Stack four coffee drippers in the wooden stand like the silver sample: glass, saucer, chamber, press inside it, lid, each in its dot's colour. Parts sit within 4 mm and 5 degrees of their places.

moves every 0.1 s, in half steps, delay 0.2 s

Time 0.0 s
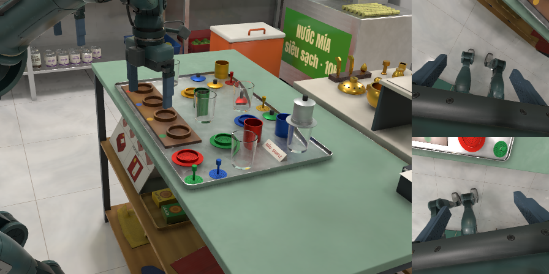C529 R476610492500600500571500429110e465528422 L411600566500600501571501430110e344552598

hold
B501500497
B503501490
B506501481
B510502471
B513503461
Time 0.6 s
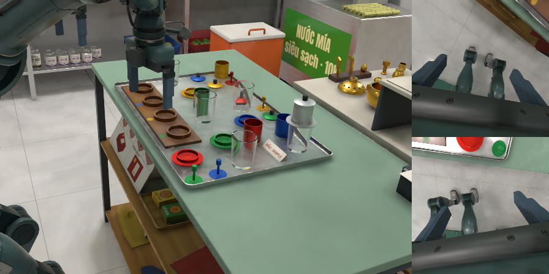C529 R476610491500600500569500428110e465528421 L413600565500600501570500428110e346552599

B516503451
B519503444
B521504437
B523504431
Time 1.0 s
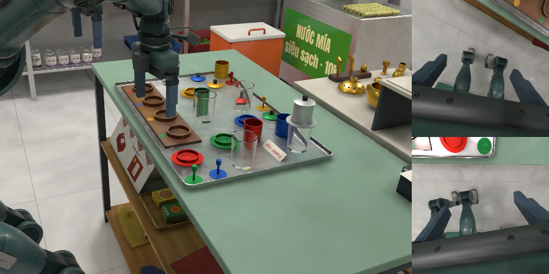C529 R480610481501600500560500420110e461528414 L427600562500600501561500420110e362552603

B524504425
B526504421
B527504418
B527504417
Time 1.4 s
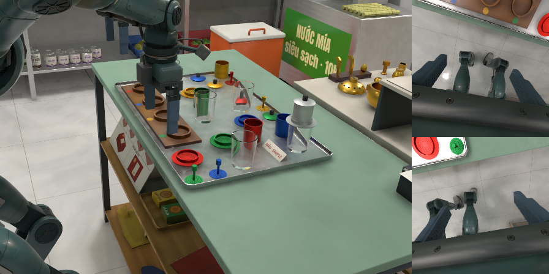C529 R485610463501600500542500409110e453528402 L449600554500600501543501410110e393552607

B527504417
B527505417
B527505420
B526504423
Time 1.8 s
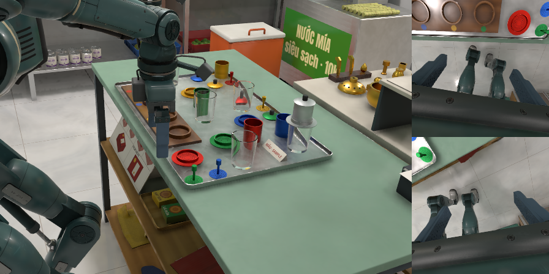C529 R485610441501600500519500402110e439528389 L472600538500600501520501402110e430552603

B524503427
B522503432
B520504439
B517504448
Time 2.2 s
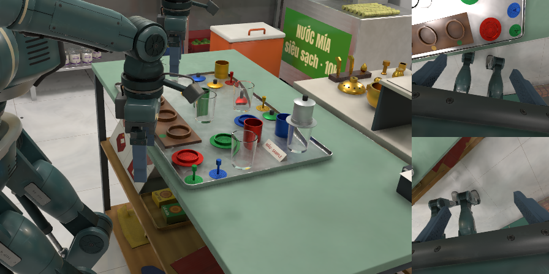C529 R480610422500600500497500400110e424528382 L490600519500600501498501400110e464552592

B514503456
B511502465
B509502474
B506501484
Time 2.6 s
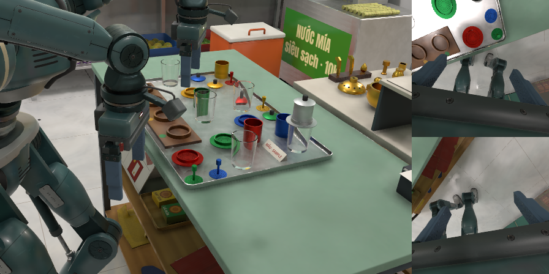C529 R475610410500600500482500402110e412528378 L498600505500600501483501401110e485552579

hold
hold
hold
hold
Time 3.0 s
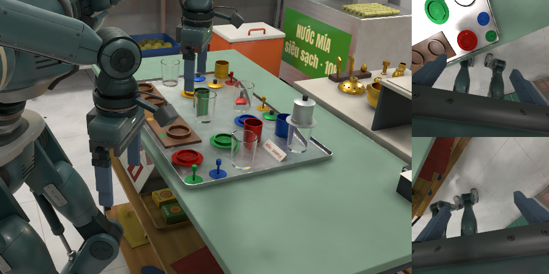C529 R474610407500600500479500402110e409528377 L501600501500600501479501402110e492552574

hold
hold
L513514504500496500496
L527530509500492500489
L544550514500482500500
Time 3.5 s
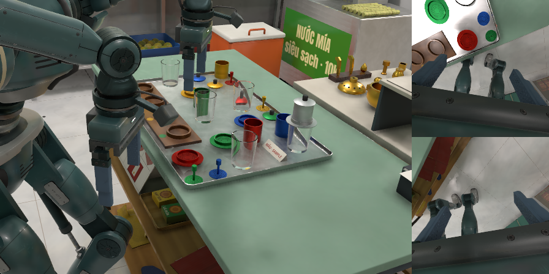C529 R473610407500600500479500402110e409528377 L501600501500600500479501402110e492552574

L557564518500474500491
L566574520500466500500
L567576522500464500490
L567574522499462499500
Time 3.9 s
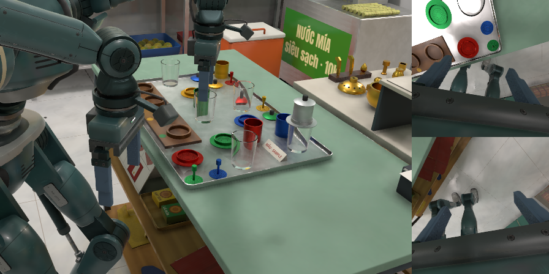C529 R473610407500600500479500402110e409528377 L509610503500600501491501400091e493557576

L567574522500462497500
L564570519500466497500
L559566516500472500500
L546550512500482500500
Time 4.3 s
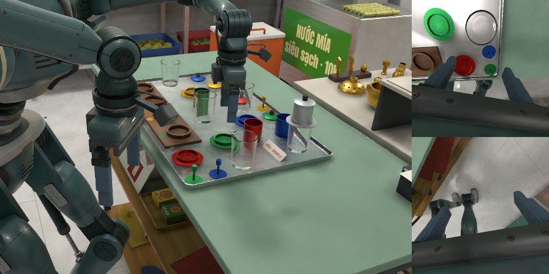C529 R473610407500600500479500402110e409528377 L523625508500600501518501402081e494565576

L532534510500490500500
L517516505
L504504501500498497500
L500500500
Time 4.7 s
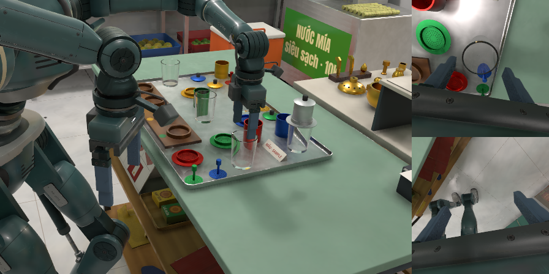C529 R473610407500600500479500402110e409528377 L533637511499600501533501405081e495571574

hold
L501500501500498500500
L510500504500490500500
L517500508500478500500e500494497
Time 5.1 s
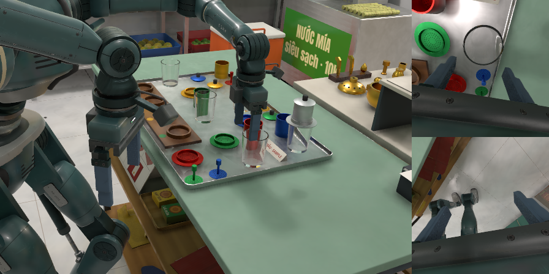C529 R473610407500600500479500402110e409528377 L533637512501600501533501406081e495571574

L522500509500472500500
L523498508500470500500
L523500508500472500500
L519500506500476500500
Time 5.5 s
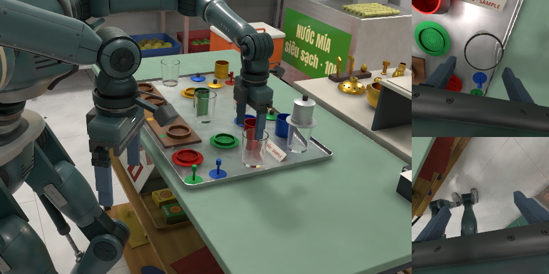C529 R473610407500600500479500402110e409528378 L536637513500600501545501411081e495570574

L512500505500486500500
hold
hold
hold
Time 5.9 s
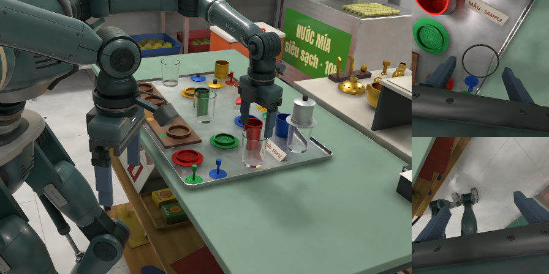C529 R473610407500600500479500402110e409528378 L540637514500600501560501420081e495571572

L500518500
L500536500
L500540500
L501532501
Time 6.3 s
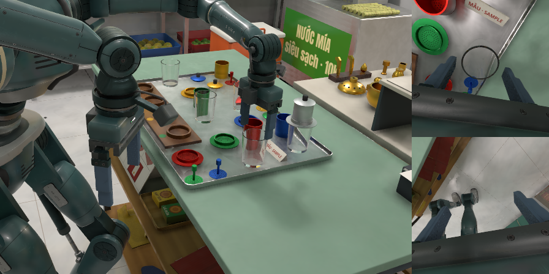C529 R473610407500600500479500402110e409528378 L540639514500600501560501420081e495571572

L501520499
L500512500500500500460
L500506500500500500460
L500504500500500500460
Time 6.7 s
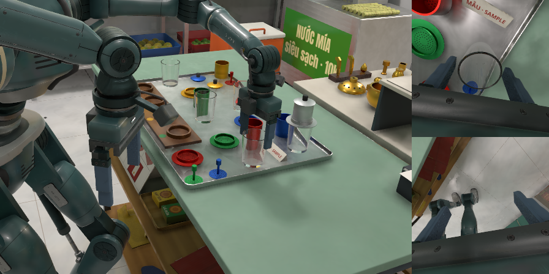C529 R473610407500600500479500402110e409528378 L540645514500600501560501420081e495575571

L500502500500500500460
L500502500500500500490
L500502500500500500490
L500502500500500500490
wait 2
L500484500
L500466500
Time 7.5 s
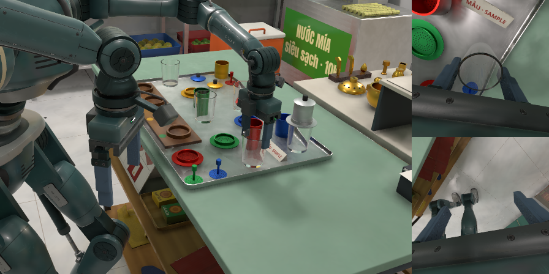C529 R473610407500600500479500402110e409528378 L541646514500600501560501420066e495575571

L500442500
L494432503
L485440510500498500500
L468462520
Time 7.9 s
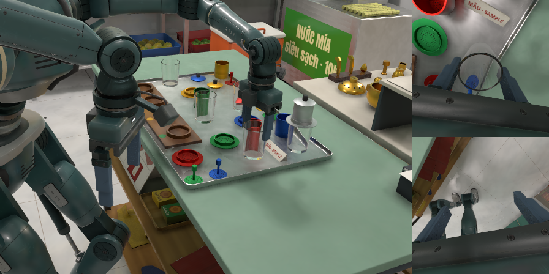C529 R473610407500600500479500402110e409528378 L540638515500600501560501420066e495572572

L447482533499496501500
L431494545499494501500
L417500554500494500500e465492579
L412502557501492501500e460488575
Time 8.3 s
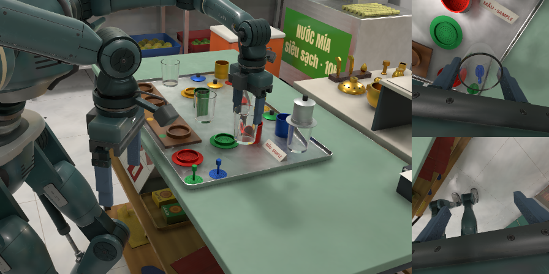C529 R473610407500600500479500402110e409528378 L532631520500600500562500421066e493568580

L409502557501490501500
L409504557500490503500
L410504559499492501500
L412506557499492501500
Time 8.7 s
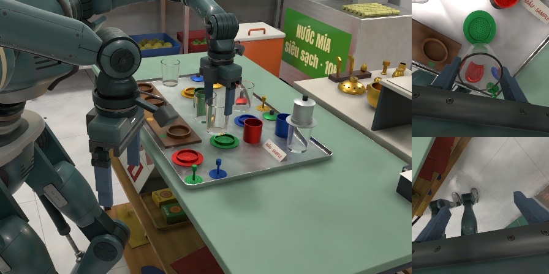C529 R473610407500600500479500402110e409529378 L514631531501600501566500425066e484566596

L417508551501492501500
L429512544501494501500
L447514533
L467514521
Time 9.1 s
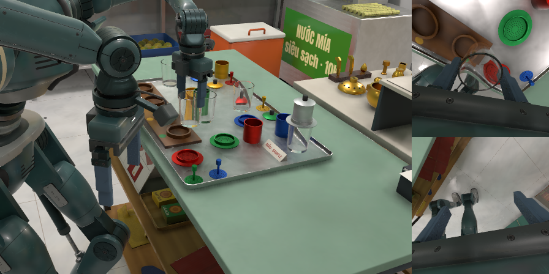C529 R473610407500600500479500402110e408529378 L496633542501600501570500429066e472568610

L485510510
L494504503
hold
hold
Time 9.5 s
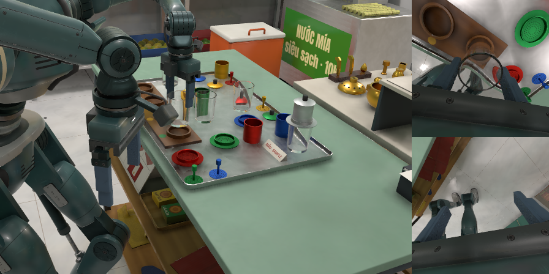C529 R473610407500600500479500402110e408529378 L490635546500600501571500429066e465570616

L501516501500498500500
L501532501
L501536501
L500528500e506504497
L500520500e504500496
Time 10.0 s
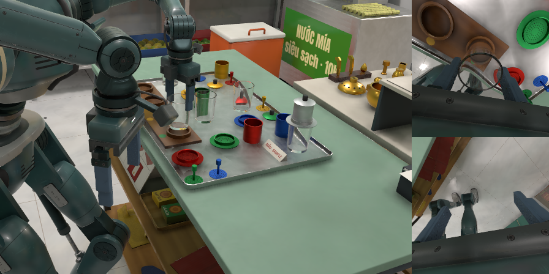C529 R473610407500600500479500402110e409529378 L490639546500600501571500430066e466571616

L500512500
L500506500
hold
hold
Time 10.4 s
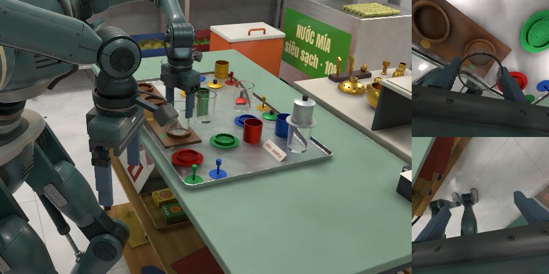C529 R473610407500600500479500402110e409528377 L490644546500600501571500430066e466572615

hold
L500502500500500500515
hold
hold
hold
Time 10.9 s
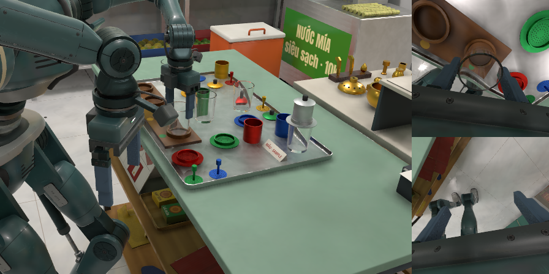C529 R473610407500600500479500402110e409528377 L490644546501600501571500430072e467572615

L500496500
L500482500
L500466503
L506456511
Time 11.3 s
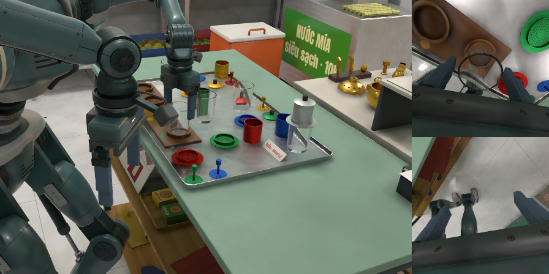C529 R473610407500600500479500402110e409528377 L490643546501600501571500430081e467572615

L514454521
L527470541
L539490561
L550506576
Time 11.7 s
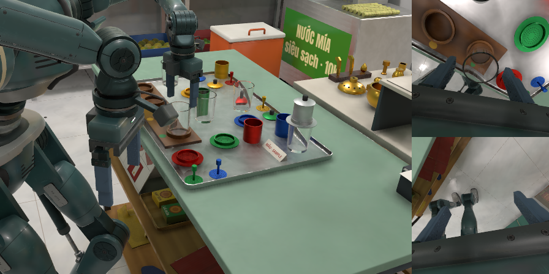C529 R473610407500600500479500402110e409528377 L492634549501600501571500430081e464570617

L553512582
L548514577
L542512569
L533508550
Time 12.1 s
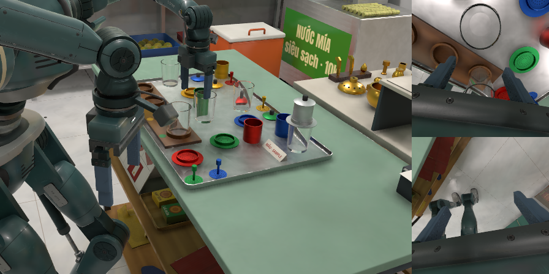C529 R473610407500600500479500402110e409528377 L502636565500600500571500430081e455571622

L523506535
L512504517
hold
hold
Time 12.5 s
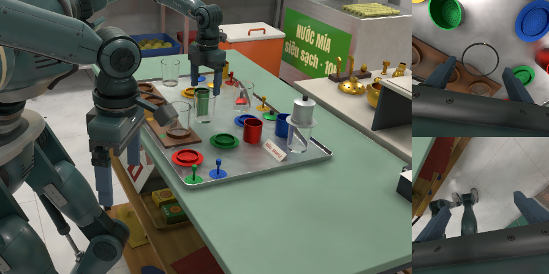C529 R473610407500600500479500402110e409528377 L507637575500600500571500430081e452571624

hold
L500518500
L500536500
L500540500
L500532500
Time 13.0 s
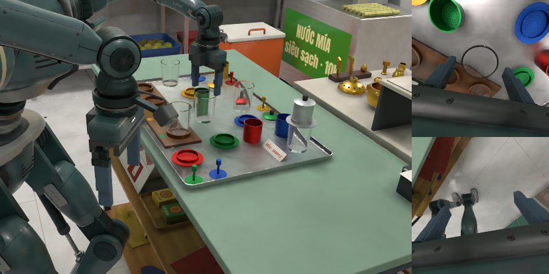C529 R473610407500600500479500402110e409528377 L508638575500600500571500430081e452572624

L500520500500500500500
L500512500500500500460
L500506500500500500460
L500504500500500500460
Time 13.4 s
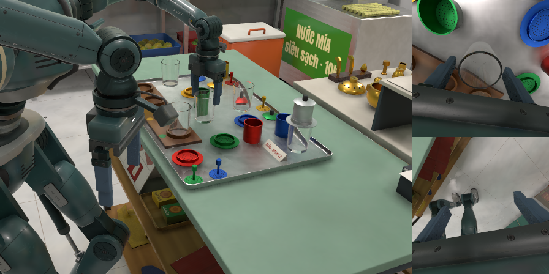C529 R473610407500600500479500402110e409528377 L508645575500600501571501430081e453573623

L500502500500500500460
L500502500500500500490
L500502500500500500490
L500502500500500500490
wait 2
L500482500
L500460500
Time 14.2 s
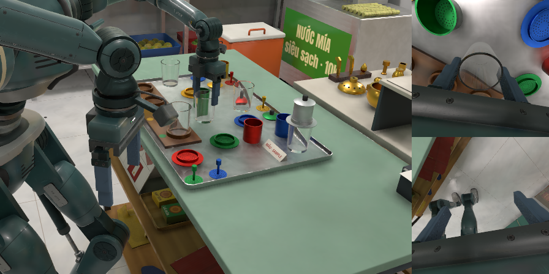C529 R473610407500600500479500402110e409528377 L508646575500600501571501430066e453573623

L500438500
L493428499
L476442497
L456468495
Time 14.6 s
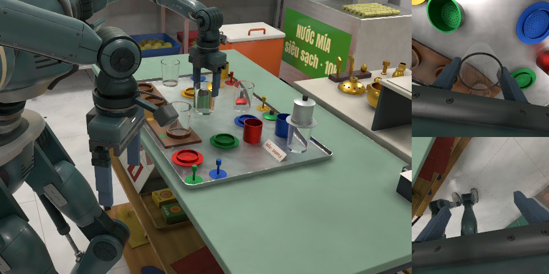C529 R473610407500600500479500402110e409528377 L507637575500600501571500430066e452572624

L430490493
L409502489
L401510490
L408514491
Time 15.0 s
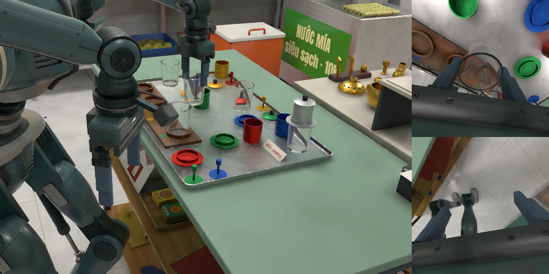C529 R473610407500600500479500402110e409528377 L496631574500600501571500430066e445571626

Re501500501 L432516491e455512510
L456518495
L479510497
hold
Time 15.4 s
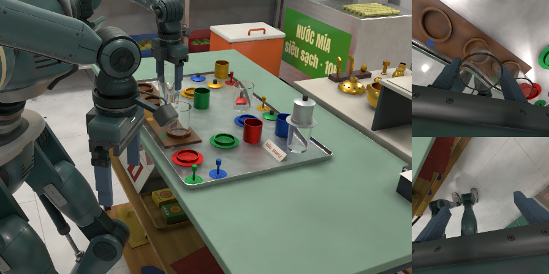C529 R473610407500600500479500402110e409528378 L480634572500600501571500430066e433573629

L500500500
hold
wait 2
L500516500
L500532500
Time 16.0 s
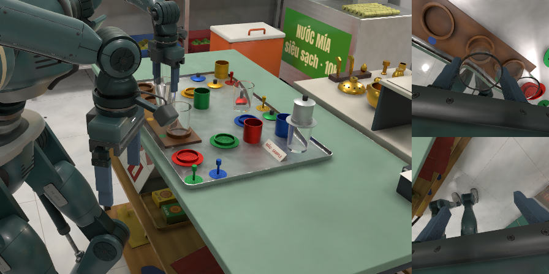C529 R473610407500600500479500402110e409528378 L478636572500600501571501430066e431574630

L500536500
L500528500
L499520501
L500512500
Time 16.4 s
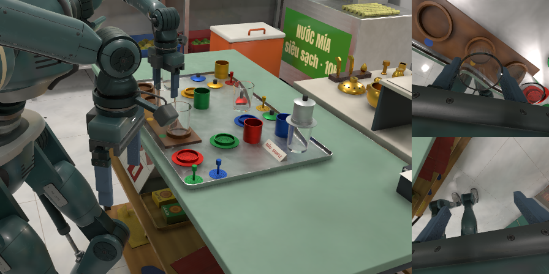C529 R473610407500600500479500402110e409528378 L478641572500600501571501430066e433573629

L500506500
hold
hold
L500502500500500500515
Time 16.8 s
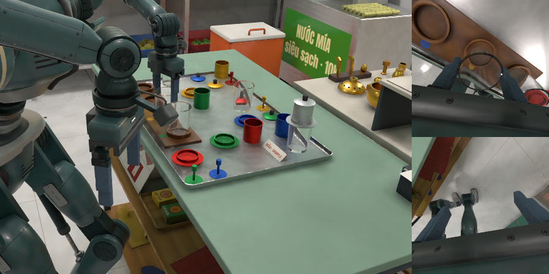C529 R473610407500600500479500402110e409528378 L478644572500600501571501430066e433573629

hold
hold
hold
L500488500
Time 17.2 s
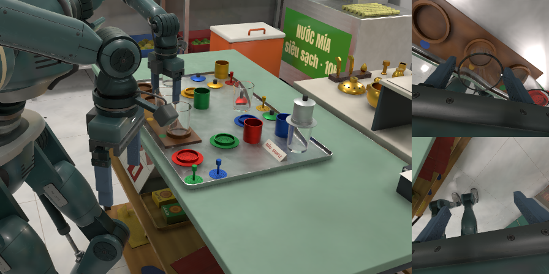C529 R473610407500600500479500402110e409528378 L478644572500600501571501430081e433573629

L501470501
L512456505
L526452510
L552462521
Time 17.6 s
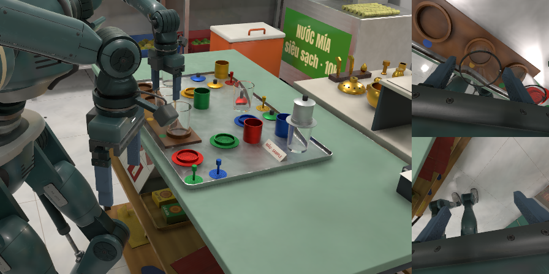C529 R473610407500600500479500402110e409528378 L478640572500600501571501430081e432573629

L576484533
L593500540
L602506543
L605506543
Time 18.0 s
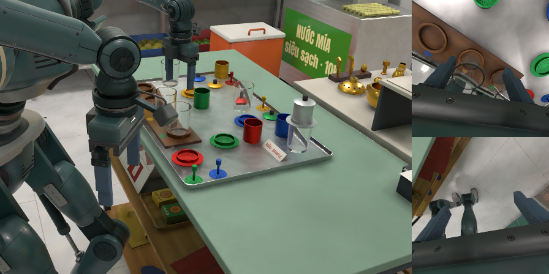C529 R473610407500600500479500402110e409528378 L490634577500600500571501430081e435573629

L605508546
L605510546
Re500500500 L605510546e565490471
L602508543
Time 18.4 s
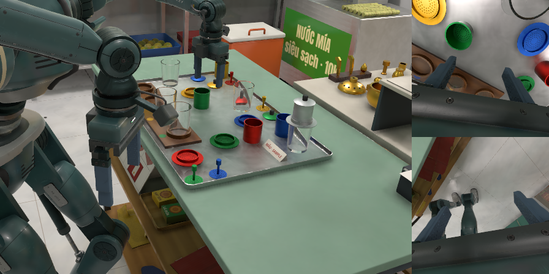C529 R473610407500600500479500402110e409528378 L512635587499600500571501430081e447571626

L596504540
L578506534
L556504525
L533504514
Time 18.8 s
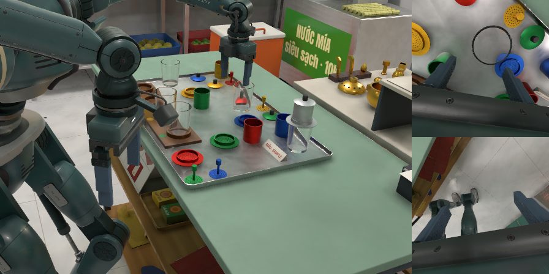C529 R473610407500600500479500402110e409528378 L532637595499600500571500430081e461570619

hold
hold
hold
L501518501
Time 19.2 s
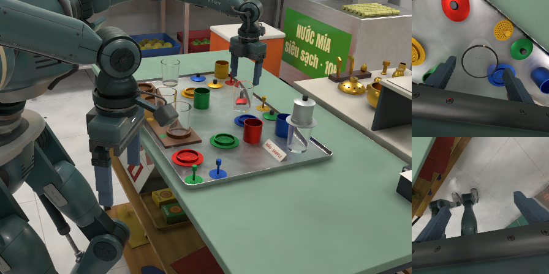C529 R473610407500600500479500402110e409528378 L538637598499600500571500430081e466570615

L501536501
L499542501
L499532499
L499520499
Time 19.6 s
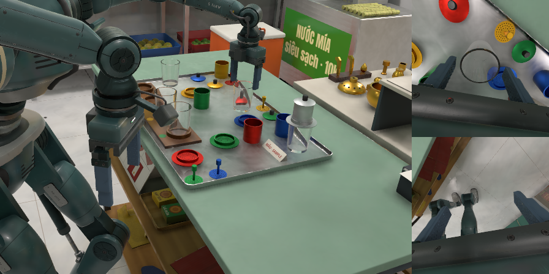C529 R473610407500600500479500402110e409528378 L538642598499600500571500430081e467571615

L500512500501500499460
L500508500500500500460
L500504500500500500460
L500500500500500500460
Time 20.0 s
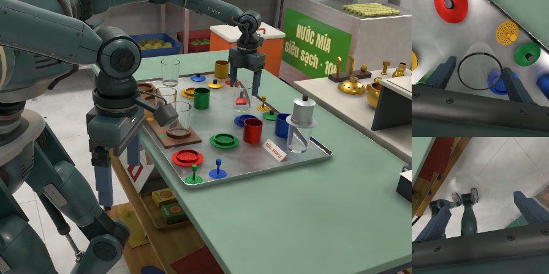C529 R473610407500600500479500402110e409528378 L538646598500600501571501430076e467573614

L500500500500500500490
L500500500500500500490
L500500500500500500490
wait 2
L500482500
L500462500
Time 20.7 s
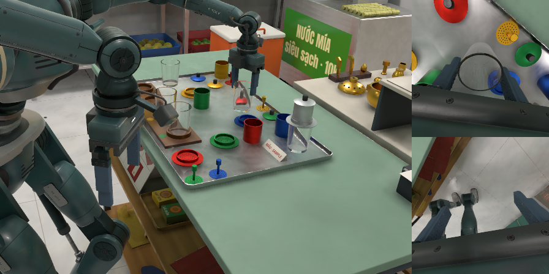C529 R473610407500600500479500402110e409528378 L538646598500600500571500430067e467573614

L499438499
L494424500
L477428501
L456442500
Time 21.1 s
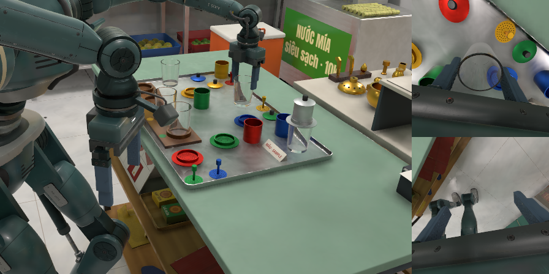C529 R473610407500600500479500402110e409528378 L538639598500600500571500430067e466571615

L429454500
L411462499
L397476500
L394490500
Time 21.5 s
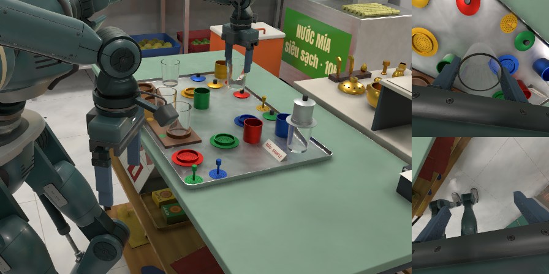C529 R473610407500600500479500402110e409528378 L529627598500600501571500430067e458569621

L392498498
L390502498
L390506498e401526515
L391514500e401530509
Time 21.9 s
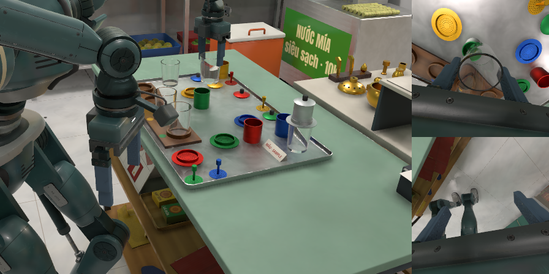C529 R473610407500600500479500402110e409528378 L507623598500600501571500430067e439572628

L395526498e400530502
L400536500e398526495
L408540499
L421536500
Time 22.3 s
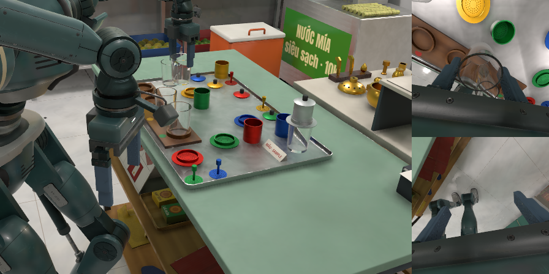C529 R473610407500600500479500402110e409528378 L485626597500600501571500430067e418577630

L441530499
L460522499
L482512499
hold
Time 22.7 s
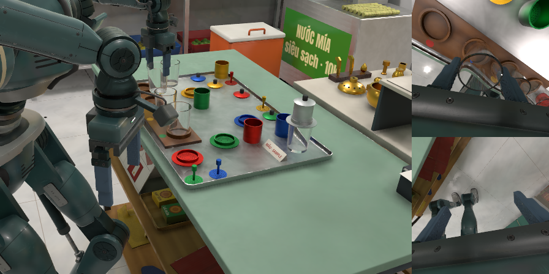C529 R473610407500600500479500402110e409528378 L468634597500600501571501430067e400580627

hold
L500516500
L499532501e501506499
L499536501
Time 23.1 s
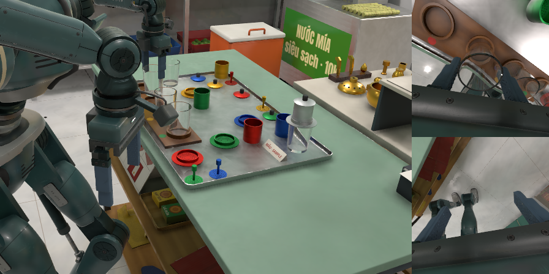C529 R473610407500600500479500402110e409528378 L466636597500600501571501430067e397580627

L500528500
L499520499
L500512500
L500506500
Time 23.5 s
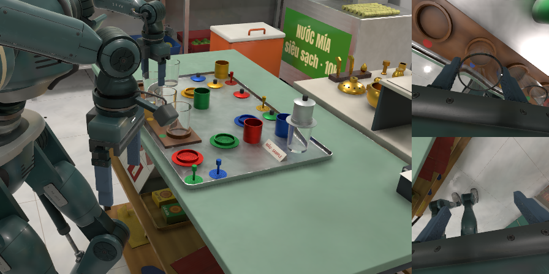C529 R473610407500600500479500402110e409528378 L466642597499600501571501430067e398580627

hold
hold
L500502500500500500514
hold
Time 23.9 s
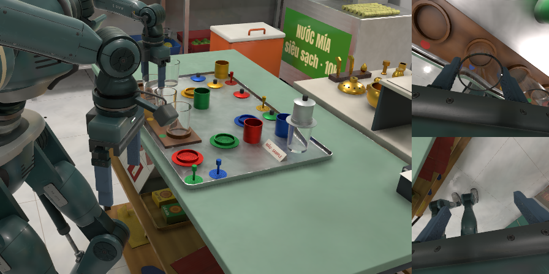C529 R473610407500600500479500402110e409528378 L466644597500600501571501430067e398580627

L500500500
hold
L500490500
L500474500
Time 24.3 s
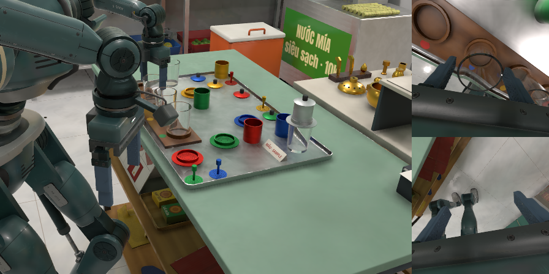C529 R473610407500600500479500402110e409528378 L466644597500600501571501430081e398580627

L503460508
L505454521e489506498
L510462542e490508496
L515480566e493508496
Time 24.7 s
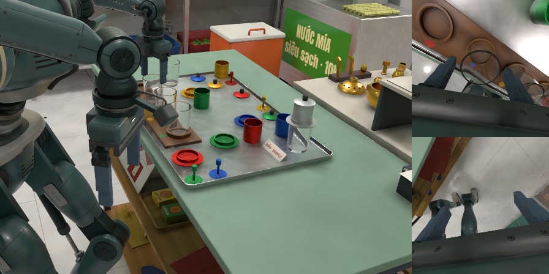C529 R473610407500600500479500402110e409528378 L466638598500600501571501430081e397579627

L519498586e496498499
L522506600e500500500
L522508602e509498503
L524510604e514498505
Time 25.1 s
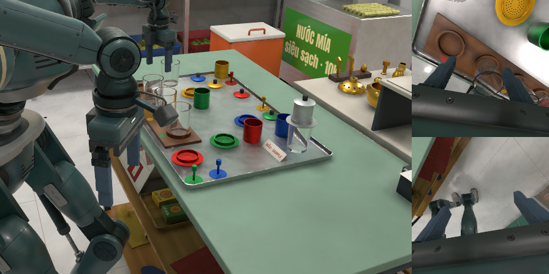C529 R473610407500600500479500402110e409528378 L469635613499600500571500430081e395580626

L523510598e526498508
L520508590e526496508
L517506573e521496506
L512506552e520498505
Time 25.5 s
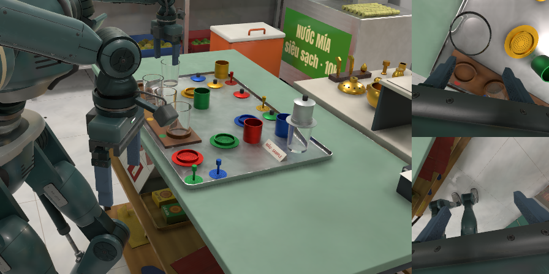C529 R473610407500600500479500402110e409528378 L473637634499600499571500430081e398580627

L508504532
hold
hold
hold
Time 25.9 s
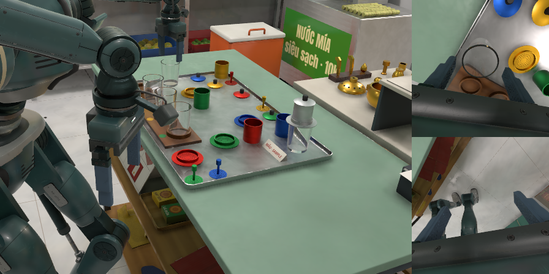C529 R473610407500600500479500402110e409528378 L475638644499600499571500430081e402580628

L500518500
L500536500
L500538500
L500530500
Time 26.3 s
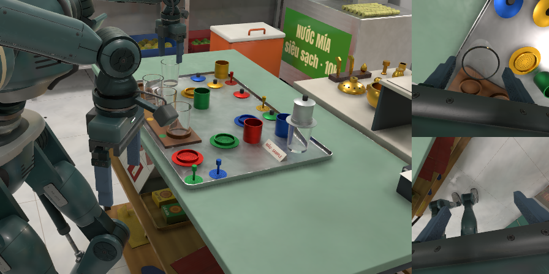C529 R473610407500600500479500402110e409528378 L475640643500600500571500430081e402579628

L500520500
L500514500500500500460
L500508500500500500460e499510499
L500504500500500500460e499510499
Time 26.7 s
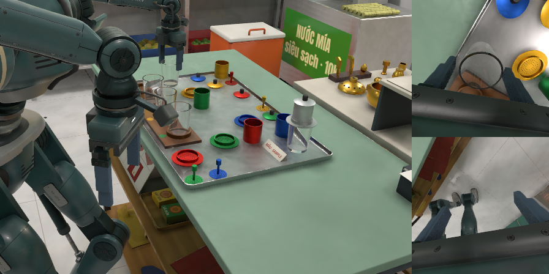C529 R473610407500600500479500402110e409528378 L475646644499600500571500430081e403579628

L500500500500500500460e500502500
L501500499500500500490
L501500499500500500490
L500500500500500500490
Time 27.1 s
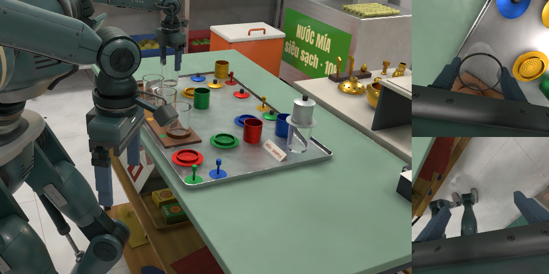C529 R473610407500600500479500402110e409528378 L475646644499600500571501430066e403580628

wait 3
L500482500
L501460499
L500436497
L494428495e491502497
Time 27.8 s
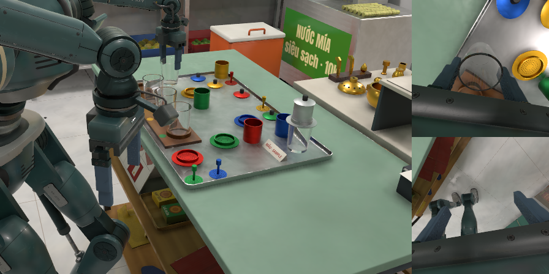C529 R473610407500600500479500402110e409528378 L475644644499600500571500430066e403580628

L482444484e480502495
L468468470e463504490
L447490451e447504484
L434502436e428508474
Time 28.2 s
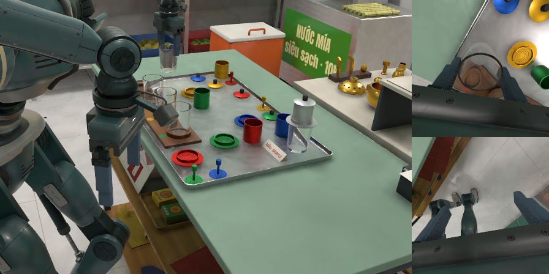C529 R473610407500600500479500402110e409528378 L473632641500600500571501430066e400580628

L430510432e425510469
L433516437e432508467
L447518451e449506472
L466518466
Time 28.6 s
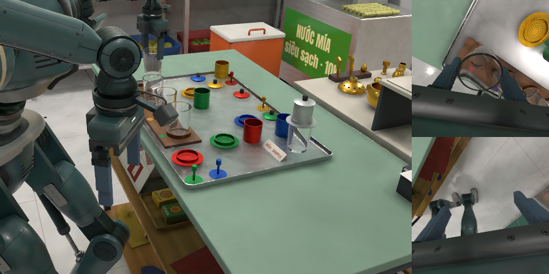C529 R473610407500600500479500402110e409528378 L460632628500600501571501430066e387581623

L485512484
hold
hold
hold
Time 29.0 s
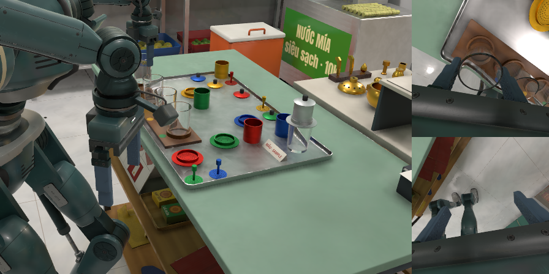C529 R473610407500600500479500402110e409528378 L454636622499600501571501430066e379582618

L500516500
L500532500
L500536500e499508499
L500528500e499508499
L499520499e499506499
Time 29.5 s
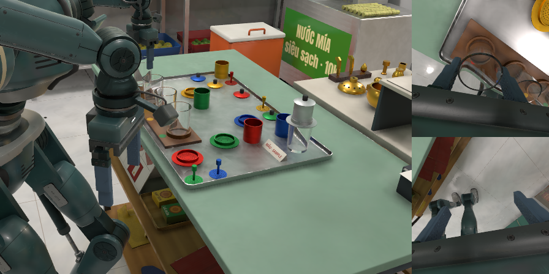C529 R473610407500600500479500402110e409528378 L454639622499600500571501430066e379582618

L500512500
hold
L500500500
hold
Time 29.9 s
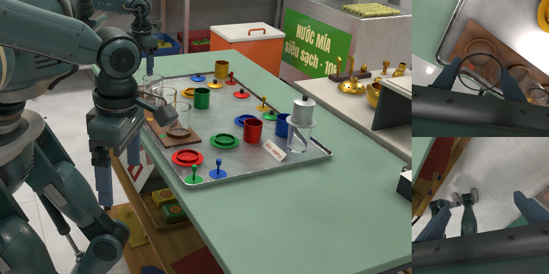C529 R473610407500600500479500402110e409528378 L453644622499600500571501430066e379583618

L500500500
L500502500500500500512
hold
hold
hold
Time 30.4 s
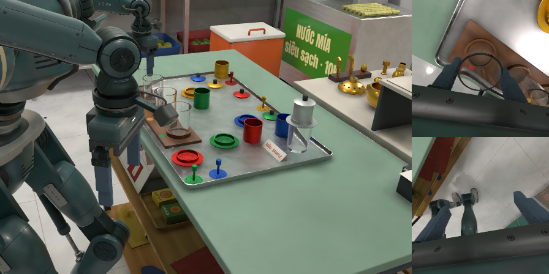C529 R473610407500600500479500402110e409528378 L454644622499600500571501430068e379583618

L500496500
L500480500
L503462500
L514452499e512496508
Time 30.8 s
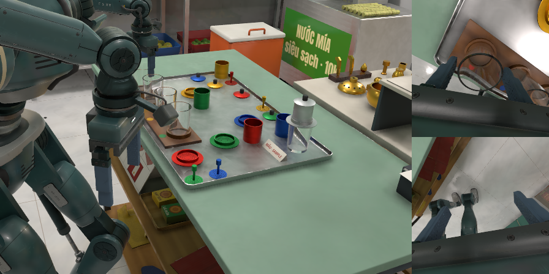C529 R473610407500600500479500402110e409528378 L454644622499600500571501430078e379583618

L528452499500500500495e529498516
L555470499e555498529
L579492497e579494538
L595516495e598494539
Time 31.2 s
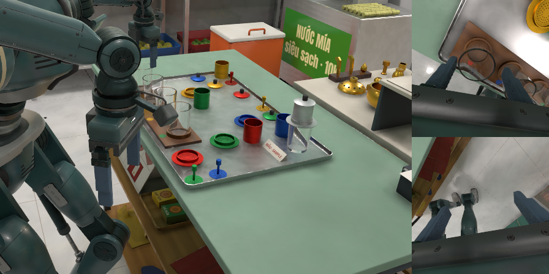C529 R473610407500600500479500402110e409528378 L456635622500600501571501430078e382582620

L597532495e600490533
L596552496e600492525
L588566497
L581568498
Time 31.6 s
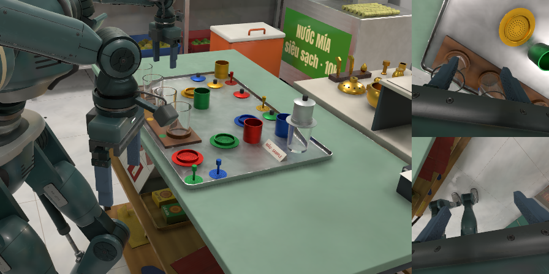C529 R473610407500600500479500402110e409528378 L475637622499600500571501430073e401580628

L571562497
L554548498
L535532500
L518516501
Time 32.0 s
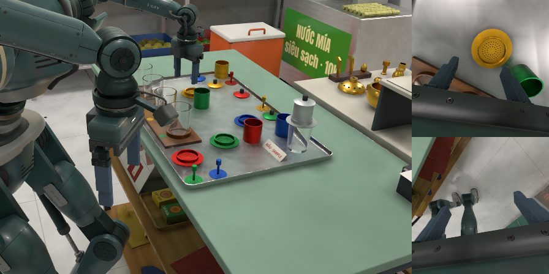C529 R473610407500600500479500402110e409528378 L492650621499600501571501430073e421577630

hold
hold
hold
hold
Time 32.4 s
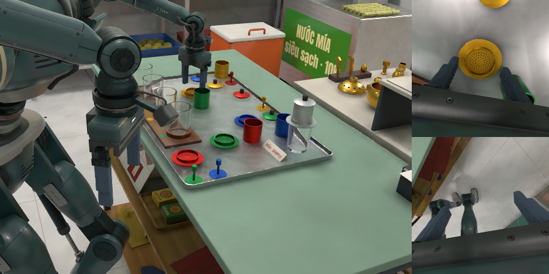C529 R473610407500600500479500402110e409528378 L497654621499600501571501430073e427576630

L497516500
L497530500
L500528500
L503514500500500500460
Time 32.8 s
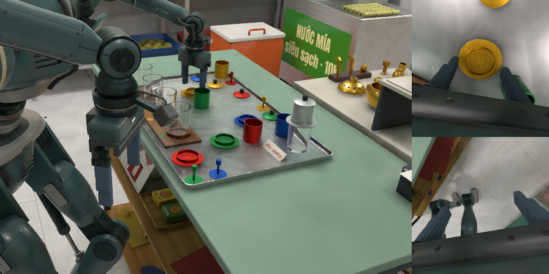C529 R473610407500600500479500402110e409528378 L497655621500600501571501430073e427576630

L500506500500500500460
L499504499500500500460
L500502500500500500460
L500502500500502500490
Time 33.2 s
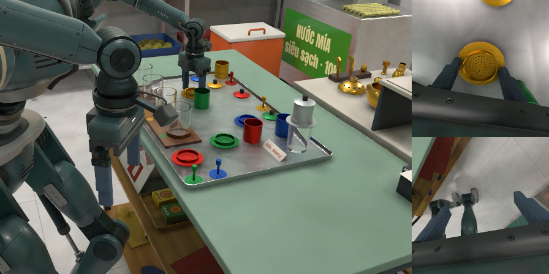C529 R473610407500600500479500402110e409528378 L497659621499600501571501430062e429575630

L500502500500502500490
L500502500500500500490
hold
hold
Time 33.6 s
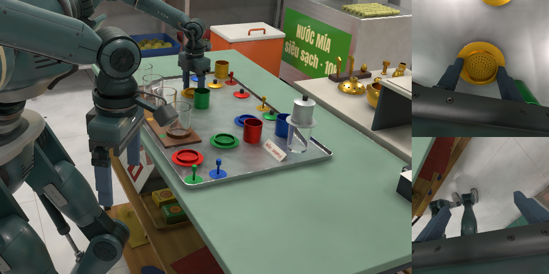C529 R473610407500600500479500402110e409528378 L497660621500600501571501430058e429575630

hold
L500482500
L500460500
L500432500e473508502
L497418497e475512501
L494422483e477510501
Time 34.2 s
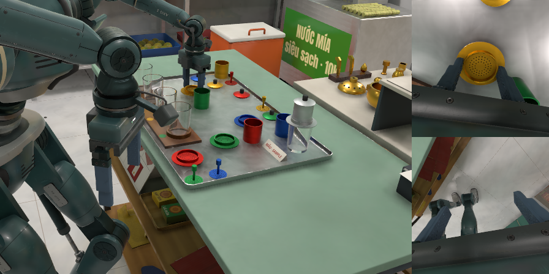C529 R473610407500600500479500402110e409528378 L497656621500600501571501430058e427575630

L486438465
L475456439
L467464415
L460470402
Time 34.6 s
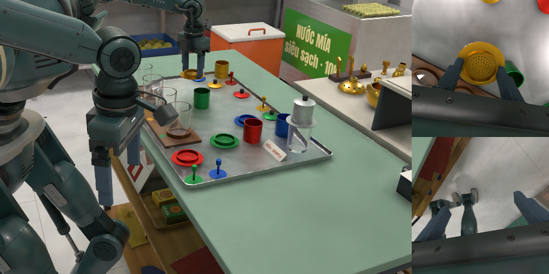C529 R473610407500600500479500402110e409528378 L495640618500600501571501430058e422577630

L458472398e500504500
L458478395e510502501
L458484395e521498501
L459494400
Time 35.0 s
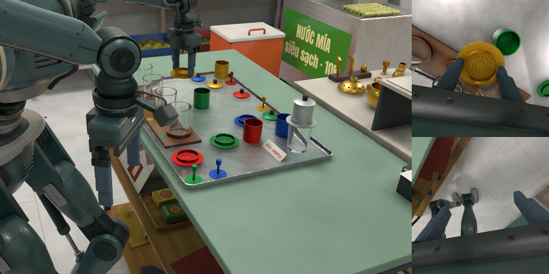C529 R473610407500600500479500402110e409528378 L488633599500600501571501430058e420578630

L464504409
L472508430
L481508455
L491504478
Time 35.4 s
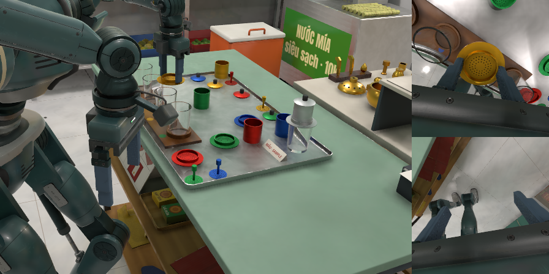C529 R473610407500600500479500402110e409528378 L480632578500600502571501430058e427576630

L497502492
hold
hold
L500514500
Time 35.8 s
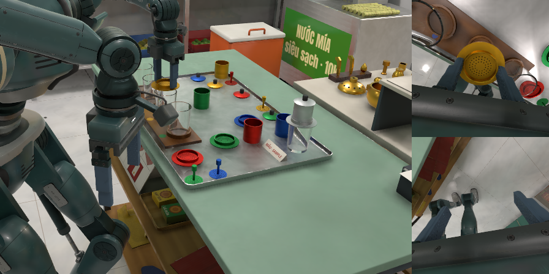C529 R473610407500600500479500402110e409528378 L478633572500600501571501430058e431575630

L500526500
L501524499
L500514500
L500506500499500499500
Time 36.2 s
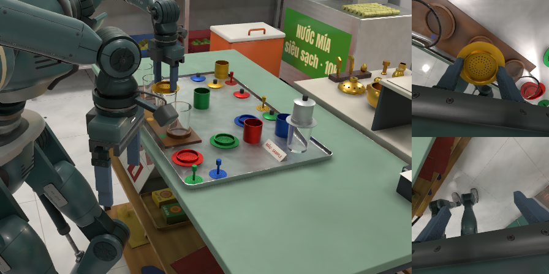C529 R473610407500600500479500402110e409528378 L478635572500600501571501430058e431574630

hold
hold
L500502500500500500515
hold
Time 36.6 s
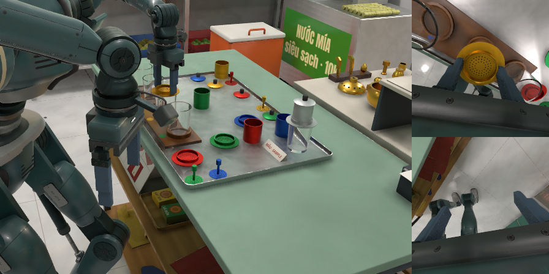C529 R473610407500600500479500402110e409528378 L478637572501600501571500430058e431574630

hold
hold
L501496499
L504484498
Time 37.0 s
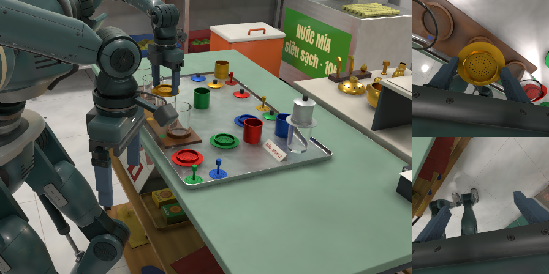C529 R473610407500600500479500402110e409528378 L478638572500600501571500430073e431574630

L508470494
L521468484
L537476472
L559488457
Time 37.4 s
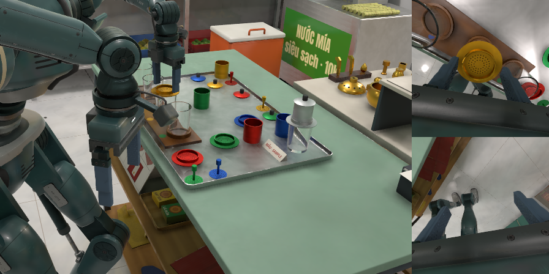C529 R473610407500600500479500402110e409528378 L479634571501600501571500430073e432574630

L574500446
L578516442e606472454
L576532442e597474448
L573546445
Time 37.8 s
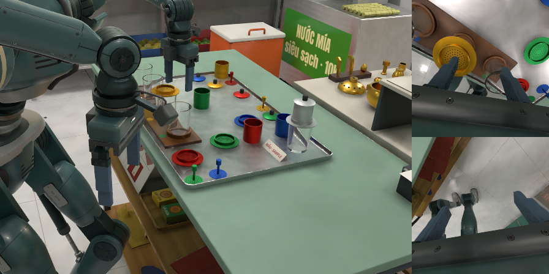C529 R473610407500600500479500402110e409528378 L490631563500600501571500430073e449570625

L570556448500500500500
L569560449
L569560449
L563556452
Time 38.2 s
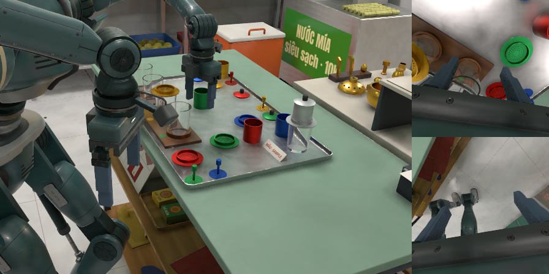C529 R473610407500600500479500402110e409528378 L506640551500600501571501430073e468567613

L554548460
L540536472
L528524482
L515512492
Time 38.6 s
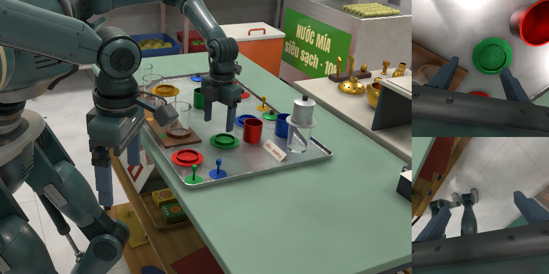C529 R473610407500600500479500402110e409528378 L519651542499600501571501430073e481570600

L506504497
hold
hold
L500516500
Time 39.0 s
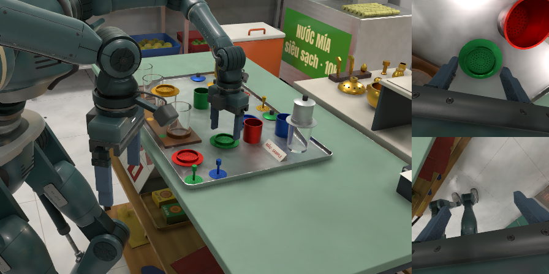C529 R473610407500600500479500402110e409528378 L523654539500600501571501430073e484572597

L501530501e505508491
L500528500e505508491
L500516500500500500460e501500499
L500508500500500500460
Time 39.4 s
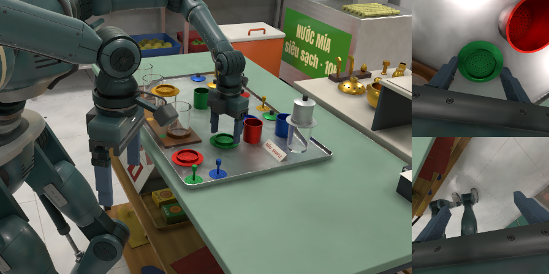C529 R473610407500600500479500402110e409528378 L523658539500600501571501430073e484573596

L500502500500500500460
L500500500500500500460
L500502500500500500490
L500502500500500500490
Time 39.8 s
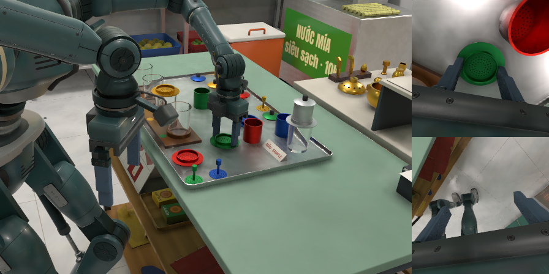C529 R473610407500600500479500402110e408529378 L523659539500600501571501430058e485574595

L500502500500500500490
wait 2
L500484500
L500462500
L500436500
L497420500
L490416502
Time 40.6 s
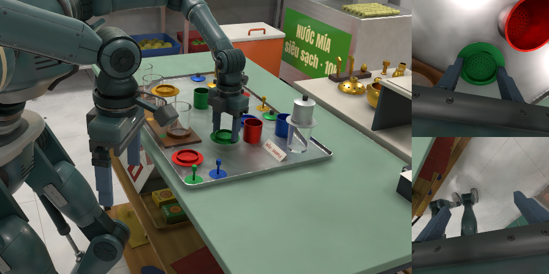C529 R473610407500600500479500402110e408529378 L523654539500600501571501430058e484572596

L479422505
L457434512
L433446517
L414464519e458486545
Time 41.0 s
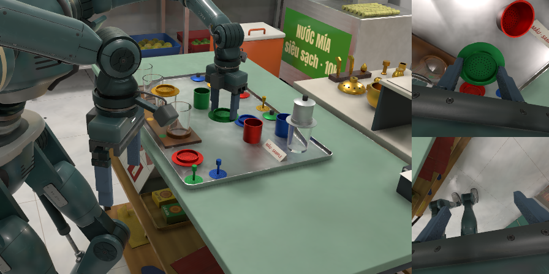C529 R473610407500600500479500402110e408529378 L520638540500600501571500430058e481566600

L407478520e455492546
L410496520e458500540
L420508519
L438510514
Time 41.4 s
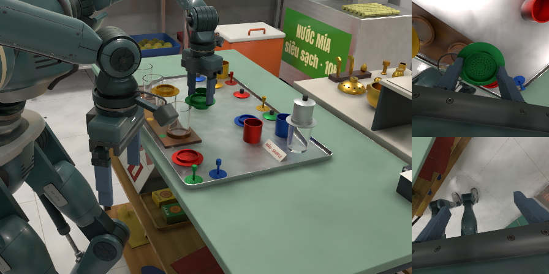C529 R473610407500600500479500402110e409528378 L502631544501600501571500430058e472563609

L458508510
L479506505
hold
hold
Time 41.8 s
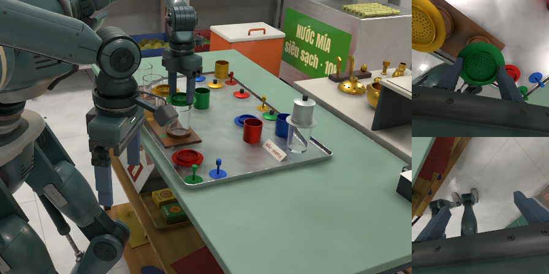C529 R473610407500600500479500402110e409528378 L490633546501600501571500430058e466565615

hold
L500512500
L500524500
L500524500
L500516500
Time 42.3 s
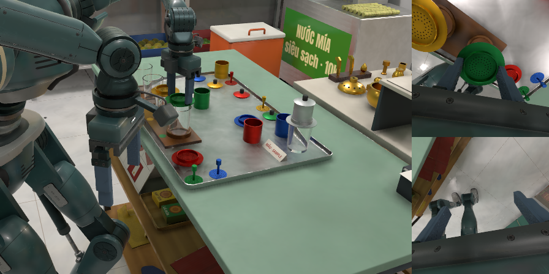C529 R473610407500600500479500402110e409528378 L490634546500600501571500430058e466565615

L500508500
hold
hold
L500500500500500500515
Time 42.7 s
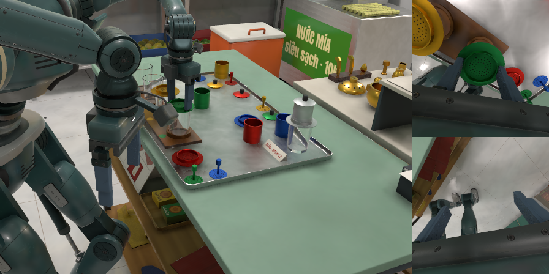C529 R473610407500600500479500402110e409528378 L490637546500600501571501430058e466567615

hold
hold
hold
hold
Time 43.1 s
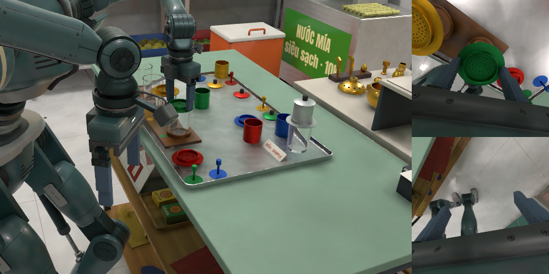C529 R473610407500600500479500402110e409528378 L490637546500600501571501430072e466567615

hold
L501492499
L501476496
L504468481
L506472464
L513482441
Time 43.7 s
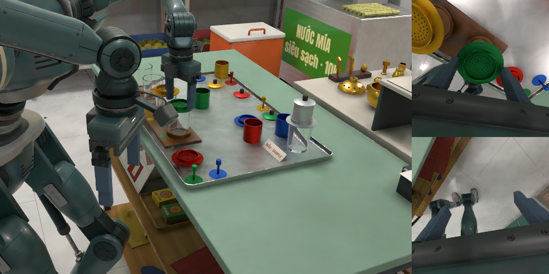C529 R473610407500600500479500402110e409528378 L490635546500600501571500430073e466566615

L518494421e567478431
L519508414
L518520421
L515538434
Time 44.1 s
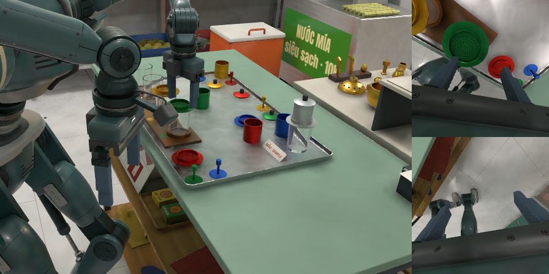C529 R473610407500600500479500402110e409528378 L493631535500600501571501430073e476562606

L511562450
L508578461
L507580469
L506566473
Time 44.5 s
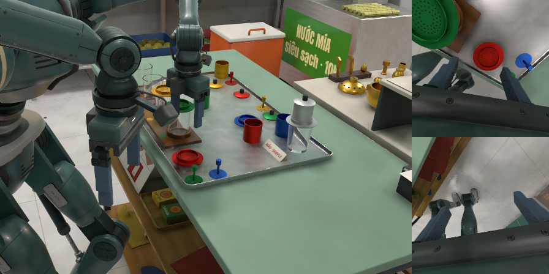C529 R473610407500600500479500402110e409528378 L496639520500600501571501430073e487564591

L505548480e513520474
L502526489
L501512496
hold
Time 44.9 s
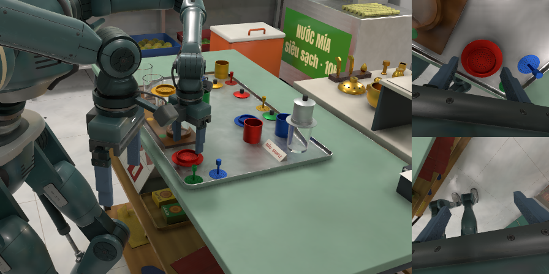C529 R473610407500600500479500402110e409528378 L498653514500600501571501430073e491571583

hold
hold
L500514500
L500528500
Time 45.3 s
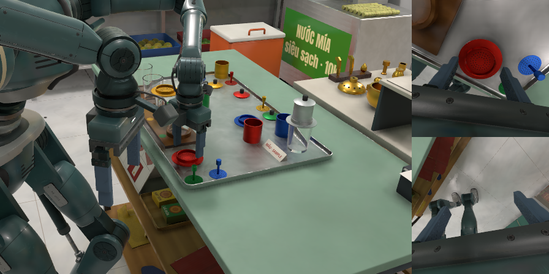C529 R473610407500600500479500402110e409528378 L498655514501600501571500430073e492572582

L500528500
L500516500500500500460
L500506500499500499460
L500504500499500499460
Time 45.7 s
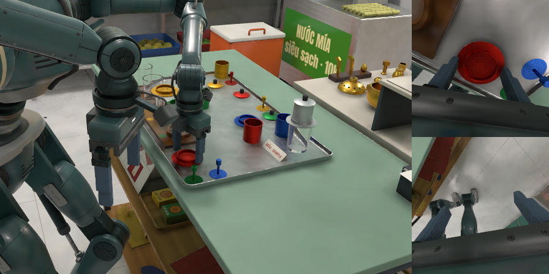C529 R473610407500600500479500402110e409528378 L498659514501600501571500430072e492574582

L500502500500500500460
L500502500500500500490
L500502500500500500490
L500502500500500500490
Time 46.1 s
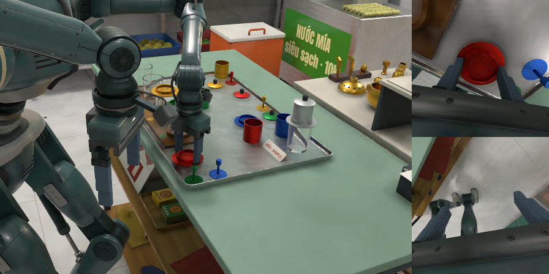C529 R473610407500600500479500402110e409528378 L498659514501600501571500430058e492575582

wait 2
L500484500
L500462500
L501434501
L499418504
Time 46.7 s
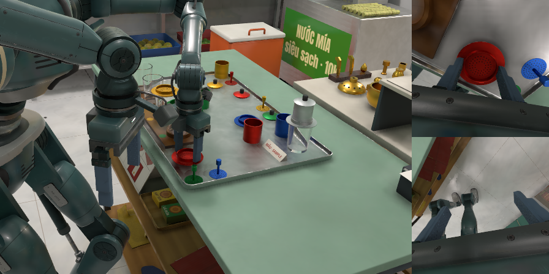C529 R473610407500600500479500402110e409528378 L498657514501600501571500430058e492574582

L495414514
L487420529e479454538
L479426552
L473434570
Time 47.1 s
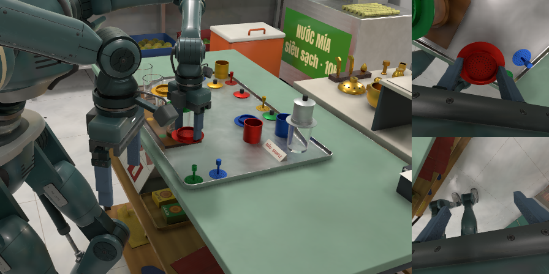C529 R473610407500600500479500402110e409528378 L497641516501600500571499430058e490567586

L469450583
L465468590
L463488596
L460500602
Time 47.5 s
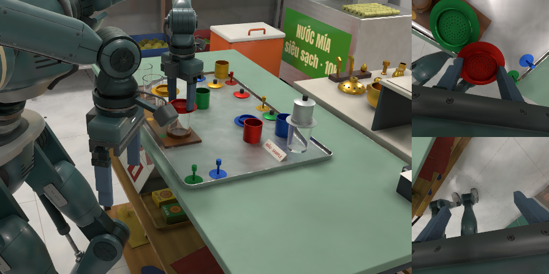C529 R473610407500600500479500402110e409528378 L491628531501600500571499430058e480561601

L461504603
L461504603
L461504603
L460504605
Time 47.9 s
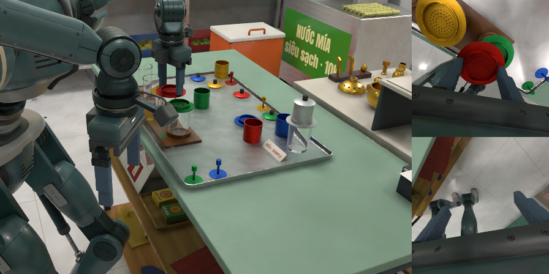C529 R473610407500600500479500402110e409528378 L483628552501600500571499430058e459566620

L460504605e348552531
L460504605e353556511
L461504603
L462506606
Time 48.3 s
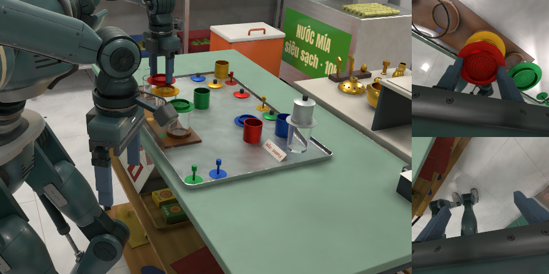C529 R473610407500600500479500402110e409528378 L474629573500600500571500430058e429576630

L462508606
L462510606
L460510605e407496468
L460508605e422488469
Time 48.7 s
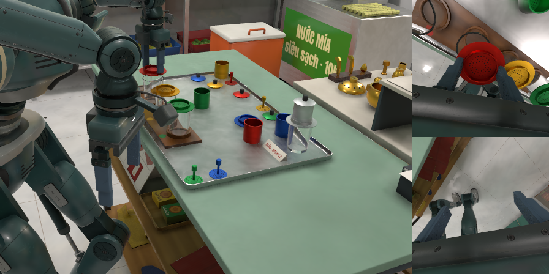C529 R473610407500600500479500402110e409528378 L465630594500600500571500430058e400584627

L464508598e438490473
L468510585e454498476
L476508565e474500484
L485506543
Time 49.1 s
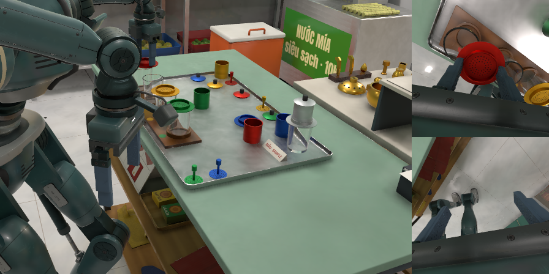C529 R473610407500600500479500402110e409528378 L456632615500600500571500430058e383583620

L494504521
hold
hold
hold
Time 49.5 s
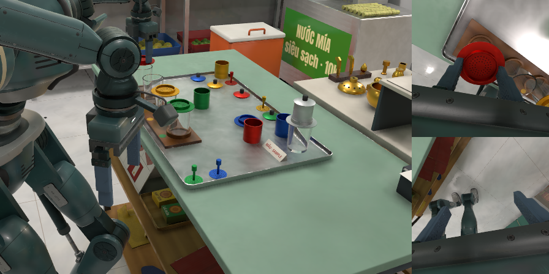C529 R473610407500600500479500402110e409528378 L453633623500600500571500430058e379583618

L501512499
L500524500
L500524500
L500516500
hold
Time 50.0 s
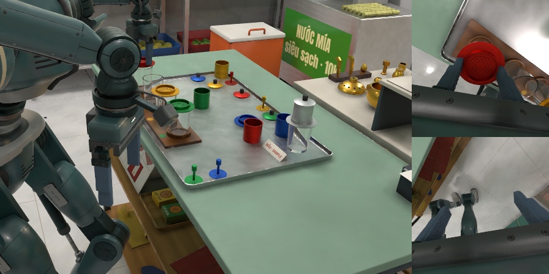C529 R473610407500600500479500402110e409528378 L453636622499600500571500430058e379583618

L500502500
hold
hold
L500502500500500500515
hold
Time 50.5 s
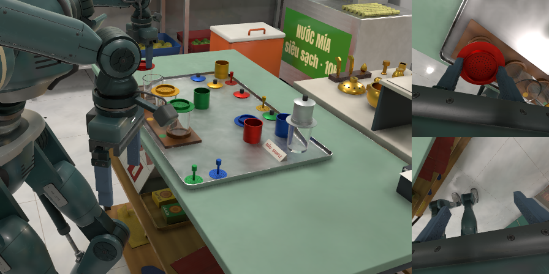C529 R473610407500600500479500402110e409528378 L453637622499600500571501430058e379583618

hold
hold
L501490499
L506474497e506504503
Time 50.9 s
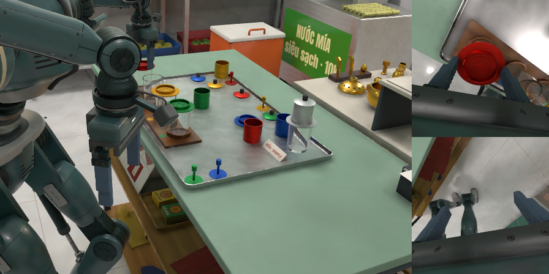C529 R473610407500600500479500402110e409528378 L453638622499600500571501430073e379583618

L519468488
L539474476
L561486464
L579498453e586494539
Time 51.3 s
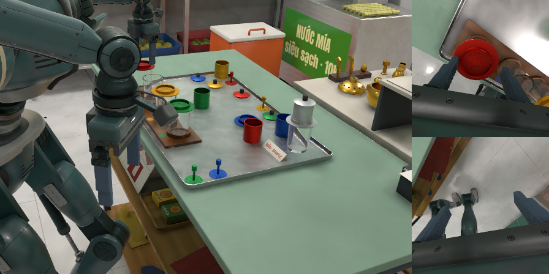C529 R473610407500600500479500402110e409528378 L456633621500600500571500430073e381583619

L590510447e605496537
L596516444e612490533
L594520443e617480524
L594524443e617476515
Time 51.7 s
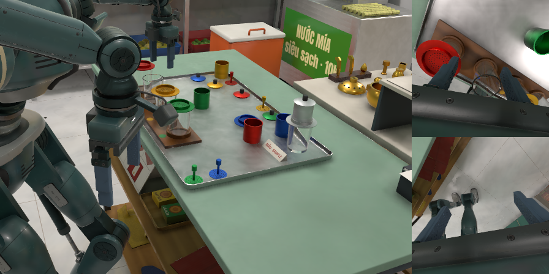C529 R473610407500600500479500402110e409528378 L473633611499600501571501430073e398582627

L593526444e615474506
L593526444
L593526444
L594526446
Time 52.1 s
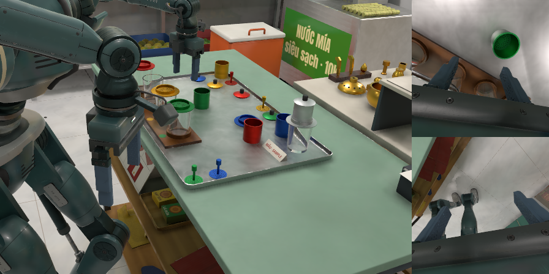C529 R473610407500600500479500402110e409528378 L493638600499600501571501430073e423577630

L594526446
L593528444
L593530444
L591534446e598490438
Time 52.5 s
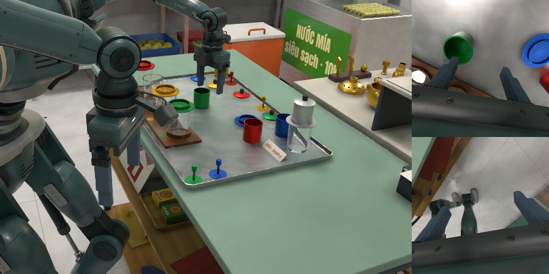C529 R473610407500600500479500402110e409528378 L513643588499600501571501430073e448571625

L589534449
L582532453
L565528462
L547520473
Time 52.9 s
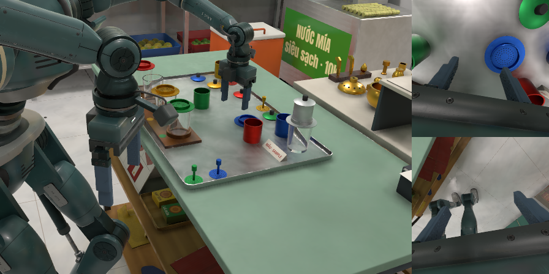C529 R473610407500600500479500402110e409528378 L532650577499600501571501430073e469569613

L528512485
L513506495
L503502500
hold
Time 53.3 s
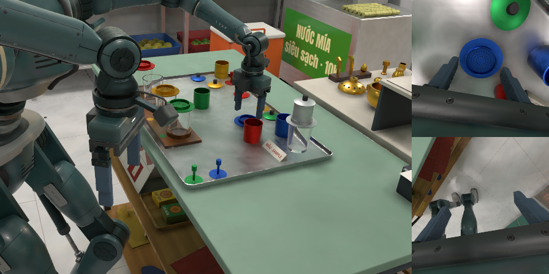C529 R473610407500600500479500402110e409528378 L541654572499600501571501430073e479572603

hold
L501514501
L500530500
L500528500
L499516501500500500460
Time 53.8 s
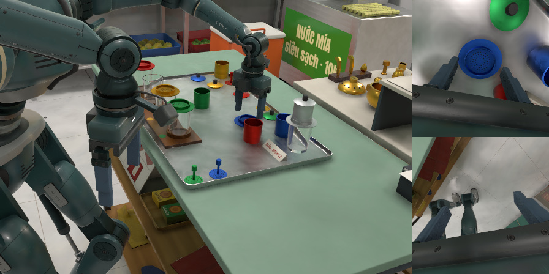C529 R473610407500600500479500402110e409528378 L541655572500600500571500430073e479572603

L500506500500500500460
L500504500500500500460
L500502500500500500460
L500502500500500500490
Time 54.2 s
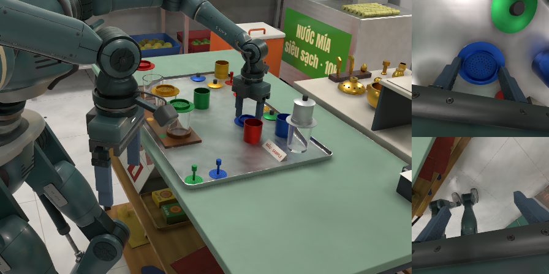C529 R473610407500600500479500402110e409528378 L541659572500600501571501430061e480574602

L500502500500500500490
L500502500500500500490
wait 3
L500484500
L500462500
L500436500
L499420501
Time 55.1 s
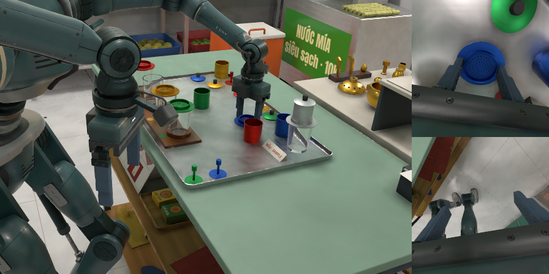C529 R473610407500600500479500402110e409528378 L541658572500600501571501430058e480574602

L492422503e485468516
L483434506e478468521
L459454514
L436470522
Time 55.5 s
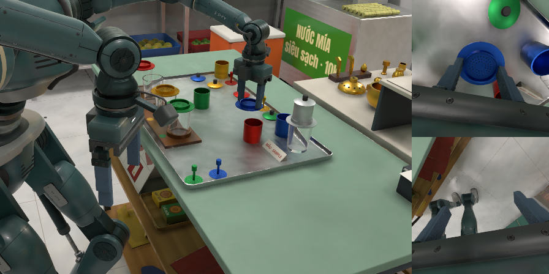C529 R473610407500600500479500402110e409528378 L540644572500600500571500430058e477568606

L415480530
L404482533
L399484535
L399484535
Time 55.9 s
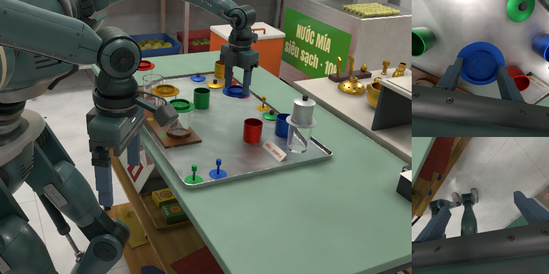C529 R473610407500600500479500402110e409528378 L528636576500600501571500430058e466566615

L399484535
L399484535
L399484535
L398486536e387540518
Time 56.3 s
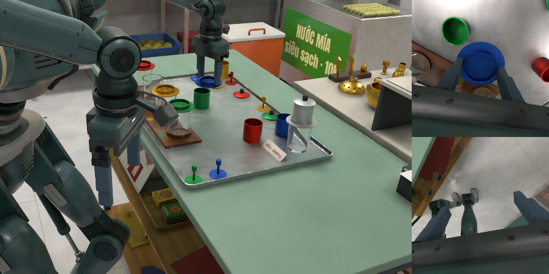C529 R473610407500600500479500402110e409528378 L507633584501600501571500430058e446571626

L398492536e381542510
L399502535e381542499
L405510535e385536489
L418514530e393530483
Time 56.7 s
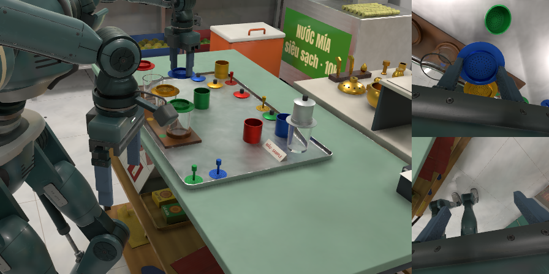C529 R473610407500600500479500402110e409528378 L486630590501600500571500430058e422578630

L439512522e421518482
L457510514
L479504508
L494502503
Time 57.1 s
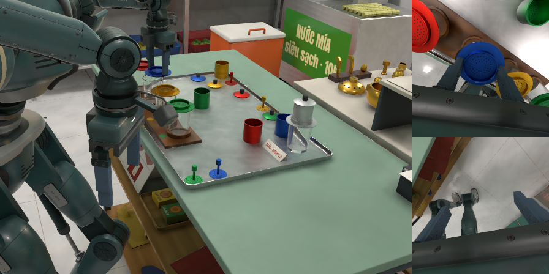C529 R473610407500600500479500402110e409528378 L468632596500600500571500430058e400585627

hold
hold
L500514500
L500526500
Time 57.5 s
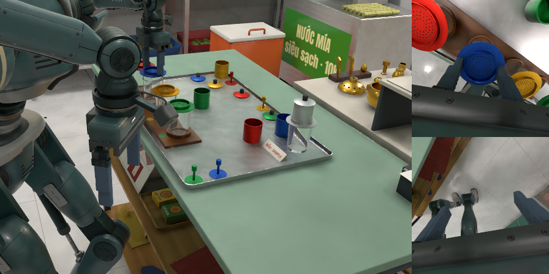C529 R473610407500600500479500402110e409528378 L465633597499600501571501430058e397585626

L500524500
L500514500
L500508500
hold
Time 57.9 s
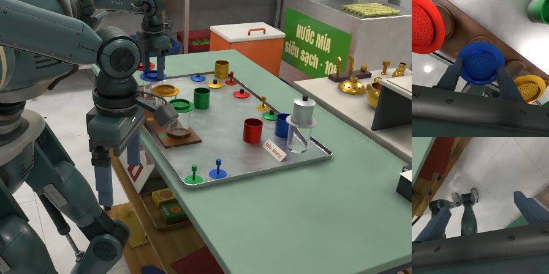C529 R473610407500600500479500402110e409528378 L465637597499600501571501430058e397585626

hold
L500502500500500500512
hold
hold
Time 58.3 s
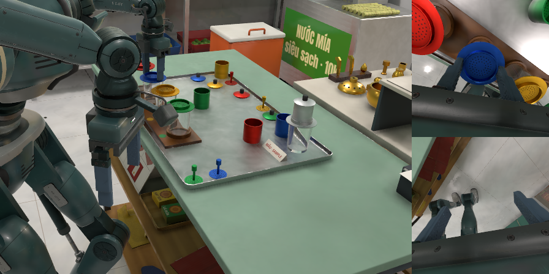C529 R473610407500600500479500402110e409528378 L465637597499600501571501430058e397584626

hold
L503490500
L507474501e510506501
L521468501500500500496
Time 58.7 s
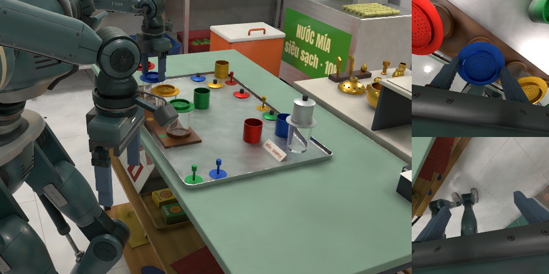C529 R473610407500600500479500402110e409528378 L465638597499600501571501430070e397584626

L541474503
L565488503
L586502504e591482516
L596520502
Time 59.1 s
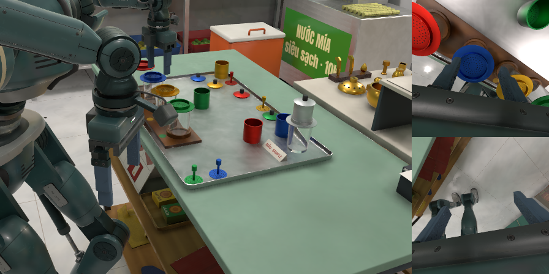C529 R473610407500600500479500402110e409528378 L472632598500600501571501430066e402584627

L598538503
L589548504
L582546505
L565538503
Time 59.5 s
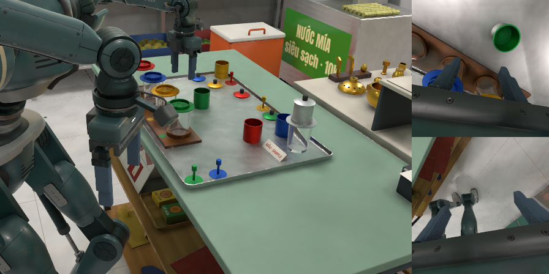C529 R473610407500600500479500402110e409528378 L491637599499600500571501430066e422579630

L547528502
L527516500
L511508500
L503502500
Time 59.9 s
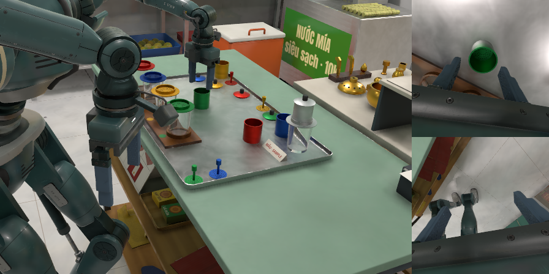C529 R473610407500600500479500402110e409528378 L504644599499600501571501430066e437574629

hold
hold
L500518500
L500534500
L499536501
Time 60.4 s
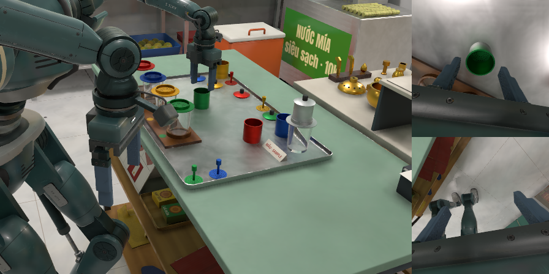C529 R473610407500600500479500402110e409528378 L505645599500600501571501430066e438573628

L500528500
L500520500
L500512500500500500460
L500506500500500500460
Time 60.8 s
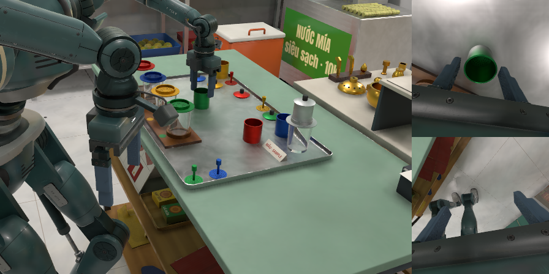C529 R473610407500600500479500402110e409528378 L505651599500600501571501430066e440573628

L500504500500500500460
L500502500500500500460
L500502500500500500490
L500502500500500500490
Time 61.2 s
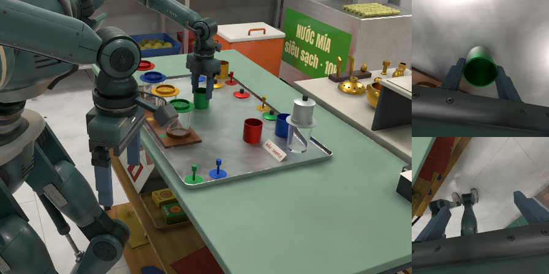C529 R473610407500600500479500402110e409528378 L505653599499600501571501430051e441573628

L500502500500500500490
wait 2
L500484500
L500464500
L500438500
L499422499
L497420492500500500500
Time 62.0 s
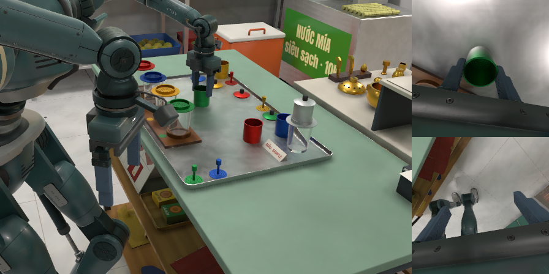C529 R473610407500600500479500402110e409528378 L505649599499600501571501430051e439573628

L495428482
L488440457
L481454433
L474460416
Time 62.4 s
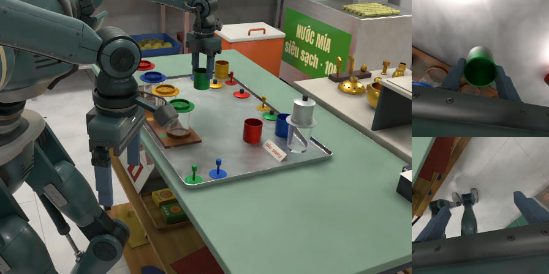C529 R473610407500600500479500402110e409528378 L504634598500600501571500430051e436573629

L471462408
L472464403
L471468402
L469476401e556468475
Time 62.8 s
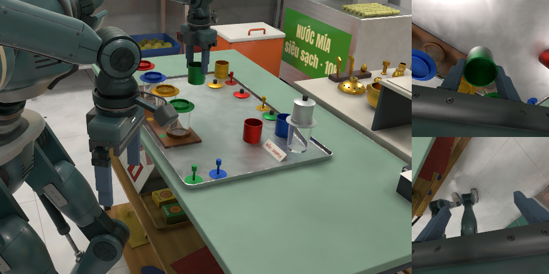C529 R473610407500600500479500402110e409528378 L499624581500600501571501430051e441571628

L469486401e561464472
L474494408e562464468
L476506417e560472465
L482512440e547478467
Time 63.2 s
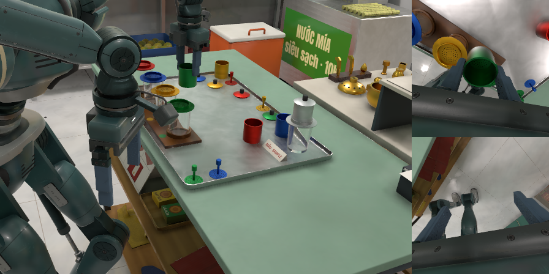C529 R473610407500600500479500402110e409528378 L494619560501600501571500430051e453565623

L489514462
L495510482
hold
hold
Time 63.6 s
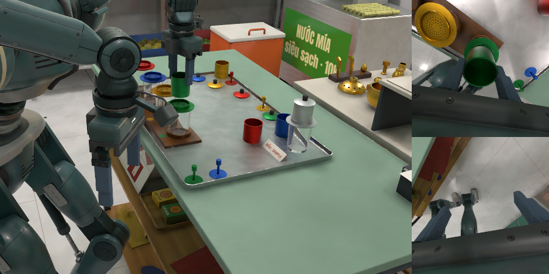C529 R473610407500600500479500402110e409528378 L490621547500600501571501430051e463560616

hold
L500514500
L500528500
L500530500
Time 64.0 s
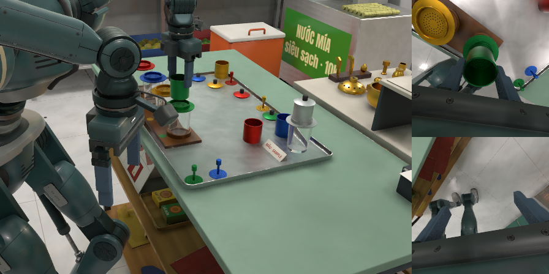C529 R473610407500600500479500402110e409528378 L490621546500600501571500430051e464560616

L500524500
L500518500
L500514500
hold
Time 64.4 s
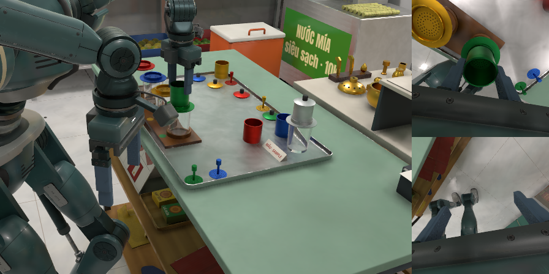C529 R473610407500600500479500402110e409528378 L490627546500600501571500430051e465562616

hold
L500502500500500500515
hold
hold
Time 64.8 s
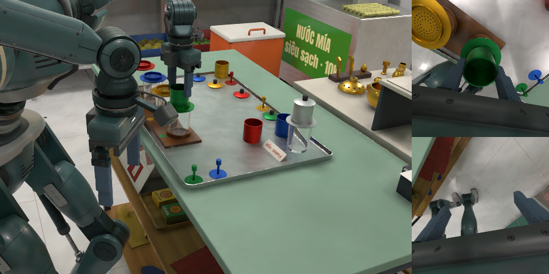C529 R473610407500600500479500402110e409528378 L490629546500600501571500430051e465563616

hold
L500496500
L500480500
L503464500
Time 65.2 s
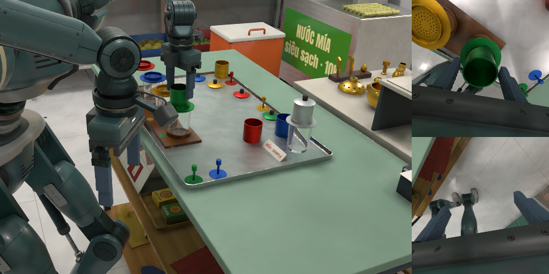C529 R473610407500600500479500402110e409528378 L490629546500600501571501430066e465563616

L513454501
L527456500
L552474499
L576496497
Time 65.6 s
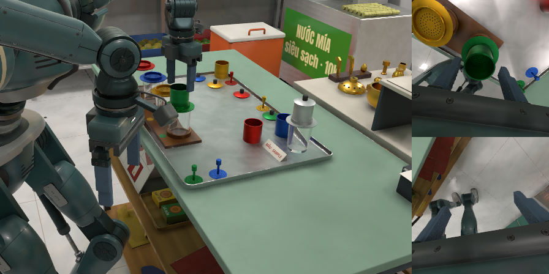C529 R473610407500600500479500402110e409528378 L491623546500600501571500430066e464561616

L591522499e534496472
L596540499e540496463
L596554499
L593560499
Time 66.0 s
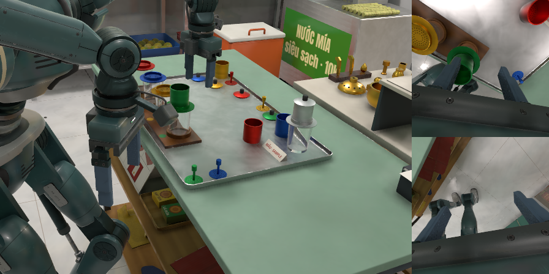C529 R473610407500600500479500402110e409528378 L505621546500600501571501430066e470560611

L591562499
L591562499
L583558498500500497500
L575552499
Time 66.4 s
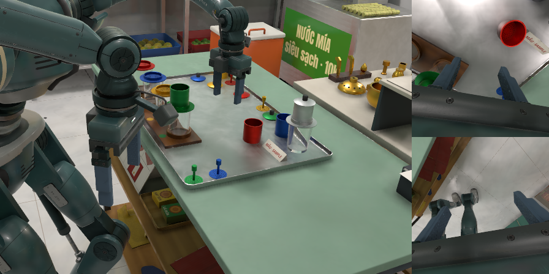C529 R473610407500600500479500402110e408529378 L525632546499600501571501430066e479562603

L558538499
L538524500
L518512501
hold
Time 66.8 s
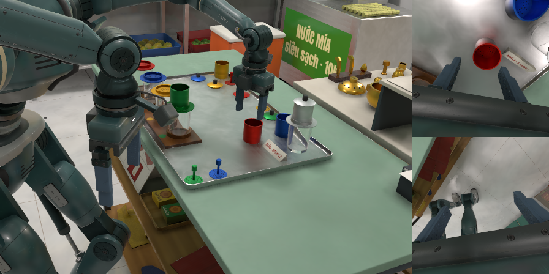C529 R473610407500600500479500402110e408529378 L540643546499600501571501430066e486567593

hold
L500500500
L500504500
L500518500
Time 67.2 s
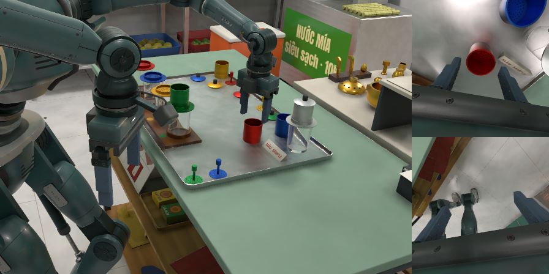C529 R473610407500600500479500402110e409529378 L542644547500600501571501430066e487568592

L500532500
L500536500
L500530500
L501520499
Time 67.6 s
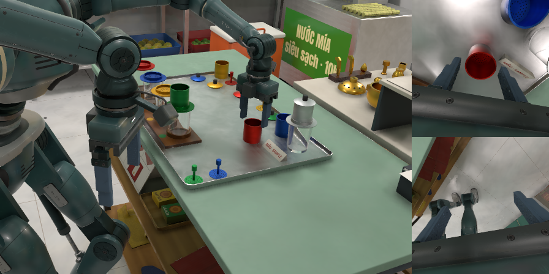C529 R473610407500600500479500402110e409529378 L542649547500600501571501430066e487570591

L500512500500500500460e504500496
L500506500500500500460e503496497
L500502500500500500460
L500502500500500500460
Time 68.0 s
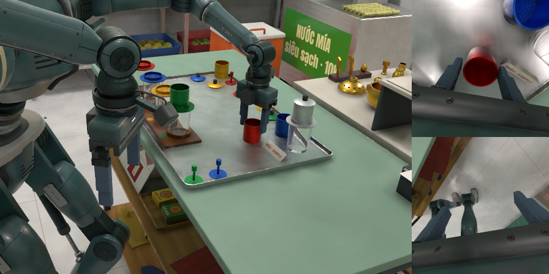C529 R473610407500600500479500402110e409528378 L542653546500600501571501430056e488572590

L500502500500500500490
L500502500500500500490
L500502500500500500490
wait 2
L500484500
L500462500
L500434500
L499420501
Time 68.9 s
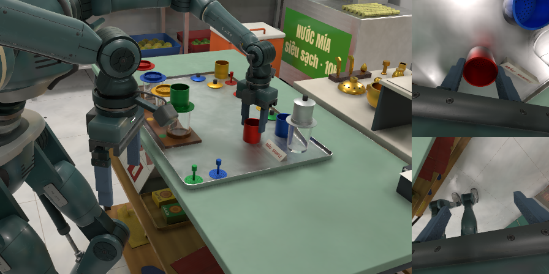C529 R473610407500600500479500402110e409528378 L542652546500600501571501430051e488571590

L492420506
L484436515
L464456532
L444472549
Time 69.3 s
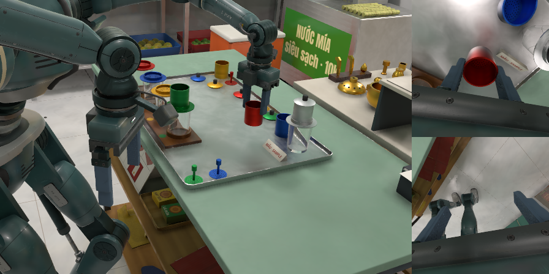C529 R473610407500600500479500402110e409528378 L542637547500600501571500430051e486565594

L427480564
L421482571e425494578
L418482574
L419482572
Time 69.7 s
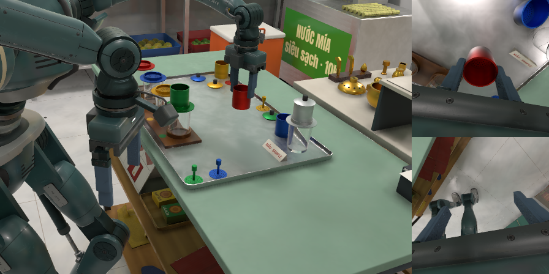C529 R473610407500600500479500402110e409528378 L531630556501600501571500430051e476563606

L418482574
L418482574
L418482574
L418482574
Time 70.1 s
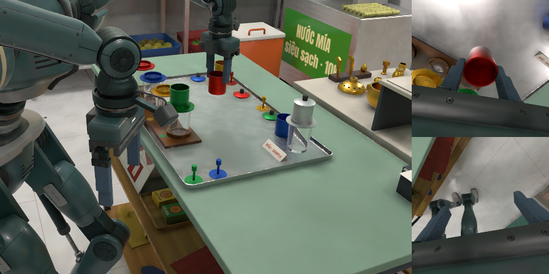C529 R473610407500600500479500402110e409528378 L514626571501600500571500430051e457565620

L418482574
L419482572
L419484572e394554508
L418486574e391548500
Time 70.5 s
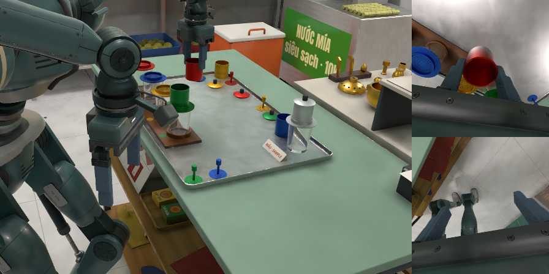C529 R473610407500600500479500402110e409528378 L496622586501600500571500430051e435574629

L416490575e387526493
L415496577500500503500e381496487
L416498575e382478480
L418500574e387462472
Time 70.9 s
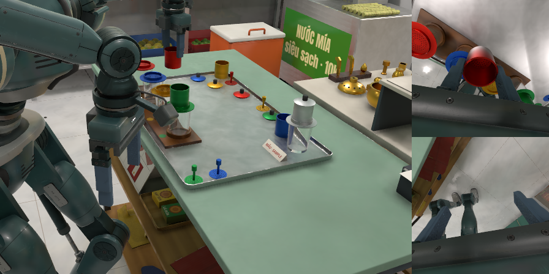C529 R473610407500600500479500402110e409528378 L478619601500600500571500430051e411583629

L423502568e400464467
L433506561
L451512544
L470516529
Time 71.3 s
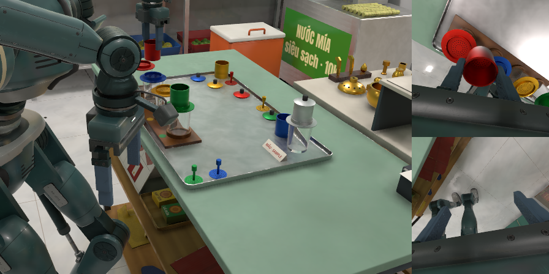C529 R473610407500600500479500402110e409528378 L461619616500600500571500430051e388577623

L486512515
L495504506
hold
hold
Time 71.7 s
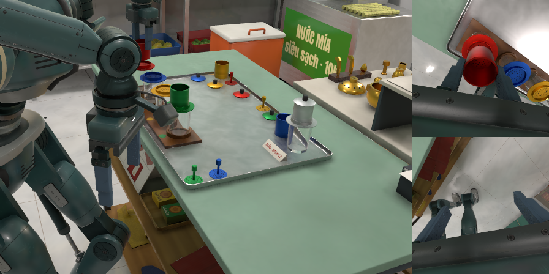C529 R473610407500600500479500402110e409528378 L453622623499600500571500430051e380577619

L501514499
L500526500
L500528500
L500524500
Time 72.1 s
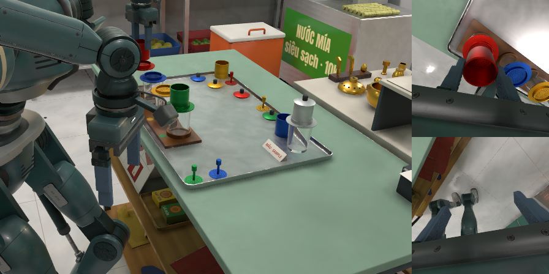C529 R473610407500600500479500402110e409528378 L453623623499600500571500430051e380577619

L500518500
L500512500
L500506500
hold
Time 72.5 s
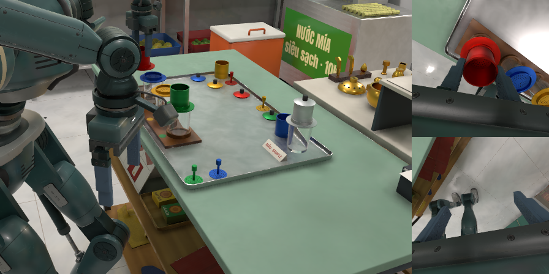C529 R473610407500600500479500402110e409528378 L453628623499600500571500430051e379577619

L500502500
L500502500500500500500
L500502500500500500515
hold
hold
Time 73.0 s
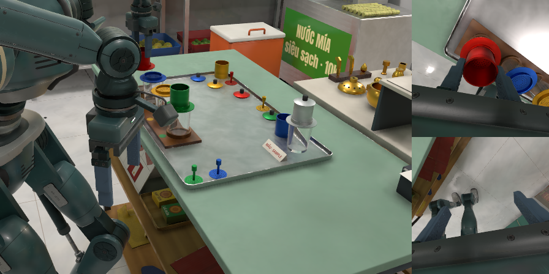C529 R473610407500600500479500402110e409528378 L453629623499600500571501430051e379577619

hold
L500496500e503508500
L501482501
L506466503
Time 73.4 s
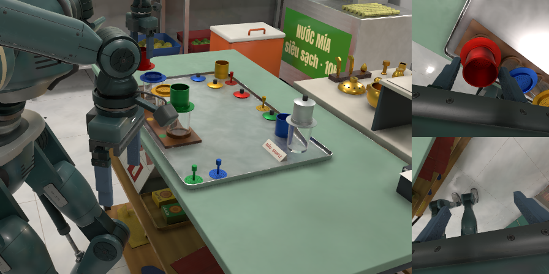C529 R473610407500600500479500402110e409528378 L453629623499600500571501430066e379577619

L517458511
L533462520501498499500
L554484536503494497500
L571508547503492497500e565498530
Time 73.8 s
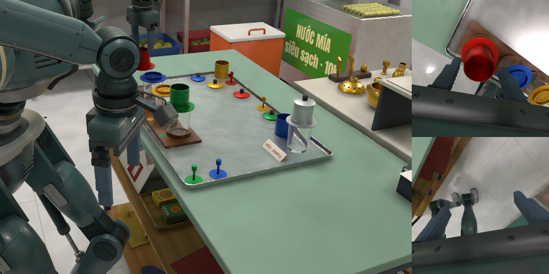C529 R473610407500600500479500402110e409528378 L455623624500600500571500430066e381576620

L581524554504490496500e569502529
L587532556507490495500e575504526
L588534558508488494500
L590536559508488494500
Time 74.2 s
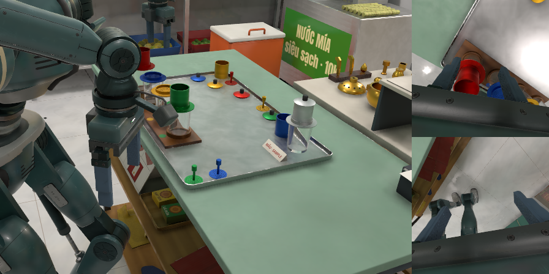C529 R473610407500600500479500402110e409529378 L468623633501600502575500434066e393576626

L590536562508486494500
L589536560510486493500
L589536560510486493500
L589536560508488494500
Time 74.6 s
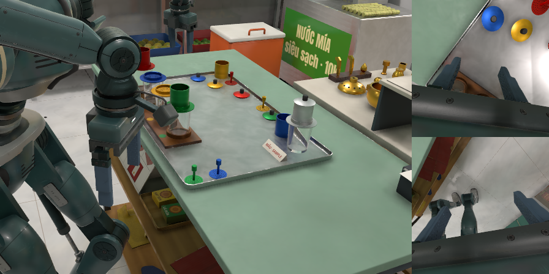C529 R473610407500600500479500402110e409528378 L487630645504600507581501441066e410574630

L589536560508488494500
L587536559508488494500
L583532555507490495500
L571528550506494497500
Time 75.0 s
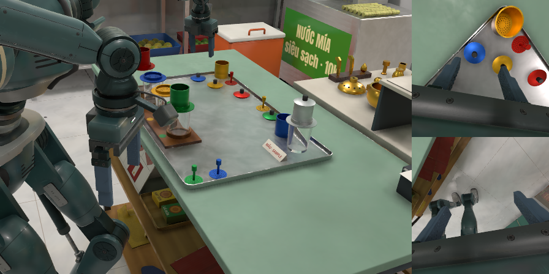C529 R473610407500600500479500402110e409528378 L505638658507599513586501449066e430573630

L555522538506496497500
L536514526
L517506513
L506502505
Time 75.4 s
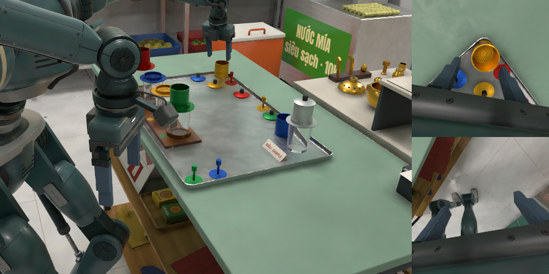C529 R473610407500600500479500402110e409528378 L520644667508598516588500453066e451573624

hold
hold
L500518500
L500534500
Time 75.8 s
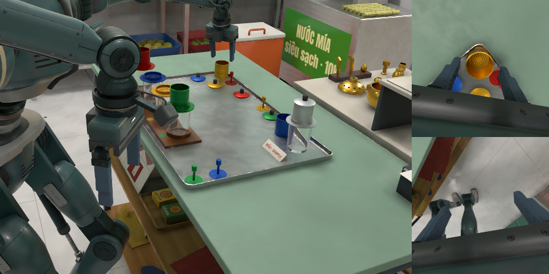C529 R473610407500600500479500402110e409528378 L522644669509598517589500454066e455574622

L500538500
L500530500
L500520500
L500512500500500500460
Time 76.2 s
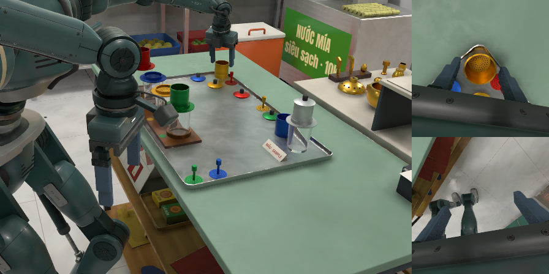C529 R473610407500600500479500402110e409528378 L522650669509598517589500454066e456576621

L499506501500498500460
L500504500500500500460
L500502500500500500460
L500502500500500500490
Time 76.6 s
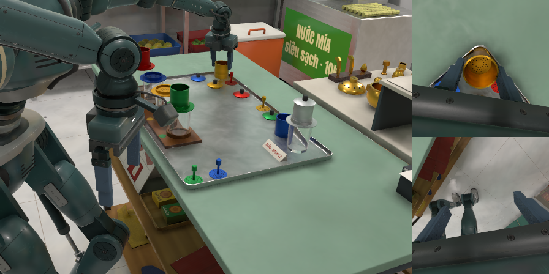C529 R473610407500600500479500402110e409528378 L522653669509598517589500454052e457577621

L500502500500500500490
L500502500500500500490
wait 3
L500482500
L500458500
L500432500
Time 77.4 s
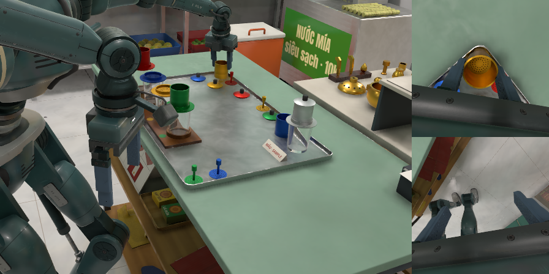C529 R473610407500600500479500402110e409528378 L522653669509598517589500454051e457577621

L498418496
L494424486500496500500
L486444471500492500500
L474464443500486500500
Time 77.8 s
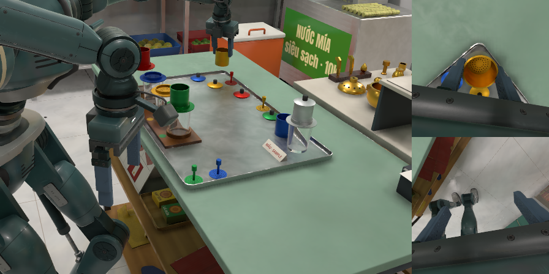C529 R473610407500600500479500402110e409528378 L522638669509598517589500454051e453573623

L460476419500480500500
L454480405500472500500
L451484400499466501500e447510513
Re499506499 L451484397499462501500e459514509
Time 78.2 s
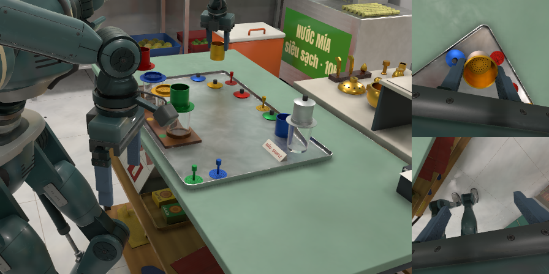C529 R473610407500600500479500402110e409528378 L516631656507598520594500465051e441572628

L451484400499460501500
L454484403497460500500
L453486407496460502500
L454486408497460503500
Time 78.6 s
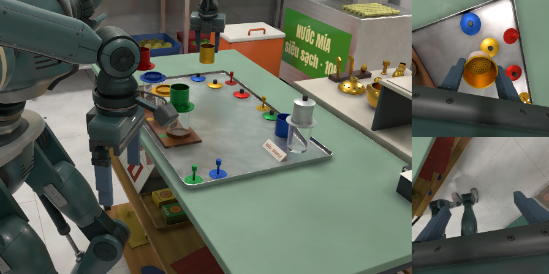C529 R473610407500600500479500402110e409529377 L506627635502598521600500492051e431574630

L454486408499460501500
L457486408499460501500
L455486407499460501500
L454486403499460501500
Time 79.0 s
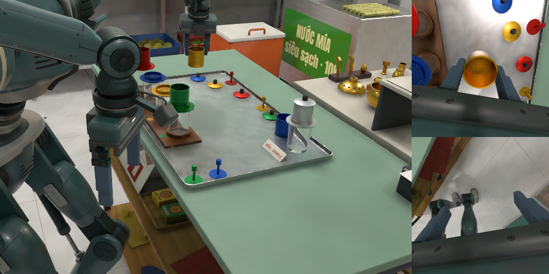C529 R473610407500600500479500402110e409529377 L497624616496598521598500520051e429574630

L452486398499460501500
L449484396497462503500
L451486394497464503500
L454494400499470501500
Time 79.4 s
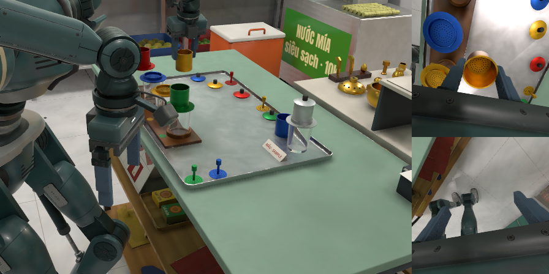C529 R473610407500600500479500402110e409529377 L488620596491598519588499547051e432573630

L457504411499476501500
L468512432497484503500
L479516456497490503500
L489512476
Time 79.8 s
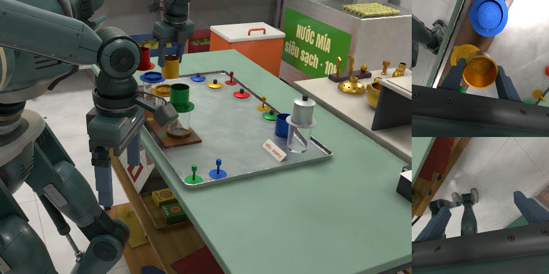C529 R473610407500600500479500402110e409529377 L479619577488598517577498564051e440571628

hold
hold
hold
L500516500
L500530500
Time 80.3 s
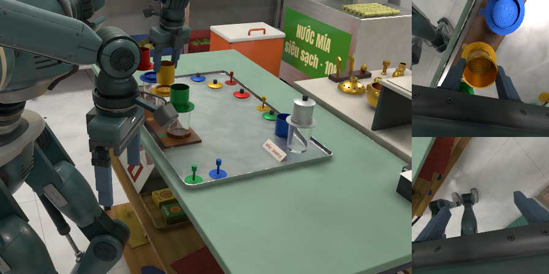C529 R473610407500600500479500402110e409529377 L477621572487598516575500566051e444571627

L499532501
L500522500
L500516500
L500512500
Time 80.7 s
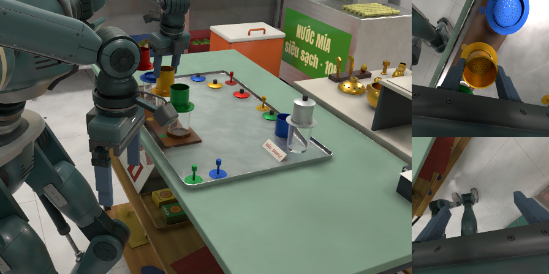C529 R473610407500600500479500402110e409529377 L477626572486598516575500566051e444572627

L500508500
hold
hold
L500500500500500500515
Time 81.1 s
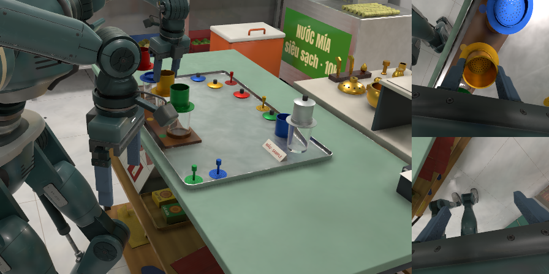C529 R473610407500600500479500402110e409529377 L477629572487598516575500566051e444572627

hold
hold
hold
hold
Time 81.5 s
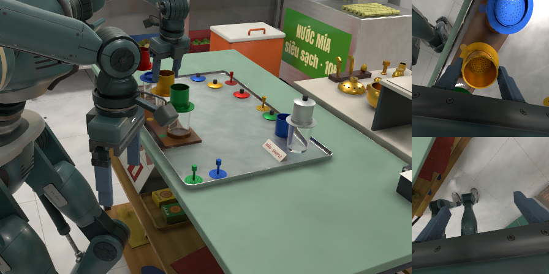C529 R473610407500600500479500402110e409529377 L477629572487598516575499566064e444572627

hold
L500492500
L500474500
L507460498
L520454496499498499500
L541466491
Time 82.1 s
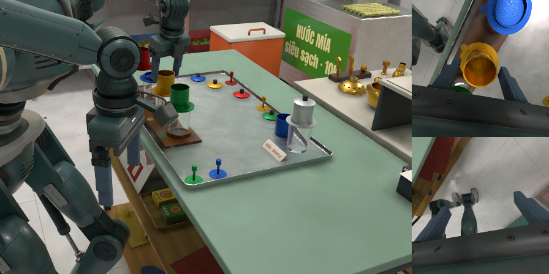C529 R473610407500600500479500402110e409529377 L477626572487598516575500566066e444572627

L565486489497498497500
L584508486496498496500
L597522484493496493500
L603528481493494493500
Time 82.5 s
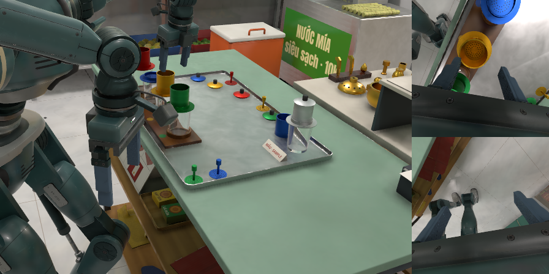C529 R473610407500600500479500402110e409529377 L485619571488598514575500567066e450570625

L603532481491494492500e554498465
L605534480493494490500e551496466
L604534482491494489500
L605536480491494489500
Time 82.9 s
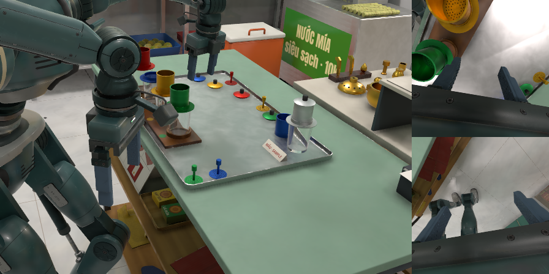C529 R473610407500600500479500402110e409529377 L506625567491599509572501569066e461571619

L605536480491494489500
L605534480491494489500
L604534482493494490500
L604534482494496489500
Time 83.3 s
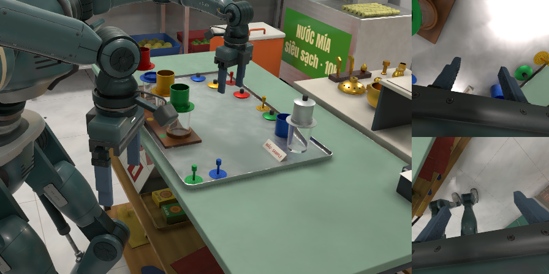C529 R473610407500600500479500402110e409529377 L528632564497600502569500573066e472572610

L604534482494496489500
L600532484494496492500
L591530484495496493500
L575526487497496494500
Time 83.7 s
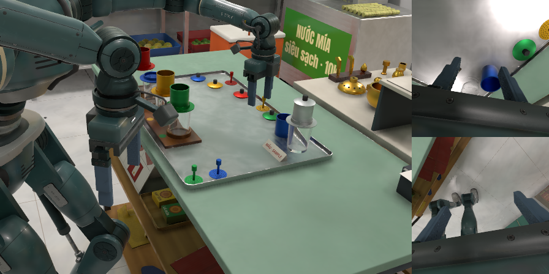C529 R473610407500600500479500402110e409529377 L549639560503600497566500575066e483576598

L553518490497498494500
L532510495
hold
hold
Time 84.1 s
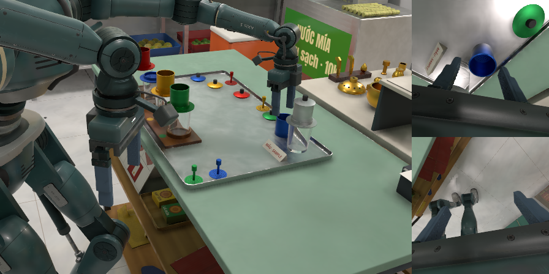C529 R473610407500600500479500402110e409529377 L565644557506600494564501577066e491580584

hold
L501518501
L501534501
L501538501
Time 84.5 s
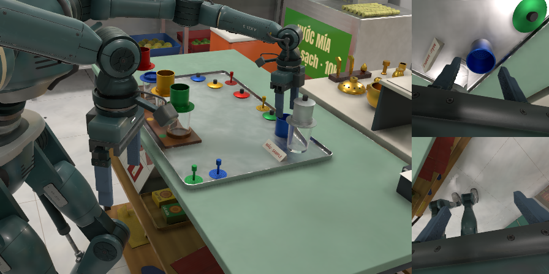C529 R473610407500600500479500402110e409529377 L566644557507600494564500576066e491580582

L501528501
L500518500
L500512500500500500460
L500508500500500500460
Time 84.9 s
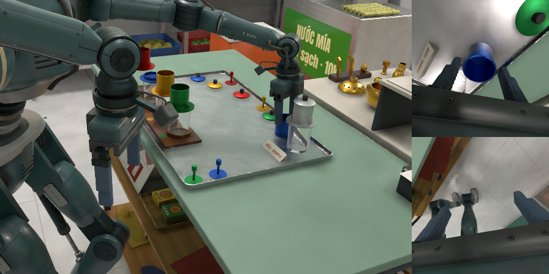C529 R473610407500600500479500402110e409529377 L567651557507600494564500576066e492583580

L499504499500500500460
L499502499501500499460
L500502500500500500490
L501502501500500500490
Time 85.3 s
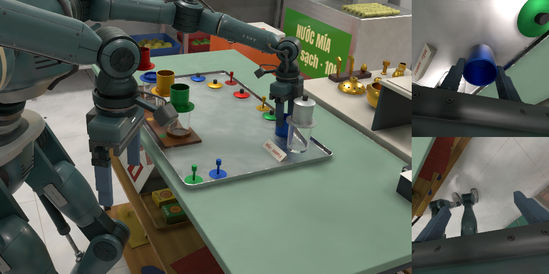C529 R473610407500600500479500402110e409529377 L566653557507600494564500576051e492584580

L501502501500500500490
hold
L500502500
hold
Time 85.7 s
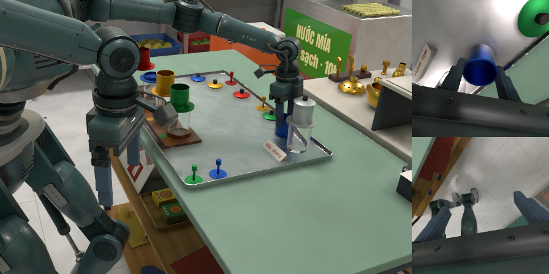C529 R473610407500600500479500402110e409529377 L566653557507600494564500576051e492584580

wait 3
L500482500
L500460500
L500432500
L497418500
L490422505
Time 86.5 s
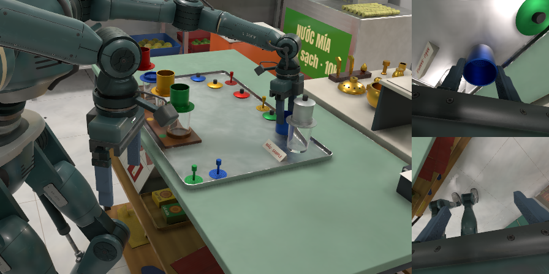C529 R473610407500600500479500402110e409529377 L566649557507600494565500576051e491582581

L476438511
L450460522500504500500e469472566
L425474531500508500500
L407484539500510503500
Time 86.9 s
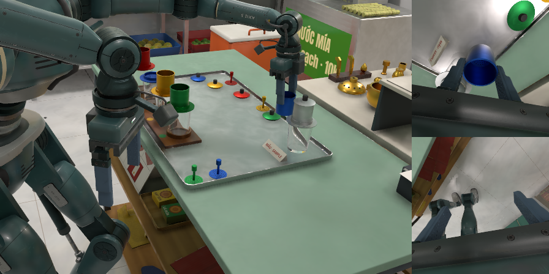C529 R473610407500600500479500402110e409529377 L564634558508600494565500576051e490575587

L398484542500512503500
L395484542499514501500
L394482541499514501500
L394484541499516501500
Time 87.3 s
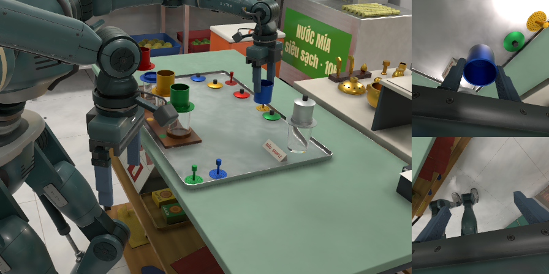C529 R473610407500600500479500402110e408529377 L546629565507600494569499572051e477572605

L395484542500516503500
L395484542500516503500
L395484542499516501500
L397484543499518501500
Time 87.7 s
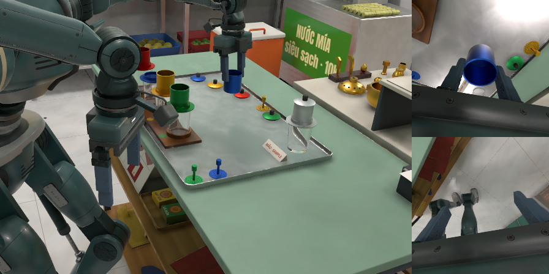C529 R473610407500600500479500402110e408529377 L524626574507600493577499564051e459572620

L397484543500518503500
L394484544501516501500
L394484544500516500500e383508517
L394484544499514501500e377512506
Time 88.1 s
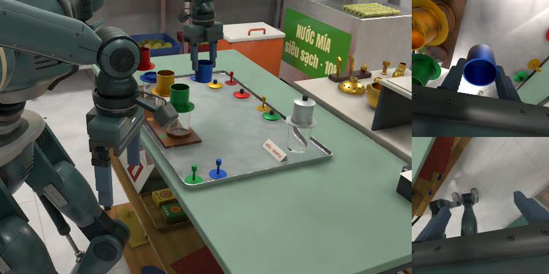C529 R473610407500600500479500402110e408529377 L503622582506600492584499554051e437572629

L395488542500512503500e378516496
L404494539500512503500e382512489
L415504536500510500500e392512479
L436512528501506501500e414510481
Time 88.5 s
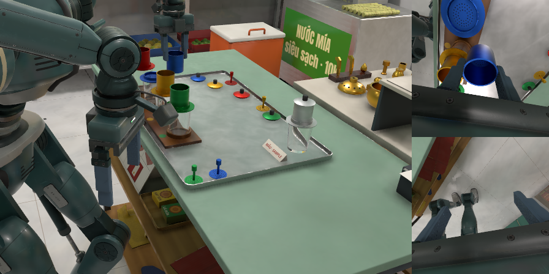C529 R473610407500600500479500402110e408529377 L480619591505600492589499546051e412574630

L458514519
L481512509500502503500
hold
L500500500
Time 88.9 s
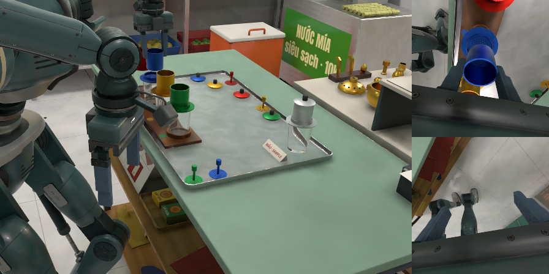C529 R473610407500600500479500402110e409529377 L466621597504600492591500541051e394576626

hold
L500502500
L500514500
L500528500
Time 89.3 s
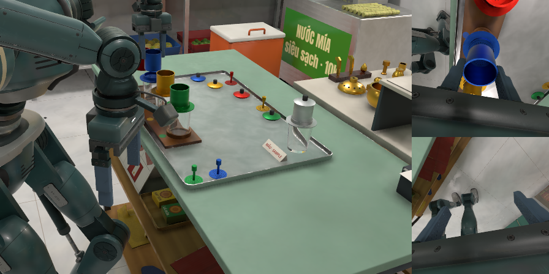C529 R473610407500600500479500402110e409529377 L465622597503600492591500541051e393576626

L500530500
L500524500
L500518500
L500512500
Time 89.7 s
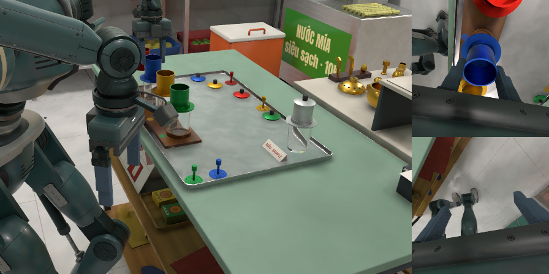C529 R473610407500600500479500402110e409529377 L465627597503600492591501541051e393575626

L500506500
hold
hold
L500502500500500500512
hold
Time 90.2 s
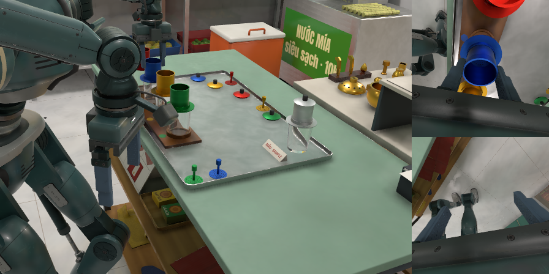C529 R473610407500600500479500402110e409529377 L465629597503600492591500541051e393575626

hold
hold
L500490500
L500472500e503508500
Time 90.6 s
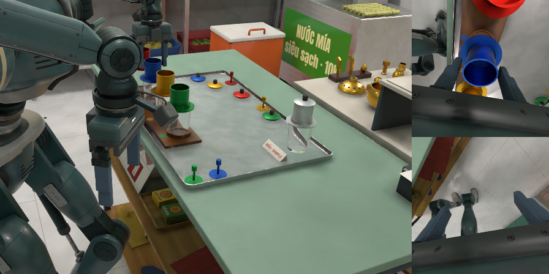C529 R473610407500600500479500402110e409529377 L465629597503600491591500541063e393575625

L508458500
L518452501
L540464501500502500493
L567482502501504501500
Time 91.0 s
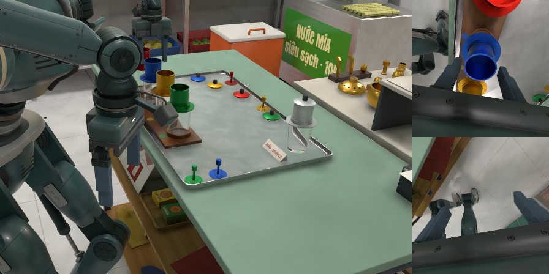C529 R473610407500600500479500402110e409529377 L466624597504600492591500541063e393576626

L588502502501506501487
L601516503503508500500
L603528503503510500481
L603536503504512501500
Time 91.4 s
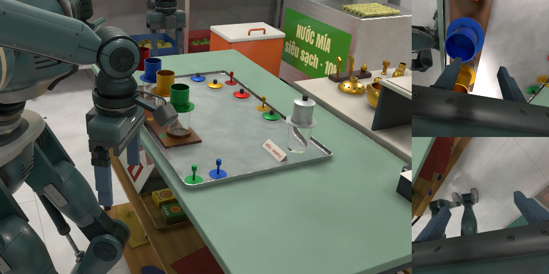C529 R473610407500600500479500402110e408529377 L479619597503600492592501538063e408573630

L603540503506512500489
L603540503506512500500
L602540505504512498494
L602542505504512498500
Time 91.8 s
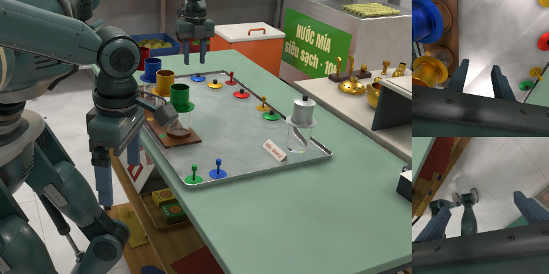C529 R473610407500600500479500402110e408529377 L500626598501600494595501531038e431572630

L602542505504512498493e595504465
L605542505506512500500e596502458
L605540505504512498500
L604540506504510498500
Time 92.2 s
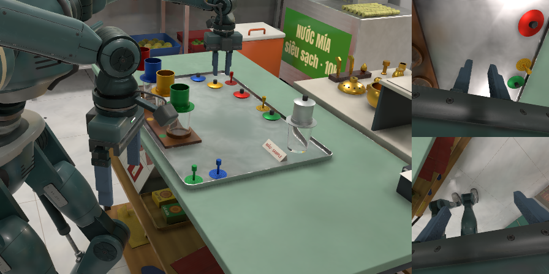C529 R473610407500600500479500402110e409529377 L522635599500600497597501523025e451573624

L598538506504508498500
L591536505504508498500
L575528504
L554520504501504499500
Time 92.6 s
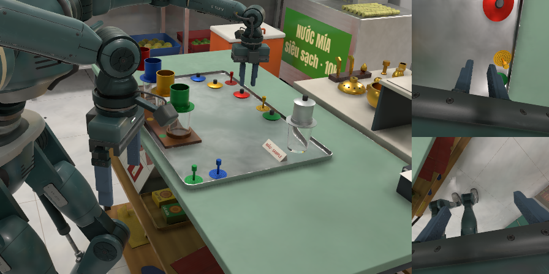C529 R473610407500600500479500402110e409529377 L543643600499600499599501515025e470575612

L531512504
hold
hold
hold
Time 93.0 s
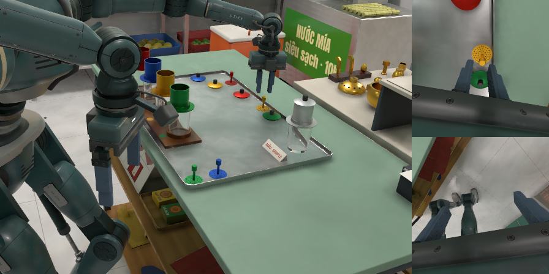C529 R473610407500600500479500402110e409529377 L555647600499600499599501512025e481579600

hold
L501518501
L501534501
L500534500
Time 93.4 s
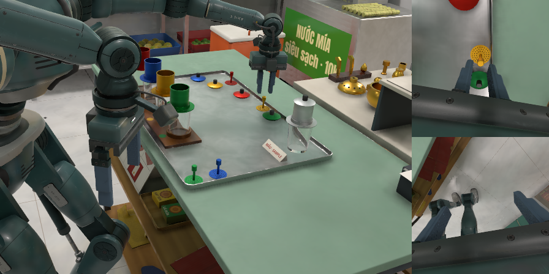C529 R473610407500600500479500402110e409529377 L555647600500600500599501512025e481579600

L500518500500500500475
L500506500
L500504500
hold
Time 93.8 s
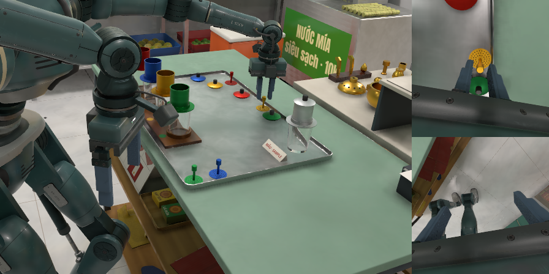C529 R473610407500600500479500402110e409529377 L555653601500600500599501512022e482581598

hold
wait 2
L500484500
L500462500
L500434500
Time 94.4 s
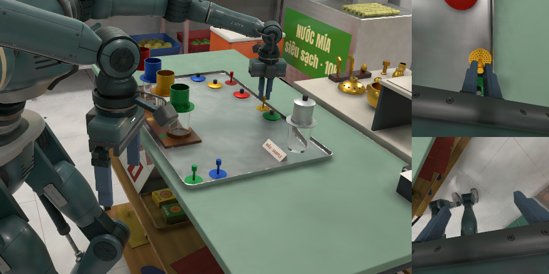C529 R473610407500600500479500402110e409529377 L555653601500600500599500512011e482582598

L496418499
L486420495
L470434488
L443448479
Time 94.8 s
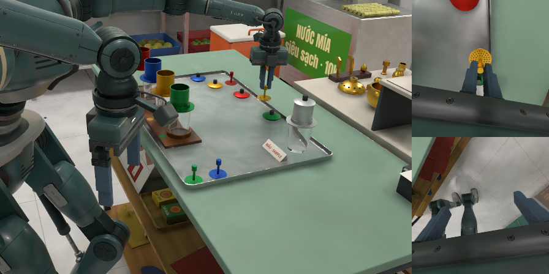C529 R473610407500600500479500402110e409529377 L555641600500600500599500512011e481576601

L420458472
L407462468
L401464465
L400462464
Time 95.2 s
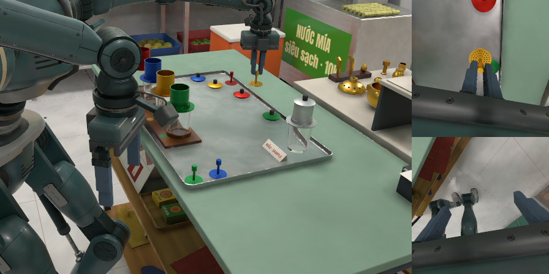C529 R473610407500600500479500402110e409529377 L544629596500600500599500512012e471571612

L400464464
L398462463
L398462463
L398462463
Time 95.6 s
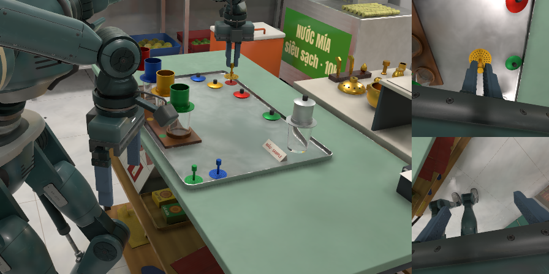C529 R473610407500600500479500402110e409529377 L524622589501600501599499512012e456570621

L400464464
L400466464
L400470464
L404486465
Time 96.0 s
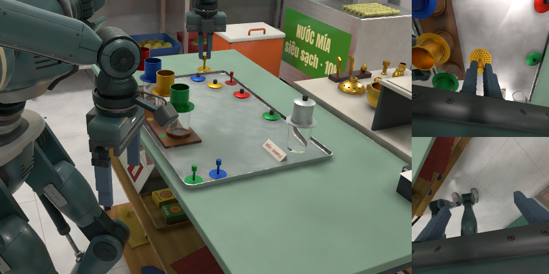C529 R473610407500600500479500402110e409529377 L503614581501600501599499512012e444570627

L414502469
L435512476
L456514483e483508503
L478510491e493508502
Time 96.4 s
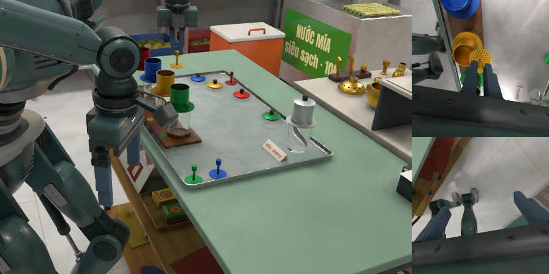C529 R473610407500600500479500402110e409529377 L483610574501600501599499512012e435571629

hold
hold
hold
L501514501
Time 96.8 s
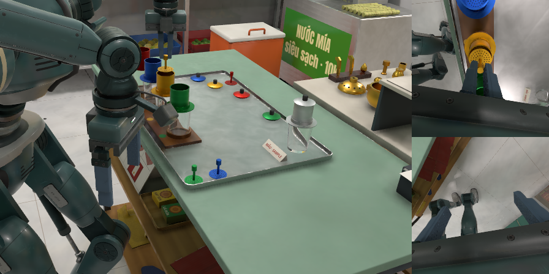C529 R473610407500600500479500402110e408529377 L478612572500600501599500512012e432572629

L501530501
L500544503
L499552501
L500556500
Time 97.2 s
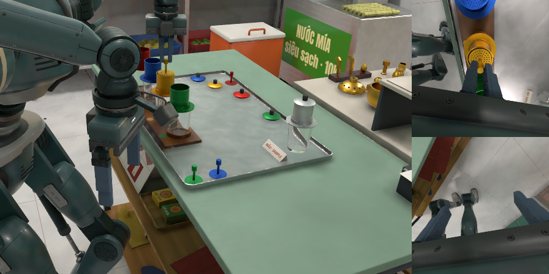C529 R473610407500600500479500402110e408529377 L478616572500600501599500512012e432572630

L500552500
L500536500
L500518500
L500506500
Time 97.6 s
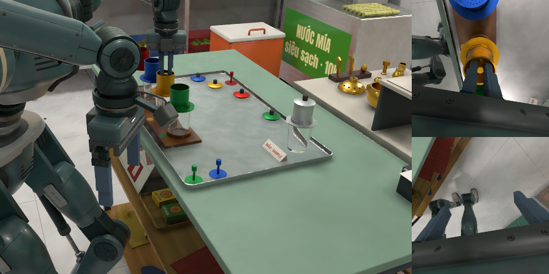C529 R473610407500600500479500402110e408529377 L478628572500600501599500512012e430573630

hold
hold
L500502500500500500510
L500502500500500500506
hold
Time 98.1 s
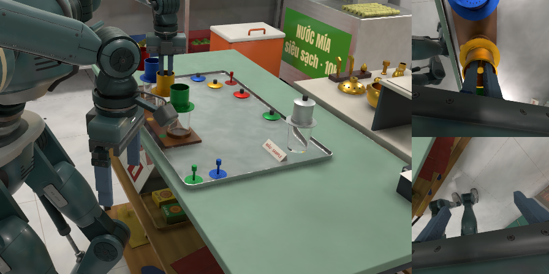C529 R473610407500600500479500402110e408529377 L478629572500600501599500512012e430572630

hold
L500490500
L500472500
L501456496
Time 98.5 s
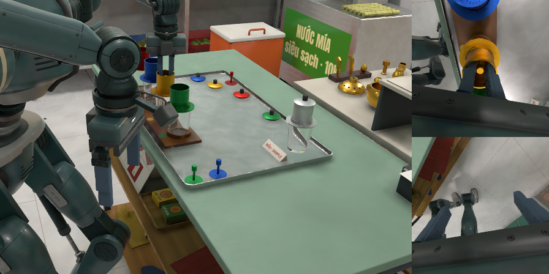C529 R473610407500600500479500402110e408529377 L478629572500600501599500512018e430572630

L502446489
L507456471
L515476448
L521494427
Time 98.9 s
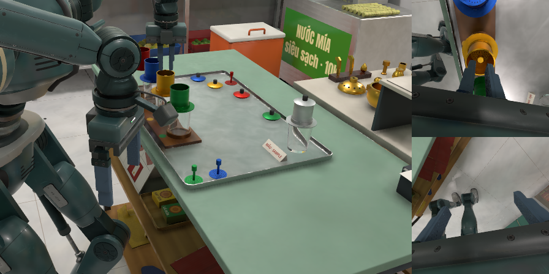C529 R473610407500600500479500402110e408529377 L478619571500600501599499512018e432572630

L528504408
L530508397500500500504
Re500500500 L530508394e622492428
L530514394500500500504
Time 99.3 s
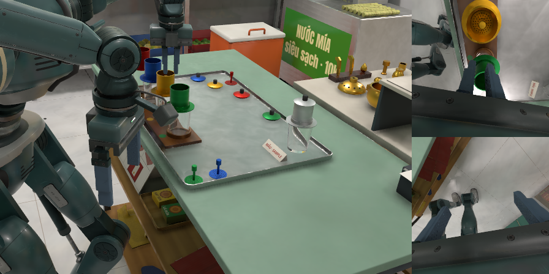C529 R473610407500600500479500402110e408529377 L483618554500600501599500512018e451571624

L530522397
L527536400
L528548406
L528556406
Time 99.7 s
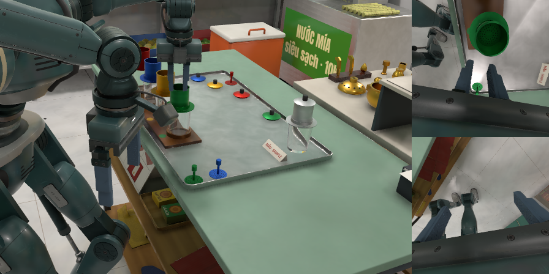C529 R473610407500600500479500402110e408529378 L490622532500600502599500512025e475571607

L528558408
L526558410e542522414
L526558410
L526554413
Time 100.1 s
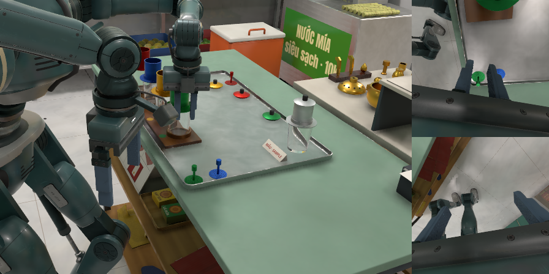C529 R473610407500600500479500402110e408529378 L496633513500600502599500512025e489576589

L524552421
L522542436
L515532454
L510518474
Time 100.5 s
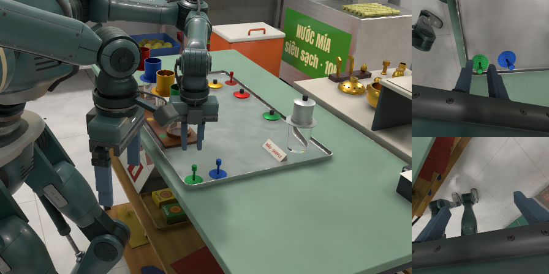C529 R473610407500600500479500402110e408529378 L501644495500600502599500512025e495581570

hold
hold
hold
hold
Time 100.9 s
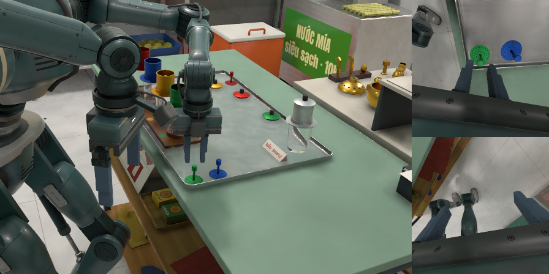C529 R473610407500600500479500402110e408529378 L503648490500600501599500512025e496584563

L500518500
L501534501
L501532501
L500518500500500500475
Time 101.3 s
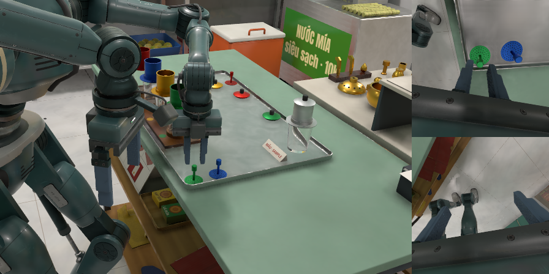C529 R473610407500600500479500402110e408529377 L503650490500600501599500512025e496585564

L500508500
L500504500
hold
hold
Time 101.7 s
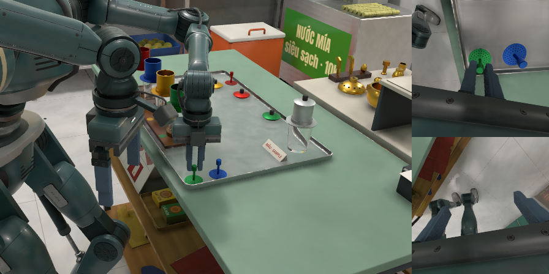C529 R473610407500600500479500402110e408529377 L503654490500600501599500512012e495587563

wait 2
L500482500
L500460500
L501434499
L499420501
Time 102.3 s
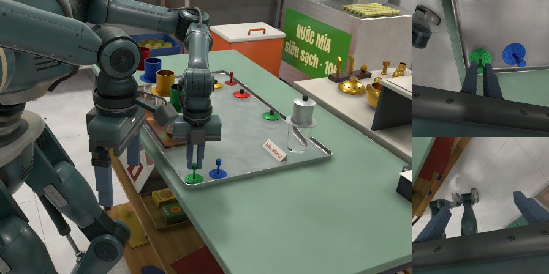C529 R473610407500600500479500402110e408529377 L503651490500600501599499512012e496587563

L496418516
L493426534
L488436560
L483442580
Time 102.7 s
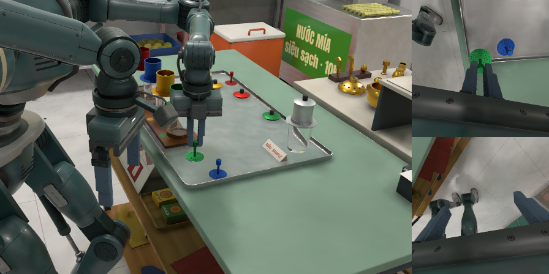C529 R473610407500600500479500402110e408529377 L502635492501600501599499512012e496579565

L479444590
L479444593
L480446596
L480446596
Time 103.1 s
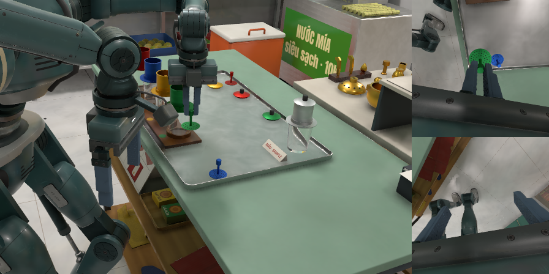C529 R473610407500600500479500402110e408529377 L498623509501600500599499512012e492573581

L480448596e444478587
L480454598e435482585
L480478596e431496578
L481498586e429508573
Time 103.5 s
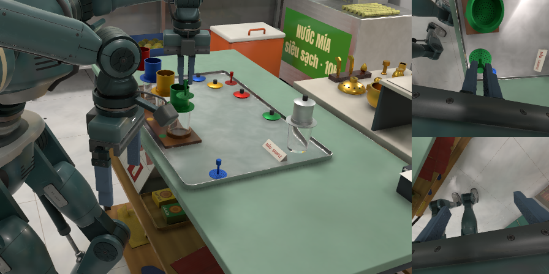C529 R473610407500600500479500402110e408529377 L494612529501600500599499512012e482569599

L485512566e441508555
L490514543
L497510521
hold
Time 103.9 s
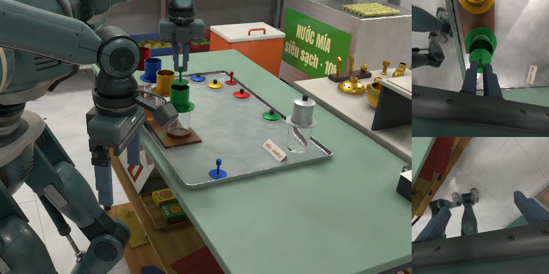C529 R473610407500600500479500402110e408529377 L490611545500600501599500512012e468569614

L500502500
hold
L500502500
L500514500
L500530500
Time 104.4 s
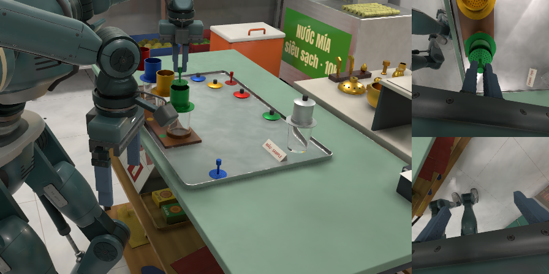C529 R473610407500600500479500402110e408529377 L490612546500600501599500512012e465569616

L500544500
L501550501
L501554501
L500552500
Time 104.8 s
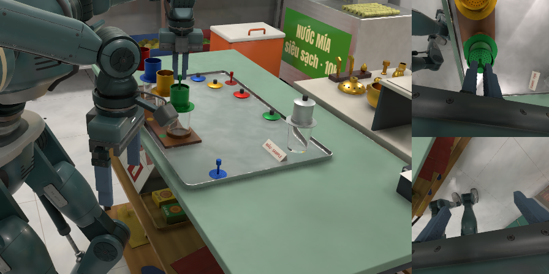C529 R473610407500600500479500402110e408529377 L490619547500600501599500512012e465571616

L500538500
L500520500
L501508499
hold
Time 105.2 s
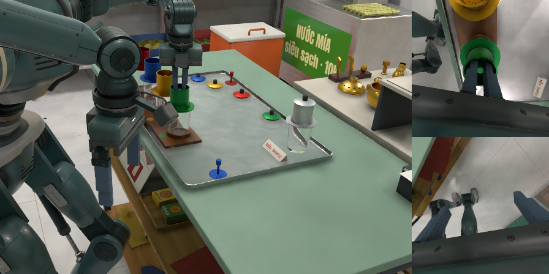C529 R473610407500600500479500402110e408529377 L490628547500600501599500512012e464574616

L500500500
hold
L500500500500500500510
L500500500500500500506
hold
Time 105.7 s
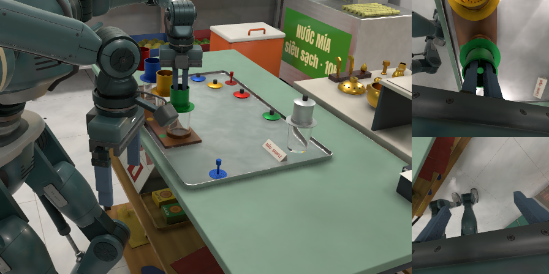C529 R473610407500600500479500402110e408529377 L490629547500600501599500512012e464575616

hold
L500498500
L500482500
L500464497
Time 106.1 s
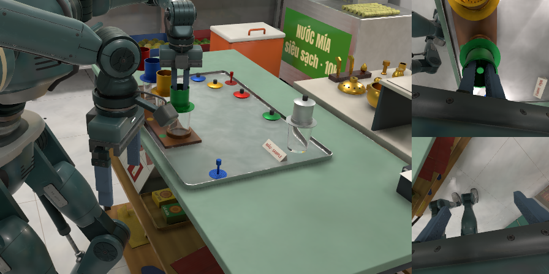C529 R473610407500600500479500402110e408529377 L490629547500600501599500512018e464575616

L503452494
L505450488
L515466473
L524490457e544490462
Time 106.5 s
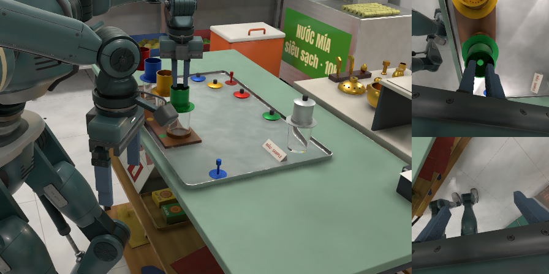C529 R473610407500600500479500402110e408529377 L490621546500600501599500512018e465573616

L535514439
L541532426500500500507
L544548421
L545556422
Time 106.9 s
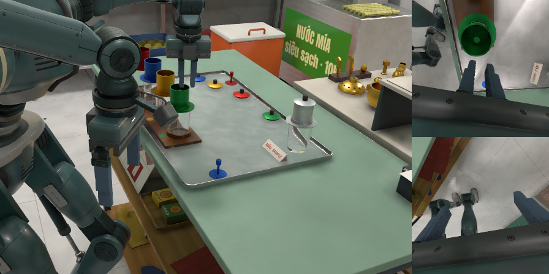C529 R473610407500600500479500402110e408529378 L496620536500600501599500512018e474571609

L544558423
L544560423
L544560421
L544558423
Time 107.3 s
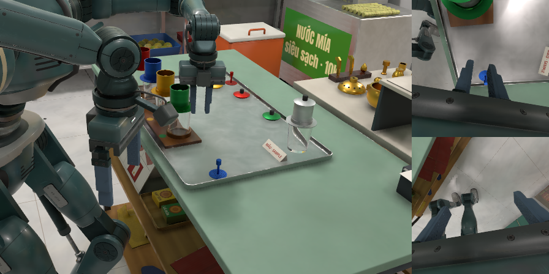C529 R473610407500600500479500402110e408529378 L506632519500600501599500512025e486576593

L540554431
L535548439
L527536454
L519524468
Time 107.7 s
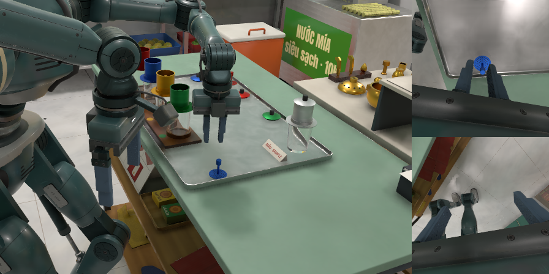C529 R473610407500600500479500402110e408529378 L514643504499600502599500512025e493582577

L509512484
hold
hold
hold
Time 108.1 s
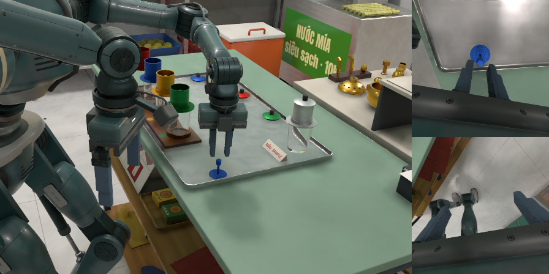C529 R473610407500600500479500402110e408529378 L518648498500600501599500512025e495585568

L500518500
L500534500
L500534500
L501518501500500500475
L500508500
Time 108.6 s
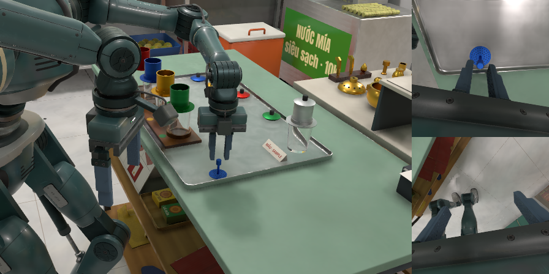C529 R473610407500600500479500402110e408529378 L518651498500600501599500512025e495587568

hold
hold
hold
hold
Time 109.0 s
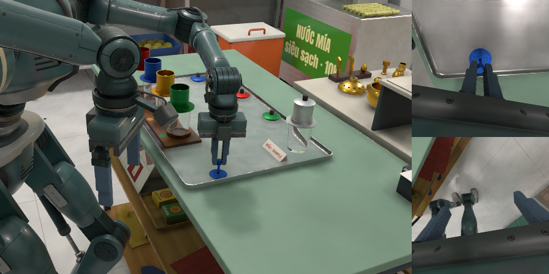C529 R473610407500600500479500402110e408529378 L518654498500600501599500512012e494588568

hold
L500482500
L500458500
L499430501
L497414506e503454514
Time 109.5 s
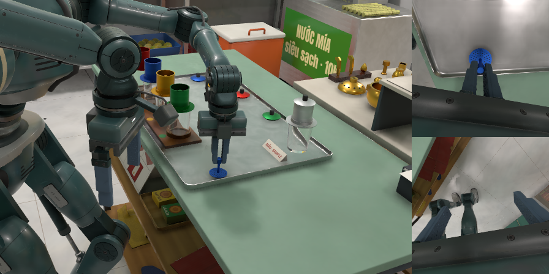C529 R473610407500600500479500402110e408529378 L518651498500600501599500512012e495587568

L490416523e500450527
L478426545500500500500e492458547
L467434565e481472567
L459434579e473472579
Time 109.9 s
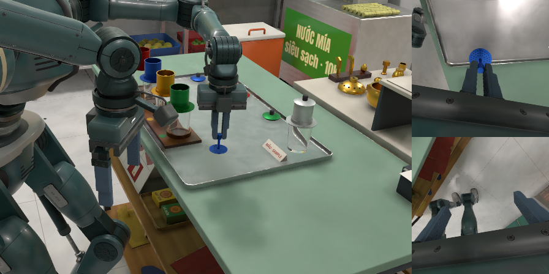C529 R473610407500600500479500402110e408529377 L516635501500600501599500512012e495579571

L456436585
L455436587
L457434588
L457440588
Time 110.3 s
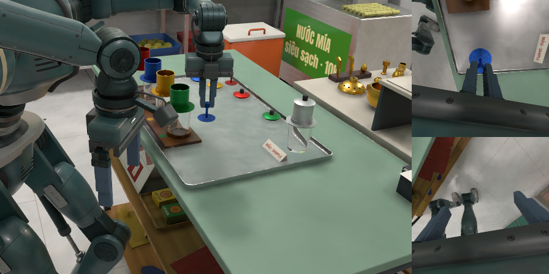C529 R473610407500600500479500402110e408530378 L507621518501600500599499512012e489573588

L453456592
L451472597
L449486602
L449496602
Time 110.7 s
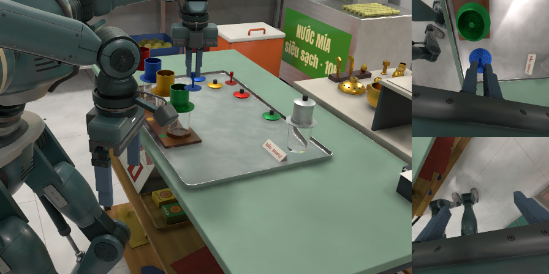C529 R473610407500600500479500402110e408530378 L497610536501600500599499512012e478569604

L447502604
L446502605
L447502607
L449502605
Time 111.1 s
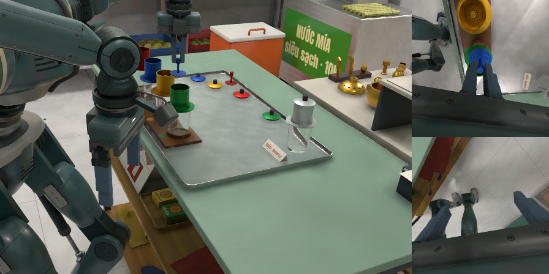C529 R473610407500600500479500402110e408530377 L486609558501600500599499512012e457570621

L447502604
L449502602
Re501500499 L451506597e371516498
L456508585e386504490
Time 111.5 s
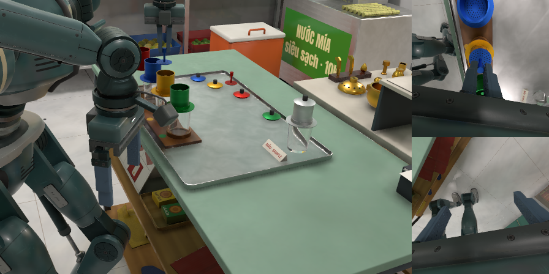C529 R473610407500600500479500402110e408530377 L475609580500600500599500512012e427572630

L468512563e415486486
L479514543e439476487
L491510522e473482491
hold
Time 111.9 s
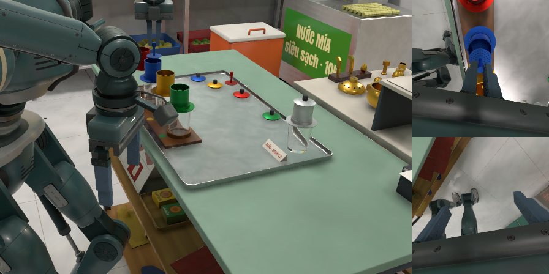C529 R473610407500600500479500402110e408530377 L466611595500600500599500512012e402573629

L500500500
hold
L500502500
L500514500
L500530500
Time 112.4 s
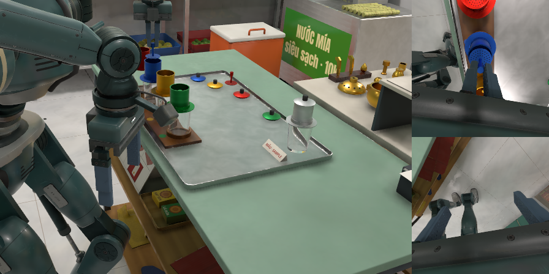C529 R473610407500600500479500402110e408530377 L465612597500600500599500512012e398571627

L500544500
L500550500
L500552500
L500552500
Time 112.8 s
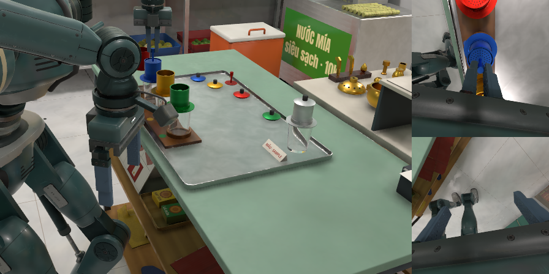C529 R473610407500600500479500402110e408530377 L465618597499600501599501512012e398570627

L500538500
L500520500e503506500
L500506500
hold
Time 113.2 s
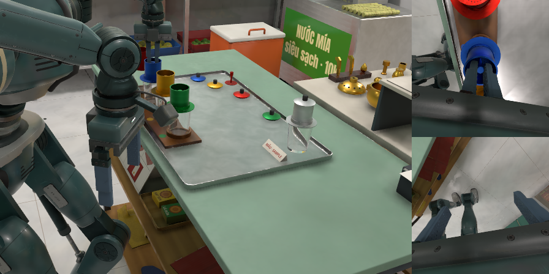C529 R473610407500600500479500402110e408530377 L465628597499600501599500512012e397569627

L500500500
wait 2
L500500500500500500510
L500500500500500500506
hold
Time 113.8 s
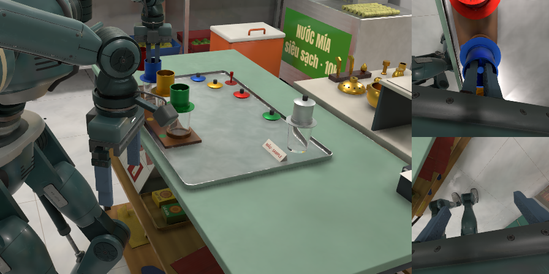C529 R473610407500600500479500402110e408530377 L465629597500600501599500512012e397570627

hold
L500490500
L500472500
L501456501
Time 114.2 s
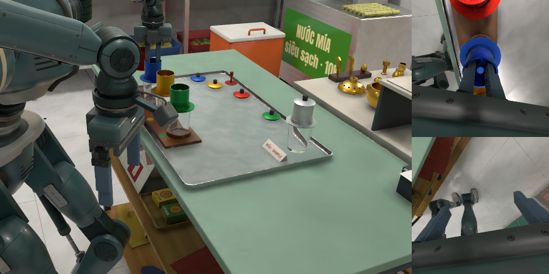C529 R473610407500600500479500402110e408530377 L465629597500600501599500512018e397570627

L506448505
L520458516500502500500
L537480531501504501500
L554504545503506500500
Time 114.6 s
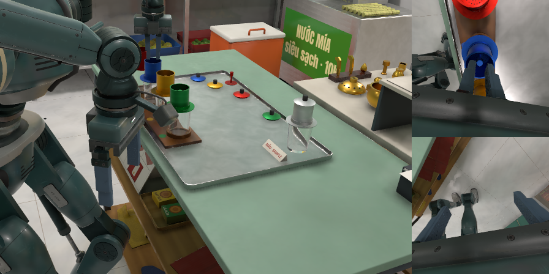C529 R473610407500600500479500402110e408530377 L466621598500600501599500512018e397570627

L569520558503508500500e553504511
L576530565503508500504e563506509
L580536566504510501500e565506509
L580538566506512500505
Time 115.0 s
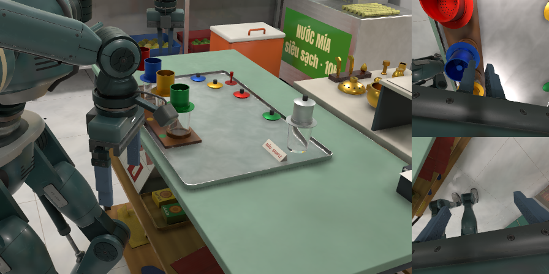C529 R473610407500600500479500402110e408530377 L476620607499600502600500508018e406569629

L580540569506512497500
L580542569504512498500
L580540569506514500500
L580540566507514498500
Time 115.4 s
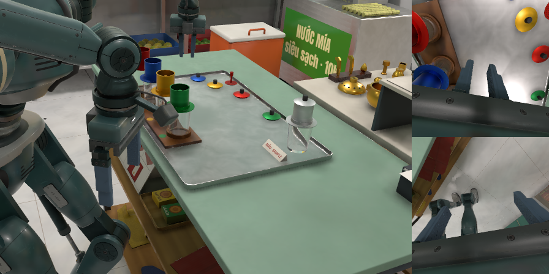C529 R473610407500600500479500402110e408530377 L493628621499600504600501500025e419570630

L580542566506512497500
L580542569504512498500
L580540569504512498500
L579538565506510497500
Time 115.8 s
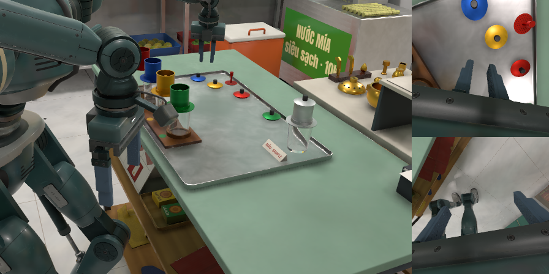C529 R473610407500600500479500402110e408530377 L509636635500600507600501491025e435572629

L572536558506508497500
L557530547504506498500
L541520535
L525512523
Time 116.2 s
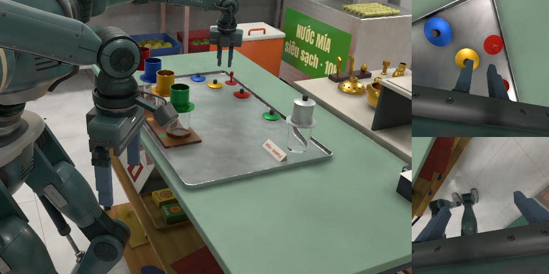C529 R473610407500600500479500402110e408530377 L525644648501600509599501484025e454577623

hold
hold
hold
hold
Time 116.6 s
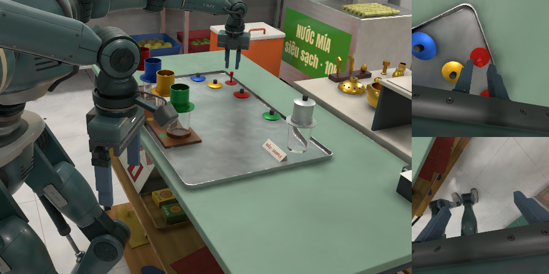C529 R473610407500600500479500402110e408530377 L531647653501600509598501483025e463580617

hold
L501518501
L501534501
L500534500
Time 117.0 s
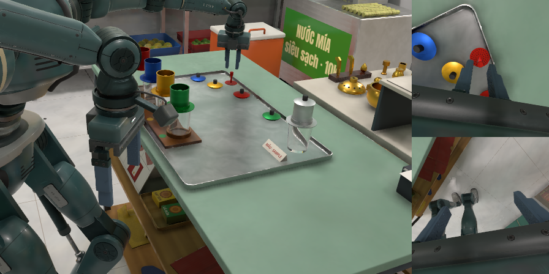C529 R473610407500600500479500402110e408530377 L531647653501600509599500483025e463580617

L501518499500502500475
L500506500
L500502500
hold
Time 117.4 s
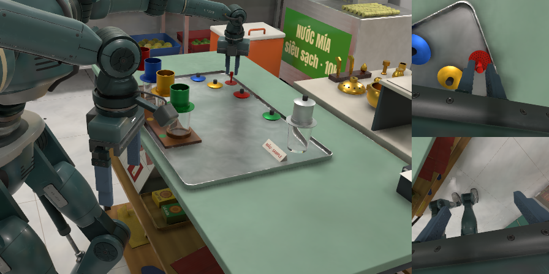C529 R473610407500600500479500402110e408530377 L531653653501600510598500482015e464582616

L500502500
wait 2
L500484500
L500462500
L500434500
L497418497
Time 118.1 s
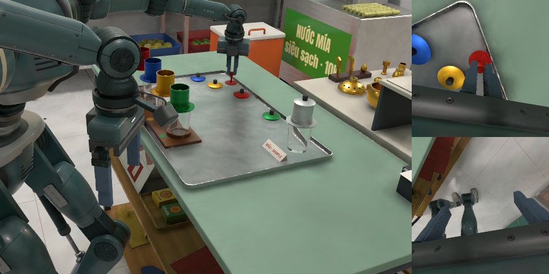C529 R473610407500600500479500402110e408530377 L531652653501600510598501482012e464582616

L486420495
L470434488
L443450479
L421458470
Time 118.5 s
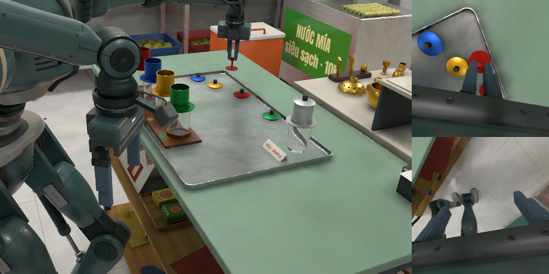C529 R473610407500600500479500402110e408530377 L530637653501600510598500482012e459576620

L407462465
L402462461
Re500500500 L399464461e397498519
L399462461e401504512
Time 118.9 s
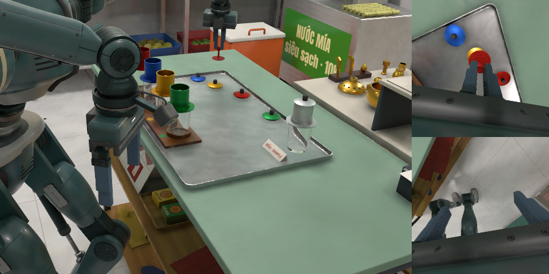C529 R473610407500600500479500402110e408530377 L515627647502599511598500482012e440573628

L399464461e405506505
L401464463e408504499
L399462461e411504493
L401464463
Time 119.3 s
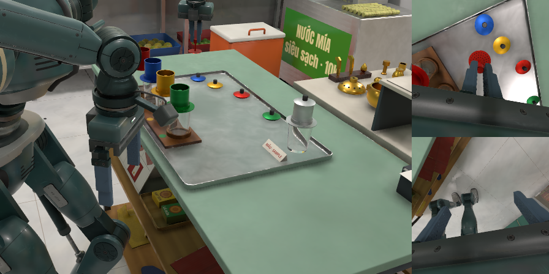C529 R473610407500600500479500402110e408530377 L494619639502599511598500482012e419572631

Re500500500 L399466461e407484479
L399472461e404466471
L407486462e404470465
L417500466e419488463
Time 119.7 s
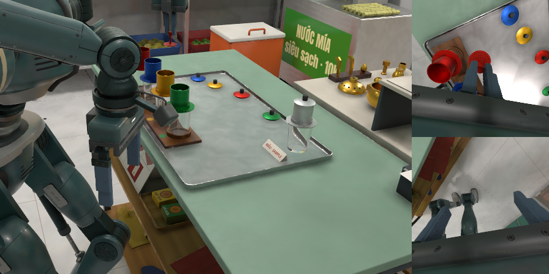C529 R473610407500600500479500402110e408530377 L473612631502599511598500482012e399572628

L437510474e437500468
L457514485e457504476
L480510492e478502488
L494504497e497502497
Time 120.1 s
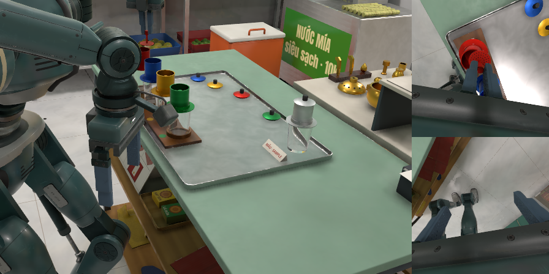C529 R473610407500600500479500402110e408530377 L456611624502599511598500482012e381569620

hold
hold
L500514500
L501530501
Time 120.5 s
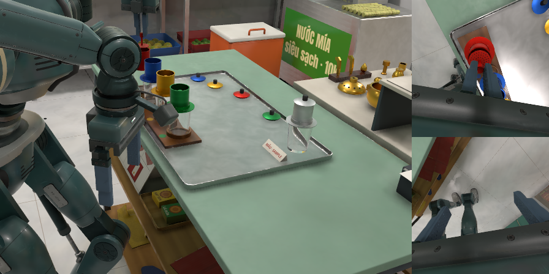C529 R473610407500600500479500402110e408530377 L453612623501599510598501482012e379569619

L500546500
L500552500
L500554500e499508499
L500550500e500512500
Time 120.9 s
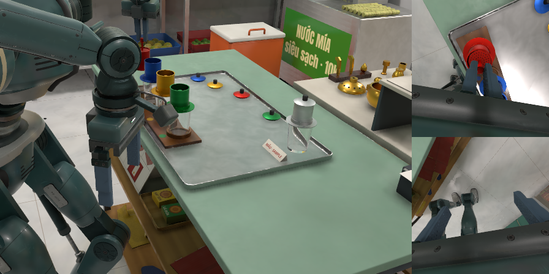C529 R473610407500600500479500402110e408530377 L453618623501599510598501482012e378570618

L500536500
L500520500
hold
L500502500
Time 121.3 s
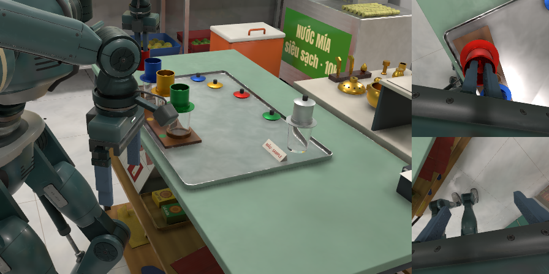C529 R473610407500600500479500402110e408530377 L454628623501599510598501482012e378571618

hold
hold
L500502500500500500510
L500502500500500500506
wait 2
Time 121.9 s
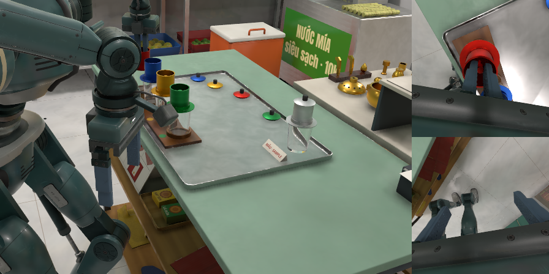C529 R473610407500600500479500402110e408530377 L453629623501599510598501482013e378571618

L500490500
L501472501
L503454503
L509446505e513496507
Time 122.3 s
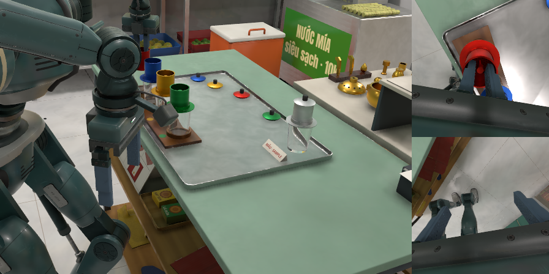C529 R473610407500600500479500402110e408530377 L453628623501599510598501482018e378571618

L522458515499498501500
L541480530497496500500
L558508543497496500504
L570530551497494500500
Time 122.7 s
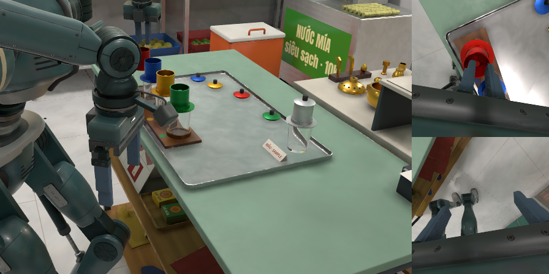C529 R473610407500600500479500402110e408529377 L456618625501599510598501483018e380570620

L574548555496492502500e578510531
L574560555496492502500
L574566552496492499505
L573568551496492499500
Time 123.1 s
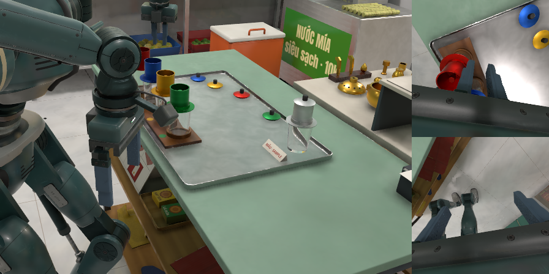C529 R473610407500600500479500402110e408529377 L469623635500600507599501487022e394570626

L573568554496492499500
L573568554497494500500
L570566551497494500500
L564560546497494500500
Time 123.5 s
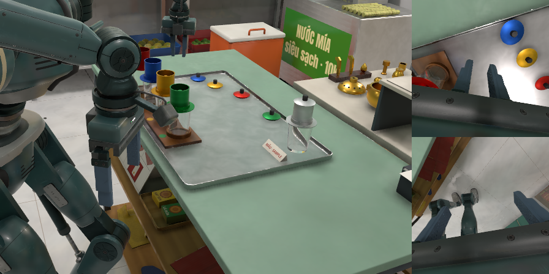C529 R473610407500600500479500402110e408529377 L484637646499600502600501493027e412571630

L554548539499496499500
L538534530
L522520518
L509510508
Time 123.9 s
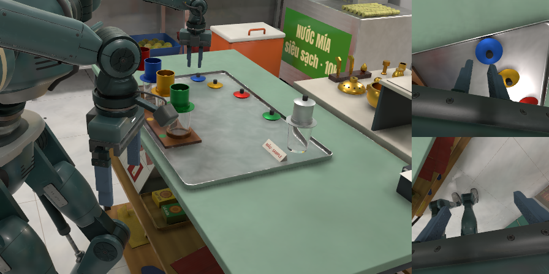C529 R473610407500600500479500402110e408529377 L498649655499600500600501497027e431573630

hold
L500500500
hold
L500510500
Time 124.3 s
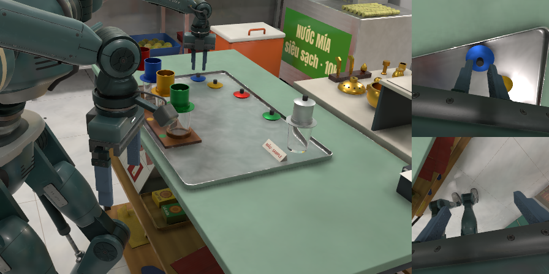C529 R473610407500600500479500402110e408529377 L500652658499600500600501497027e436573629

L500528500
L500536500
L500526500
L500512500500498500473
hold
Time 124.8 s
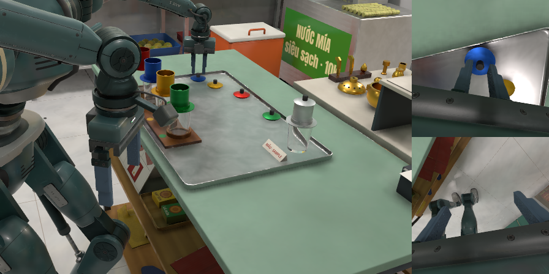C529 R473610407500600500479500402110e408529377 L500656658499600500600501496027e438574628

L500502500
hold
hold
hold
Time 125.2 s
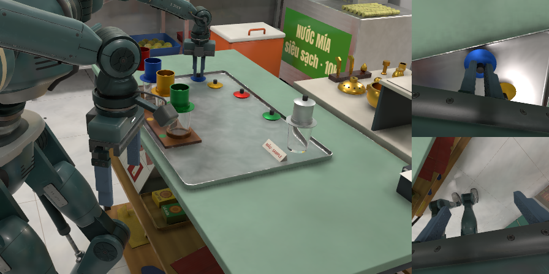C529 R473610407500600500479500402110e408529377 L500658658499600500600501497014e438574628

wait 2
L500482500
L500460500
L499434499
L497420497
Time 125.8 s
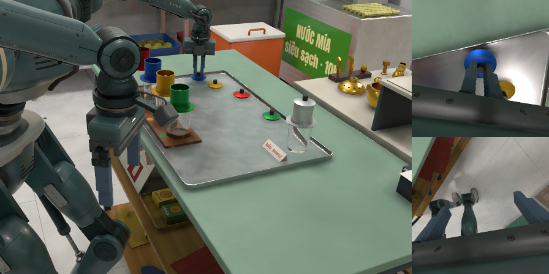C529 R473610407500600500479500402110e408529377 L500656658499600500600501497013e438574628

L492420488e465500506
L485432472e459502506
L468444449e444502505
L456452429e434502504
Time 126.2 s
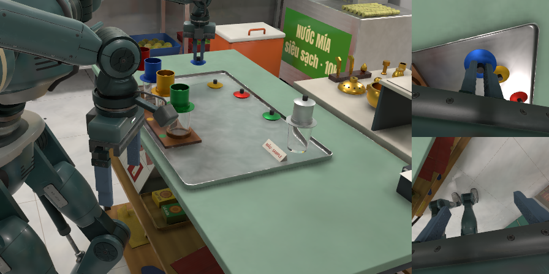C529 R473610407500600500479500402110e408530377 L499640656500600500600500497013e431573630

L450454416e429502503
L449456411e438500499
L449456411e443502496
L447456410e452502496
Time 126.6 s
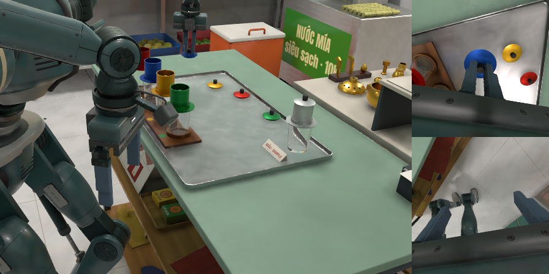C529 R473610407500600500479500402110e408530377 L490630641500600501600500497013e418573630

L447456410e453502495
L447456410e462506494
L448458409e466504496
L447466410e469494496
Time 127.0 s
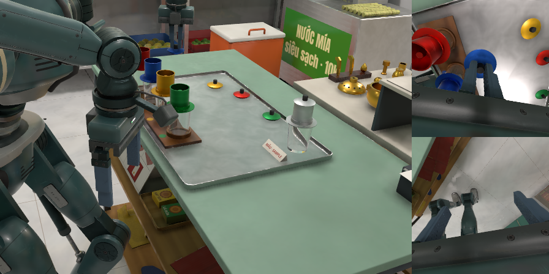C529 R473610407500600500479500402110e408530377 L480620623500600501600500498013e407574629

L449484414e474486495
L455500420e479490497
L465514438e484494496
L477516460
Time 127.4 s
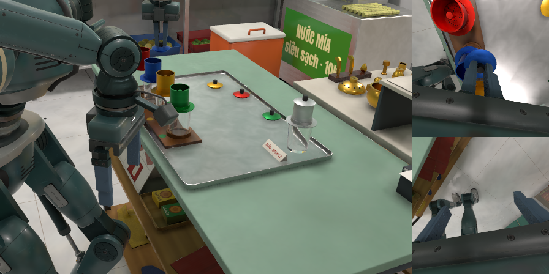C529 R473610407500600500479500402110e408530377 L469614605500600502600500498013e400573628

L488510481
hold
hold
hold
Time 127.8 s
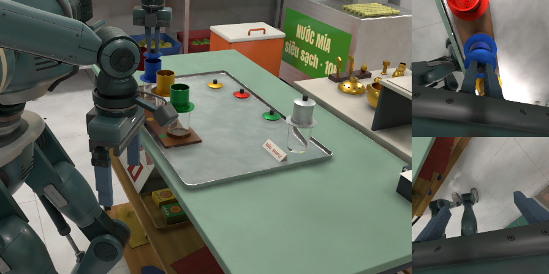C529 R473610407500600500479500402110e408530377 L465617597500600501600500497013e398572627

L501514499
L501526499
L500526500
L500516500
hold
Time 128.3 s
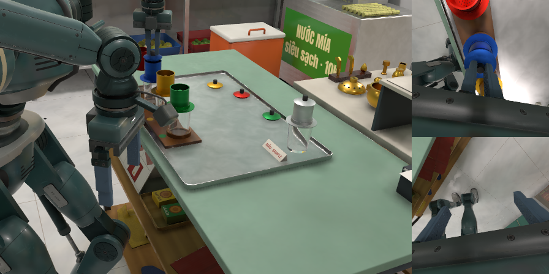C529 R473610407500600500479500402110e408530377 L465619597499600501600501497013e398572627

hold
hold
L500500500500500500514
hold
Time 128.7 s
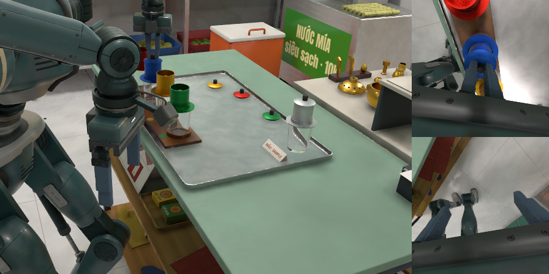C529 R473610407500600500479500402110e408530377 L465621597499600501600501497013e398571627

hold
hold
L501492501
L503474503
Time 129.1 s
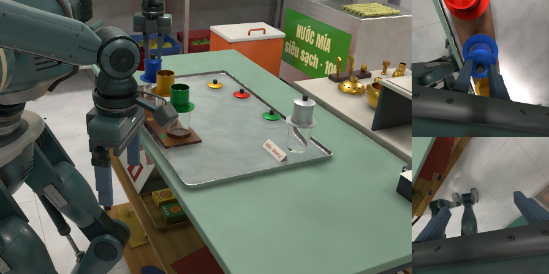C529 R473610407500600500479500402110e408530377 L465622597499600501600501497027e398571627

L514466505
L533470512
L556488519
L575512526e567502513
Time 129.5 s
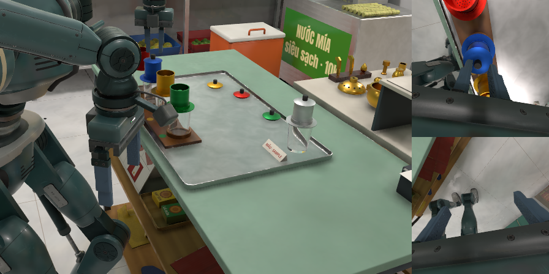C529 R473610407500600500479500402110e408530377 L467616598500600501600500497027e399571628

L586534531e573502510
L590546532e572502507
L592552533
L592554533
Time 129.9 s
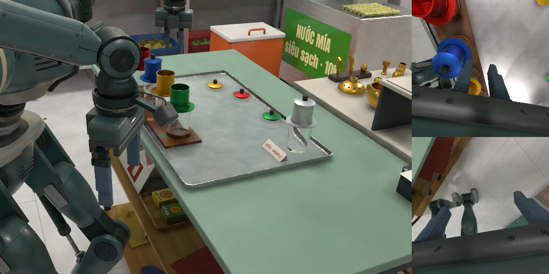C529 R473610407500600500479500402110e408530377 L483620604499600500600501498027e412571630

L592554533
L592554533
L592554533
L592554533
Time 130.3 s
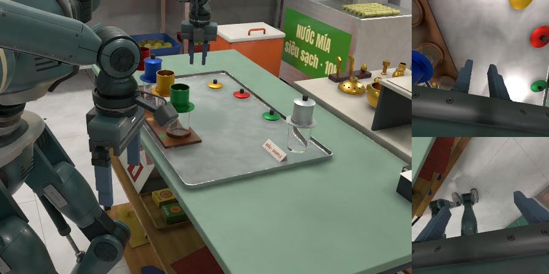C529 R473610407500600500479500402110e408530377 L502631611499600500600501498027e429572630

L592552533
L592554533
L588550532e582516462
L580548531e576516456
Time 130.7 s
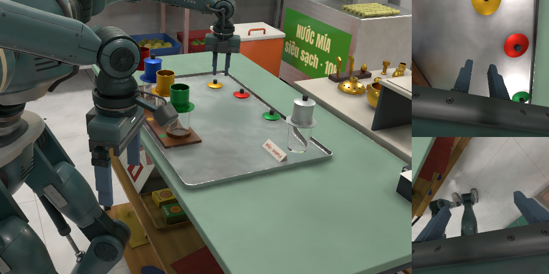C529 R473610407500600500479500402110e408530377 L521642618498600500600502498027e446575626

L566536526
L549528518
L529516510
L512506505
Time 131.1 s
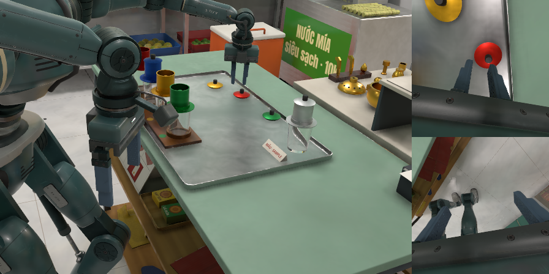C529 R473610407500600500479500402110e408530377 L536651623499600500600501498027e463578617

hold
hold
hold
L501520501
L501536501
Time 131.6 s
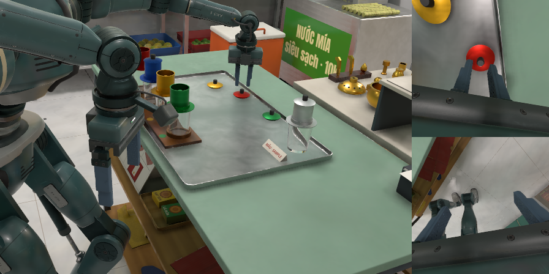C529 R473610407500600500479500402110e408530377 L539652624499600500600501497027e467580614

L500534500
L500518500499500499473
hold
L500502500
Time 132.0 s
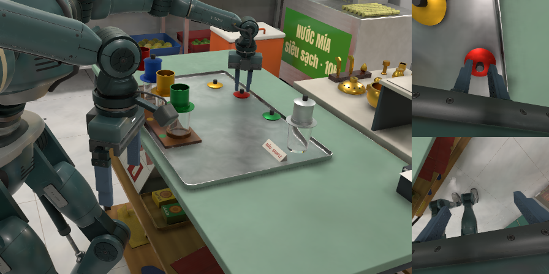C529 R473610407500600500479500402110e408530377 L539657624499600500600501497027e468582613

hold
L500502500
hold
hold
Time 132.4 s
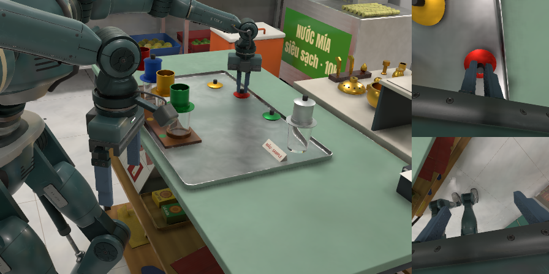C529 R473610407500600500479500402110e408530377 L539658624500600500600500497013e468582613

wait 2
L500482500
L500460500
L500432500
L496418499
L483422501
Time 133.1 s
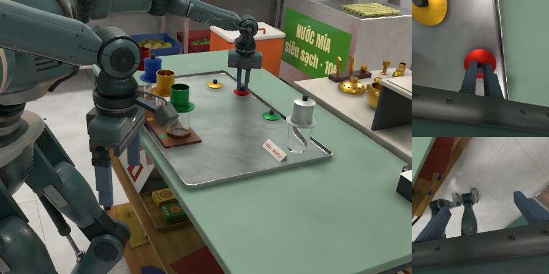C529 R473610407500600500479500402110e408530377 L539654624500600500600500497013e467581614

L465436500
L435450500
L411460499
L397464500
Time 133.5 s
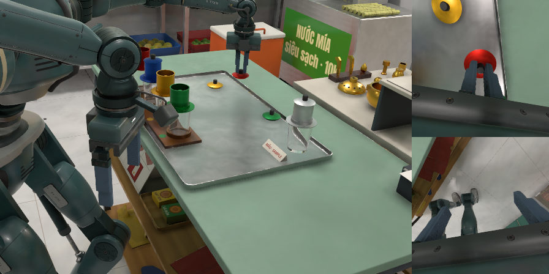C529 R473610407500600500479500402110e408530377 L535639624500600500600500497013e461576619

L392464498
L392462498
L390462498
L391464500e397498514
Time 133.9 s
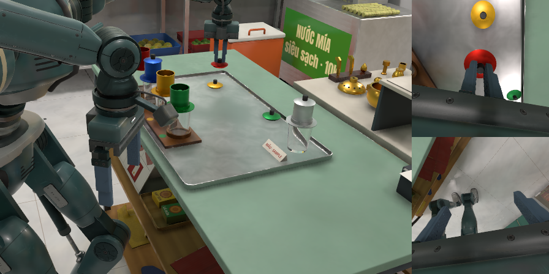C529 R473610407500600500479500402110e408530377 L515630624500600500600500497013e440573628

L391464500e396504507
L391464497e397506497
L390464498e398504490
L391466500e399506483
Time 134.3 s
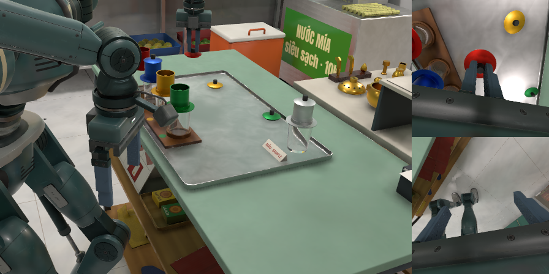C529 R473610407500600500479500402110e408530377 L493623624500600500600500497013e418572630

L391470500e396494474
Re500496500 L395484498e395482466
L407498498e405484461
L431510498e432498467
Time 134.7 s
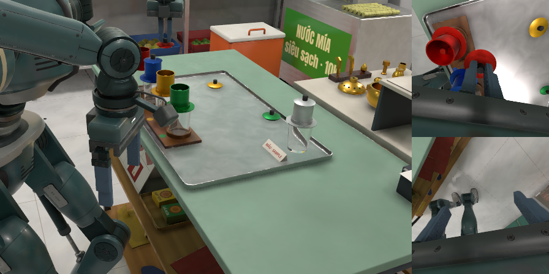C529 R473610407500600500479500402110e408529377 L470616623500600500600500498013e396573627

L456514500e458506478
L477510501
hold
L500500500
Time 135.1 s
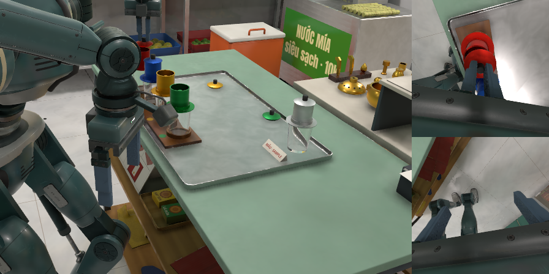C529 R473610407500600500479500402110e408530377 L454617623500600500600500497013e380572620

hold
L501502501
L500512500
L500524500
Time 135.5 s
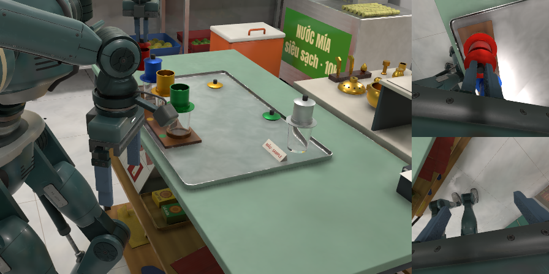C529 R473610407500600500479500402110e408529377 L453617623500600500600500497013e379572619

L500524500
L500516500
hold
hold
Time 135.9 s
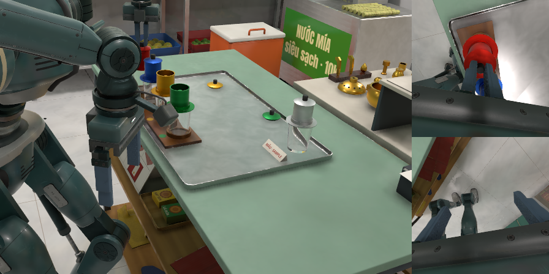C529 R473610407500600500479500402110e408529377 L453621623500600500600500497013e379572619

L500502500500500500514
hold
hold
hold
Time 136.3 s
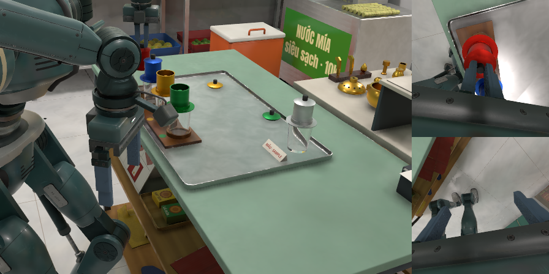C529 R473610407500600500479500402110e408529377 L453622623500600500600500497018e379572619

L500496500
L501482501
L509466503
L524466506
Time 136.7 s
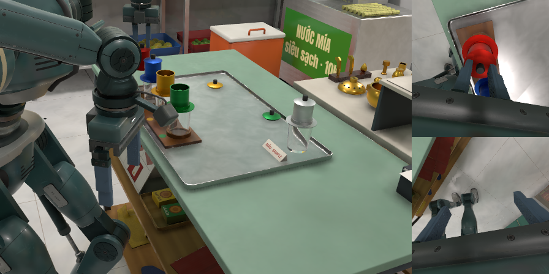C529 R473610407500600500479500402110e408529377 L453622623500600500600500497027e379572619

L544476514
L567500522e571500533
L582524527e581504534
L589546528e582504529
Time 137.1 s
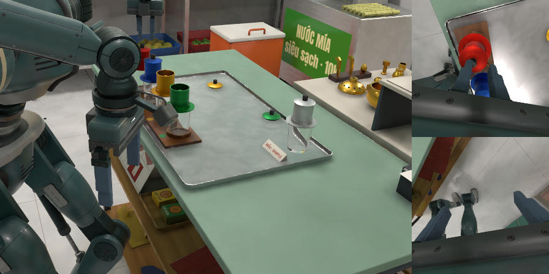C529 R473610407500600500479500402110e408529377 L458615624500600500600500497027e384570622

L589558528e586504525
L589564528
L589564528
L587566529
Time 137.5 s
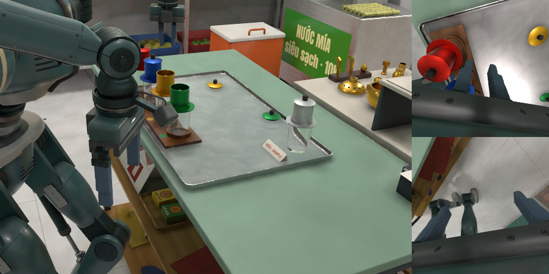C529 R473610407500600500479500402110e408530377 L476623630499600499600501497027e402571628

L587564529
L586564528
L586562528
L580558525
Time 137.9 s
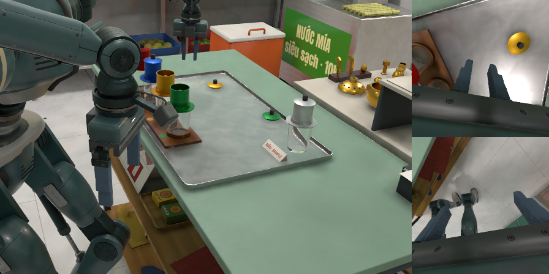C529 R473610407500600500479500402110e408529377 L494637636499600499600501497027e421571631

L573552524
L553540519
L536526514
L517512508
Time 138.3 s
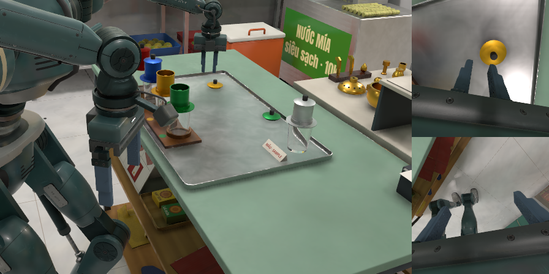C529 R473610407500600500479500402110e408529377 L511649641499600499600501497027e441574628

hold
hold
hold
hold
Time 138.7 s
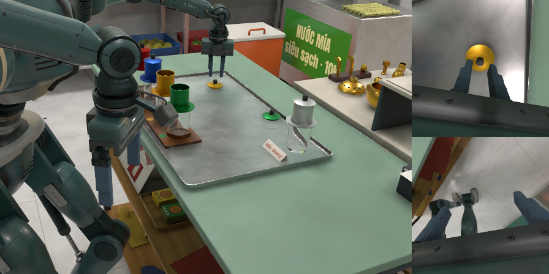C529 R473610407500600500479500402110e408529377 L516652643500600499600500497027e447575626

L500520500
L500536500
L500534500
L500518500500500500473
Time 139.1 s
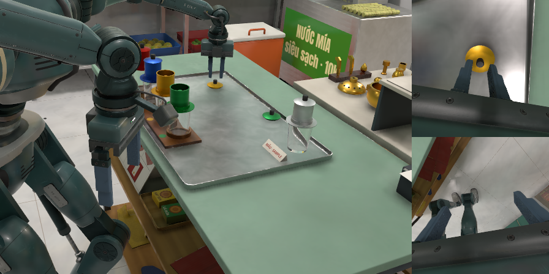C529 R473610407500600500479500402110e408529377 L516654643500600500600500497027e447575626

L500508500
hold
hold
hold
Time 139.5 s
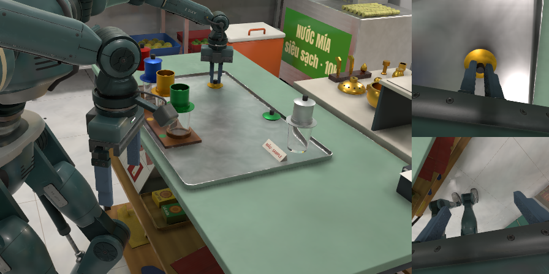C529 R473610407500600500479500402110e408529377 L516658643500600500600500497014e449576625

L500482500
L500462500
L500434500
L499418499
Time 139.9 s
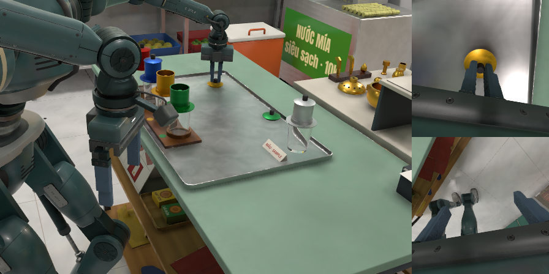C529 R473610407500600500479500402110e408529377 L516656643500600500600500497013e448576625

L494418489500502500500
L486432476
L473448453501504501500
L459458429499506501500
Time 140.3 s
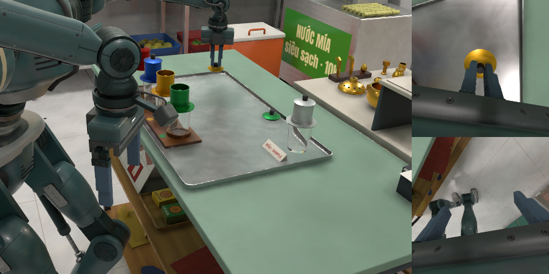C529 R473610407500600500479500402110e408529377 L515640642500600500600500497013e443574627

L452464414499508501500
L450464410499510501500e455502510
L450464407499512501500e461506507
L448462406499514501500e468504505
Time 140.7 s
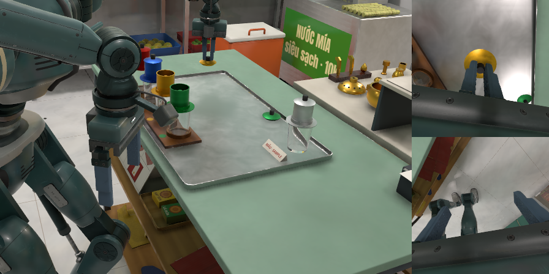C529 R473610407500600500479500402110e408529377 L507631627500600501600500492013e434572629

L448462406499514501500e475500504
L448462406499514501500e482500502
L450464407499514501500e490502502
L450464407499514501500e499502499
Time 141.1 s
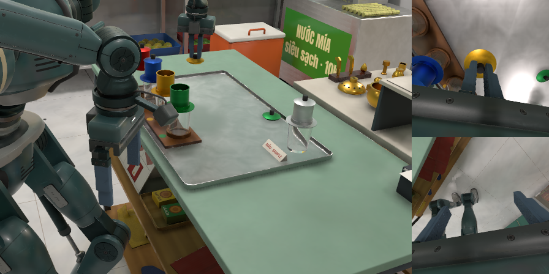C529 R473610407500600500479500402110e408530377 L497623608500600501598500482013e426573630

L448466406499512501500e507500498
L448472406499512501500e518500498
L450486410499510501500e524500498
L456502418497508503500
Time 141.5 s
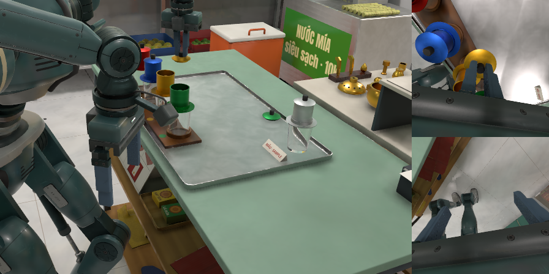C529 R473610407500600500479500402110e408530377 L486616588501600502596500473013e426573630

L467512439497506503500
L479516458
L491510481
L497504492
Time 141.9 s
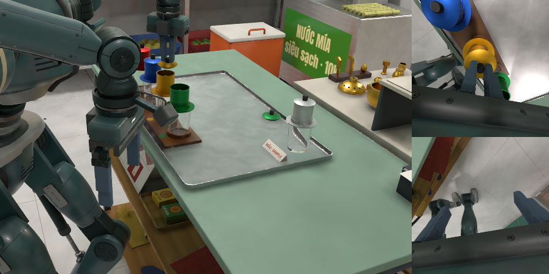C529 R473610407500600500479500402110e408530377 L478616574500600501595501468013e431573630

hold
L500500500
L501502501
L500514500
L500524500
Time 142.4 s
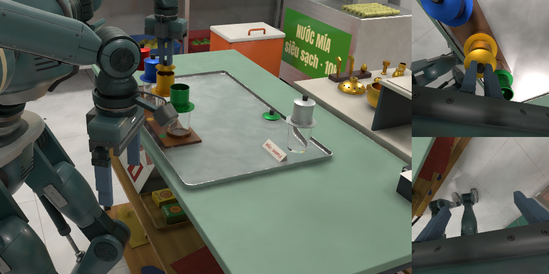C529 R473610407500600500479500402110e408530377 L478617572500600501595501468013e432572630

L500522500
L500514500
hold
L500502500
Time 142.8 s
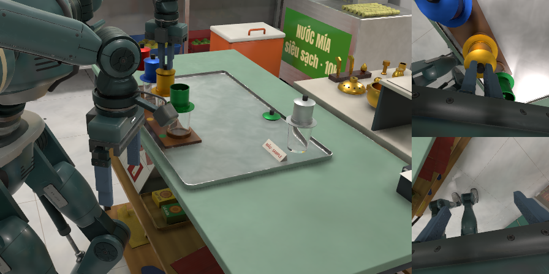C529 R473610407500600500479500402110e408530377 L478621572500600501595501468013e432572630

hold
hold
L500500500499500499514
hold
hold
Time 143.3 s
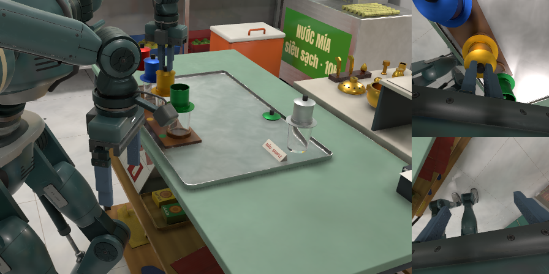C529 R473610407500600500479500402110e408530377 L478621572500600501595501468013e431572630

hold
L500490500
L504472501
L517464502501502501500
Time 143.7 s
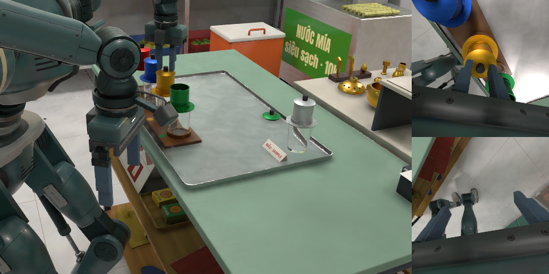C529 R473610407500600500479500402110e408530377 L478621572500600500595500468027e431573630

L537470504501504501500
L561492508500508500500
L584516512500510500500
L597536513500514500500
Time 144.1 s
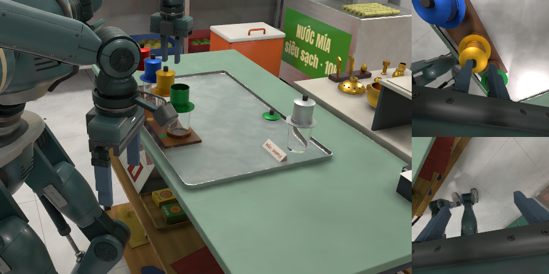C529 R473610407500600500479500402110e408530377 L483615573500600501594500466027e435572629

L601548515501516499500
L601552515501518499500
L604552515500518497500e563502474
L604554515500518497500e564502469
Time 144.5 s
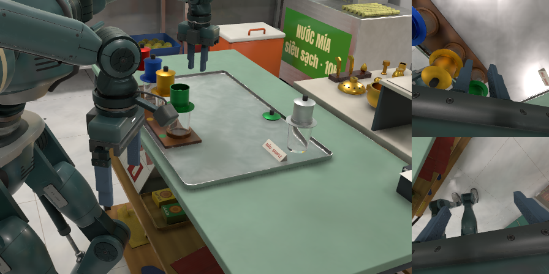C529 R473610407500600500479500402110e408530377 L503623576499600501590501457027e446572626

L604554515501520499500e565506465
L604554515501520499500e566514458
L604550515500520497500e565516454
L601552515500518497500e565516448
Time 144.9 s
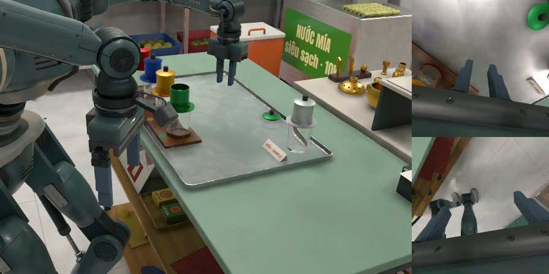C529 R473610407500600500479500402110e408529377 L524634579499600501583501445027e460573619

L602554516501518499500
L600552513501516499500
L592546512501512499500
L575538510500508497500
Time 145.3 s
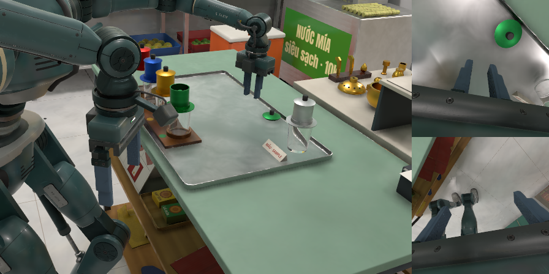C529 R473610407500600500479500402110e408529377 L545644582499600500575501434027e474577608

L555528508500506497500
L534516507
L516506504
hold
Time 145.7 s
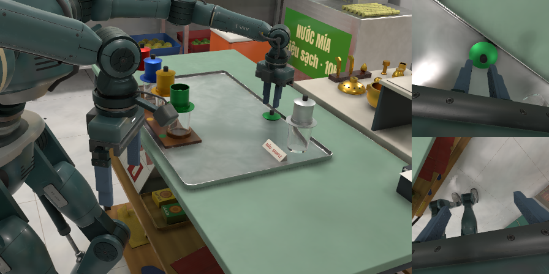C529 R473610407500600500479500402110e408529377 L559652584499600500571501430027e486582593

hold
L500520500
L501538499
L501534499
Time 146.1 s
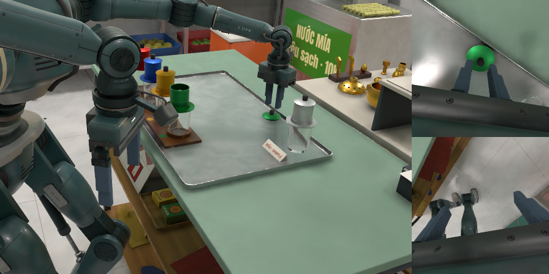C529 R473610407500600500479500402110e408529377 L560652584500600500571500430027e487583590

L500516500500500500473
L500506500
L500504500
hold
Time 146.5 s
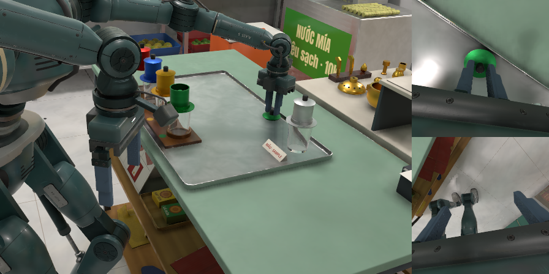C529 R473610407500600500479500402110e408529377 L560658584500600500571500430018e488586588

hold
L500484500
L500462500
L500434500
L496418499
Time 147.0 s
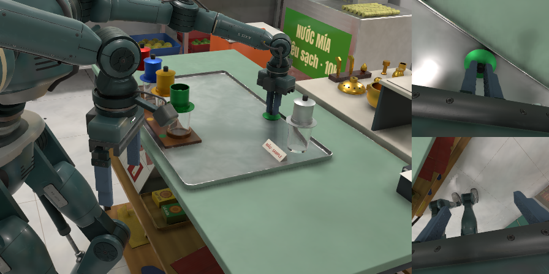C529 R473610407500600500479500402110e408530377 L560657584499600500571500430013e488585588

L488420495
L476432488
L452446475
L429456464
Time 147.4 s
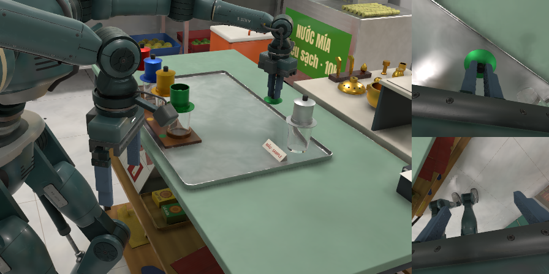C529 R473610407500600500479500402110e408529377 L560642584500600500572500430013e486578594

L415462456
L408464453
L408462453
Re501500501 L406462451e462482535
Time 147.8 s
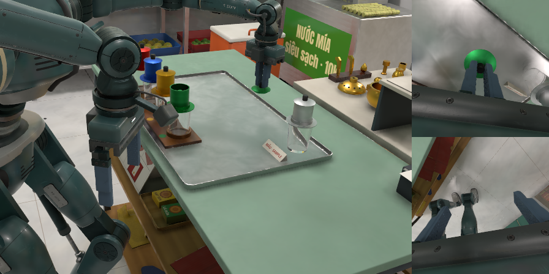C529 R473610407500600500479500402110e408530377 L547632577501600501571500430013e477574605

L406462451
L406464451
L406462451
L406462451
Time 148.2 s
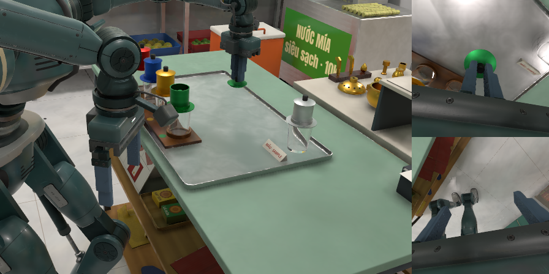C529 R473610407500600500479500402110e408529377 L528624567501600501571500430013e469571613

L406466451
L408472453
L410486452
L421502456
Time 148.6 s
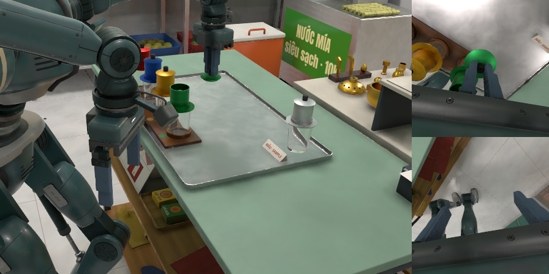C529 R473610407500600500479500402110e408529377 L508616556501600501571500430013e464569616

L441512467
L462516479
L481510491
L493504496
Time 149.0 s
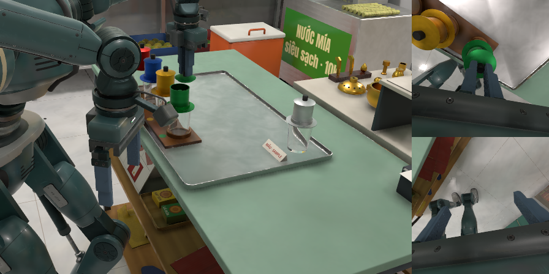C529 R473610407500600500479500402110e408529377 L492615548501600501572500430013e464569616

hold
hold
L501514499
L501524499
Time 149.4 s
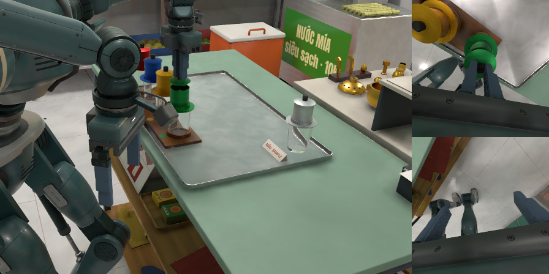C529 R473610407500600500479500402110e408529377 L490617546501600501571500430013e465569616

L500524500
L500514500
L501508501
L500502500
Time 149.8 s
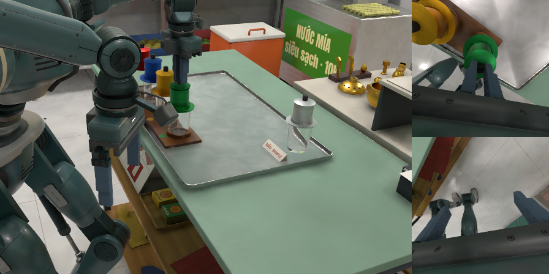C529 R473610407500600500479500402110e408529377 L490620546500600501571500430013e465571616

Le497492503
hold
hold
L500500500500500500511
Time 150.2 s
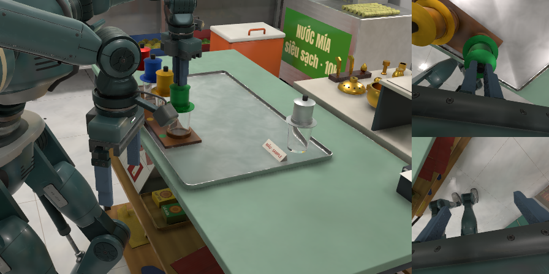C529 R473610407500600500479500402110e408529377 L490621546501600501571500430013e465570616

hold
hold
hold
L500498500
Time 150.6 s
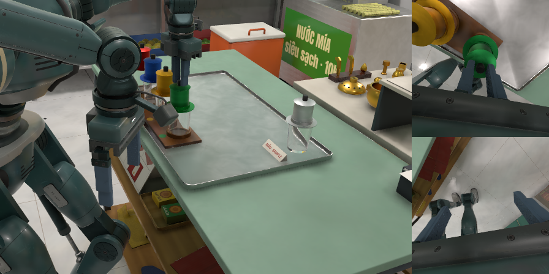C529 R473610407500600500479500402110e408529377 L490621546501600501571500430024e465570616

L500484500
L501466499500500500505
L500450492
L496440477500500500519
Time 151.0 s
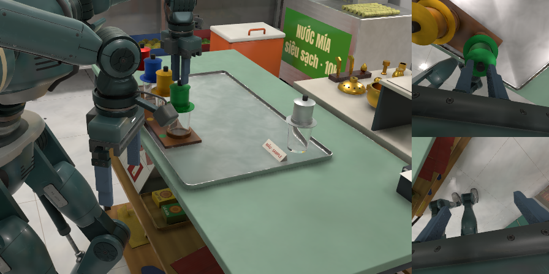C529 R473610407500600500479500402110e408529377 L490619546501600501571500430025e465569616

L491440454
L489446432500500500522
L487454425
L489460430e550464437
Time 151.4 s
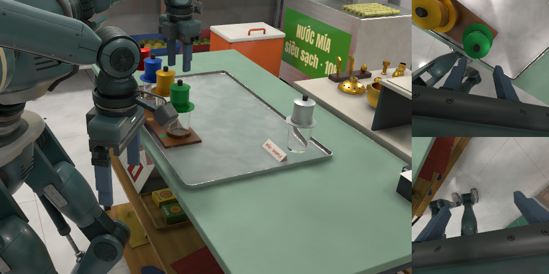C529 R473610407500600500479500402110e408529377 L489607540501600501571500430051e469565612

L491472448
L494482465
L497490483
hold
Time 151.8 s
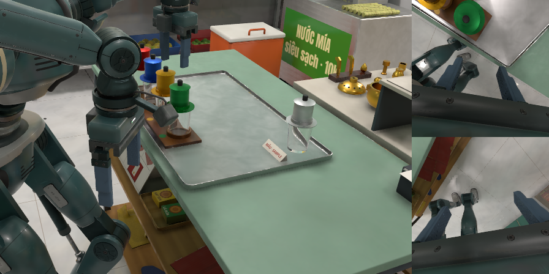C529 R473610407500600500479500402110e408529377 L487600526501600501571500430060e480559600

L500500500
hold
hold
hold
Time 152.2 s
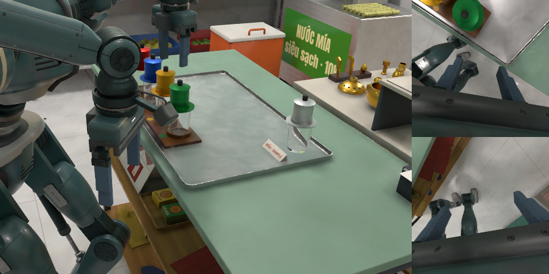C529 R473610407500600500479500402110e408529377 L487599525501600500571500430060e481558598

hold
hold
hold
hold
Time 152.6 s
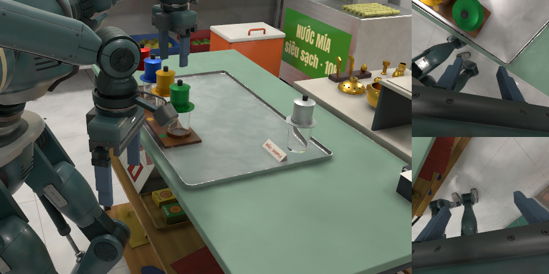C529 R473610407500600500479500402110e408529377 L487599525501600500571500430060e481558598

hold
hold
hold
hold
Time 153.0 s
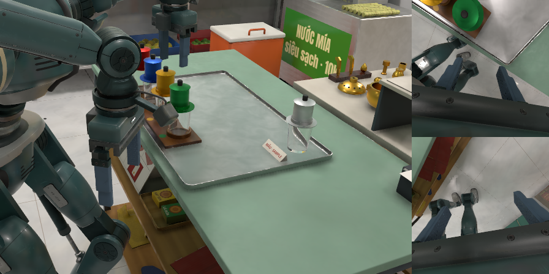C529 R473610407500600500479500402110e408529377 L487599525501600500571500430060e481558598

done
